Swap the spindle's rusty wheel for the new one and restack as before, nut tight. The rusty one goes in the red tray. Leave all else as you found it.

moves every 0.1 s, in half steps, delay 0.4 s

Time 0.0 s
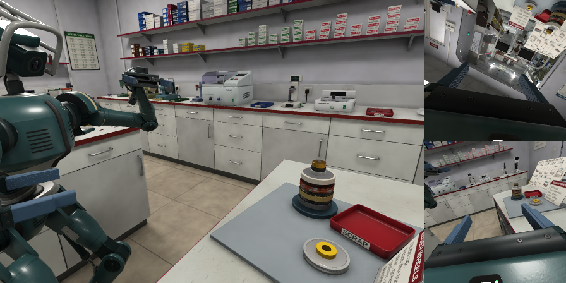C516 R437535340572506569569499428110e362592332 L453499444559507419580514559110e417551538

hold
R500494500 L500494500
R500482500e500482500 L500482500e500482500
R500466500e498466502 L500466500e498466500
R500454500e500454500 L500454500e500454500
R500448500e503452495 L500448500e504450497
R500450500e503454495 L500450500e504452497
R500458500e500458498 L500456500e500458500
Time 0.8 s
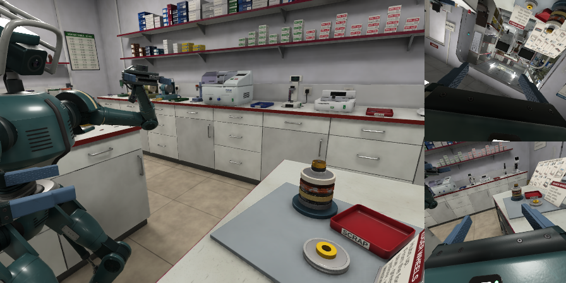C516 R438533340572506569569499428110e362590331 L453498443559507419580514559110e417550538

R500458500e500458500 L500458500e500458500
R500460500e498460502 L500460500e498460500
R500470500e495464507 L500470500e493466505
R500486500e495480507 L500486500
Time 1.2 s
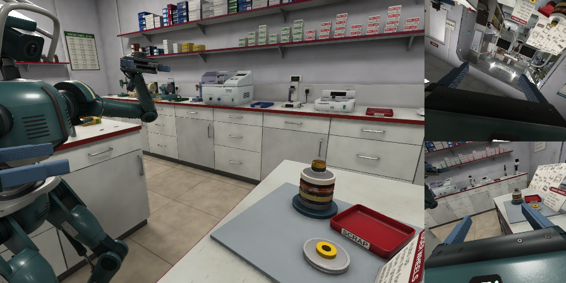C516 R437522340572506569569499428110e363580331 L453486444559507419580514559110e417539538

hold
hold
hold
hold
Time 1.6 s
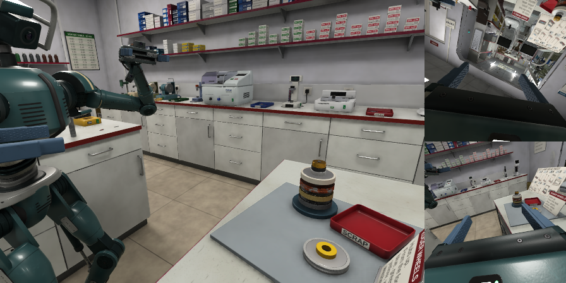C516 R437514340572506569569499428110e362572331 L453478444559507419580514559110e417531538

hold
B502502499
B506505496
B512509492
B518513489
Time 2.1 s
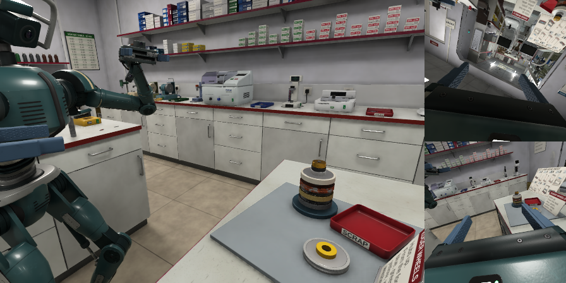C516 R437514340572506569569499428110e362571332 L453479444559507419580514559110e417530538

B522517486
B527520483
B531523480
B535526477
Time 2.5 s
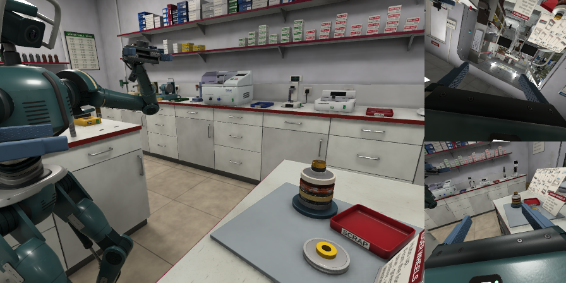C516 R439514340573506568568499427110e364571333 L456478444557507418580513558110e420530539

B539529475
B542531473
B545533471
B547534469
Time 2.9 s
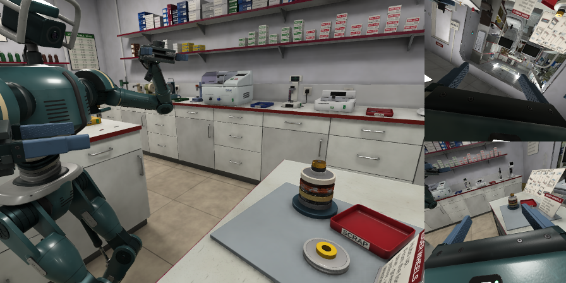C516 R448514343577506564564499423110e371571339 L470478445553507416583514553110e438530542

B549535468
B551536468
B551537468
B551538467
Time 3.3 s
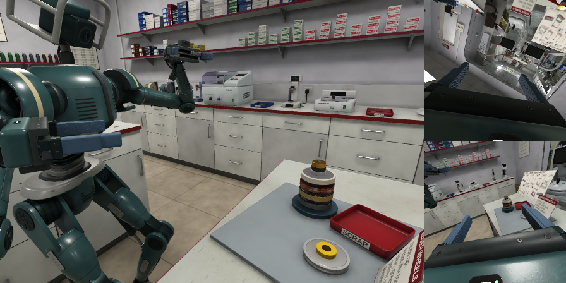C516 R460514345582506557557499418110e382571347 L491478445546507411588514546110e465530544

B551537467
B551536468
B549536469
B547535469
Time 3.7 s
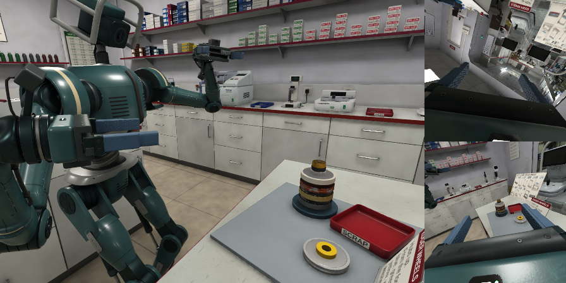C516 R473514346586506550550499413110e397571356 L512479443538507408591514539110e499530544

B544532471
B542530473
B538528476
B534526478
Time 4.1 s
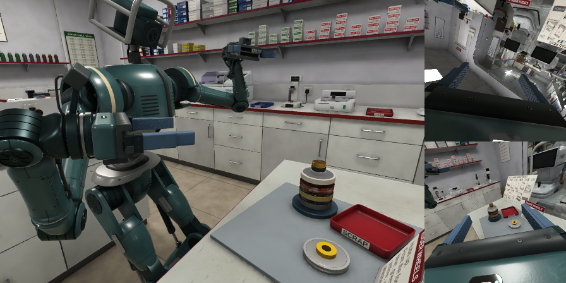C516 R487514346591506541541499409110e413571364 L536479439529508405595514530110e533530541

B530522481
R498500500 B526519483
B521516486
B516512489
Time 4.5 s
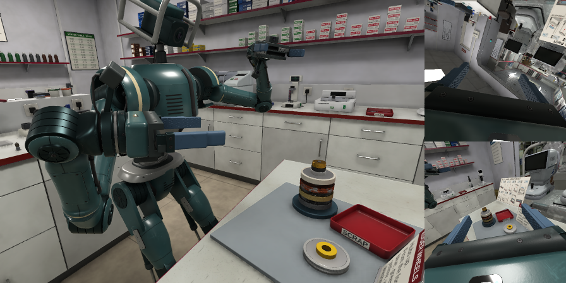C516 R501514345594506533533499406110e427571369 L558479433520507402597514521110e561530535

B511508493
B505504497
hold
hold
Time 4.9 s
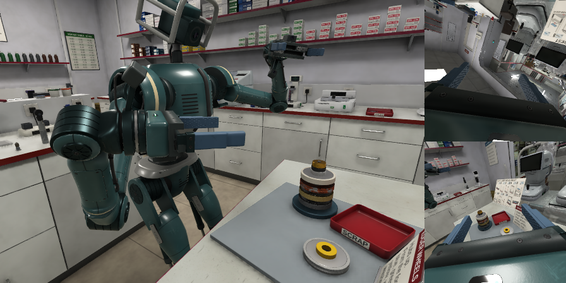C516 R508514344596506528529499404110e436571371 L569479430515507401598514516110e578530531

hold
hold
hold
hold
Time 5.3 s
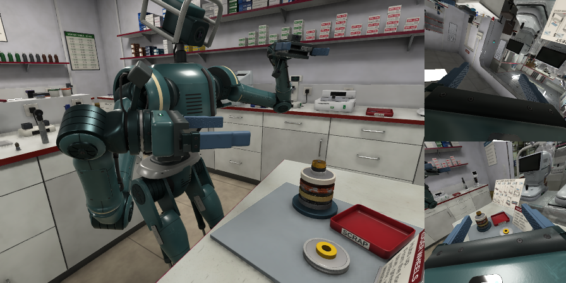C516 R509514344596506528528499404110e438571372 L571478429515507401598514515110e582530530

R503504504500502502460 L499508496504500499460
R507508507501504504460 L501518494510502499460
R514516512499506510460 L502532488520506499460
R519522518500508514467 L503546481528506498466
R521526521500510516500 L503554477532506498500
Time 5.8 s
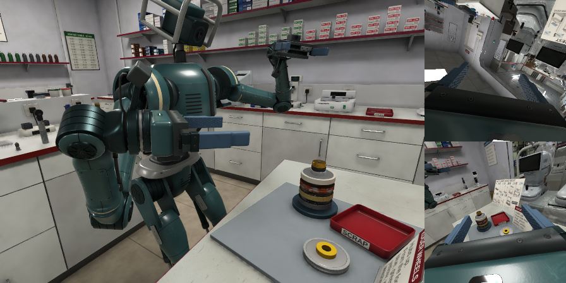C516 R509514344596506528528499404110e438571372 L570478429515507401598514515110e582530530

R521528521500510516500 L505558479534508497500
R521528521498510516500 L503558479536508497500
R523528521498510516500 L503558479536508499500
R523528521500512516500 L503558479536508499500
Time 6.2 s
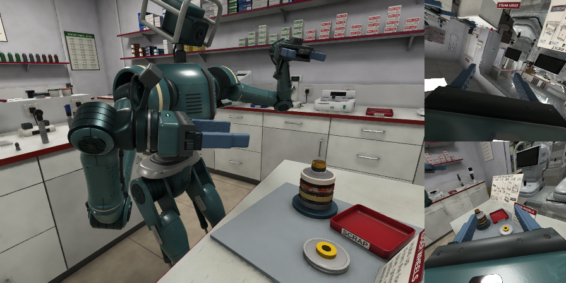C516 R512517347596513524524501403077e437572373 L571485426512520403598511514078e583528528

R521528523500512516500 L505558479536508497500
R521528523498510516500 L505558481536506497500
R521528521498510516500 L503558481536506497500
R521528521500510516500 L503558481536508497500
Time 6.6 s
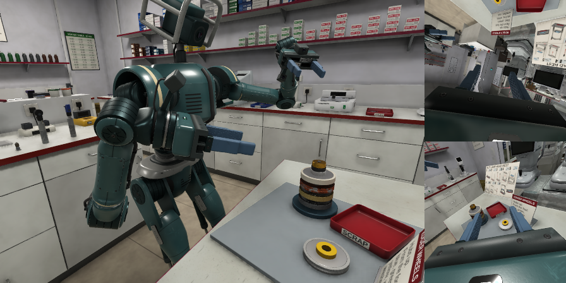C516 R516523352596525516516503401062e434572374 L572497422507545411599506511062e585525523

R521526523500510516500 L506556483534508497500
R521526523500510516500e513496492 L506554483534508497500
R521526521500512516500 L506554483536506497500
R519528522500512516500 L506554483536506497500
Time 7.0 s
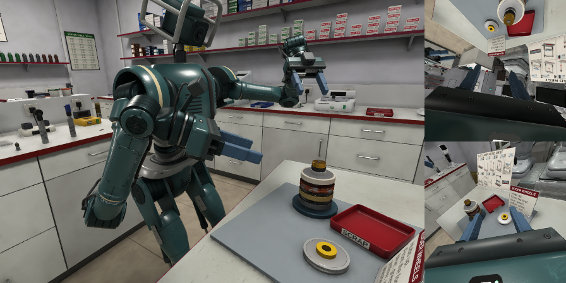C516 R521529356593535509508503400062e433572374 L573508418504564423600503507062e586521514

R519526522498510516500 L504556483534508497500
R519526524498510516500 L504554485534508497500
R521526523500510516500 L506554483536508497500
R521528523500510516500 L506552483536508497500e486480443
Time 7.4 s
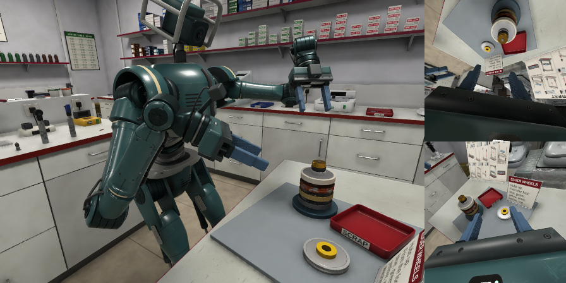C516 R526536361588547500498504400062e435571373 L574522414500584445600500501062e586518504

R519528522500510516500 L504552485534508497500e487470449
R519526522500510516500e540496495 L506548487534506497500e485468452
R517522522500510516500e536492497 L506544487530506498500e481472452
R512516516500506512500e522490495 L505532489522504497500
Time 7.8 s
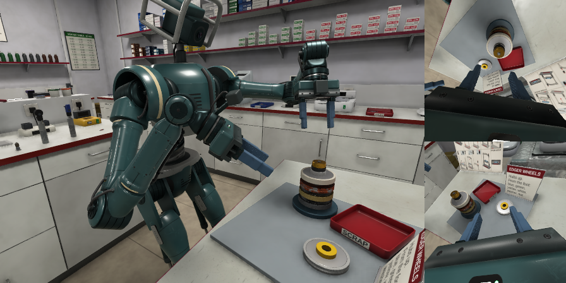C516 R530542366581558493490502401062e439570370 L575534410499595469600499495062e584516493

R507512509501504506500e509492489 L501520496514502498500
R505506503500502502500e503494492 L502508498506502499500
hold
hold
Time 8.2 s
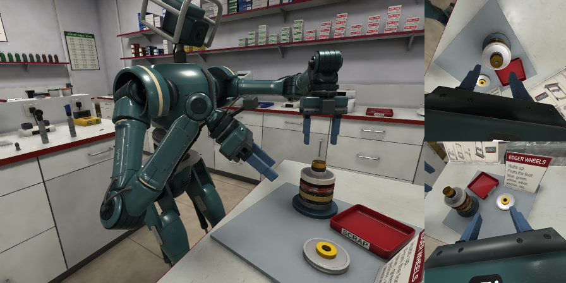C516 R535547371573567487482500402062e447569369 L577544407499600494599500489062e581510482

hold
L500502500500546500500
L500504500500592500500
L500504500500610500500
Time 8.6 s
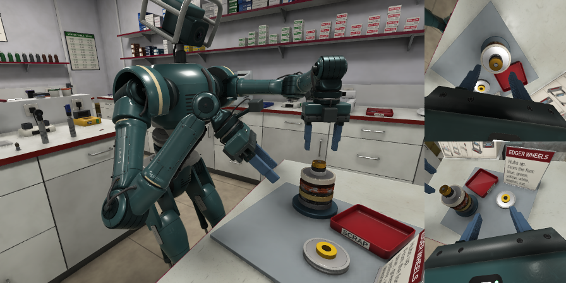C516 R536549372571569485480500402062e449567367 L577547406500600500599500488062e579509479

L500504502500612500500
L500504502500612500500
L500504500500612500500
L500504500502612500500
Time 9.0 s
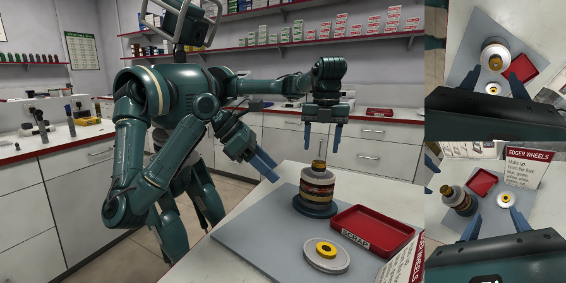C516 R536549372571569486480500402062e448568367 L577547406500600500585500448062e579509479

L500504500502612500500
L500504500500612502500
L500504500500612502500
L500504502500612500500
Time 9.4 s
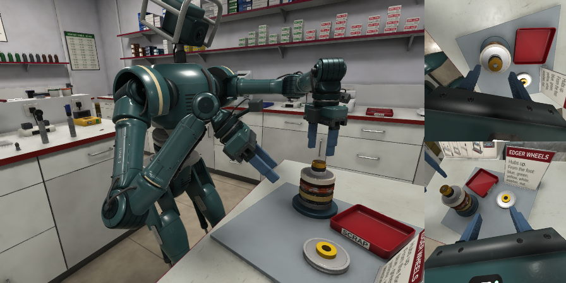C516 R536549372571569486480500402062e448568367 L577548407500600500519500402062e579509480

L500504502500612500500
L502504500500612500500
L502504500500604500500
L500502500500566500500
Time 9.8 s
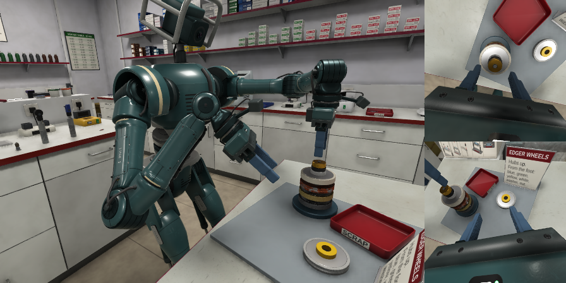C516 R536549372571569486480500402062e448568367 L577549407500600500440500420062e579508480

hold
hold
hold
L500506500500500500487
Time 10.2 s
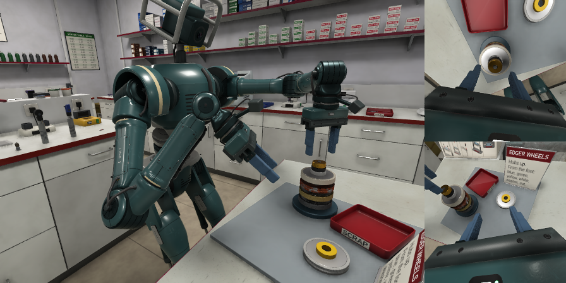C516 R536549372571569486480500402062e448568367 L577550407500600500401500484062e580508480

L500514500
L500524500
L502530500
L502530500
L500524500
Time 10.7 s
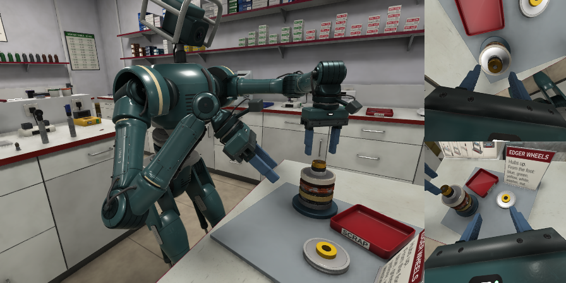C516 R536549372571569486480500402062e448568367 L577550407500600500401500488059e580508480

L500516500
L500508500
L500504500
hold
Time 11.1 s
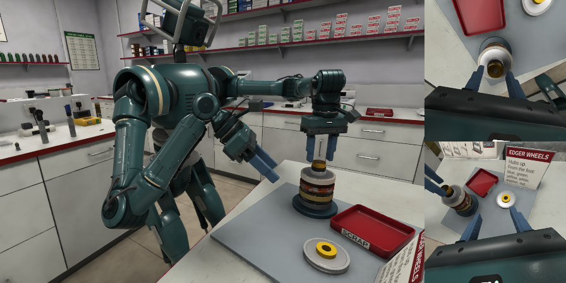C516 R536549372571569486480500402062e448568367 L578556407500600500401500488049e580511481

L500500500500500500460
L500500500500500500460
L500500500500500500460
L500500500500500500461
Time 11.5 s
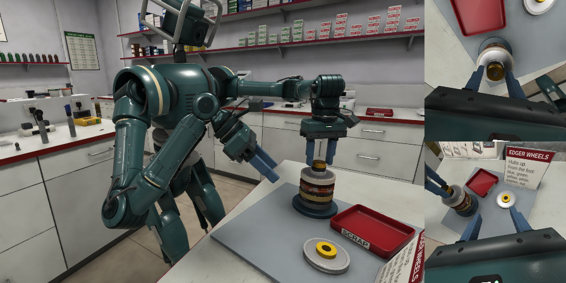C516 R536549372571569486480500402062e448568367 L578558407500600500401500488049e580512481

hold
hold
hold
hold
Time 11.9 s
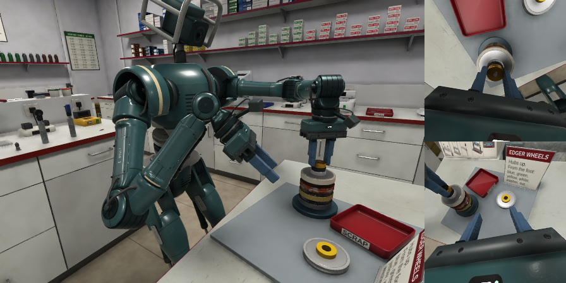C516 R536549372571569486480500402062e448568367 L578558407500600500401500488034e580512481

L500500500500484500500
L500502500500464500500
L500502500500442500500
L500504500500424500500
L500504500500408500500
L500504500500394500500
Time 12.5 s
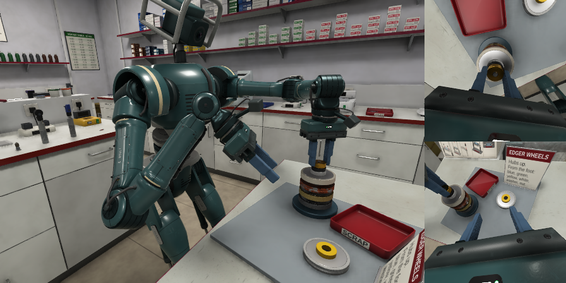C516 R536549372571569486480500402062e448568367 L578558407500600500401500484034e580512481

L500502500500388500500
L500502500500388500500e498516500
L500502500500388500500
L500500500500388500500
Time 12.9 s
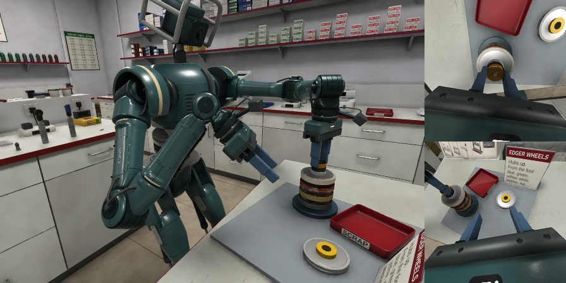C516 R536549372571569486480500402062e448568367 L578558407500600500423500436034e580513481

L500500500500388500500
L500498500500388500500
L500498500500388500500
L500498500500386500500
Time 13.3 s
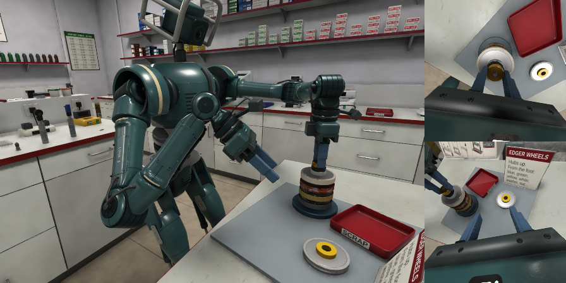C516 R536549372571569486480500402062e448567368 L578558407500600500495500400034e579515480

L500498500500386500500
L500498500500388500500
L500498500500388500500
L500498500500388500500
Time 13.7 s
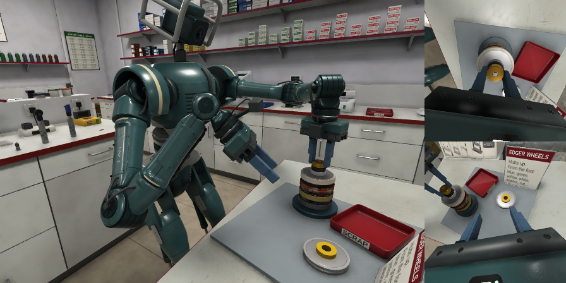C516 R536549372571569486480500402062e448567368 L578558407500600500570500428034e579516480

L500498500500388500500
L500498500500388500500
L500498500500388500500
L500498500500388500500
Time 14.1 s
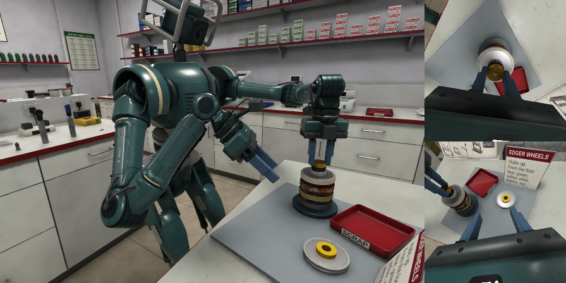C516 R536549372571569486480500402062e448567368 L578558407500600500600500493034e579517480

L500498500500388500500e503490504
L500498500500388500500
L500498500500388500500
L500498500500386500500
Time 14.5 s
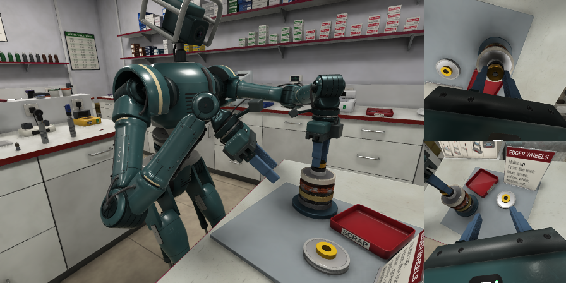C516 R536549372571569486480500402062e448567368 L578558407500600500565500576034e579519480

L500498500500388500500
L500498500500388500500
L500498500498388500500
L500498500498394500500
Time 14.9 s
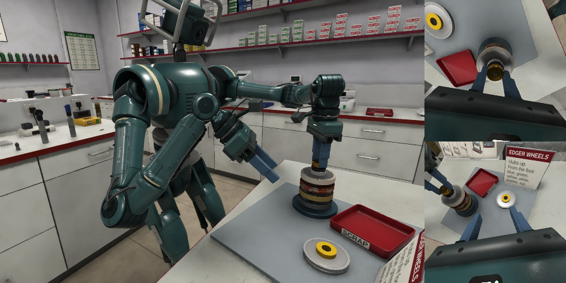C516 R536549372571569486480500402062e448567368 L578558407500600500488500599034e579518480

L500498500500434500500
L500498500500476500500
hold
hold
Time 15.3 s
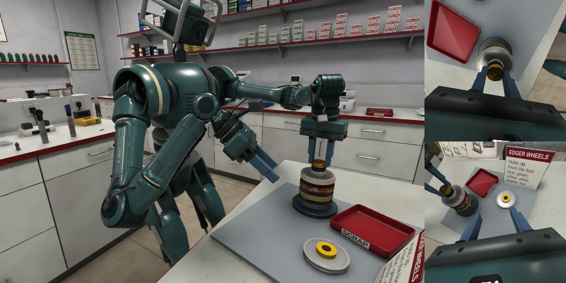C516 R536549372571569486480500402062e448567368 L578558407500600500418500558034e578520480

hold
hold
L500498500498500500510
L500498500498500500509
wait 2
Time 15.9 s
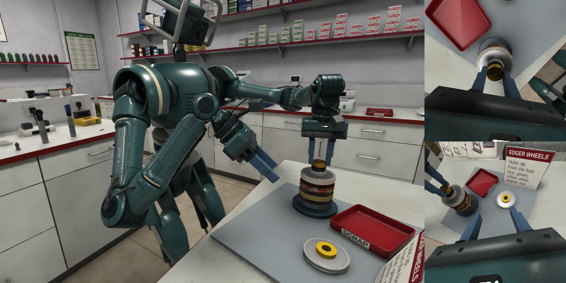C516 R536549372571569486480500402062e448567368 L578558407500600500405500532034e578521479

L500502500502524500500
L500502500502568500500
L500500500500600500500
L500498500498612500500
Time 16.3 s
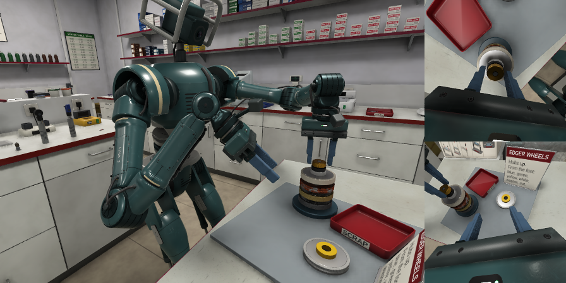C516 R536549372571569486480500402062e448567368 L578558407500600499405500531043e578521480

L500500500500614500500
L500500500500614500500
L500500500500614500500
L500500500500612498500
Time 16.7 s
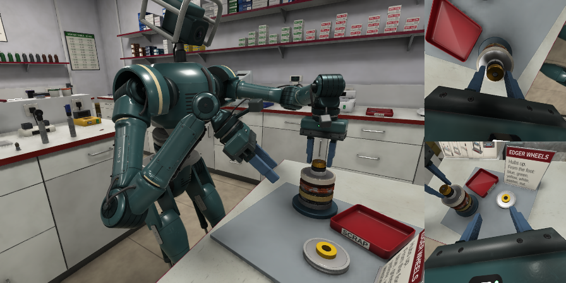C516 R536549372571569486480500402062e448567368 L578558407500600500420500560043e579519480

L500500500500612498500
L500500500500612500500
L500500500500614500500
L500500500500614500500
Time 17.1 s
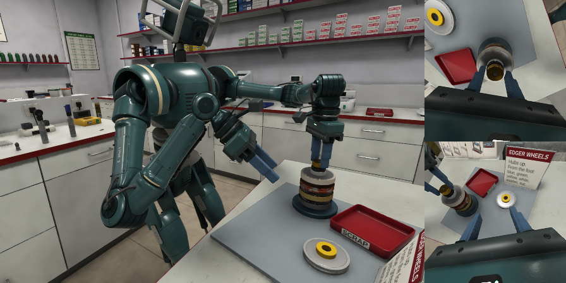C516 R536549372571569486480500402062e448567368 L578558407499600500491500600043e579517480

L500500500500612500500
L500500500500612500500
L500500500500614500500
L500500500500614500500
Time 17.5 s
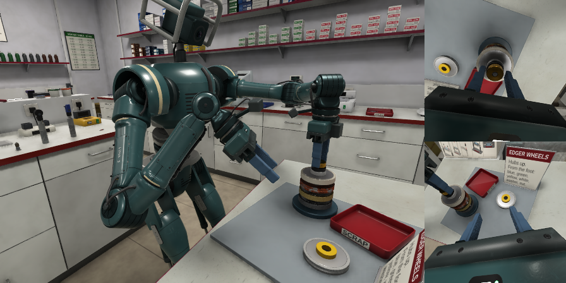C516 R536549372571569486480500402062e448567368 L578558407500600500575500566043e579515480

L500500500500612500500
L500500500500612500500
L500500500500612500500
L500500500500614500500
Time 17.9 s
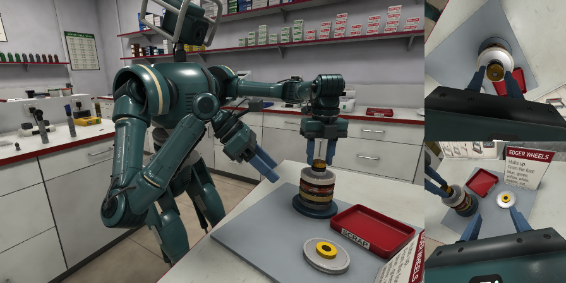C516 R536549372571569486480500402062e448567368 L578558407500600500599500488043e580514481

L500500500500614500500e500504500
L500500500500614500500
L500500500500612500500
L500498500500612500500
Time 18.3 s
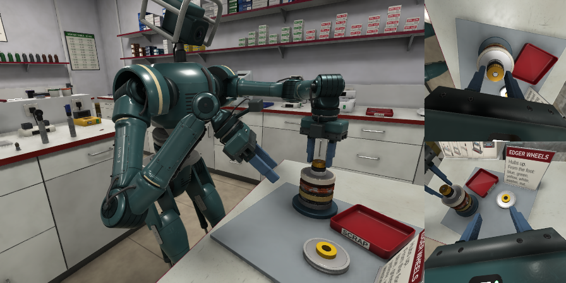C516 R536549372571569486480500402062e448567368 L578558407500600500558500419043e580513481

L500500500500614500500
L500500500500614500500
L500500500500612500500
L500500500500612500500
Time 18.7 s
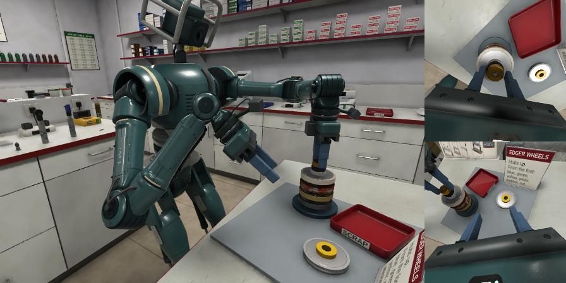C516 R536549372571569486480500402062e449568367 L578558407500600499479499402043e580513481

L500500500500588500500
L500500500500544500500
L500500500500512500500
hold
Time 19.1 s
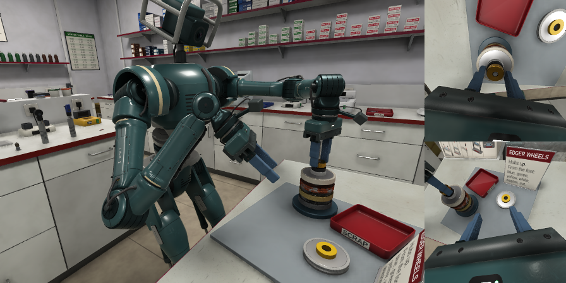C516 R536549372571569486480500402062e449568367 L578558407499600500413499450043e580512481

L500500500500500500460
L500500500500500500460
L500500500500500500460
hold
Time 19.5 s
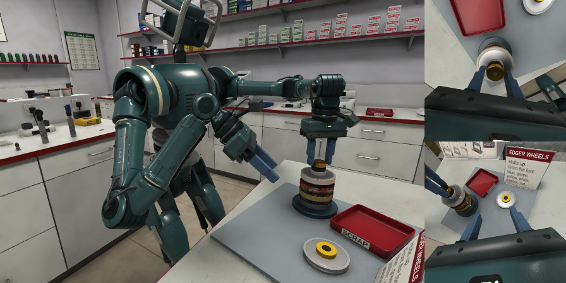C516 R536549372571569486480500402062e449568367 L578558407499600500401499489043e580512481

hold
hold
L500500500500474500500
L500500500500430500500
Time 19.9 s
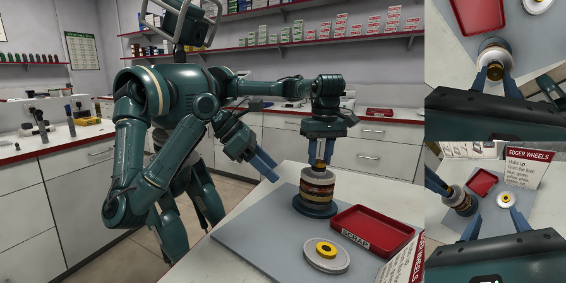C516 R536549372571569486480500402062e449568367 L578558407499600500401499489034e580512481

L500500500500398500500
L500500500500388500500
L500500500500388500500
L500500500500388500500
L500500500500386500500
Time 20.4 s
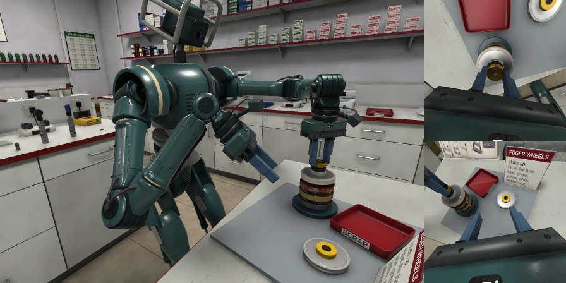C516 R536549372571569486480500402062e449568367 L578558407499600500406499466034e580512481

L500500500500386500500
L500500500500386500500
L500500500500386502500
L500500500500388502500
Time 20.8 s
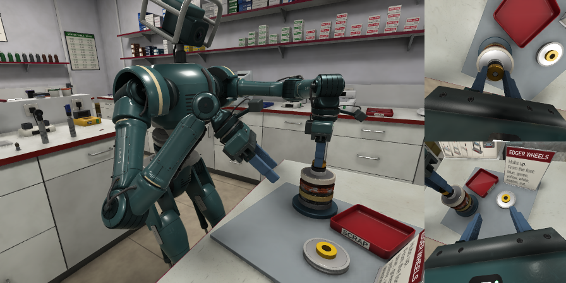C516 R536549372571569486480500402062e449568367 L578558407500600499452499412034e580512481

L500500500500388502500
L500500500500386502500
L500500500500386502500
L500500500500386502500e498514500
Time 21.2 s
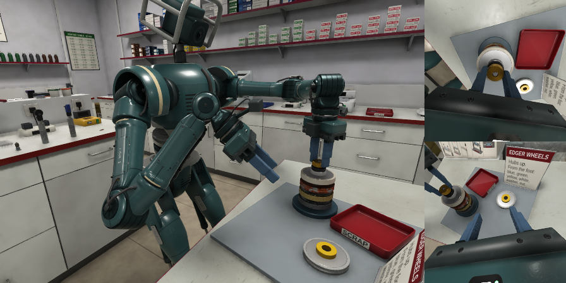C516 R536549372571569486480500402062e449568367 L578558407500600499543500410034e580513481

L500500500500386502500
L500500500500388502500
L500500500498388502500
L500500500498386500500
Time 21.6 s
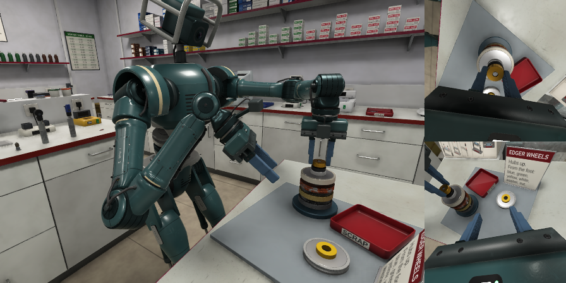C516 R536549372571569486480500402062e449568367 L578558407500600500592500461034e580513481

L500500500498386500500
L500500500498386502500
L500500500498388500500
L500500500498388500500
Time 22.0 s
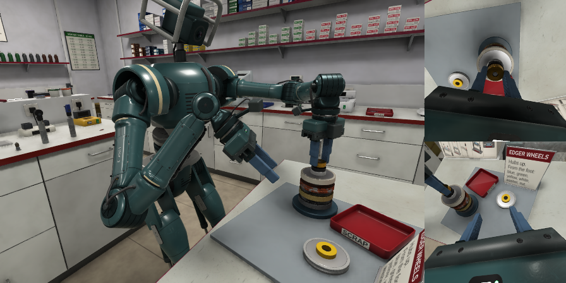C516 R536549372571569486480500402062e448567368 L578558407500600500586500551034e579515480

L500500500498388500500
L500500500498386500500
L500500500498386500500
L500498500498386500500
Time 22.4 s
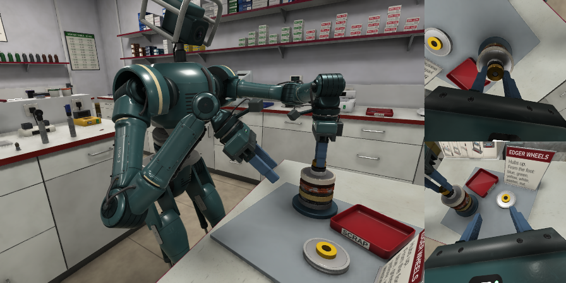C516 R536549372571569486480500402062e448567368 L578558407500600500519500598034e579517480

L500498500498386500500
L500498500498412500500
L500500500498456500500
hold
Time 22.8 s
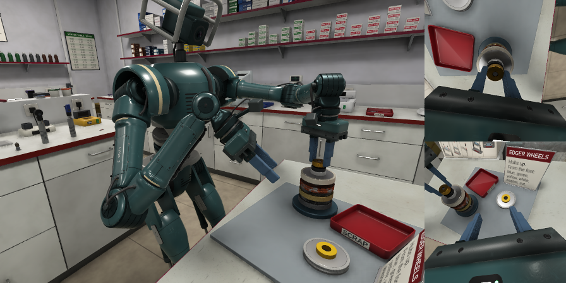C516 R536549372571569486480500402062e448567368 L578558407500600500440500580034e579518480

hold
L500500500498500500510
L500500500498500500509
hold
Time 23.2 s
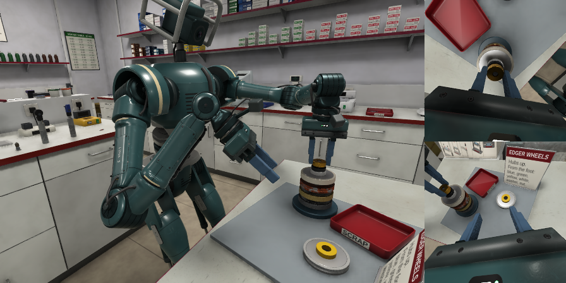C516 R536549372571569486480500402062e448567368 L578558407499600500405499532034e579520480

hold
L500500500500508500500
L500500500500546500500
L500500500500588498500
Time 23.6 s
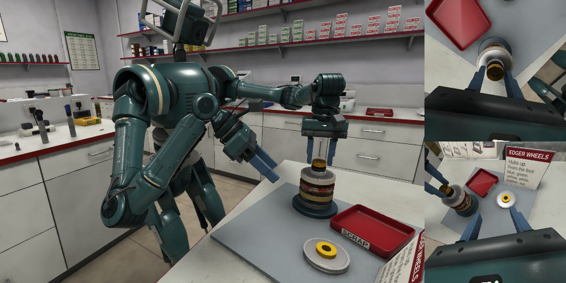C516 R536549372571569486480500402062e448567368 L578558407499600500405499531043e579520480

L500500500500610498500
L500500500500614500500
L500500500500612500500
L500500500500612500500
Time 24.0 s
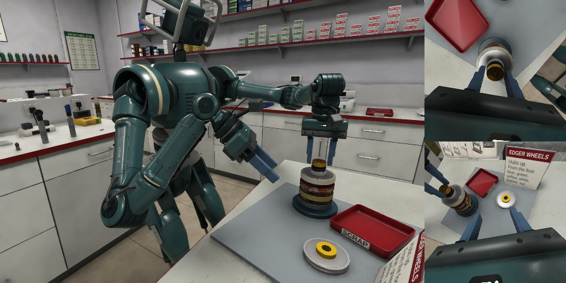C516 R536549372571569486480500402062e448567368 L578558407499600499410500544043e579519480

L500498500500614498500
L500500500500614498500
L500500500500612500500
L500500500500612500500
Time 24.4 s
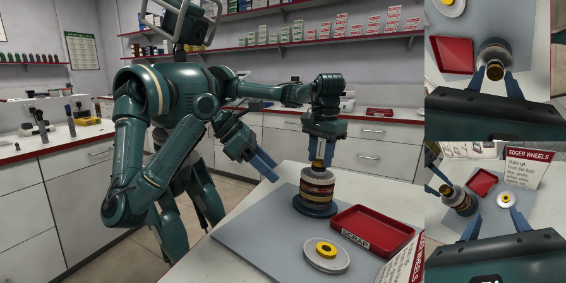C516 R536549372571569486480500402062e448567368 L578558407499600500471500596043e579517480

L500500500500612500500
L500500500500614500500
L500500500500614500500
L500500500500614500500
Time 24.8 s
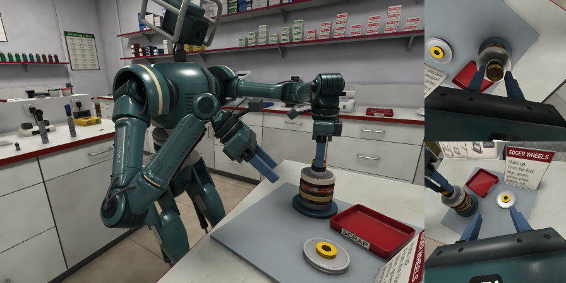C516 R536549372571569486480500402062e448567368 L578558407500600500551500586043e580515480

L500500500500614500500
L500500500500612500500e500502500
L500500500500612500500
L500500500500612500500
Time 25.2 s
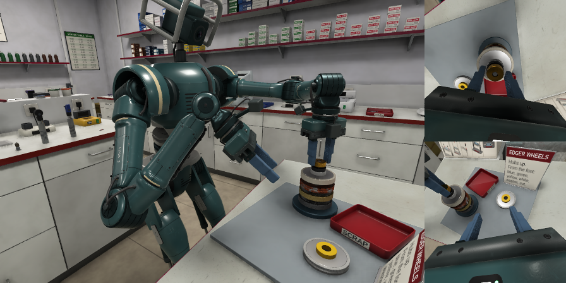C516 R536549372571569486480500402062e448567368 L578558407500600500598500520043e580514481

L500498498498614500500
L500500500498614500500
L500500500500612500500
L500502500500612500500
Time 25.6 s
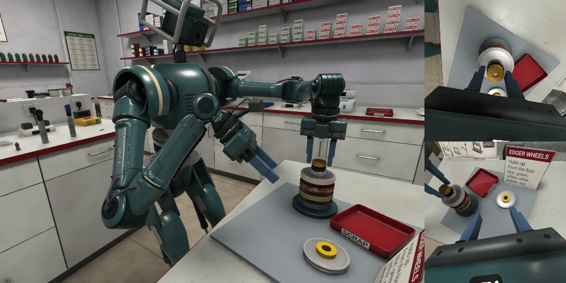C516 R536549372571569486480500402062e448568367 L578558407500600500580500440043e580514481

L500500500500614500500
L500500502500614498500
L500500500500612498500
L500500500500612500500
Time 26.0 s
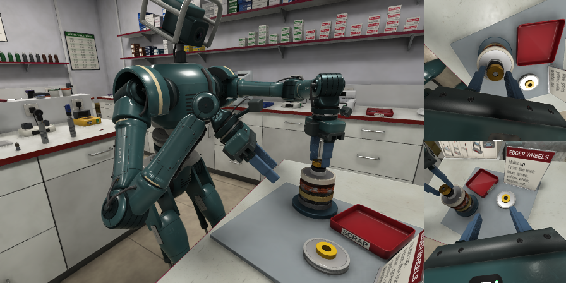C516 R536549372571569486480500402062e448568367 L578557407499600499510499400043e580512481

L500500500500614500500
L500500500500606500500
L500500500500566500500
L500500500500524500500
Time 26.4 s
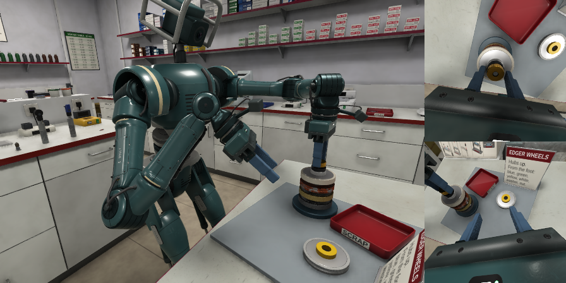C516 R536549372571569486480500402062e448568367 L578558407500600499433499426043e580512481

hold
L500500500500500500460
L500500500500500500460
L500500500500500500460
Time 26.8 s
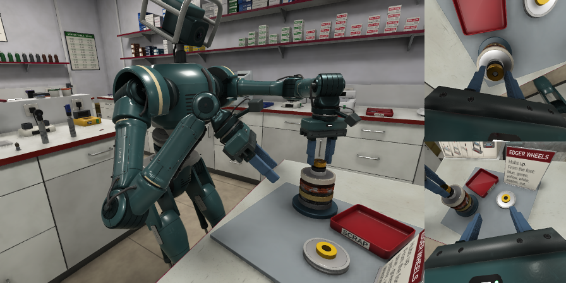C516 R536549372571569486480500402062e448568367 L578558407499600499401499487043e580511481

hold
L500500500500492500500
L500500500500454500500
L500500500500412500500
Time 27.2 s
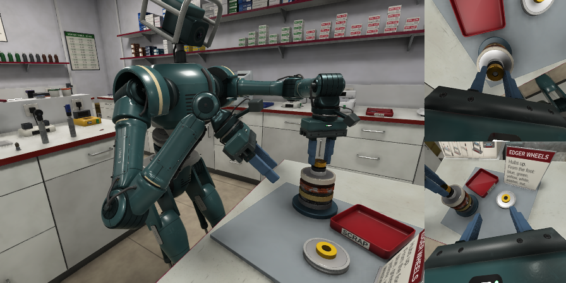C516 R536549372571569486480500402062e448568367 L578558407499600499401499489035e580511481

L500500500500390500500
L500500500500388500500
L500500500500388500500
L500500500500386502500
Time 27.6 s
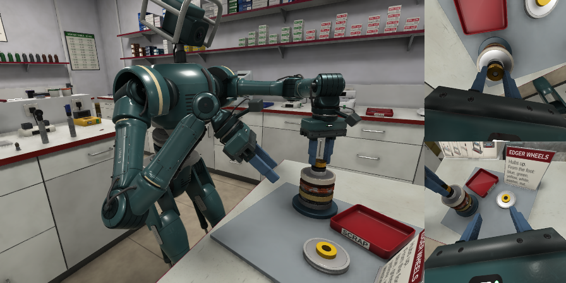C516 R536549372571569486480500402062e448568367 L578558407499600499403499475034e580511481

L500500500500386502500
L500500500500386502500
L500500500500388502500e498512498
Re500498500 L500500500500388502500
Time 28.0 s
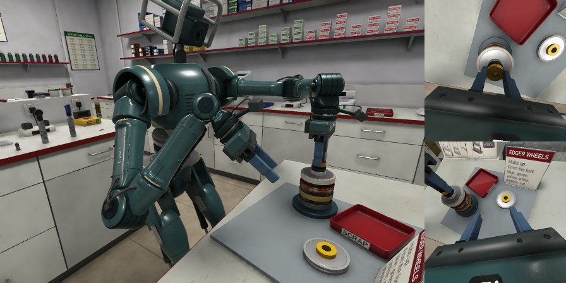C516 R536549372571569486480500402062e448568367 L578557407500600499452499412034e580511481

L500500500500386502500
L500500500500386502500
L500500502498388502500
L500500502498386502500
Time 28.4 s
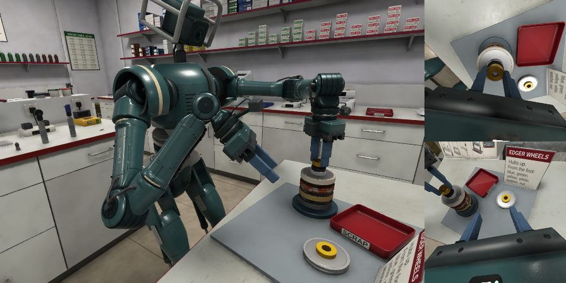C516 R536549372571569486480500402062e448567368 L578557407500600500533500405034e580513481

L500500502500386502500
L500500500500388502500
L500500500500388502500
L500500500500386502500
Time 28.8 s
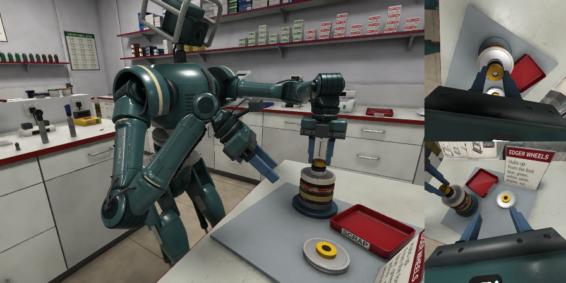C516 R536549372571569486480500402062e448567367 L578557407500600500592500461034e580515480

L500500502500386500500
L500500500498388500500
L500500500498388502500
L500500500498386500500
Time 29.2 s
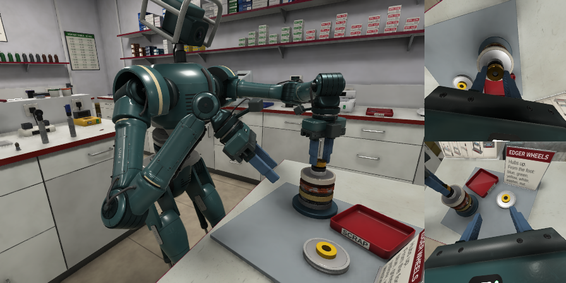C516 R536549372571569486480500402062e448567367 L578557407500600500591500542034e579516480

L500498500498386500500
L500496500498386500500
L500496500498388500500
L500494500498388500500e502496502
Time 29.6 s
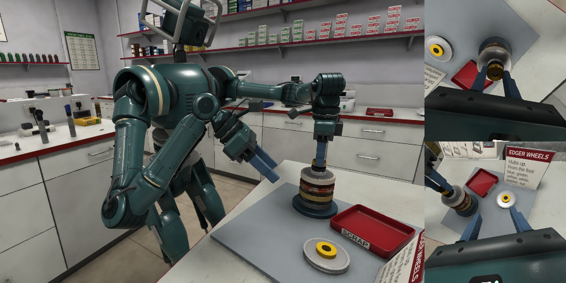C516 R536549372571569486480500402062e448567367 L578557407500600500530500595034e579517480

L500494500498386500500
L500492500498394500500
L500492500498434500500
L500492498498474500500
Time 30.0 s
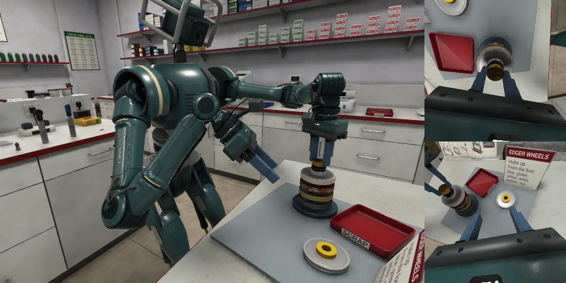C516 R536549372571569486480500402062e448567367 L578557407500600500449500586034e579518480

hold
hold
L500492500498500500510
L500492500498500500508
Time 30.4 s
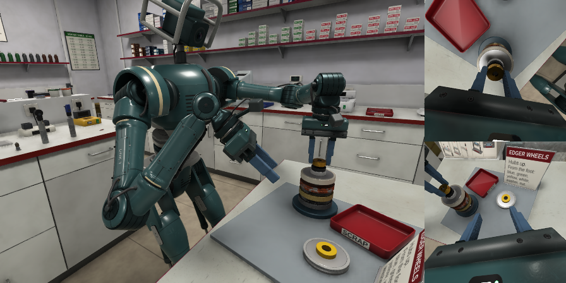C516 R536549372571569486480500402062e449568367 L578557407499600500407499536034e579519480

L500496500
hold
L500504500502508500500
L498502500500548500500
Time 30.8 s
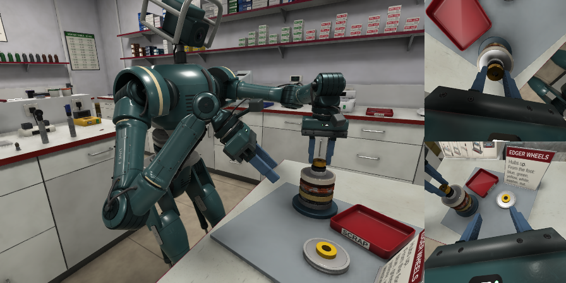C516 R536549372571569486480500402062e449568367 L578557407499600500405500531038e579518480

L498500500500590500500
L500502502500608498500
L502502500500612498500
L500502500500614500500
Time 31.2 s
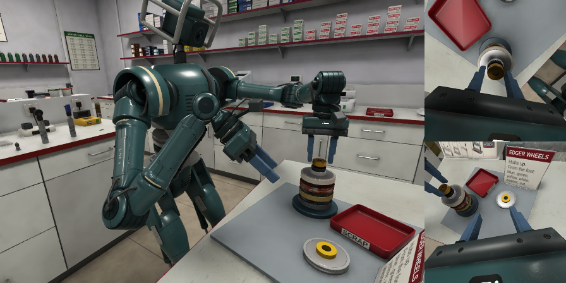C516 R536549372571569486480500402062e449568367 L578556407499600500406500533042e579518480

L500500500500614500500
L500500500500612500500
L500500500500612500500
L500500500500614500500
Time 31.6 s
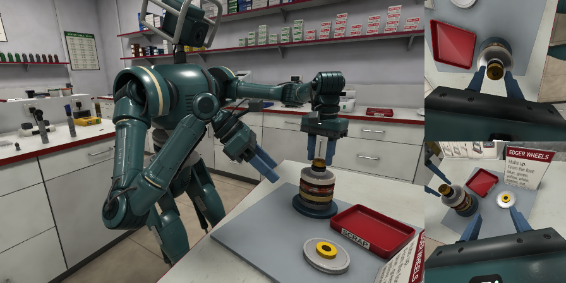C516 R536549372571569486480500402062e449568367 L578557407500600500442500582042e579517480

L500500500500614500500
L500502500500612500500
L500502500498612500500
L500500500498612500500
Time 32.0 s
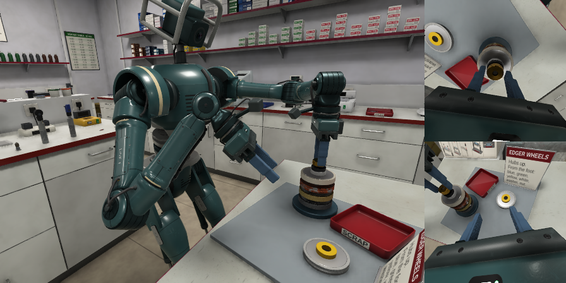C516 R536549372571569486480500402062e449568367 L578557407499600500532500595042e579515480

L500500500500614498500
L500500500500614498500
L500500500500614500500
L500500500500612500500
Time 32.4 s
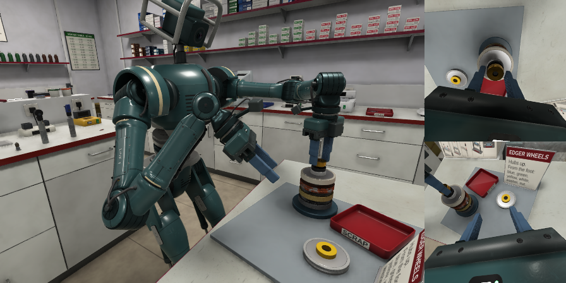C516 R536549372571569486480500402062e449568367 L578557407499600500592501540042e580514480

L500502500500612500500
L500502500500612500500
L500500500500612500500
L500500500500614500500
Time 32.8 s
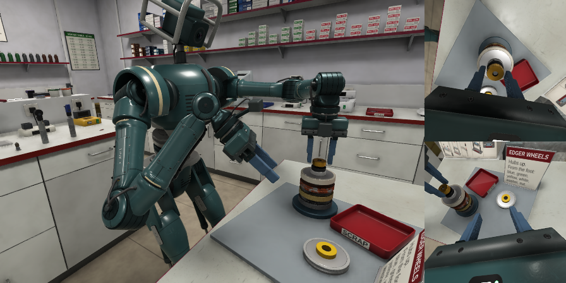C516 R536549372571569486480500402062e449568367 L578557407500600500595500468042e580513481

L500500500500614500500
L500500500500614500500
L500500500500612500500
L500500500500612500500
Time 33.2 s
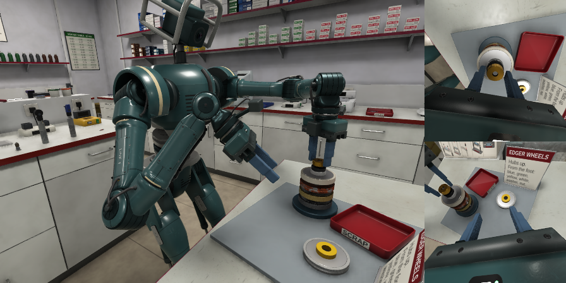C516 R536549372571569486480500402062e449568367 L578557407500600500540500408042e580512481

L500500500500614500500
L500502500500614500500
L500502500500604500500
L500500500500566500500
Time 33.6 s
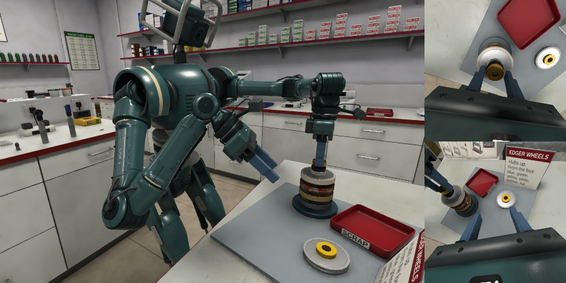C516 R536549372571569486480500402062e449568367 L578557407499600500449499414042e580511481

L500500500500526500500
hold
L500500500500500500460
L500500500500498500460
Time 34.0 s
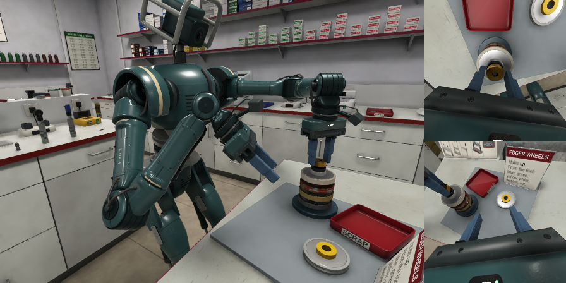C516 R536549372571569486480500402062e449568367 L577557407499600500405499469042e580511481

L500500500500498500460
L500500500
L500500500500492500500
L500500500500454500500
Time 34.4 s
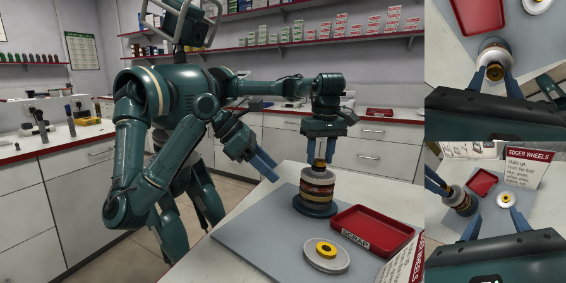C516 R536549372571569486480500402062e449568367 L578557407499600500401499489040e580511481

L500500500500412500500
L500500500500392500500
L500500500500388500500e500508500
Re498496500 L500500500500388500500
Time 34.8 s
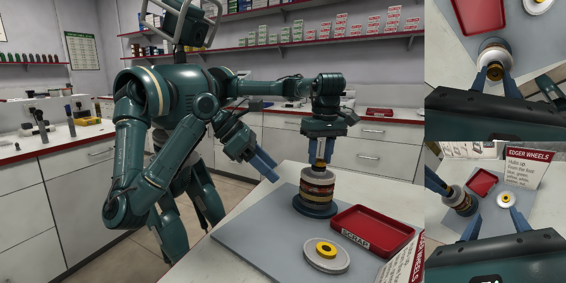C516 R536549372571569486480500402062e449568367 L578557407499600500401499486034e580511481

L500500500500386500500
L500500500500386500500
L500500500500386500500
L500500500500386500500
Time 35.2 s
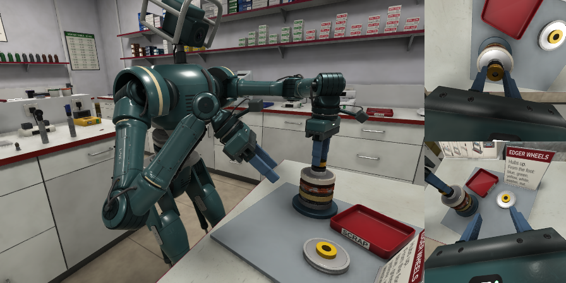C516 R536549372571569486480500402062e449568367 L578557407499600500435499424034e580511481

L500500500500388500500e498512498
Re502500502 L500500500500388500500
L500500500500386502500e500504502
L500500500500386502500
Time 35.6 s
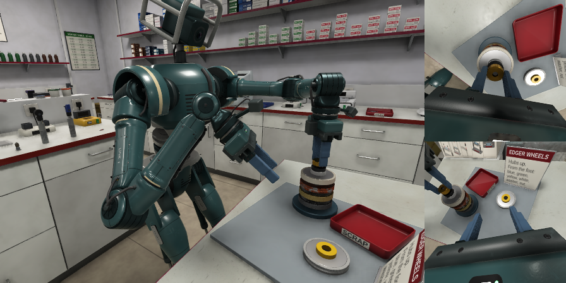C516 R536549372571569486480500402062e448567367 L578557407500600499513499401034e580512481

L500500500500388502500
L500500500500386502500
L500500500500386502500
L500500500500388502500
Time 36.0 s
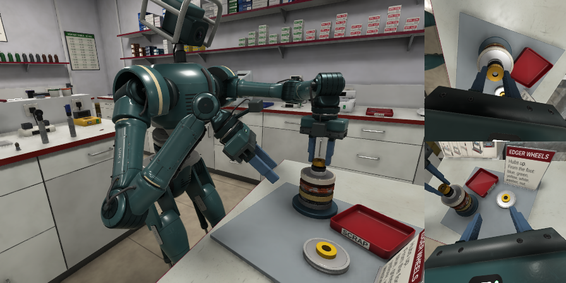C516 R536549372571569486480500402062e448568367 L578557407500600500582500443034e580514480

L500500500500388502500
L500500500498386500500
L500500500498386500500
L500500500498386502500
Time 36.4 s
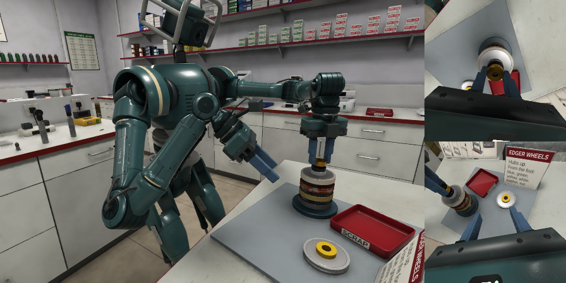C516 R536549372571569486480500402062e449568367 L578557407500600500597500523034e580514480

L500498500498388500500
L500498500498388500500
L500496500498388500500e498516500
L500496500498386500500
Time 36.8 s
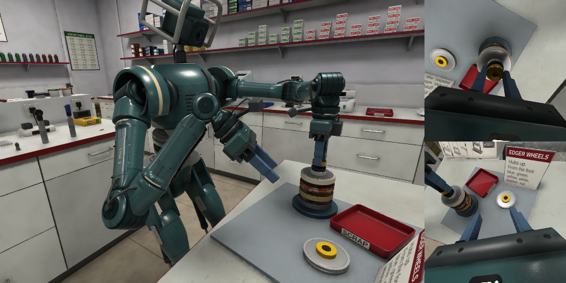C516 R536549372571569486480500402062e449568367 L578557407500600500548500588034e580515480

L500494500498386500500
L500494500498386500500
L500492500498394500500
L500492500498434500500
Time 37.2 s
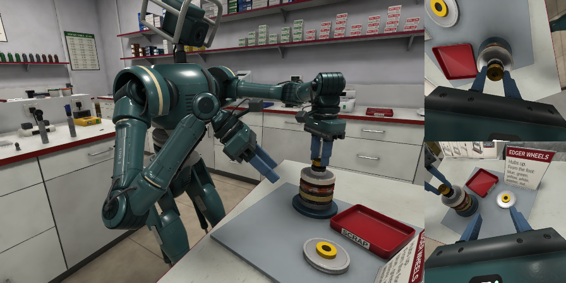C516 R536549372571569486480500402062e449568367 L578557407500600500468500595034e579517480

L500492500498476500500
hold
hold
hold
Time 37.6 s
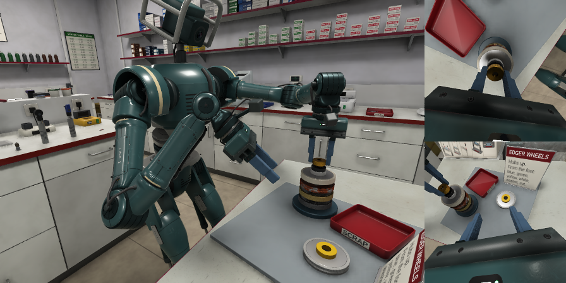C516 R536549372571569486480500402062e448568367 L578557407499600500409499541034e579519479

hold
L500496500
L500490500
L500480500
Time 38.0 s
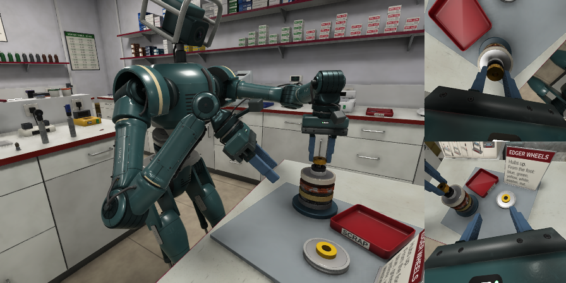C516 R536549372571569486480500402062e448567367 L578556407499600499405500531034e579519480

L503472504
L513466518e510468515
Re502498498 L525468537502498500500e519450538
L540474559502494500500e529456561
R500500502 L553482577500488500500e527480579
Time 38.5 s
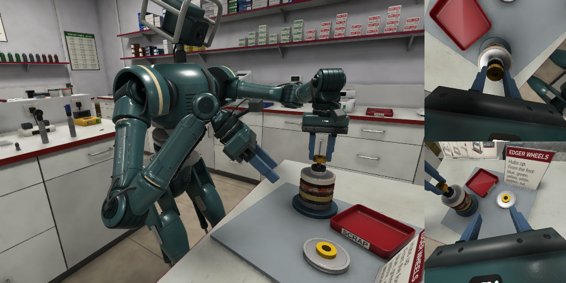C516 R536549372571569486480500402062e448567367 L578554407499600499405500531034e579518479

R510498511500498500500e505490489 L559490589500482500500
R520502526500494502500e512484482 L559498595500478500500
R539502545500490502500 L559502595502476500500
R553502563500486502500 L557504593502476500500
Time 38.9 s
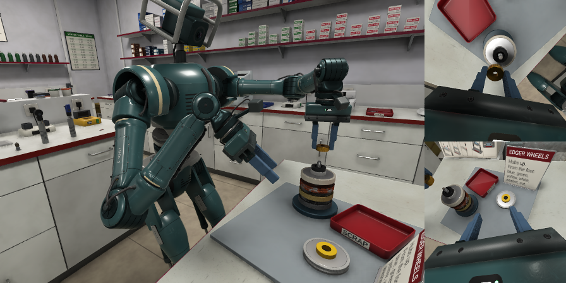C516 R536549372571569486480500402062e448567367 L581548412500600500405500530034e582510487

R563502576500482502500e572490506 L555504589500476502500
R568502582500482500500e571482502 L552502582500478500500
R568502582500482500500 L539500561500484500500
R567504578500482502500 L526500539502490500500
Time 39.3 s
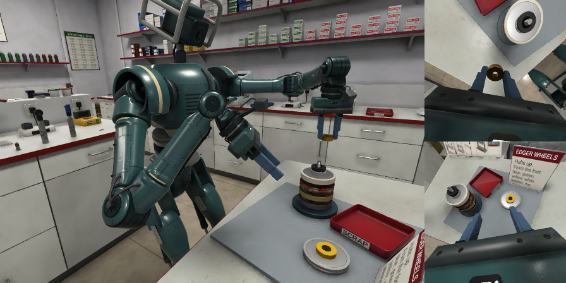C516 R540549377571570489484500401062e452565365 L595546434500600499401500514034e587510506

R572506565500484502500 L513500518
R573512548500490500500
R573516528500494500500 L500500500500500500500
R568518513
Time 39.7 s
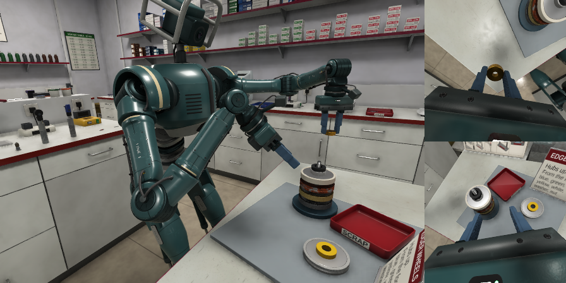C516 R554550394571571497497500400062e468563367 L605547451500600499400499499034e587511521

R553514503
R533510502
R514504498
hold
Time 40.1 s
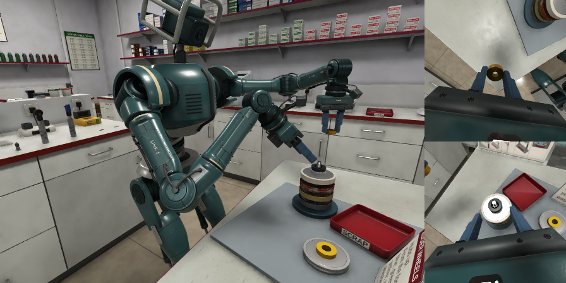C516 R570552405570572503505499400062e481561374 L607547454500600500400500497034e586511523

R500500498
hold
R500500500500500500496
R500506500
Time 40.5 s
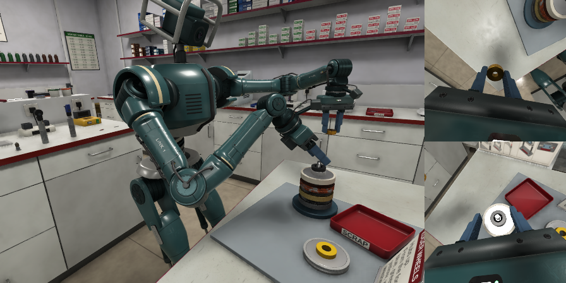C516 R578555406570572504506499400062e485559376 L607547454499600500400499497034e586511523

R500514500
R502522498
R502528498
R500530500500500502500
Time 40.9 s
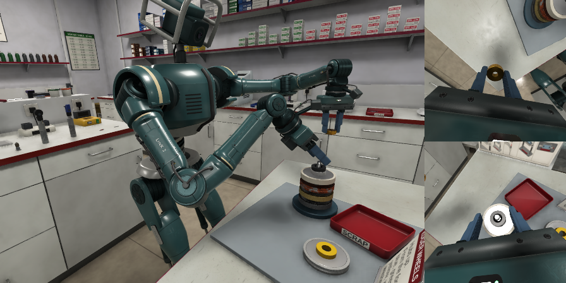C516 R578555406570572504506499400058e485560376 L607547454499600500400499497034e586511523

R500526500e491512509
R500516500
R500508500
hold
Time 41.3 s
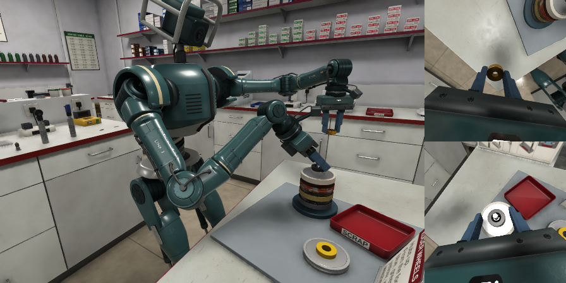C516 R578560405570572503506499400058e483561376 L607547454499600500400499497034e586511523

hold
R500500500500500500460
R500500500500500500460
R500500500500500500460
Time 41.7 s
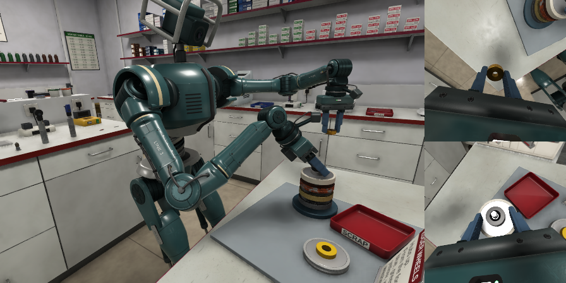C516 R578563405569572504506500400058e482563377 L607547454499600500400499497034e586511523

R500500500500500500460
R500500500498500500490
R500500500498500500490
R500500500500500500490
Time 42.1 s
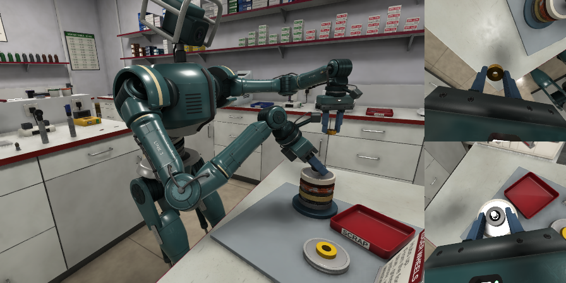C516 R578563405569572503505500400040e482563377 L607547454499600500400499497034e586511523

hold
hold
hold
hold
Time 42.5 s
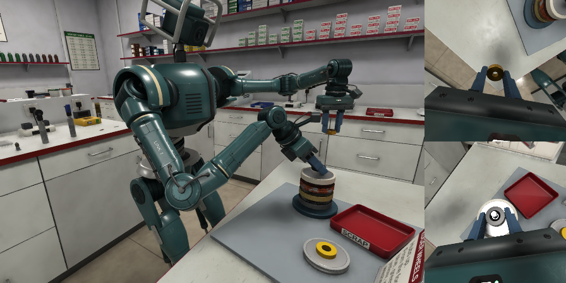C516 R578563405569572503505499400039e482563377 L607547454499600500400499497034e586511523

R500492500
R500480500
R500458500
R500442502
R498432500
R496432499
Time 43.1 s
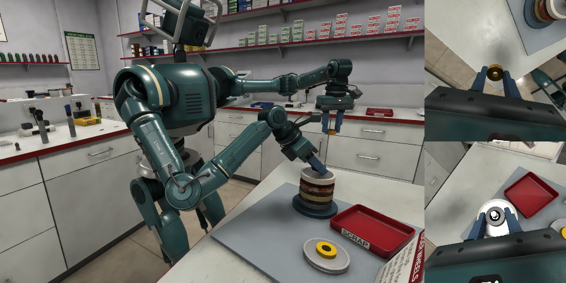C516 R578562405569573503505499400039e482563377 L607547454499600500400499497034e586511523

R479444497500502498500e512472482
R459462496500504498500e492478469
R434486489500508500500e463486453
R417508485500510500500e443496449
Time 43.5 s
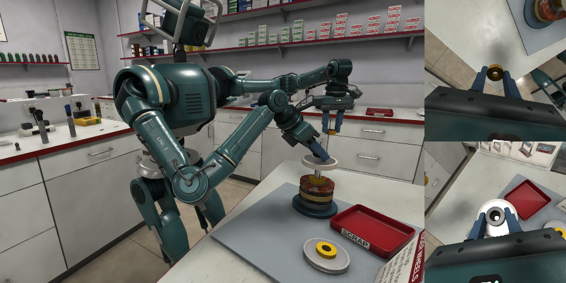C516 R578550405569572503505499400039e487558376 L607547454499600500400499497034e586511523

R413532486500510500500e426516464
R420552489500510500500
R428568490500508500500
R434578491500508500500
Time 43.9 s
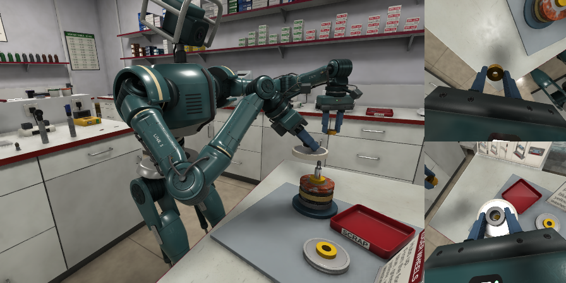C516 R568544404569572500501499400039e486553370 L607547454499600500400499497034e586511523

R442580490500508500500
R451580493
R467582496500502500500
R484580498500502500500
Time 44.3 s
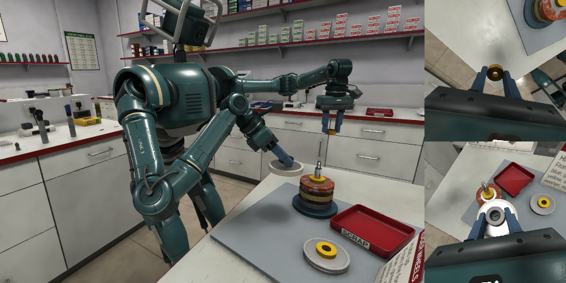C516 R551556401569572495495499400039e468559364 L607547454499600500400499497034e586511523

R494570501
R496558501
R498542502e490486485
R500528502e508460458
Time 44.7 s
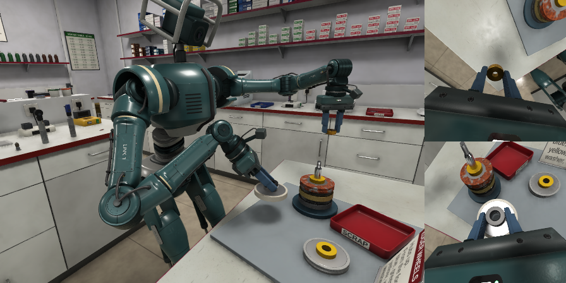C516 R542575400569572493491499400039e449564364 L607547453499600500400499497034e586511523

R502514500e519448451
R498508500e518450457
Re511466474
R498500498
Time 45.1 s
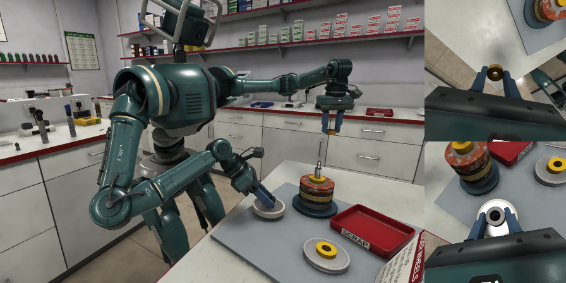C516 R542586400569572493491499400039e442566365 L607547454500600500400500497034e586511523

hold
hold
R500502498500500500512
hold
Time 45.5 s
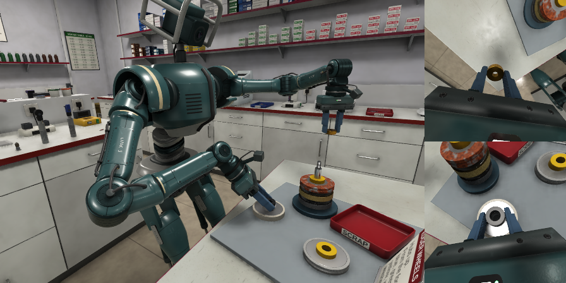C516 R542588400569572493491499400039e446556357 L607547453499600500400499497034e586511523

hold
hold
R500500500
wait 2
R500500500
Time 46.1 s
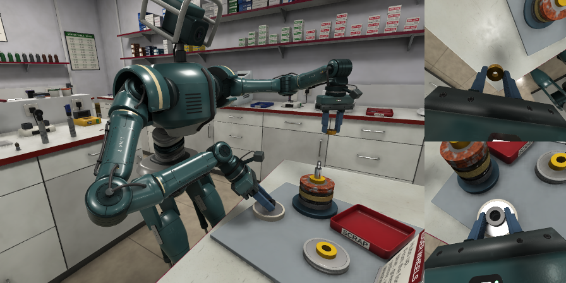C516 R542588399569572493491499400041e446556357 L607547454499600500400499497034e586511523

R500492500500498500510
R500478500500494500500
R502452502500488500500
R506426503500480500500
R519410503500480502500
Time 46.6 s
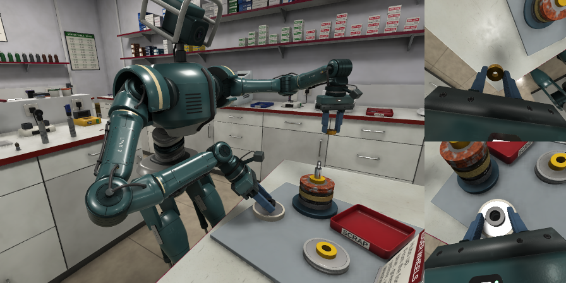C516 R542588399569572493491499400051e446556357 L607547454499600500400499497034e586511523

R535404505500488502500
R552406509500494502500e582464491
R562412510e591464500
R572426510e594468509
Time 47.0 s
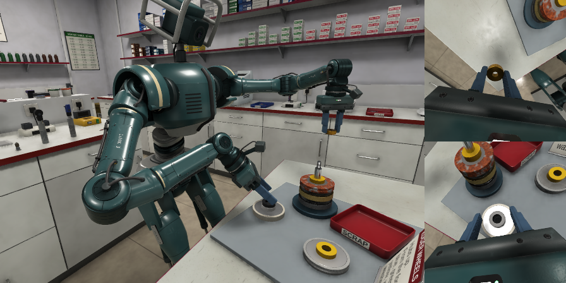C516 R542578400570572499499499400061e447551353 L607547454499600500400499497034e586511523

R585446513498500500500
R591466514
R591488514
R572514512
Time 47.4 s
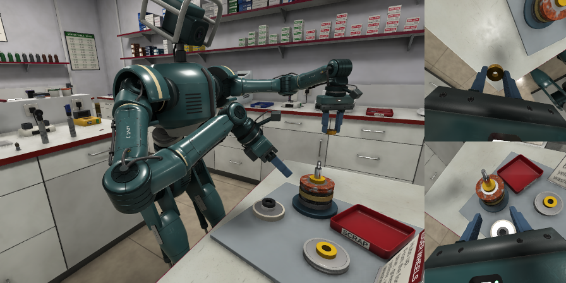C516 R553558401569573503505500400061e463543351 L607547454500600500400500497034e586511523

R547542508
R525554503
R510546501
R502526500
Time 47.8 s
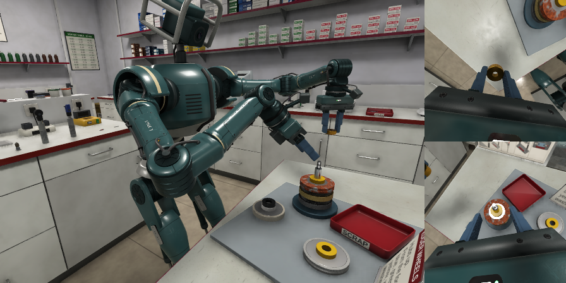C516 R571550404568573503506499400061e482539357 L607547454500600500400500497034e586511523

R500512500
hold
hold
hold
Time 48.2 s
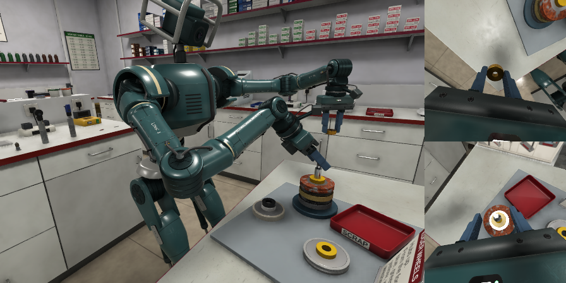C516 R578558405568573503505499400061e484542361 L607547453500600500400499497034e586511523

R500504500500500500496
R500512500
R500524498
R499530496
R500530498
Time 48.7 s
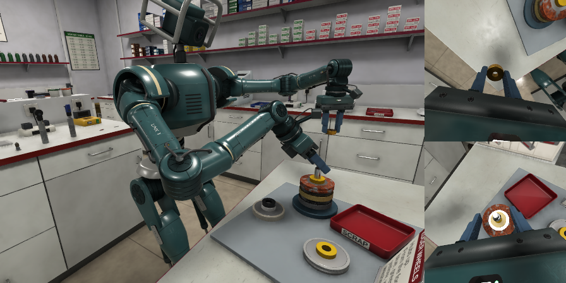C516 R578561405568573503505499400061e484543361 L607547454499600500400499497034e586511523

R498526500
R500516500
R500508500
R500504500
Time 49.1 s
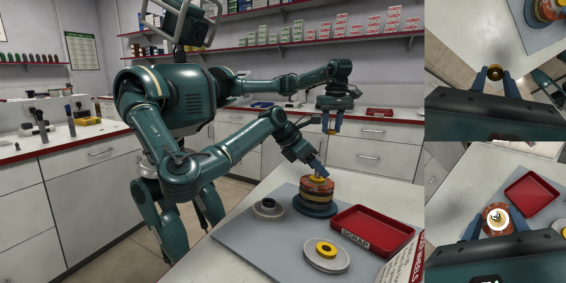C516 R578565405568573503505499400057e482545361 L607547454499600500400499497034e586511523

hold
hold
R500500500500500500460
R500500500500500500460
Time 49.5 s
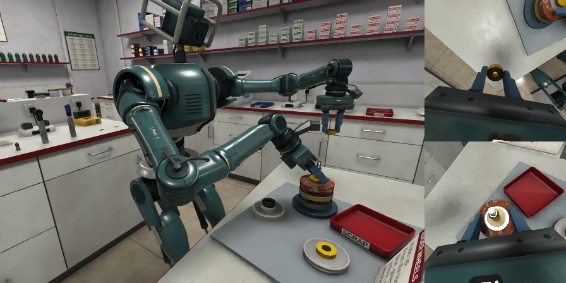C516 R578569405568573503505499400057e481547361 L607547454499600500400499497034e586511523

R500500500500500500460
R500500500500500500460
R500500502502500500490
R500500502502500500490
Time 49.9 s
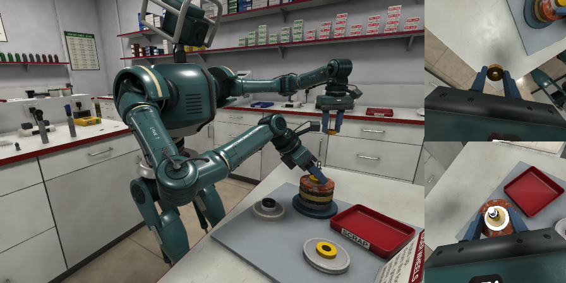C516 R578569405568573503505499400048e481547361 L607547454499600500400499497034e586511523

R500500502500500500490
hold
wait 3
R500490500
R500476500
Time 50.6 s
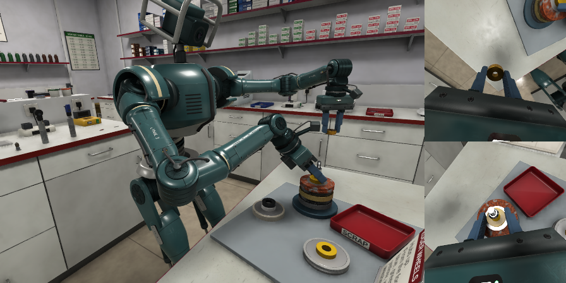C516 R578569405568573503505499400039e481547361 L607547453499600500400499497034e586511523

R500452500
R500424500
R498404500
R498404498
R499414496
R506430487500498498500
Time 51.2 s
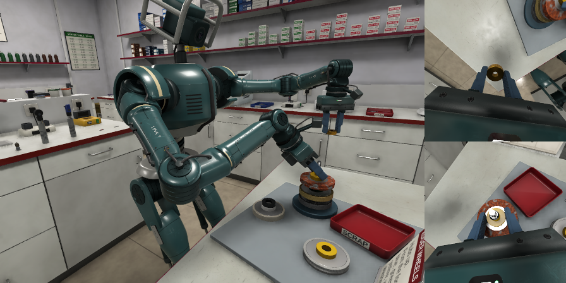C516 R578565405567574503505499400039e482546361 L607547453499600500400499497034e586511523

R524466466500496500500
R543490446500494500500
R551514430500492500500
R553534428500492500500
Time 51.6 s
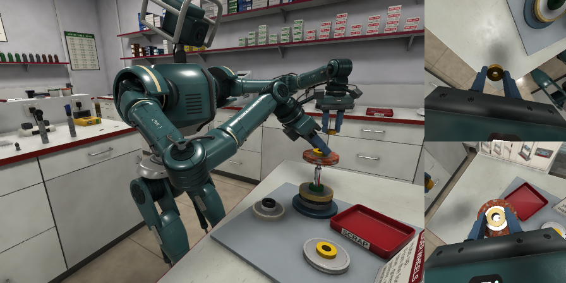C516 R578546404569573503506499400039e487537360 L607547454500600500400500497034e586511523

R551558432500492500500
R546576441500492500500
R539588448500494500500
R534590455500494500500
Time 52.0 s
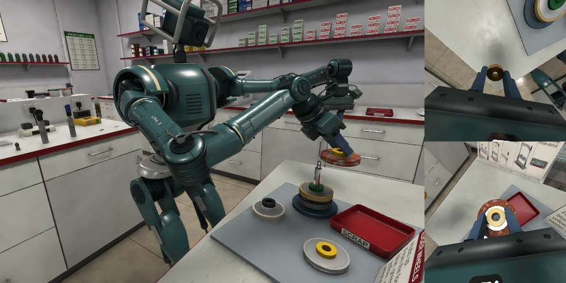C516 R588545392568573507511499401039e488534359 L607547454499600500400499497034e586511523

R524592466
R513592480500498500500
R505584493
R500572500
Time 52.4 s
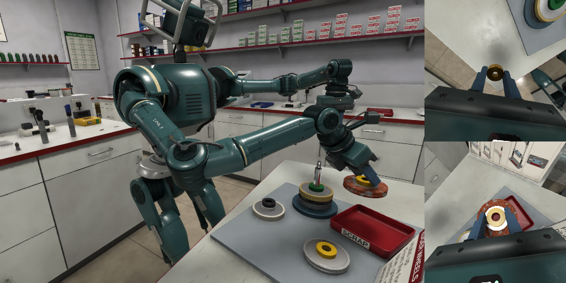C516 R598561380568573511516500401039e488537361 L607547454500600500400499497034e586511523

R498554502
R498536500
R498520500
R498510500
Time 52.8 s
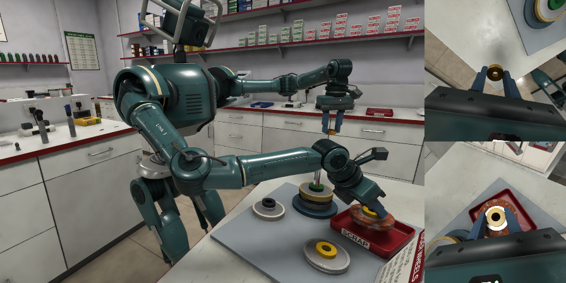C516 R601579376568572512518500402039e489544365 L607547453499600500400499497034e586511523

R498506500
hold
hold
R498500500
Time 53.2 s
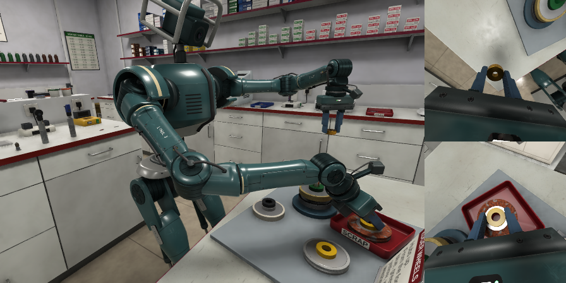C516 R601586376568572511518499402039e488547367 L607547454499600500400499497034e586511523

R500502500500500502512
R502500500
hold
R500498502
R500498502500500500510
R500488500500504500500
R498474498500510500500
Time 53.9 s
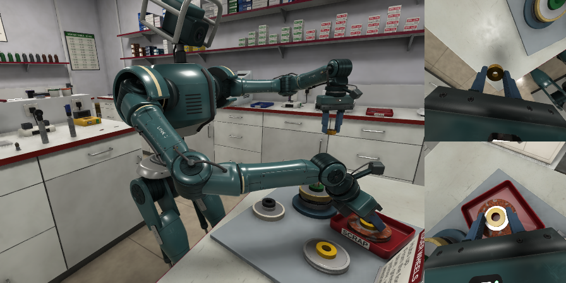C516 R601586376567573511518499402050e489547367 L607547454499600500400499497034e586511523

R489458491500518500500
R476452485500526500500
R456464474500532498500
R436484462500534498500
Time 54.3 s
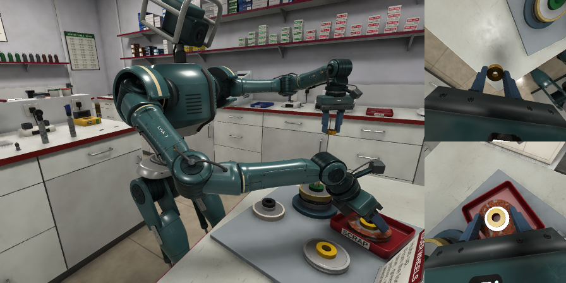C516 R601585376568573511517499401061e489546367 L607547454499600500400499497034e586511523

R423498456500534500500
R419504455500534500500
R417508455500534498500
R419510455500530498500
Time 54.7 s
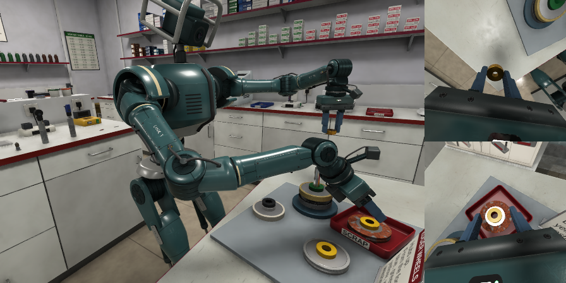C516 R596576373569572498499499400061e484545362 L607547454499600500400499497034e586511523

R426514460500522500500
R437518464500516500500
R454518476
R474514487
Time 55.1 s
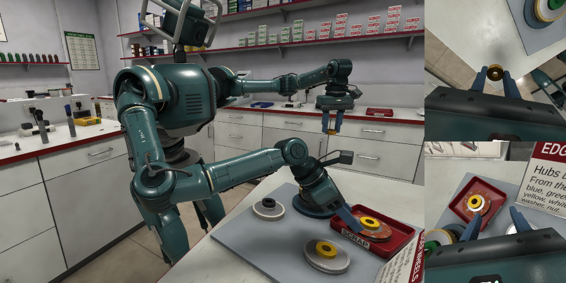C516 R578577363567572481474499403061e469549357 L607547454499600500400499497034e586511523

R489506493
hold
R500500500
hold
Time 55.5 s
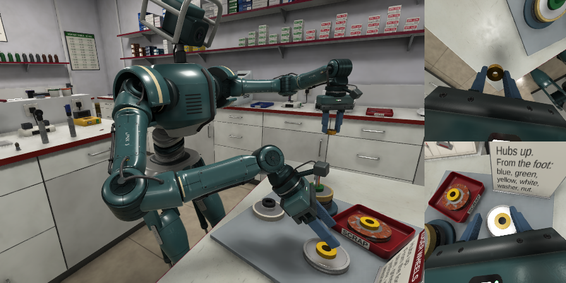C516 R565580356565571473462499407061e457550354 L607547454499600500400499497034e586511523

R500502500500500500496
R500508500
R500516498
R499524496
R499528496
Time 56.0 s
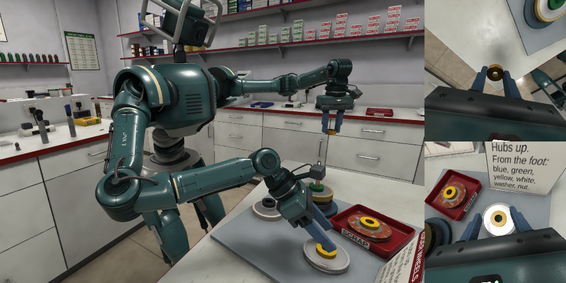C516 R563581355565571473462499407061e455550353 L607547454499600500400499497034e586511523

R500524498
R500514500
hold
hold
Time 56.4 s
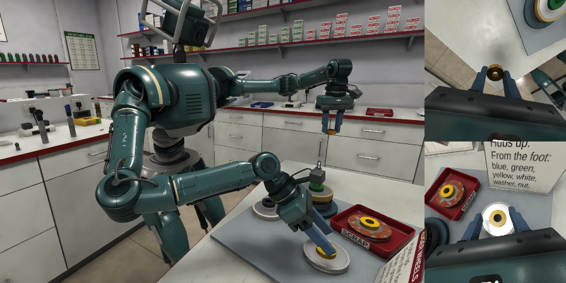C516 R563584355565571473462499407057e455551354 L607547454499600500400499497034e586511523

R500500500500500500460
R500500500500500500460
R500500500500500500460
R500500500500500500460
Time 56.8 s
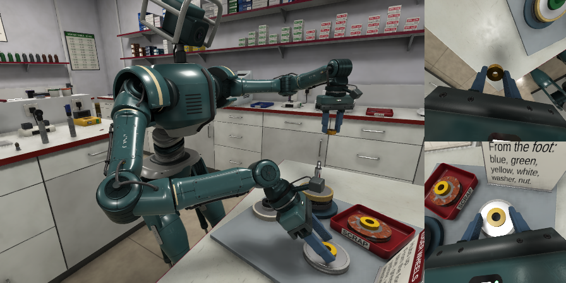C516 R563587354565571473462499407057e454552355 L607547454499600500400499497034e586511523

R500500500500500500490
R500500500500500500490
R500500500500500500490
hold
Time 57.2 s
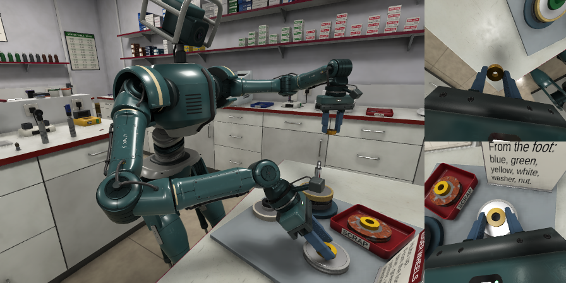C516 R563588354565571473462499407040e454552355 L607547454499600500400499497034e586511523

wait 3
R500486500
R500466502
R506436513500496500500
R510416529500490500500e518468485
R515412552500482500500e526466486
R520418570500474500500
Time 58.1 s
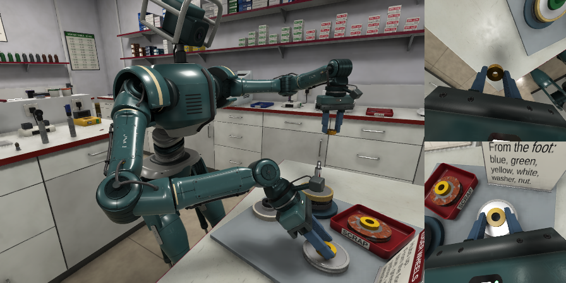C516 R563586354564572473462499407040e454552355 L607547453499600500400499497034e586511523

R525422581500470500500
R525422581500468498500
R524422584500466498500
R523426582500468500500
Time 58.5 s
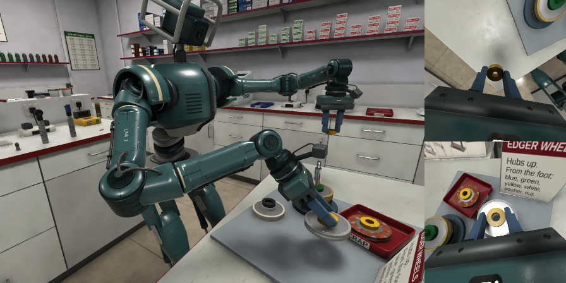C516 R565570363566572479472499404040e458546352 L607547453499600500400499497034e586511523

R525442581502476500500
R526462583502484500500
R524484584500492500500
R521496578
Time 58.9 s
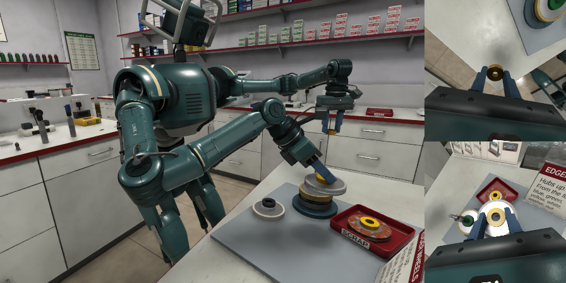C516 R571553380569572496495499400040e468541352 L607547454499600500400499497034e586511523

R516500558
R511498535
R504500516
hold
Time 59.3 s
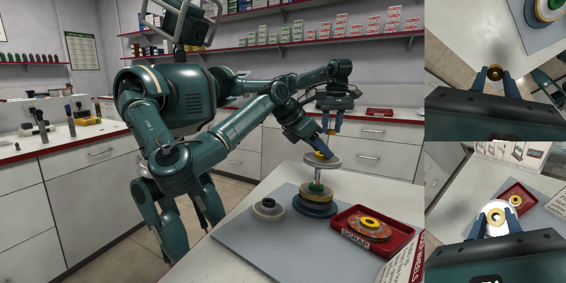C516 R576547398569572503506499400040e481538356 L607547454499600500400499497034e586511523

hold
R500498500
hold
R500502500
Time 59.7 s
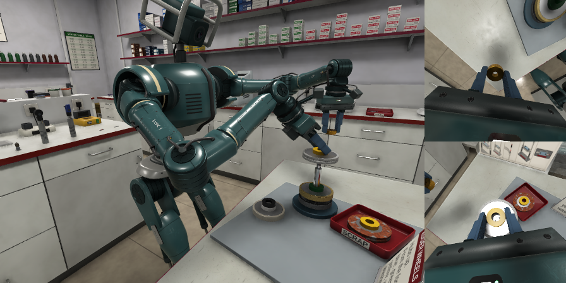C516 R578547405569572503505499400040e487538361 L607547453499600500400499497034e586511523

R498508500
R498520500
R500528500
R500534500
R498536500
R498540500
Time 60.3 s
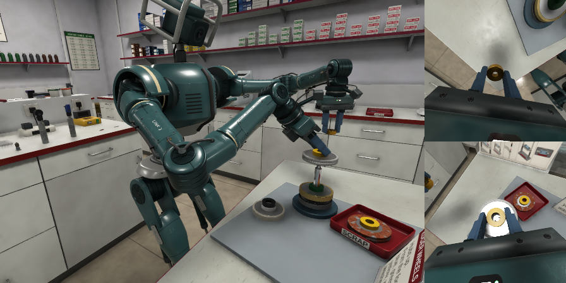C516 R578549405569572503505499400040e486539361 L607547454499600500400499497034e586511523

R498542500
R500542500
R500540500
R498532500
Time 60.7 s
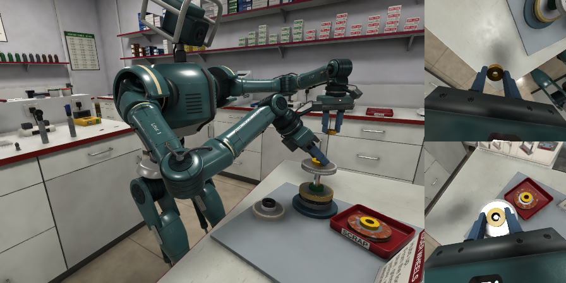C516 R578557405569572503505499400040e484543361 L607547454499600500400499497034e586511523

R498524500
R500516500
R500508500
R498502502
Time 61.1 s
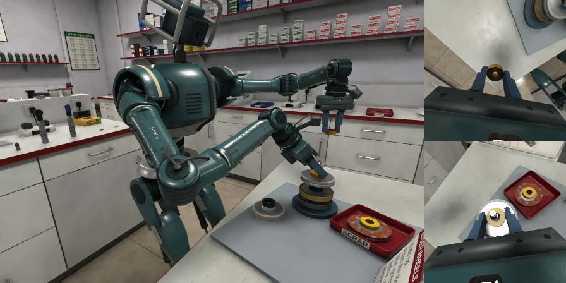C516 R578566405569572503505499400040e482547362 L607547454499600500400499497034e586511523

hold
hold
hold
hold
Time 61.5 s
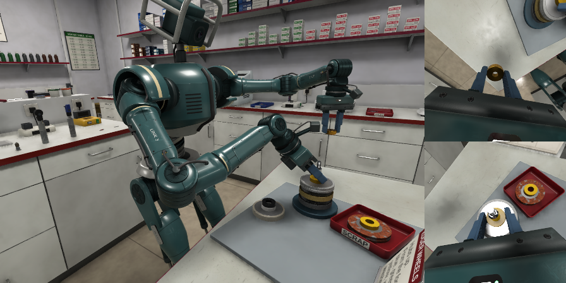C516 R578569405569572503505499400040e480549363 L607547454499600500400499497034e586511523

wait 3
R498500500
R498502500
hold
hold
R498504500500500500511
hold
hold
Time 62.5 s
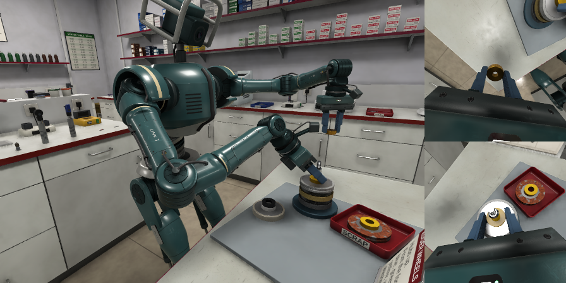C516 R578569405569572503505499400040e480549363 L607547454499600500400499497034e586511523

hold
R500496500500502500511
R500486500500506500500
R502472500500514500500
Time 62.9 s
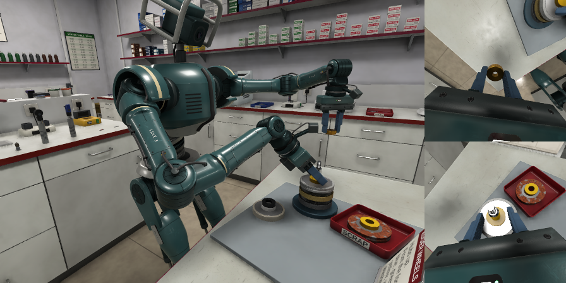C516 R578570405570572503505499400051e480550363 L607547454499600500400499497034e586511523

R502456498500524500500
R500446498500532500500
R500438498500536500500
R495438497500534500500e544466512
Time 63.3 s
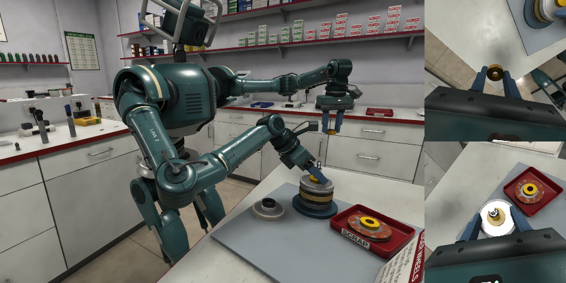C516 R578568405570572501502499400062e480549363 L607547454499600500400499497034e586511523

R490444497500530500500e539452503
R471460494500520502500e516450484
R446480491501506504500e485458466
R423504486501494506500e454482456
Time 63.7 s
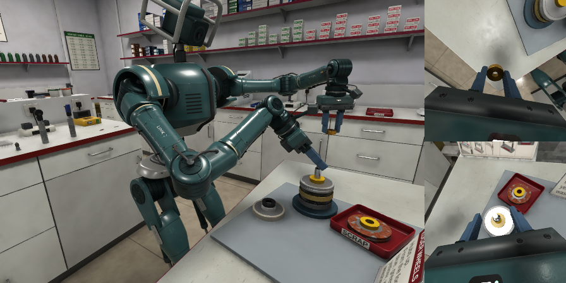C516 R578556405568572485479499402062e488546366 L607547454499600500400499497034e586511523

R409520486503486508500
R410536488503482508500
R418554491501480506500
R428570492500480502500
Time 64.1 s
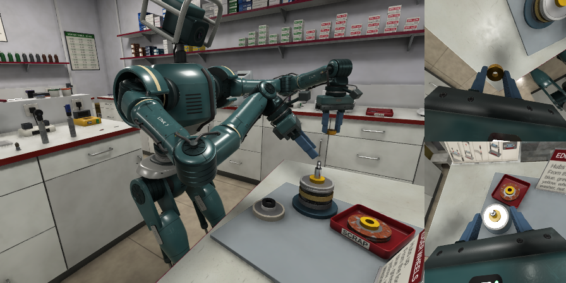C516 R570549403565573477468499405062e491537363 L607547454499600500400499497034e586511523

R438578492500482500500
R451578495500486500500
R469576498500490502500
R484564500500494502500
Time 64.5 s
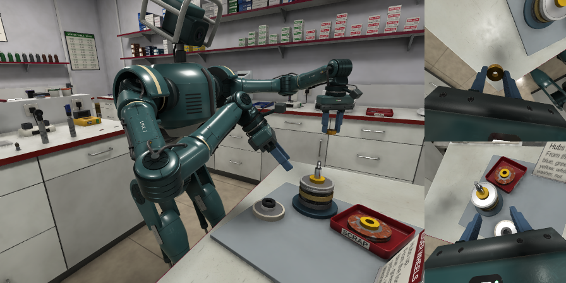C516 R551558401564576487481499402062e474540354 L607547454499600500400499497034e586511523

R494546501
R498526500
R500510500
hold
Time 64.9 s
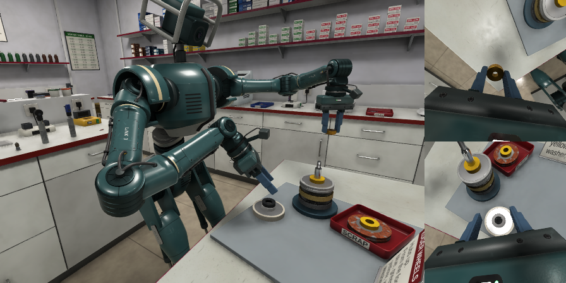C516 R543573400565576492490499401062e456545351 L607547454499600500400499497034e586511523

hold
hold
hold
R502498498
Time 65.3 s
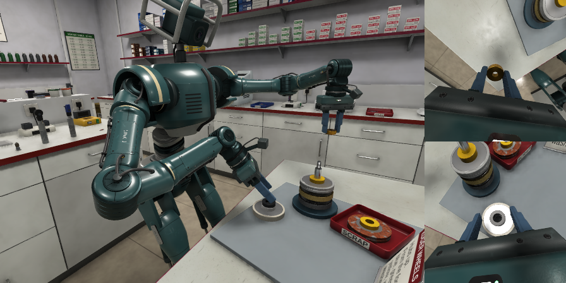C516 R542580400564576493491499400062e453548352 L607547454499600500400499497034e586511523

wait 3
R500506500500500500495
R500514500
R500524500
R500530502
R500530502
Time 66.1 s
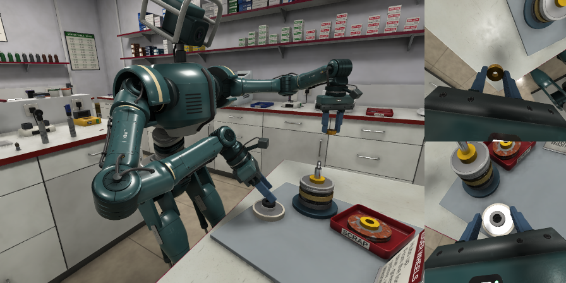C516 R542579399564576493491499400062e453547352 L607547454499600500400499497034e586511523

R500526500
R500516500
R500510500
Re501496496
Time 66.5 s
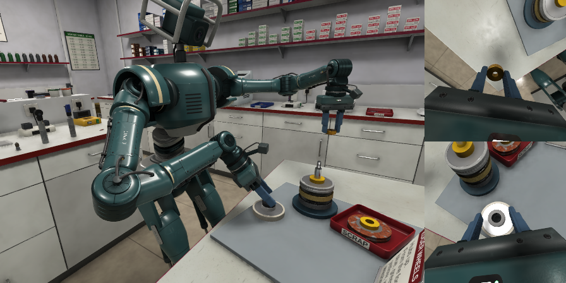C516 R542584399564576493491499400057e452549353 L607547454499600500400499497034e586511523

hold
hold
R500500500500500500460
R500500500500500500460
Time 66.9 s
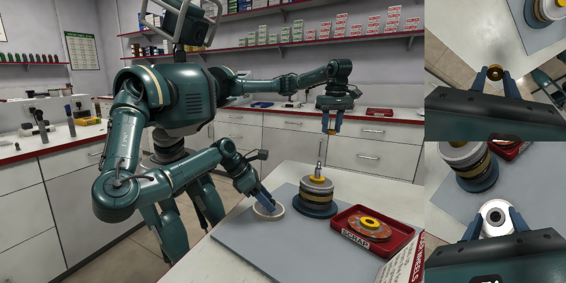C516 R542588399564576493491499400057e451551354 L607547454499600500400499497034e586511523

R500500500500500500460
R500500500500500500460
R500500500502500500490
R500500500502500500490
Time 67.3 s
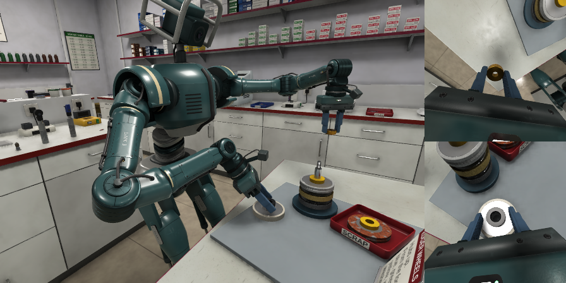C516 R542588399565576493491499400051e451550353 L607547454499600500400499497034e586511523

R500500500500500500490
hold
hold
hold
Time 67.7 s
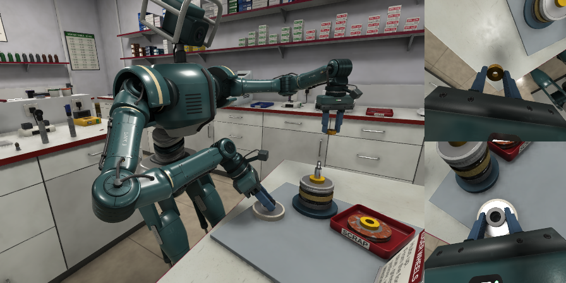C516 R542588399565576493491499400040e451550353 L607547454499600500400499497034e586511523

hold
R500486500
R500470500
R502440500500498498500
R504416499500496498500
R512402502500492500500
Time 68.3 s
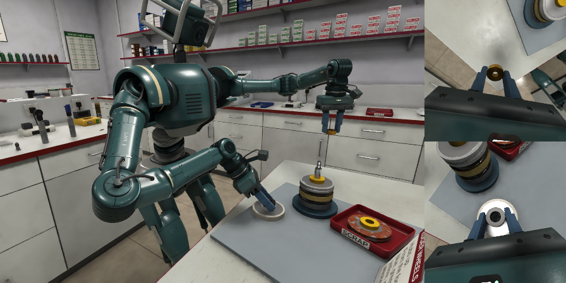C516 R542588399564576493491499400040e451550353 L607547454499600500400499497034e586511523

R523400505500490500500e544452484
R537406505500488500500
R549414507500488498500
R562424510500490498500
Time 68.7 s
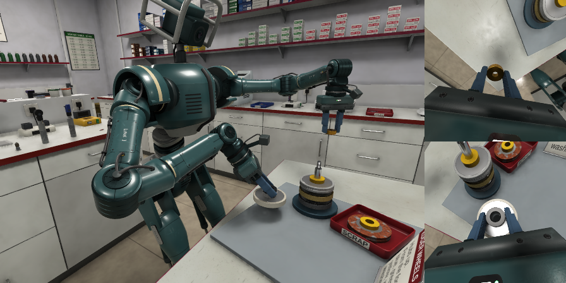C516 R542577399565576494492499400040e454546351 L607547454499600500400499497034e586511523

R570436513500492500500
R576454512500494500500
R578472511500496498500
R576490512
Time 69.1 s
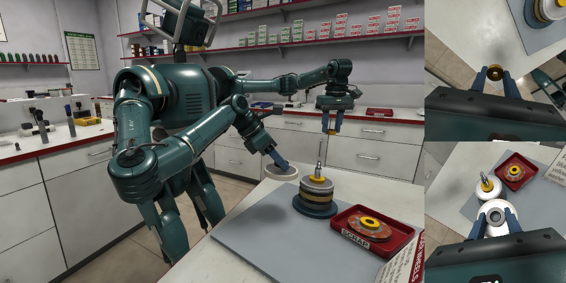C516 R550557401565576500500499400040e465537349 L607547454500600500400500497034e586511523

R570500513
R554502509
R533500506
R514498500
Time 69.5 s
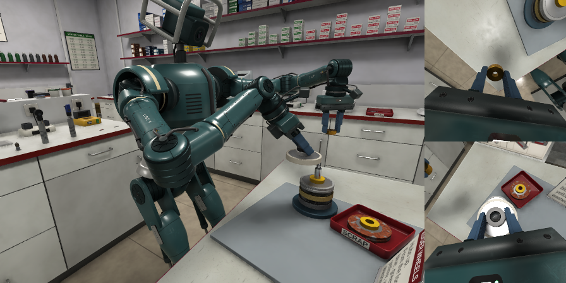C516 R566547403564576503505500400040e480532353 L607547454500600500400500497034e586511523

hold
hold
hold
hold
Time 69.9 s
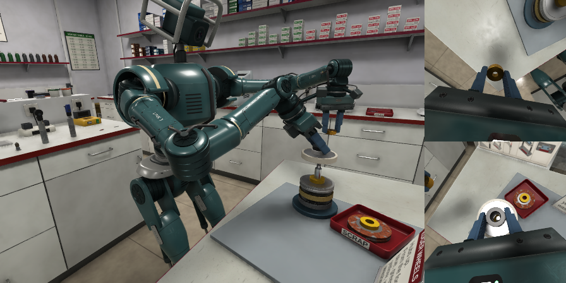C516 R578547405565576503505500400040e488531358 L607547454499600500400499497034e586511523

hold
R498500500
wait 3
R500502500
R500508502
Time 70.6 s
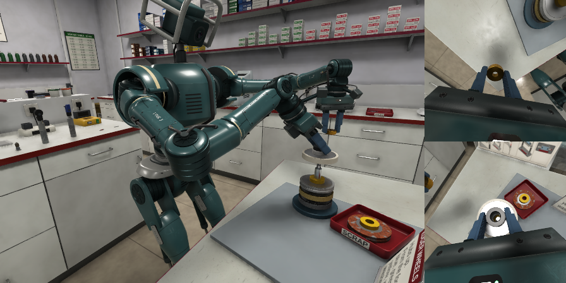C516 R578547405565576503505499400040e488531359 L607547454499600500400499497034e586511523

R500518502
R500526502
R498532500
R498534500
R498536500
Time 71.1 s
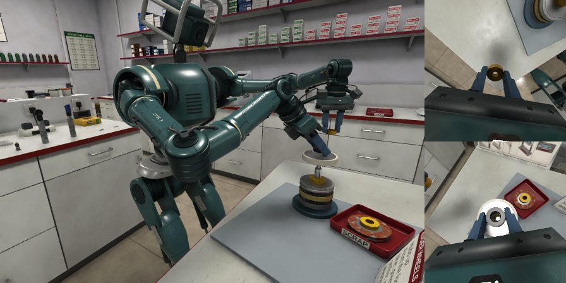C516 R578548405565576503505499400040e488532359 L607547454499600500400499497034e586511523

R500534500
R499530504
R499522504
R499514504
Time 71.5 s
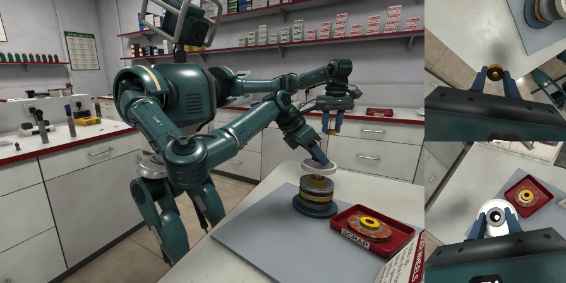C516 R579556405565576502505499400040e487535359 L607547453499600500400499497034e586511523

R499508504
hold
hold
R499506504500498500512
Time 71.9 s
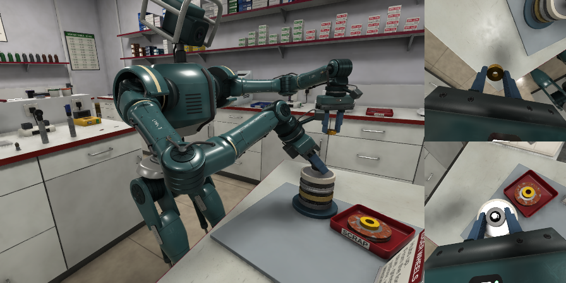C516 R579562405565576502505499400040e485539360 L607547453499600500400499497034e586511523

hold
R500504502
hold
R498498500500500500510
R488490500
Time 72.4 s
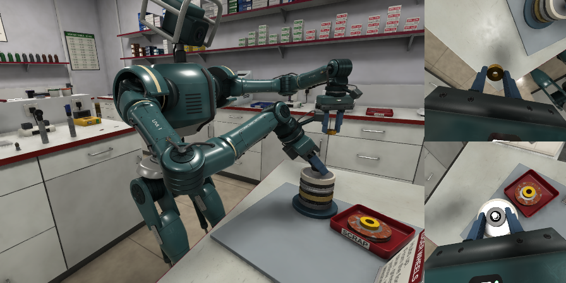C516 R578563405565576503506499400047e485539360 L607547454500600500400499497034e586511523

R475480497
R455464494
R438452488500502500500
R427456472500506500500
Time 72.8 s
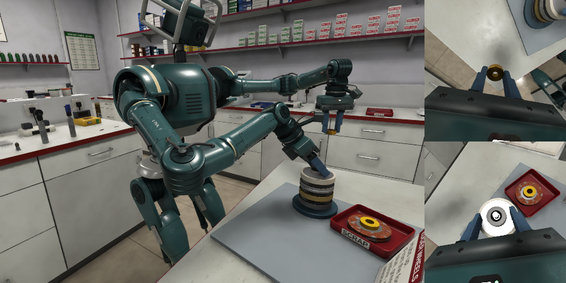C516 R578563406565576503506499400062e485539360 L607547454499600500400499497034e586511523

R425466454500510498500e432480459 L498500498
R425480438499514496500e413480457 L492500487500502500500
R427490425499516494500e400486463 L482500472500506500500
R428496419499518494500 L467502448500514500500
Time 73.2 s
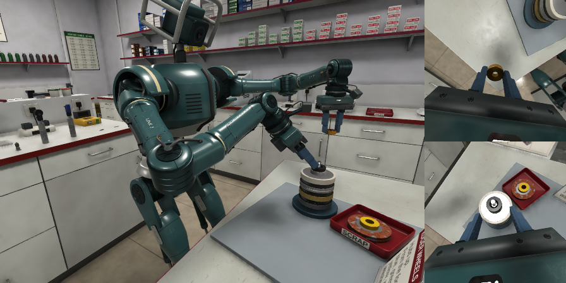C516 R569556404565576502505499400062e480537355 L607547454499600500400499497034e586511523

R428496417499518496500 L454506428500518500500
R431494421501518496500 L446506415500522500500
R438496430499516496500 L443506409498522500500
R454498448499512496500 L443506407498522498500
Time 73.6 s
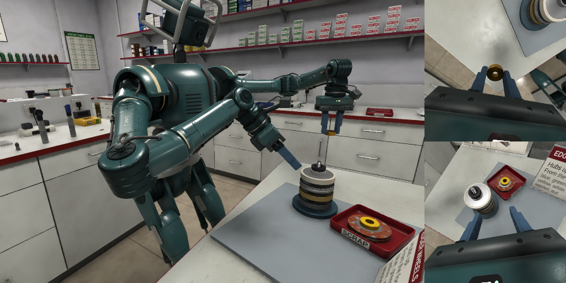C516 R552551390568573495494498400062e462533347 L604548449499600500400499500034e587511521

R471498468500508498500 L443508409500522498500
R488498484 L446508415500522500500
L449508422498518500500
L459508437498510500500
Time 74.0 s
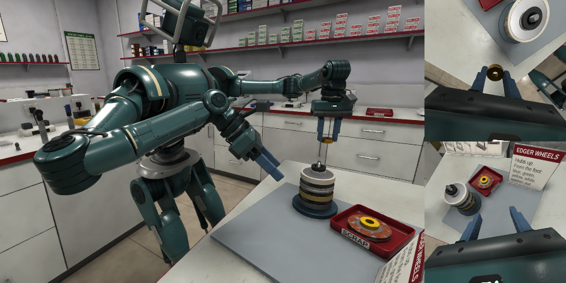C516 R537550374570571486482499402062e439529344 L593549431499600500401499516034e587511505

L467510452500504500500
L478508469500502500500
L487504482
L495502493
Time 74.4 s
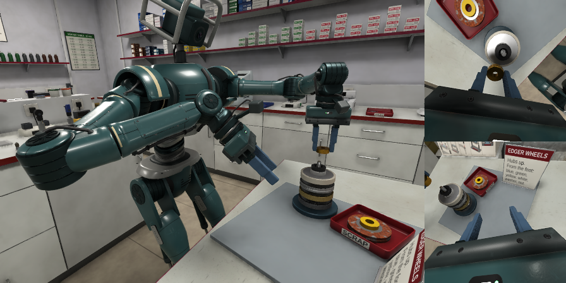C516 R535550371570570485479499402062e432527344 L583551415500600500404500529034e583511488

hold
hold
hold
L500500502
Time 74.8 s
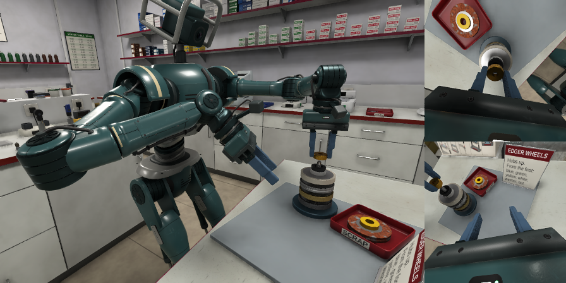C516 R535550371570570484479499402062e433527344 L578552407500600500405500531034e580511480

L500504502
L500510502
L500516500
L500518500
L500518500
L500514500
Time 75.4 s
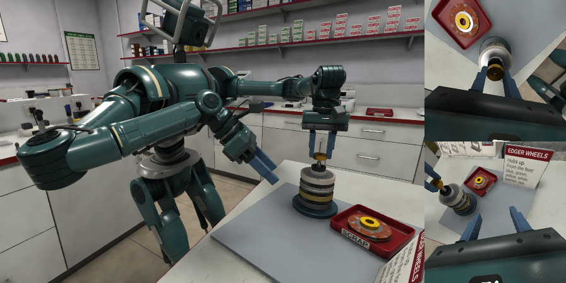C516 R535550371570570484479499402062e433527344 L578553407500600500405500531034e580512480

L500508502
hold
hold
L500506502500528500500
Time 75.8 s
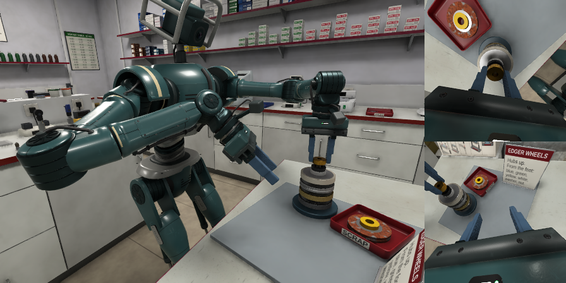C516 R535550371570570484479499402062e433527344 L578556407500600500405500531034e580514481

L500506502500558500500
L502506502500584500500
R500500500 L502506502500600500500
L502506502500608500500
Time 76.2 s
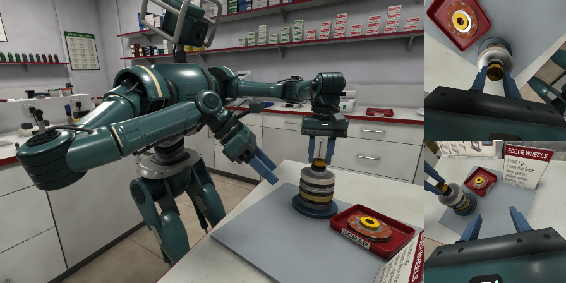C516 R535550371570570484479499402062e433527344 L578557407500600500406500533034e580514481

L502506502500608500500
L502506502500608500500
L502506502500610500500
L502506502498610500500
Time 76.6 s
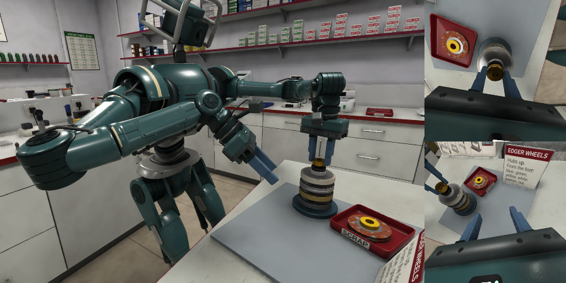C516 R535550371570570484479499402062e433527344 L578557407499600500444500583034e580513481

L502504502498610500500
L502504500498608500500
L502504500498608500500
L502504500498610500500
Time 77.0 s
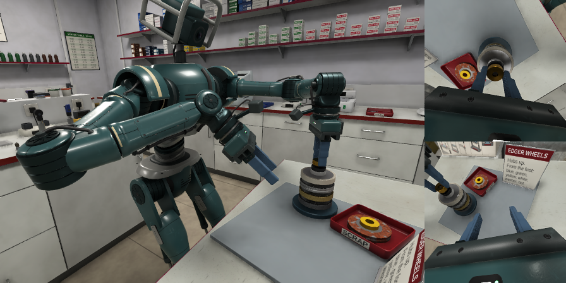C516 R535550371570570484479499402062e432527344 L578557407499600500511500599034e580512481

L502504500498610500500
L500504500498610500500
L500504500498610500500
L500504500498610500500
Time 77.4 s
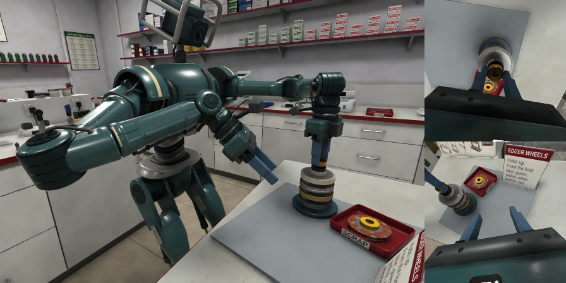C516 R535550371570570484479499402062e432527344 L578557407500600500584500554034e580511481

L500502500500608500500
L500502500500608500500
L500502500500610500500
L500502500500610500500
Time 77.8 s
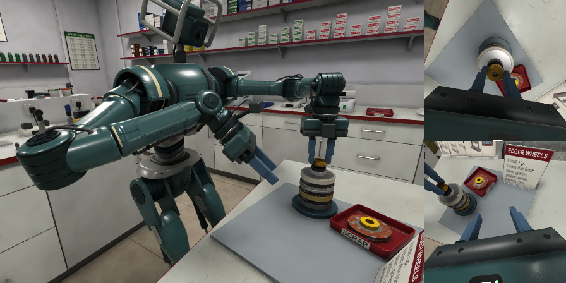C516 R535550371570570484479499402062e432527344 L578557407500600500597500477034e580511481

L500502502500608502500
L500502502500608500500
L500502502500608500500
L500502502500608500500
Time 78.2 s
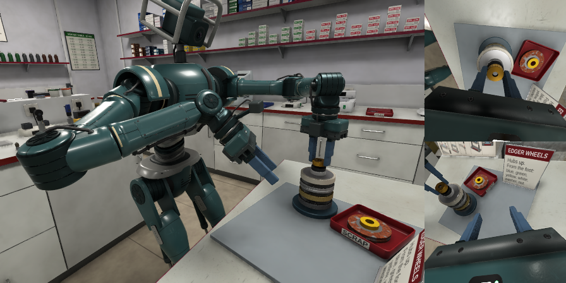C516 R535550371570570484479499402062e432527344 L578557407500600500559500419034e580510481

L500500502500608500500
L500500502500608500500
L500500502500608500500
L500500502500608500500
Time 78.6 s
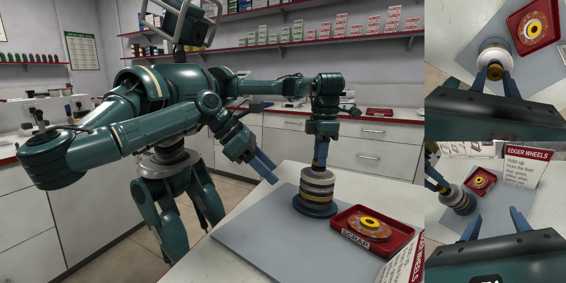C516 R535550371570570484479499402062e432527344 L578557407500600499474499404034e580510481

L500500502500602500500
L500500502500564500500
hold
hold
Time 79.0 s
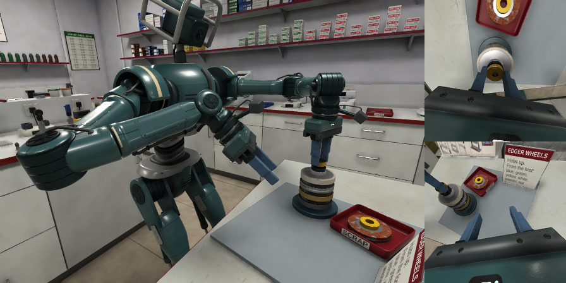C516 R535550371570570484479499402062e432527344 L578557407500600499412499452034e580510481

L500500502500500500500
hold
L500500502500500500510
L500500502500498500508
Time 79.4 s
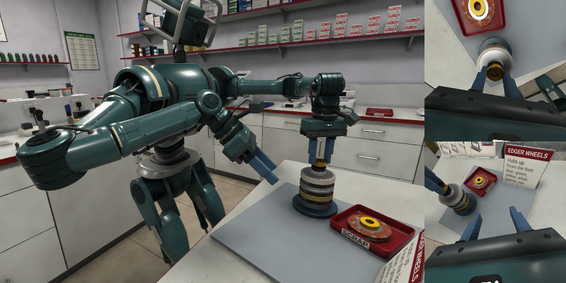C516 R535550371570570484479499402062e432527344 L578557407500600499401500488034e580509481

L500500502500498500500
hold
L500500500500492500500
L500500500500454500500
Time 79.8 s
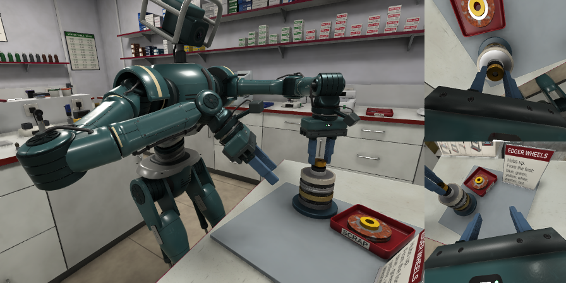C516 R535550371570570484479499402062e432527344 L578557407500600499401500489041e580509481

L500500500500412500500
L500500500500392500500
L500500498500388500500
L500500498500386500500
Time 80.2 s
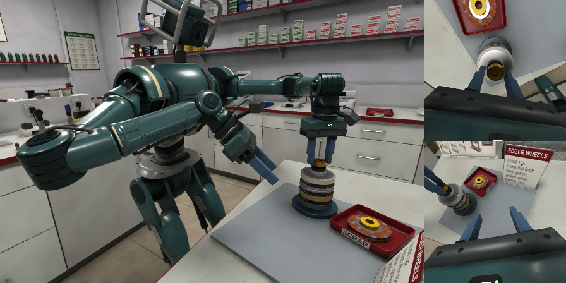C516 R535550371570570484479499402062e432527344 L578557407500600499402500482042e580510481

L500500500500386502500
L500500500500386502500
L500500500500386500500
L500500500500388500500
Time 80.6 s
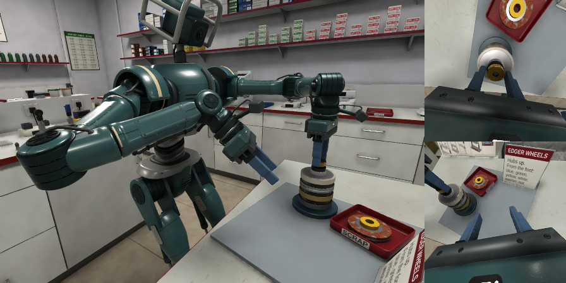C516 R535550371570570484479499402062e432527344 L578557407500600500443500418042e580510481

L500500500500388500500
L500500502500386500500
L500500500500386500500
L500500500500388500500
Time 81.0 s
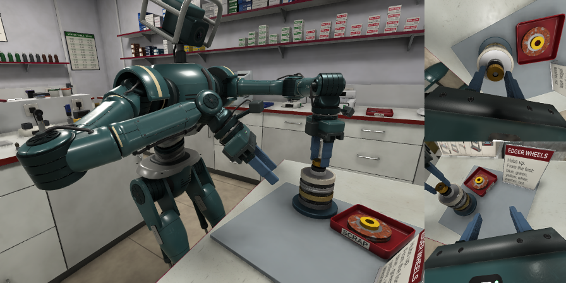C516 R535550371570570484479499402062e432527344 L578557407500600500524500403042e580510481

L500500500500388500500
L500500500500388500500
L500500500500386500500
L500500500500386500500
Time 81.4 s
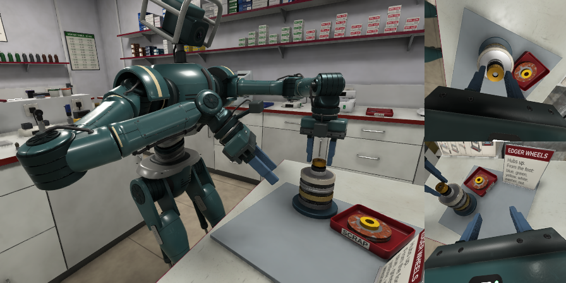C516 R535550371570570484479499402062e432527344 L578557407500600500588500452042e580510481

L500500500500388500500
L500500500500386500500
L500500500500386500500
L500500500500388502500
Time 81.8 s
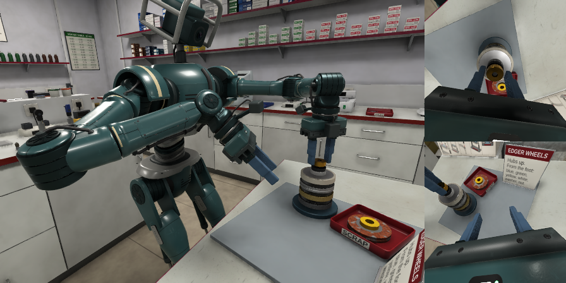C516 R535550371570570484479499402062e432527344 L578557407500600500594500533042e580511481

L500500498500388502500
L500500500500386500500
L500500500500386500500
L500500500500388500500
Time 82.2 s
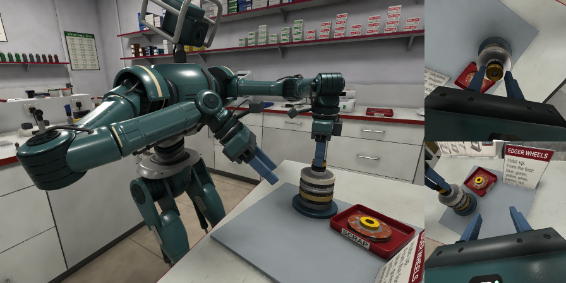C516 R535550371570570484479499402062e432527344 L578557407500600500539500592042e580511481

L500500500500388500500
L500500500500386500500
L502500500500394500500
L500500500500432500500
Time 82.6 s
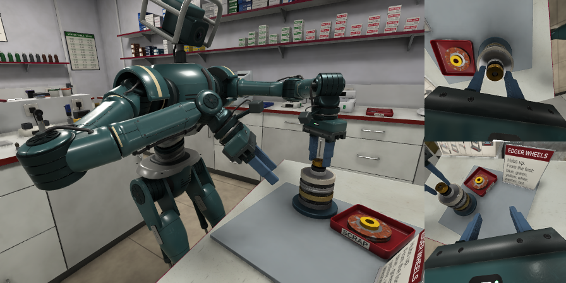C516 R535550371570570484479499402062e432527344 L578557407499600499467500594042e580512481

hold
hold
L500500500500500502460
L500500500500500502460
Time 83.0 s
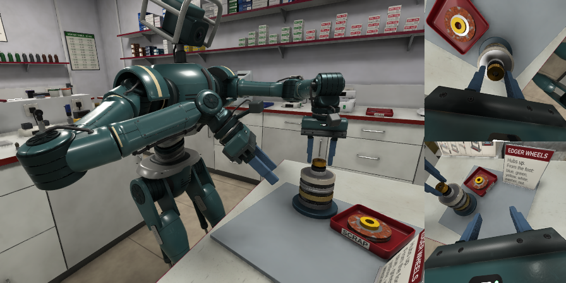C516 R535550371570570484479499402062e432527344 L578557407500600499406500535042e580513481

L500500500500500500460
hold
L500500500500508500500
L500500500500548500500
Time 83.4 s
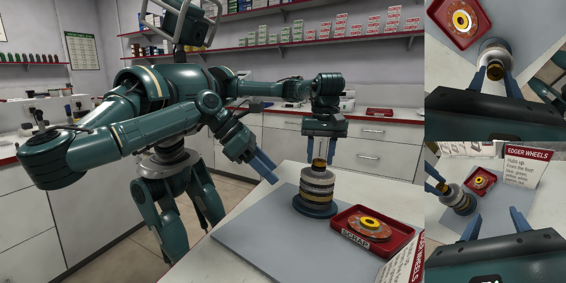C516 R535550371570570484479499402062e432527344 L578557407500600499405500530041e580513481

L500500500500588498500
L500500500500608498500
L500500500500612498500
L500500500500614498500
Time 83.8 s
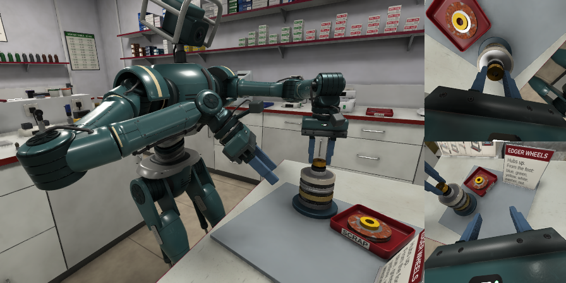C516 R535550371570570484479499402062e432527344 L578557407499600499405500532034e580513481

L500500500500614498500
L500500500500614498500
L500500500498612498500
L500500502498612500500
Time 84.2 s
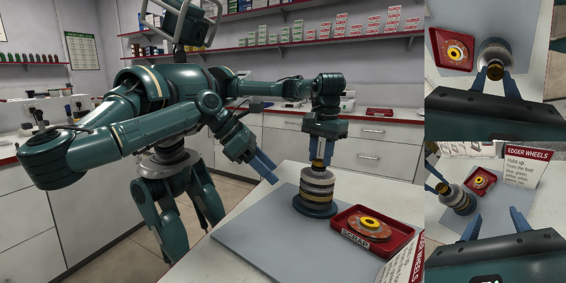C516 R535550371570570484479499402062e432527344 L578557407499600500460500592034e580512481

L500500502498614500500
L500500502498614500500
L500500502498612500500
L500500502498614500500
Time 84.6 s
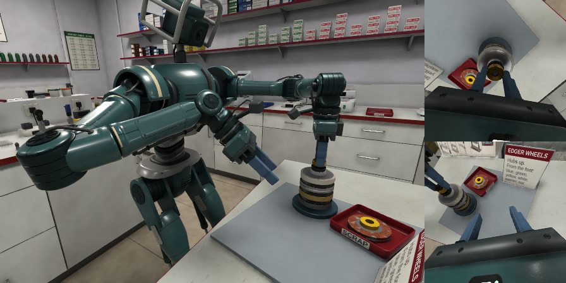C516 R535550371570570484479499402062e432527344 L578557407499600500541500591034e580511481

L500500502498614500500
L500500502498614500500
L500500502498612500500
L500500502498612502500
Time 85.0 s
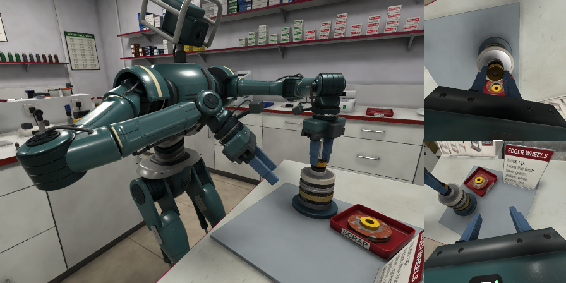C516 R535550371570570484479499402062e432527344 L578557407500600500595500530034e580511481

L500500502498612502500
L500500502500614500500
L502500502500614500500
L502500502500612502500
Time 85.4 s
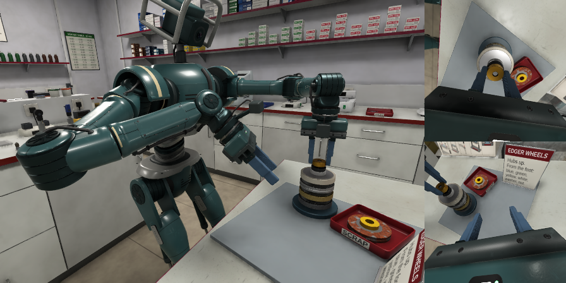C516 R535550371570570484479499402062e432527344 L578557407500600500586500450034e580510481

L502500502500612500500
L502500502500612500500
L502500502500612500500
L502500502500614500500
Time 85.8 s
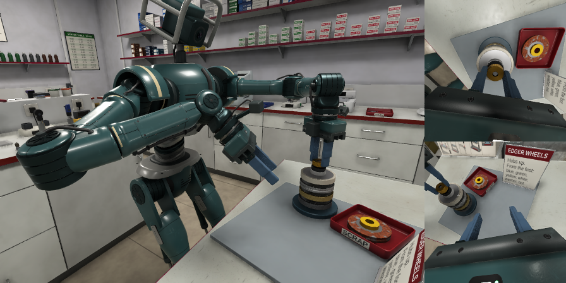C516 R535550371570570484479499402062e432527344 L578557407500600500520500402034e580510481

L502500500500614500500
L502500500500612500500
L502500500500604500500
L500500500500566500500
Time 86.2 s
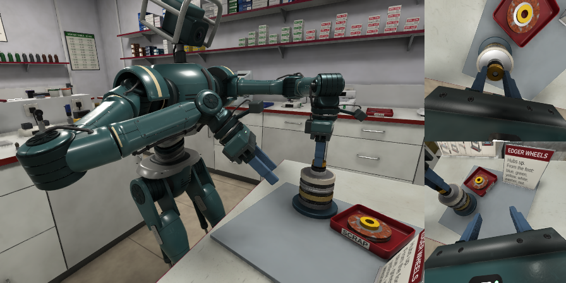C516 R535550371570570484479499402062e432527344 L578557407500600499441499419034e580510481

L500500500500526500500
hold
hold
L500500500500500500510
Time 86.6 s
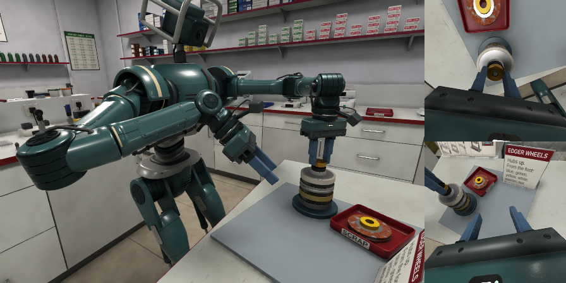C516 R535550371570570484479499402062e432527344 L578557407499600499401499483034e580509481

L500500500500500500508
hold
hold
L500500500500492500500
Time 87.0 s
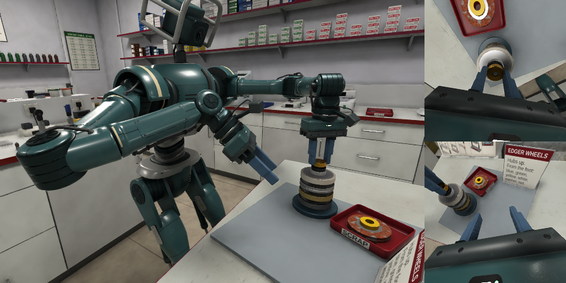C516 R535550371570570484479499402062e432527344 L578557407499600499401499488034e580509481

L500500500500452500500
L500500500500412500500
L500500500500392500500
L500500500500388500500
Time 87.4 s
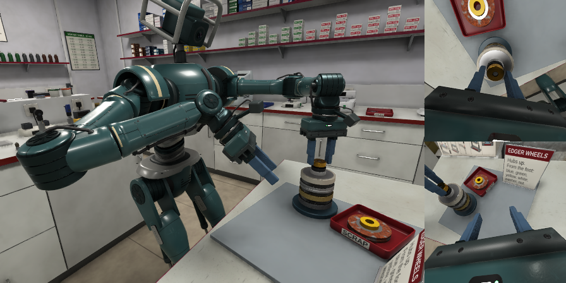C516 R535550371570570484479499402062e432527344 L578557407500600499401499488042e580509481

L500500500500386500500
L500500500500386502500
L500500500500386502500
L500500500500388500500
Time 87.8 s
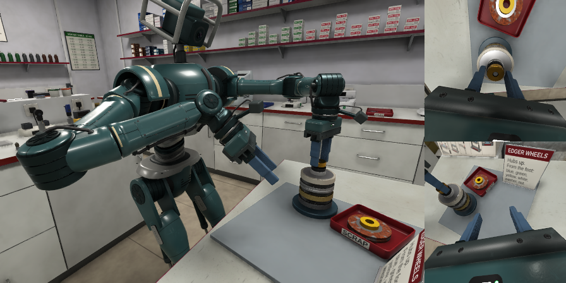C516 R535550371570570484479499402062e432527344 L578557407500600499427500431042e580509481

L500500500500388500500
L500500500500386500500
L500500500500386500500
L500500500500386500500
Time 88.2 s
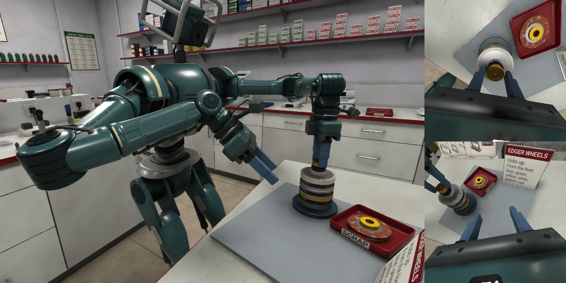C516 R535550371570570484479499402062e432527344 L578557407499600500503500400042e580510481

L500500500500388500500
L500500500500388500500
L500500500500386500500
L500500500500386500500
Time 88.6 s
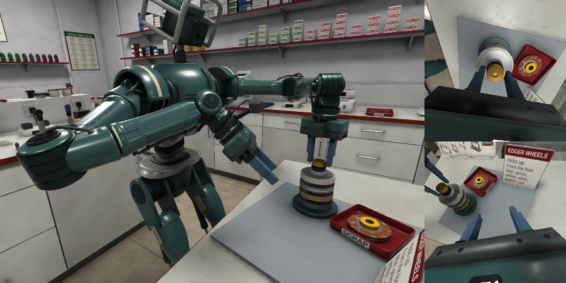C516 R535550371570570484479499402062e432527344 L578557407500600499576500435042e580510481

L500500500500388500500
L500500500500388500500
L500500500500386500500
L500502500500386500500
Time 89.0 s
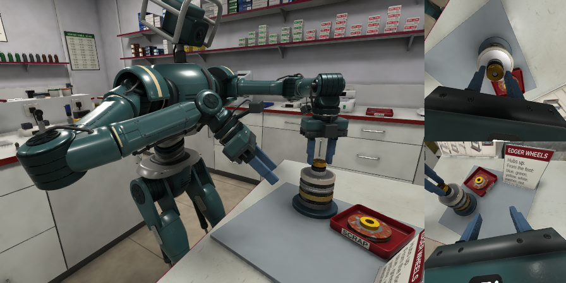C516 R535550371570570484479499402062e432527344 L578557407500600500599500513042e580510481

L500502500500388500500
L500500500500388502500
L500498500500388502500
L500500500500386500500
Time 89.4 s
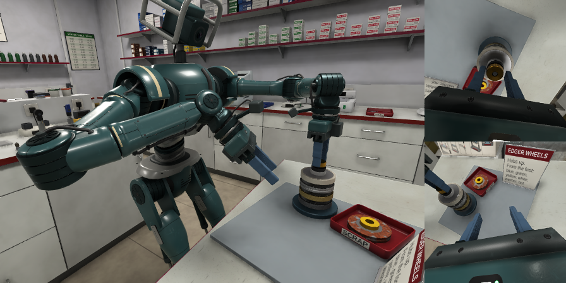C516 R535550371570570484479499402062e432527344 L578557407500600500565500576042e580511481

L500500500500386500500e500508500
L500500500500388500500
R500500500 L500500500500388500500
L500500500500394500500
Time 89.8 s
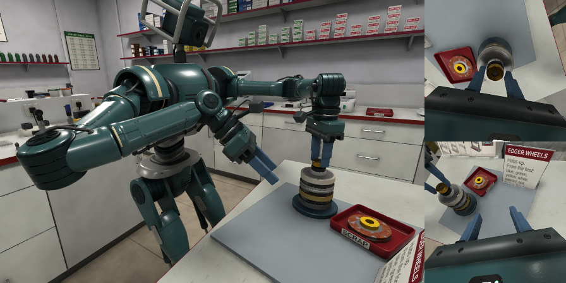C516 R535550371570570484479499402062e432527344 L578557407499600500477500597042e580511481

L500500500500432500500
hold
hold
L500500500500500500460
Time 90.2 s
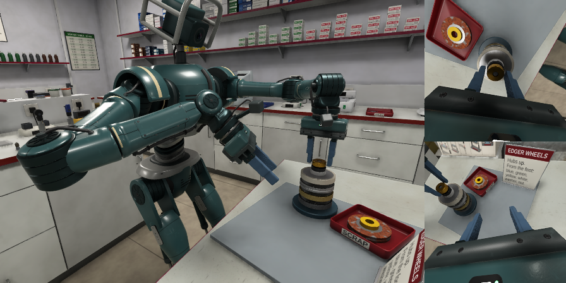C516 R535550371570570484479499402062e433527344 L578558407500600499413500549042e580513481

L500500500500500500460
L500500500500500500462
hold
L500500500500508500500
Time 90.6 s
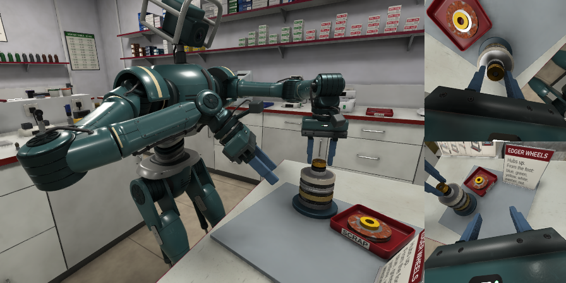C516 R535550371570570484479499402062e433527344 L578558407500600499405500531042e580513481

L500500500500546500500
L500500500500588500500
L500500500500610500500
L500500500500614500500
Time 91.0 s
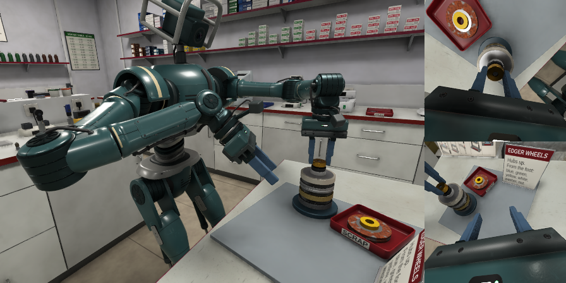C516 R535550371570570484479499402062e433527344 L578558407500600499405500531034e580513481

L500500500500612500500
L500500500500612500500
L500500500500614498500
L500500500500614498500
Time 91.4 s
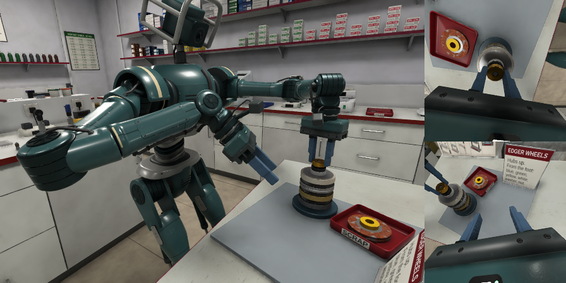C516 R535550371570570484479499402062e433527344 L578558407499600499434500575034e580513481

L500500502500612500500
L500500502500612500500
L500500502500614500500
L500500502500614500500
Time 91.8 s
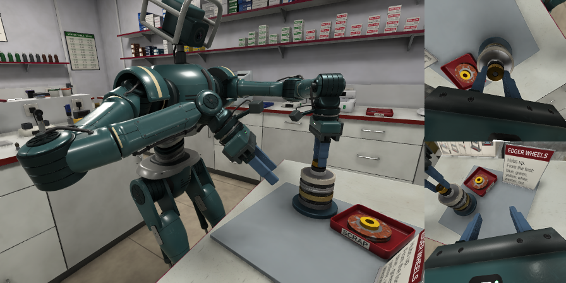C516 R535550371570570484479499402062e433527344 L578558407499600500512500599034e580512481

L500500502500614500500
L500500502498612500500
L500500502498612500500
L500500502500614500500
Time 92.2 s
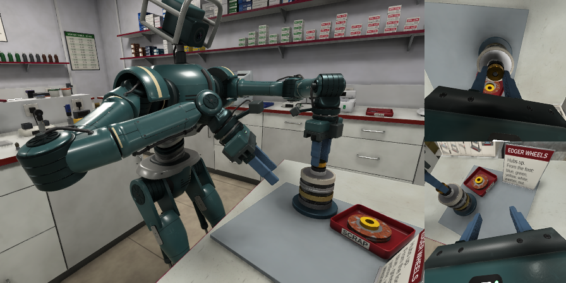C516 R535550371570570484479499402062e433527344 L578558407499600500587501549034e580511481

L500500502500614500500
L500500502500614500500
L500500502500612500500
L500500502500612500500
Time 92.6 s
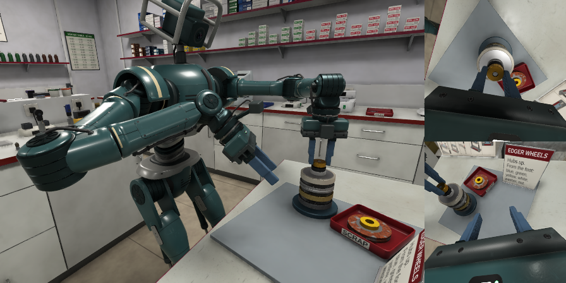C516 R535550371570570484479499402062e433527344 L578558407499600500595500469034e580511481

L502500502500612500500
L502500502498614500500
L502500502498614500500
L502500502500612500500
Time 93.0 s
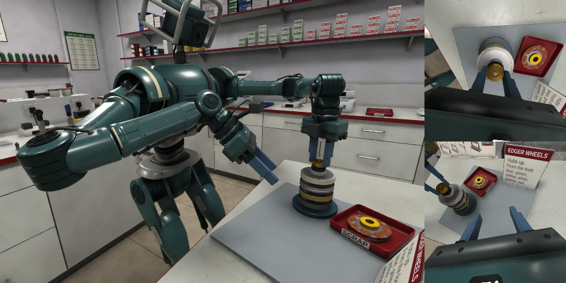C516 R535550371570570484479499402062e433527344 L578558407500600500541500409034e580510481

L500500500498612500500
L500500500498614500500
L500500500500614500500
L500500500500606500500
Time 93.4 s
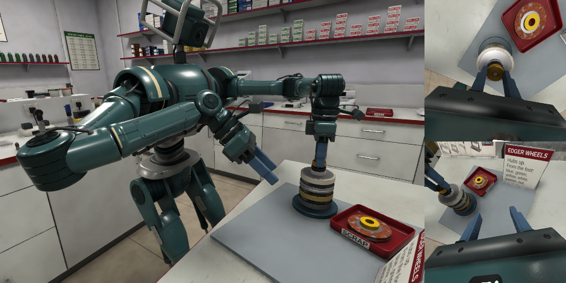C516 R535550371570570484479499402062e433527344 L578558407500600500459500409034e580510481

L500500500500566500500
L500500500500524500500
hold
hold
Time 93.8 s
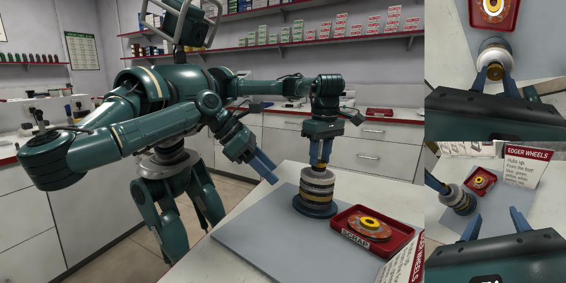C516 R535550371570570484479499402062e433527344 L578558407500600500405500469034e580510481

L500500500500500500510
L500500500500500500509
hold
hold
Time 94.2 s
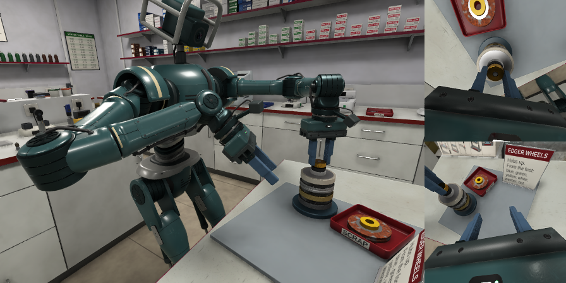C516 R535550371570570484479499402062e433527344 L578558407500600500401500488034e580510481

L500500500500476500500
L500500500500434500500
L500500500500402500500
L500500500500392500500
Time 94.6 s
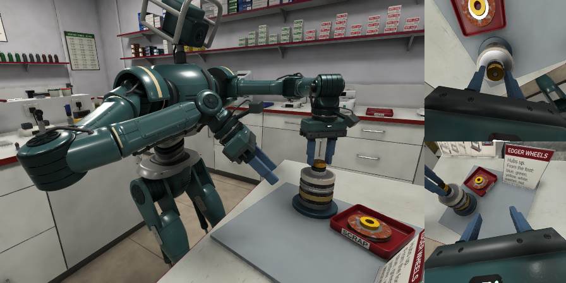C516 R535550371570570484479499402062e433527344 L578558407500600500401500488043e580510481

L500500500498392500500
L500500500498390500500
L500500500500390502500
L500500500500390502500
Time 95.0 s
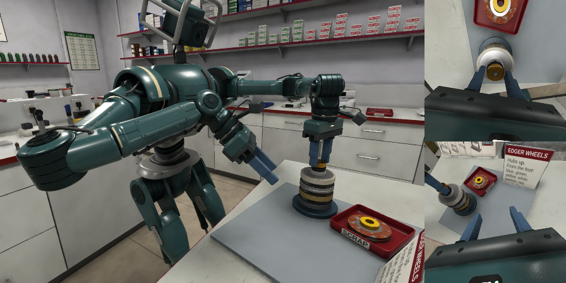C516 R535550371570570484479499402062e433527344 L578558407500600500420500440043e580510481

L500500500500392500500
L500500502500392500500
L500500500500390500500
L500500500500390500500
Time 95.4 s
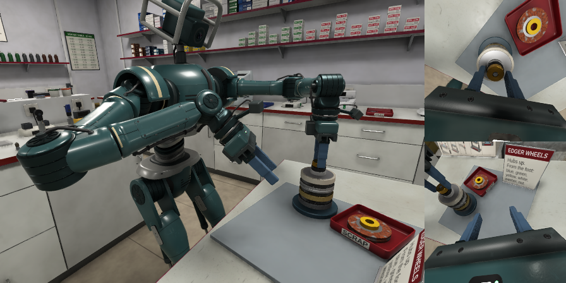C516 R535550371570570484479499402062e433527344 L578558407499600500488500401043e580510481

L500500500500392500500
L500500500500390500500
L500500500500390500500
L500500500500392500500
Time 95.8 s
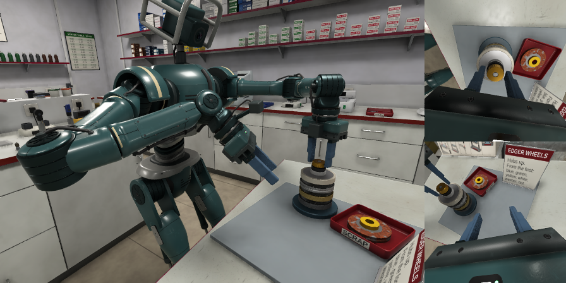C516 R535550371570570484479499402062e433527344 L578558407500600500563500423043e580511481

L500500500500392500500
L500500500500390500500
L500500500500390500500
L500500500500392500500
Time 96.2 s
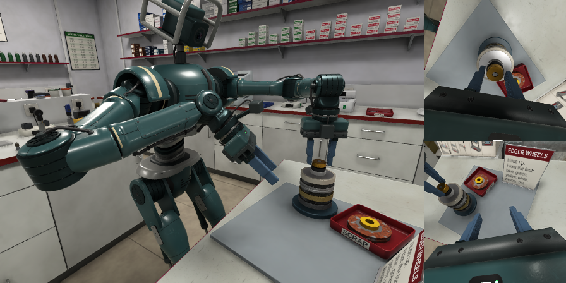C516 R535550371570570484479499402062e433527344 L578558407500600500600500492043e580511481

L500500500500392500500
L500500500500390500500
L500500500500390502500
L500500500500392502500
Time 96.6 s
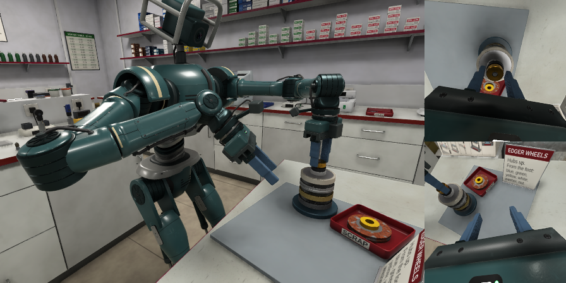C516 R535550371570570484479499402062e433527344 L578558407500600500581500559043e580511481

L500500500500392500500
L500500500500390500500
L500500500500390500500
L500500500500392500500
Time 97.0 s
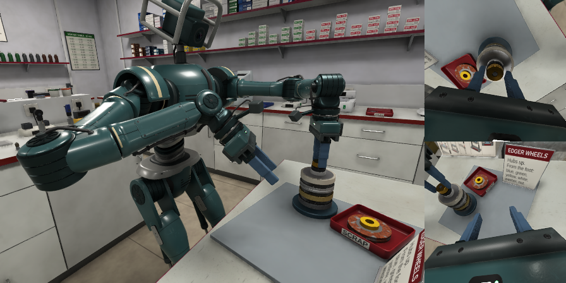C516 R535550371570570484479499402062e433527344 L578558407499600500503500600043e580512481

L500500500500414500500
L500500500500458500500
hold
hold
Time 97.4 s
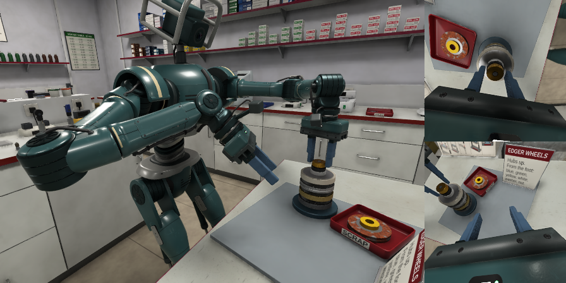C516 R535550371570570484479499402062e433527344 L578558407500600499430500572043e580512481

L500500500500500500460
L500500500500500500460
L500500500500500500460
L500500500500500500465
hold
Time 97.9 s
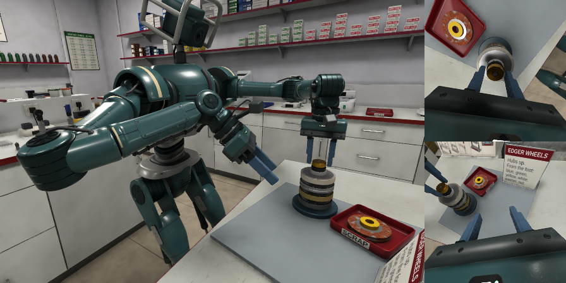C516 R535550371570570484479499402062e433527344 L578558407500600499413500549043e580513481

hold
L500500500500524500500
L500500500500566500500
L500500500500598500500
L500500500500608500500
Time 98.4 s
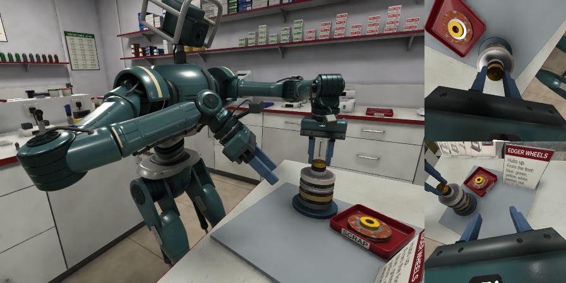C516 R535550371570570484479499402062e433527344 L578558407500600499413500549034e580513481

L500500500500610500500
L500500500500610500500
L500500500500610498500
L500500500500608498500
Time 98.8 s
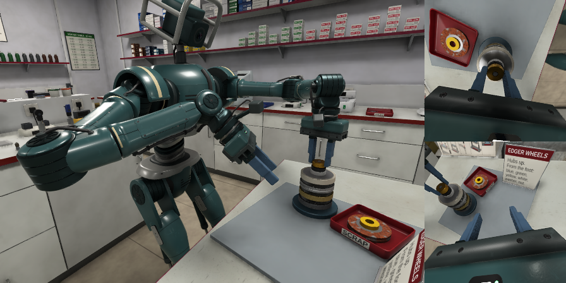C516 R535550371570570484479499402062e433527344 L578558407499600499440500580034e580512481

L500500502500608500500
L500500502500610500500
L500500502500610498500
L500500502500610500500
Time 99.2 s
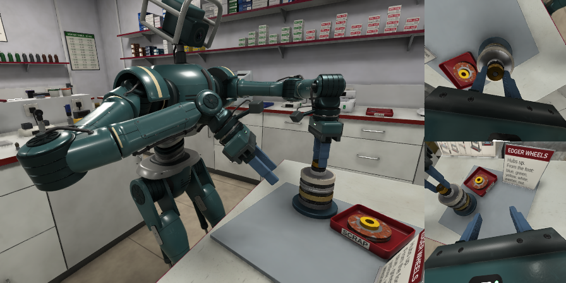C516 R535550371570570484479499402062e433527344 L578558407499600500517501599034e580512481

L500500502500610500500
L500500502498610500500
L500500502498608500500
L500500502498608500500
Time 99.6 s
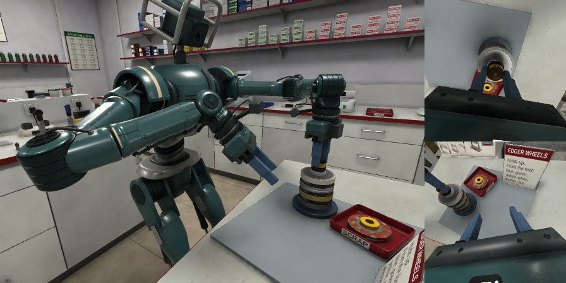C516 R535550371570570484479499402062e433527344 L578558407499600500577501564034e580511481

L500500502500610500500
L500500502500610500500
L502500502498608500500
L502500502498608500500
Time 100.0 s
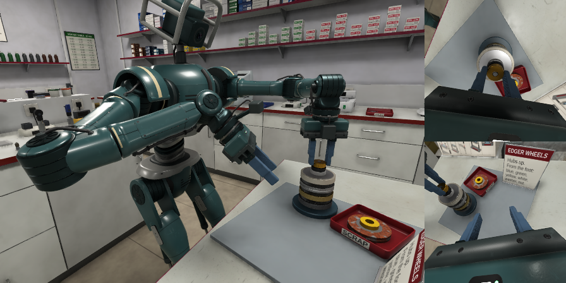C516 R535550371570570484479499402062e433527344 L578558407500600500598500479034e580511481

L502500502500610500500
L502500502500610500500
L502500502498608500500
L502500502500608500500
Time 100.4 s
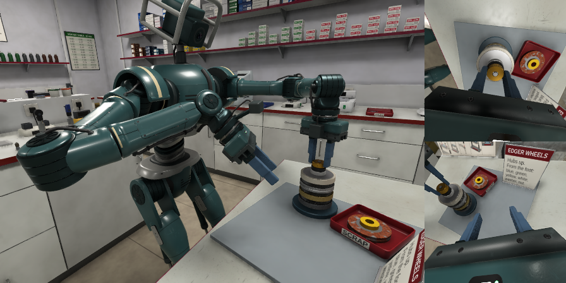C516 R535550371570570484479499402062e433527344 L577558407500600500553500415034e580510481

L502500500500608500500
L502500500500610500500
L502500500500610500500
L502500500500610500500
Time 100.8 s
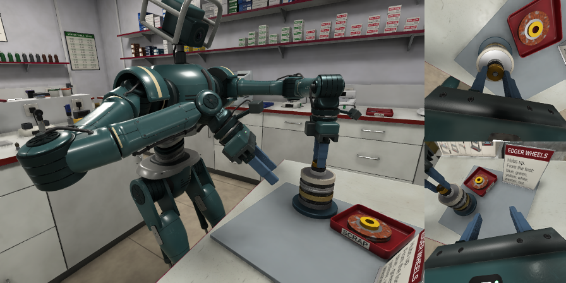C516 R535550371570570484479499402062e433527344 L577558407500600500475500403034e580510481

L502500500500584500500
L500500500500542500500
hold
hold
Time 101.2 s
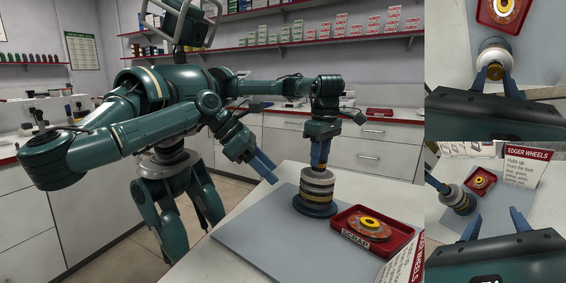C516 R535550371570570484479499402062e433527344 L578558407500600500413500451034e580510481

L500500500500500500510
L500500500500500500508
hold
hold
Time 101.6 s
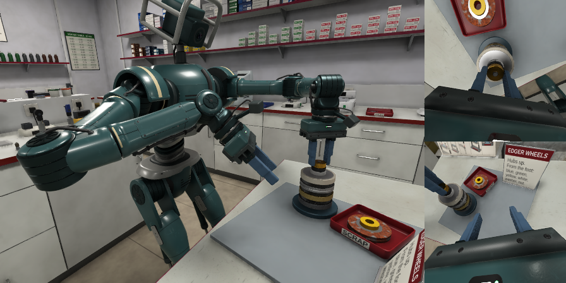C516 R535550371570570484479499402062e433527344 L578558407500600500401500488034e580510481

L500500500500494500500
L500500500500464500500
L500500500500430500500
L500500500500414502500
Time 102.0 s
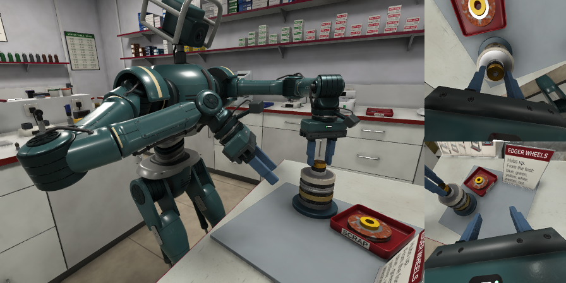C516 R535550371570570484479499402062e433527344 L578558407500600500401500488042e580510481

L500500500500410502500
L500500500500410500500
L500500500500414500500
L500500500500446500500
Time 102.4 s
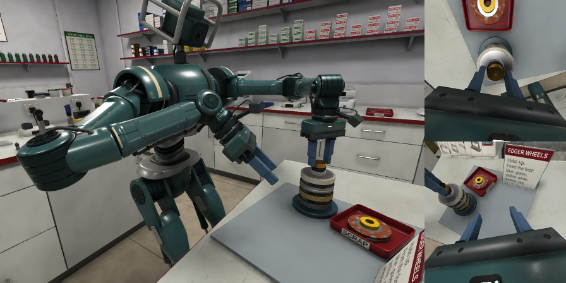C516 R535550371570570484479499402062e433527344 L578558407500600500405500470042e580510481

hold
hold
L500500500500500500460
L500500500500500500460
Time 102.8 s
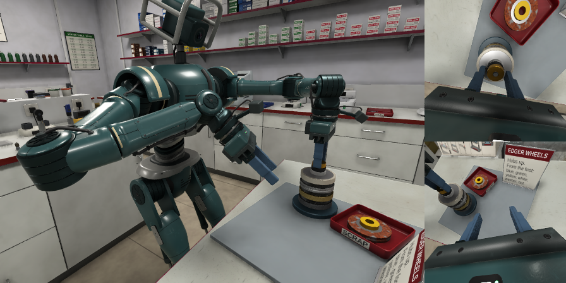C516 R535550371570570484479499402062e433527344 L578558407499600500449499414042e580510481

L500500500500500500461
hold
L500500502500502500500
L500500502500512500500
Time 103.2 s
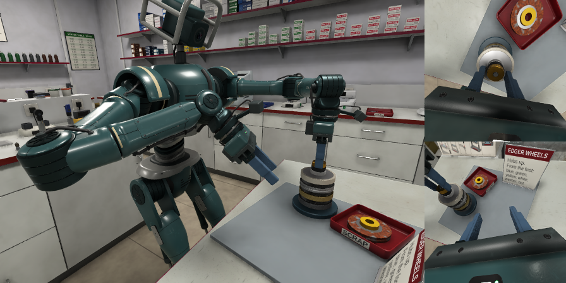C516 R535550371570570484479499402062e433527344 L578558407499600500457499410042e580510481

L500500502500524500500
L500500502500544500500
L500500502500558500500
L500500502500558500500
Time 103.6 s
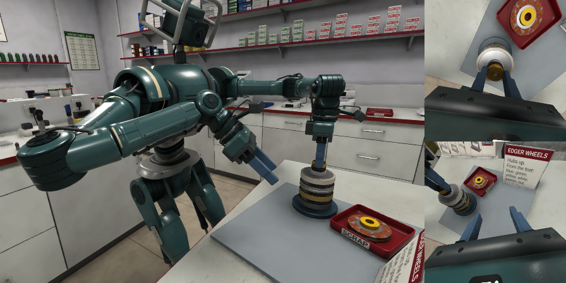C516 R535550371570570484479499402062e433527344 L578558407499600499456499410034e580510481

L500500502500554500500
L500500502500534498500
hold
hold
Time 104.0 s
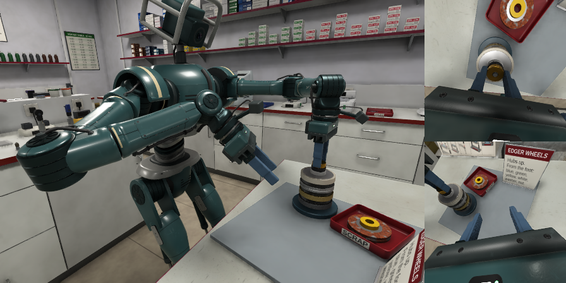C516 R535550371570570484479499402062e433527344 L578558407499600499432499426035e580510481

L500500502500510500513
hold
hold
hold
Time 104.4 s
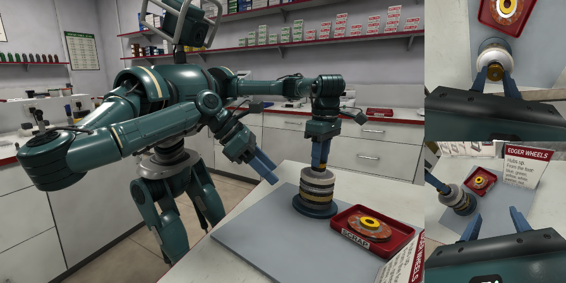C516 R535550371570570484479499402062e433527344 L578558407499600499422499438034e580510481

L500498500500504500523
L500488500
L500472502500500500500
L504454512502496500500
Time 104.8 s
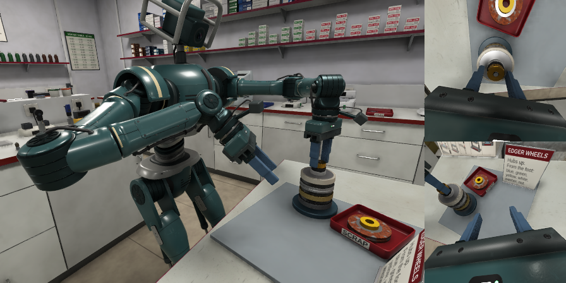C516 R535550371570570484479499402062e433527344 L578558407499600499420499440047e580510481

L510442527502490500500
L519446552500482500500
L526460575500474500500
L528472585500470500500
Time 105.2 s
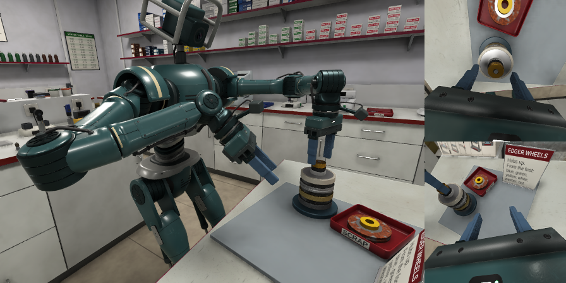C516 R535550371570570484479499402062e433527344 L578555407499600499419499441070e580509482

L527478581500472500500
L521484562502478500500
L513490539502486500500
L506496517500494500500
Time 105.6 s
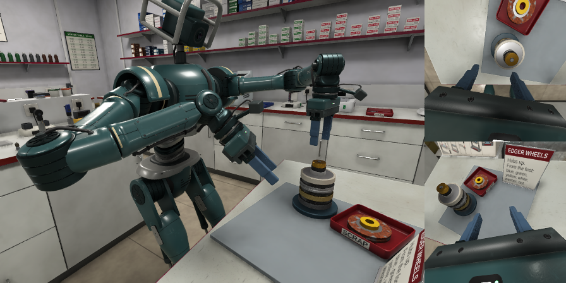C516 R535550371570570485479499402062e433527344 L581545418499600500427499432070e584504491

hold
hold
hold
hold
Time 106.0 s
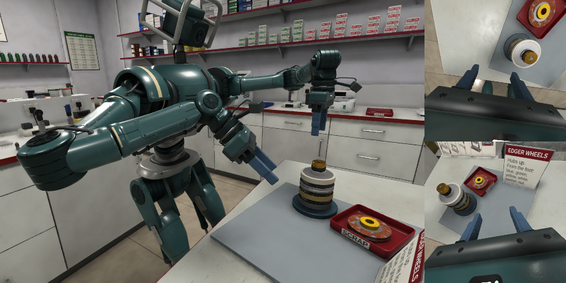C516 R535550371570570484479499402062e433527344 L585541431500600500439500421070e586503504

hold
hold
hold
hold
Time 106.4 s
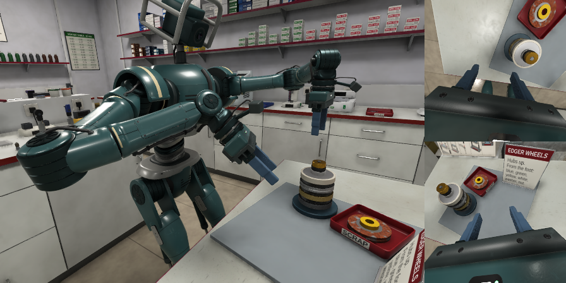C516 R535550371570570484479499402062e433527344 L586541432500600499440499420070e586503505

hold
hold
hold
hold
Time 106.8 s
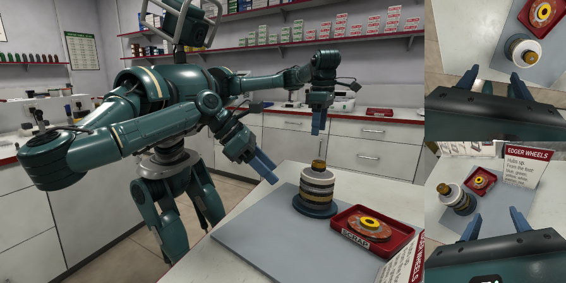C516 R535550371570570484479499402062e433527344 L586541432500600499440499420070e586503504

done
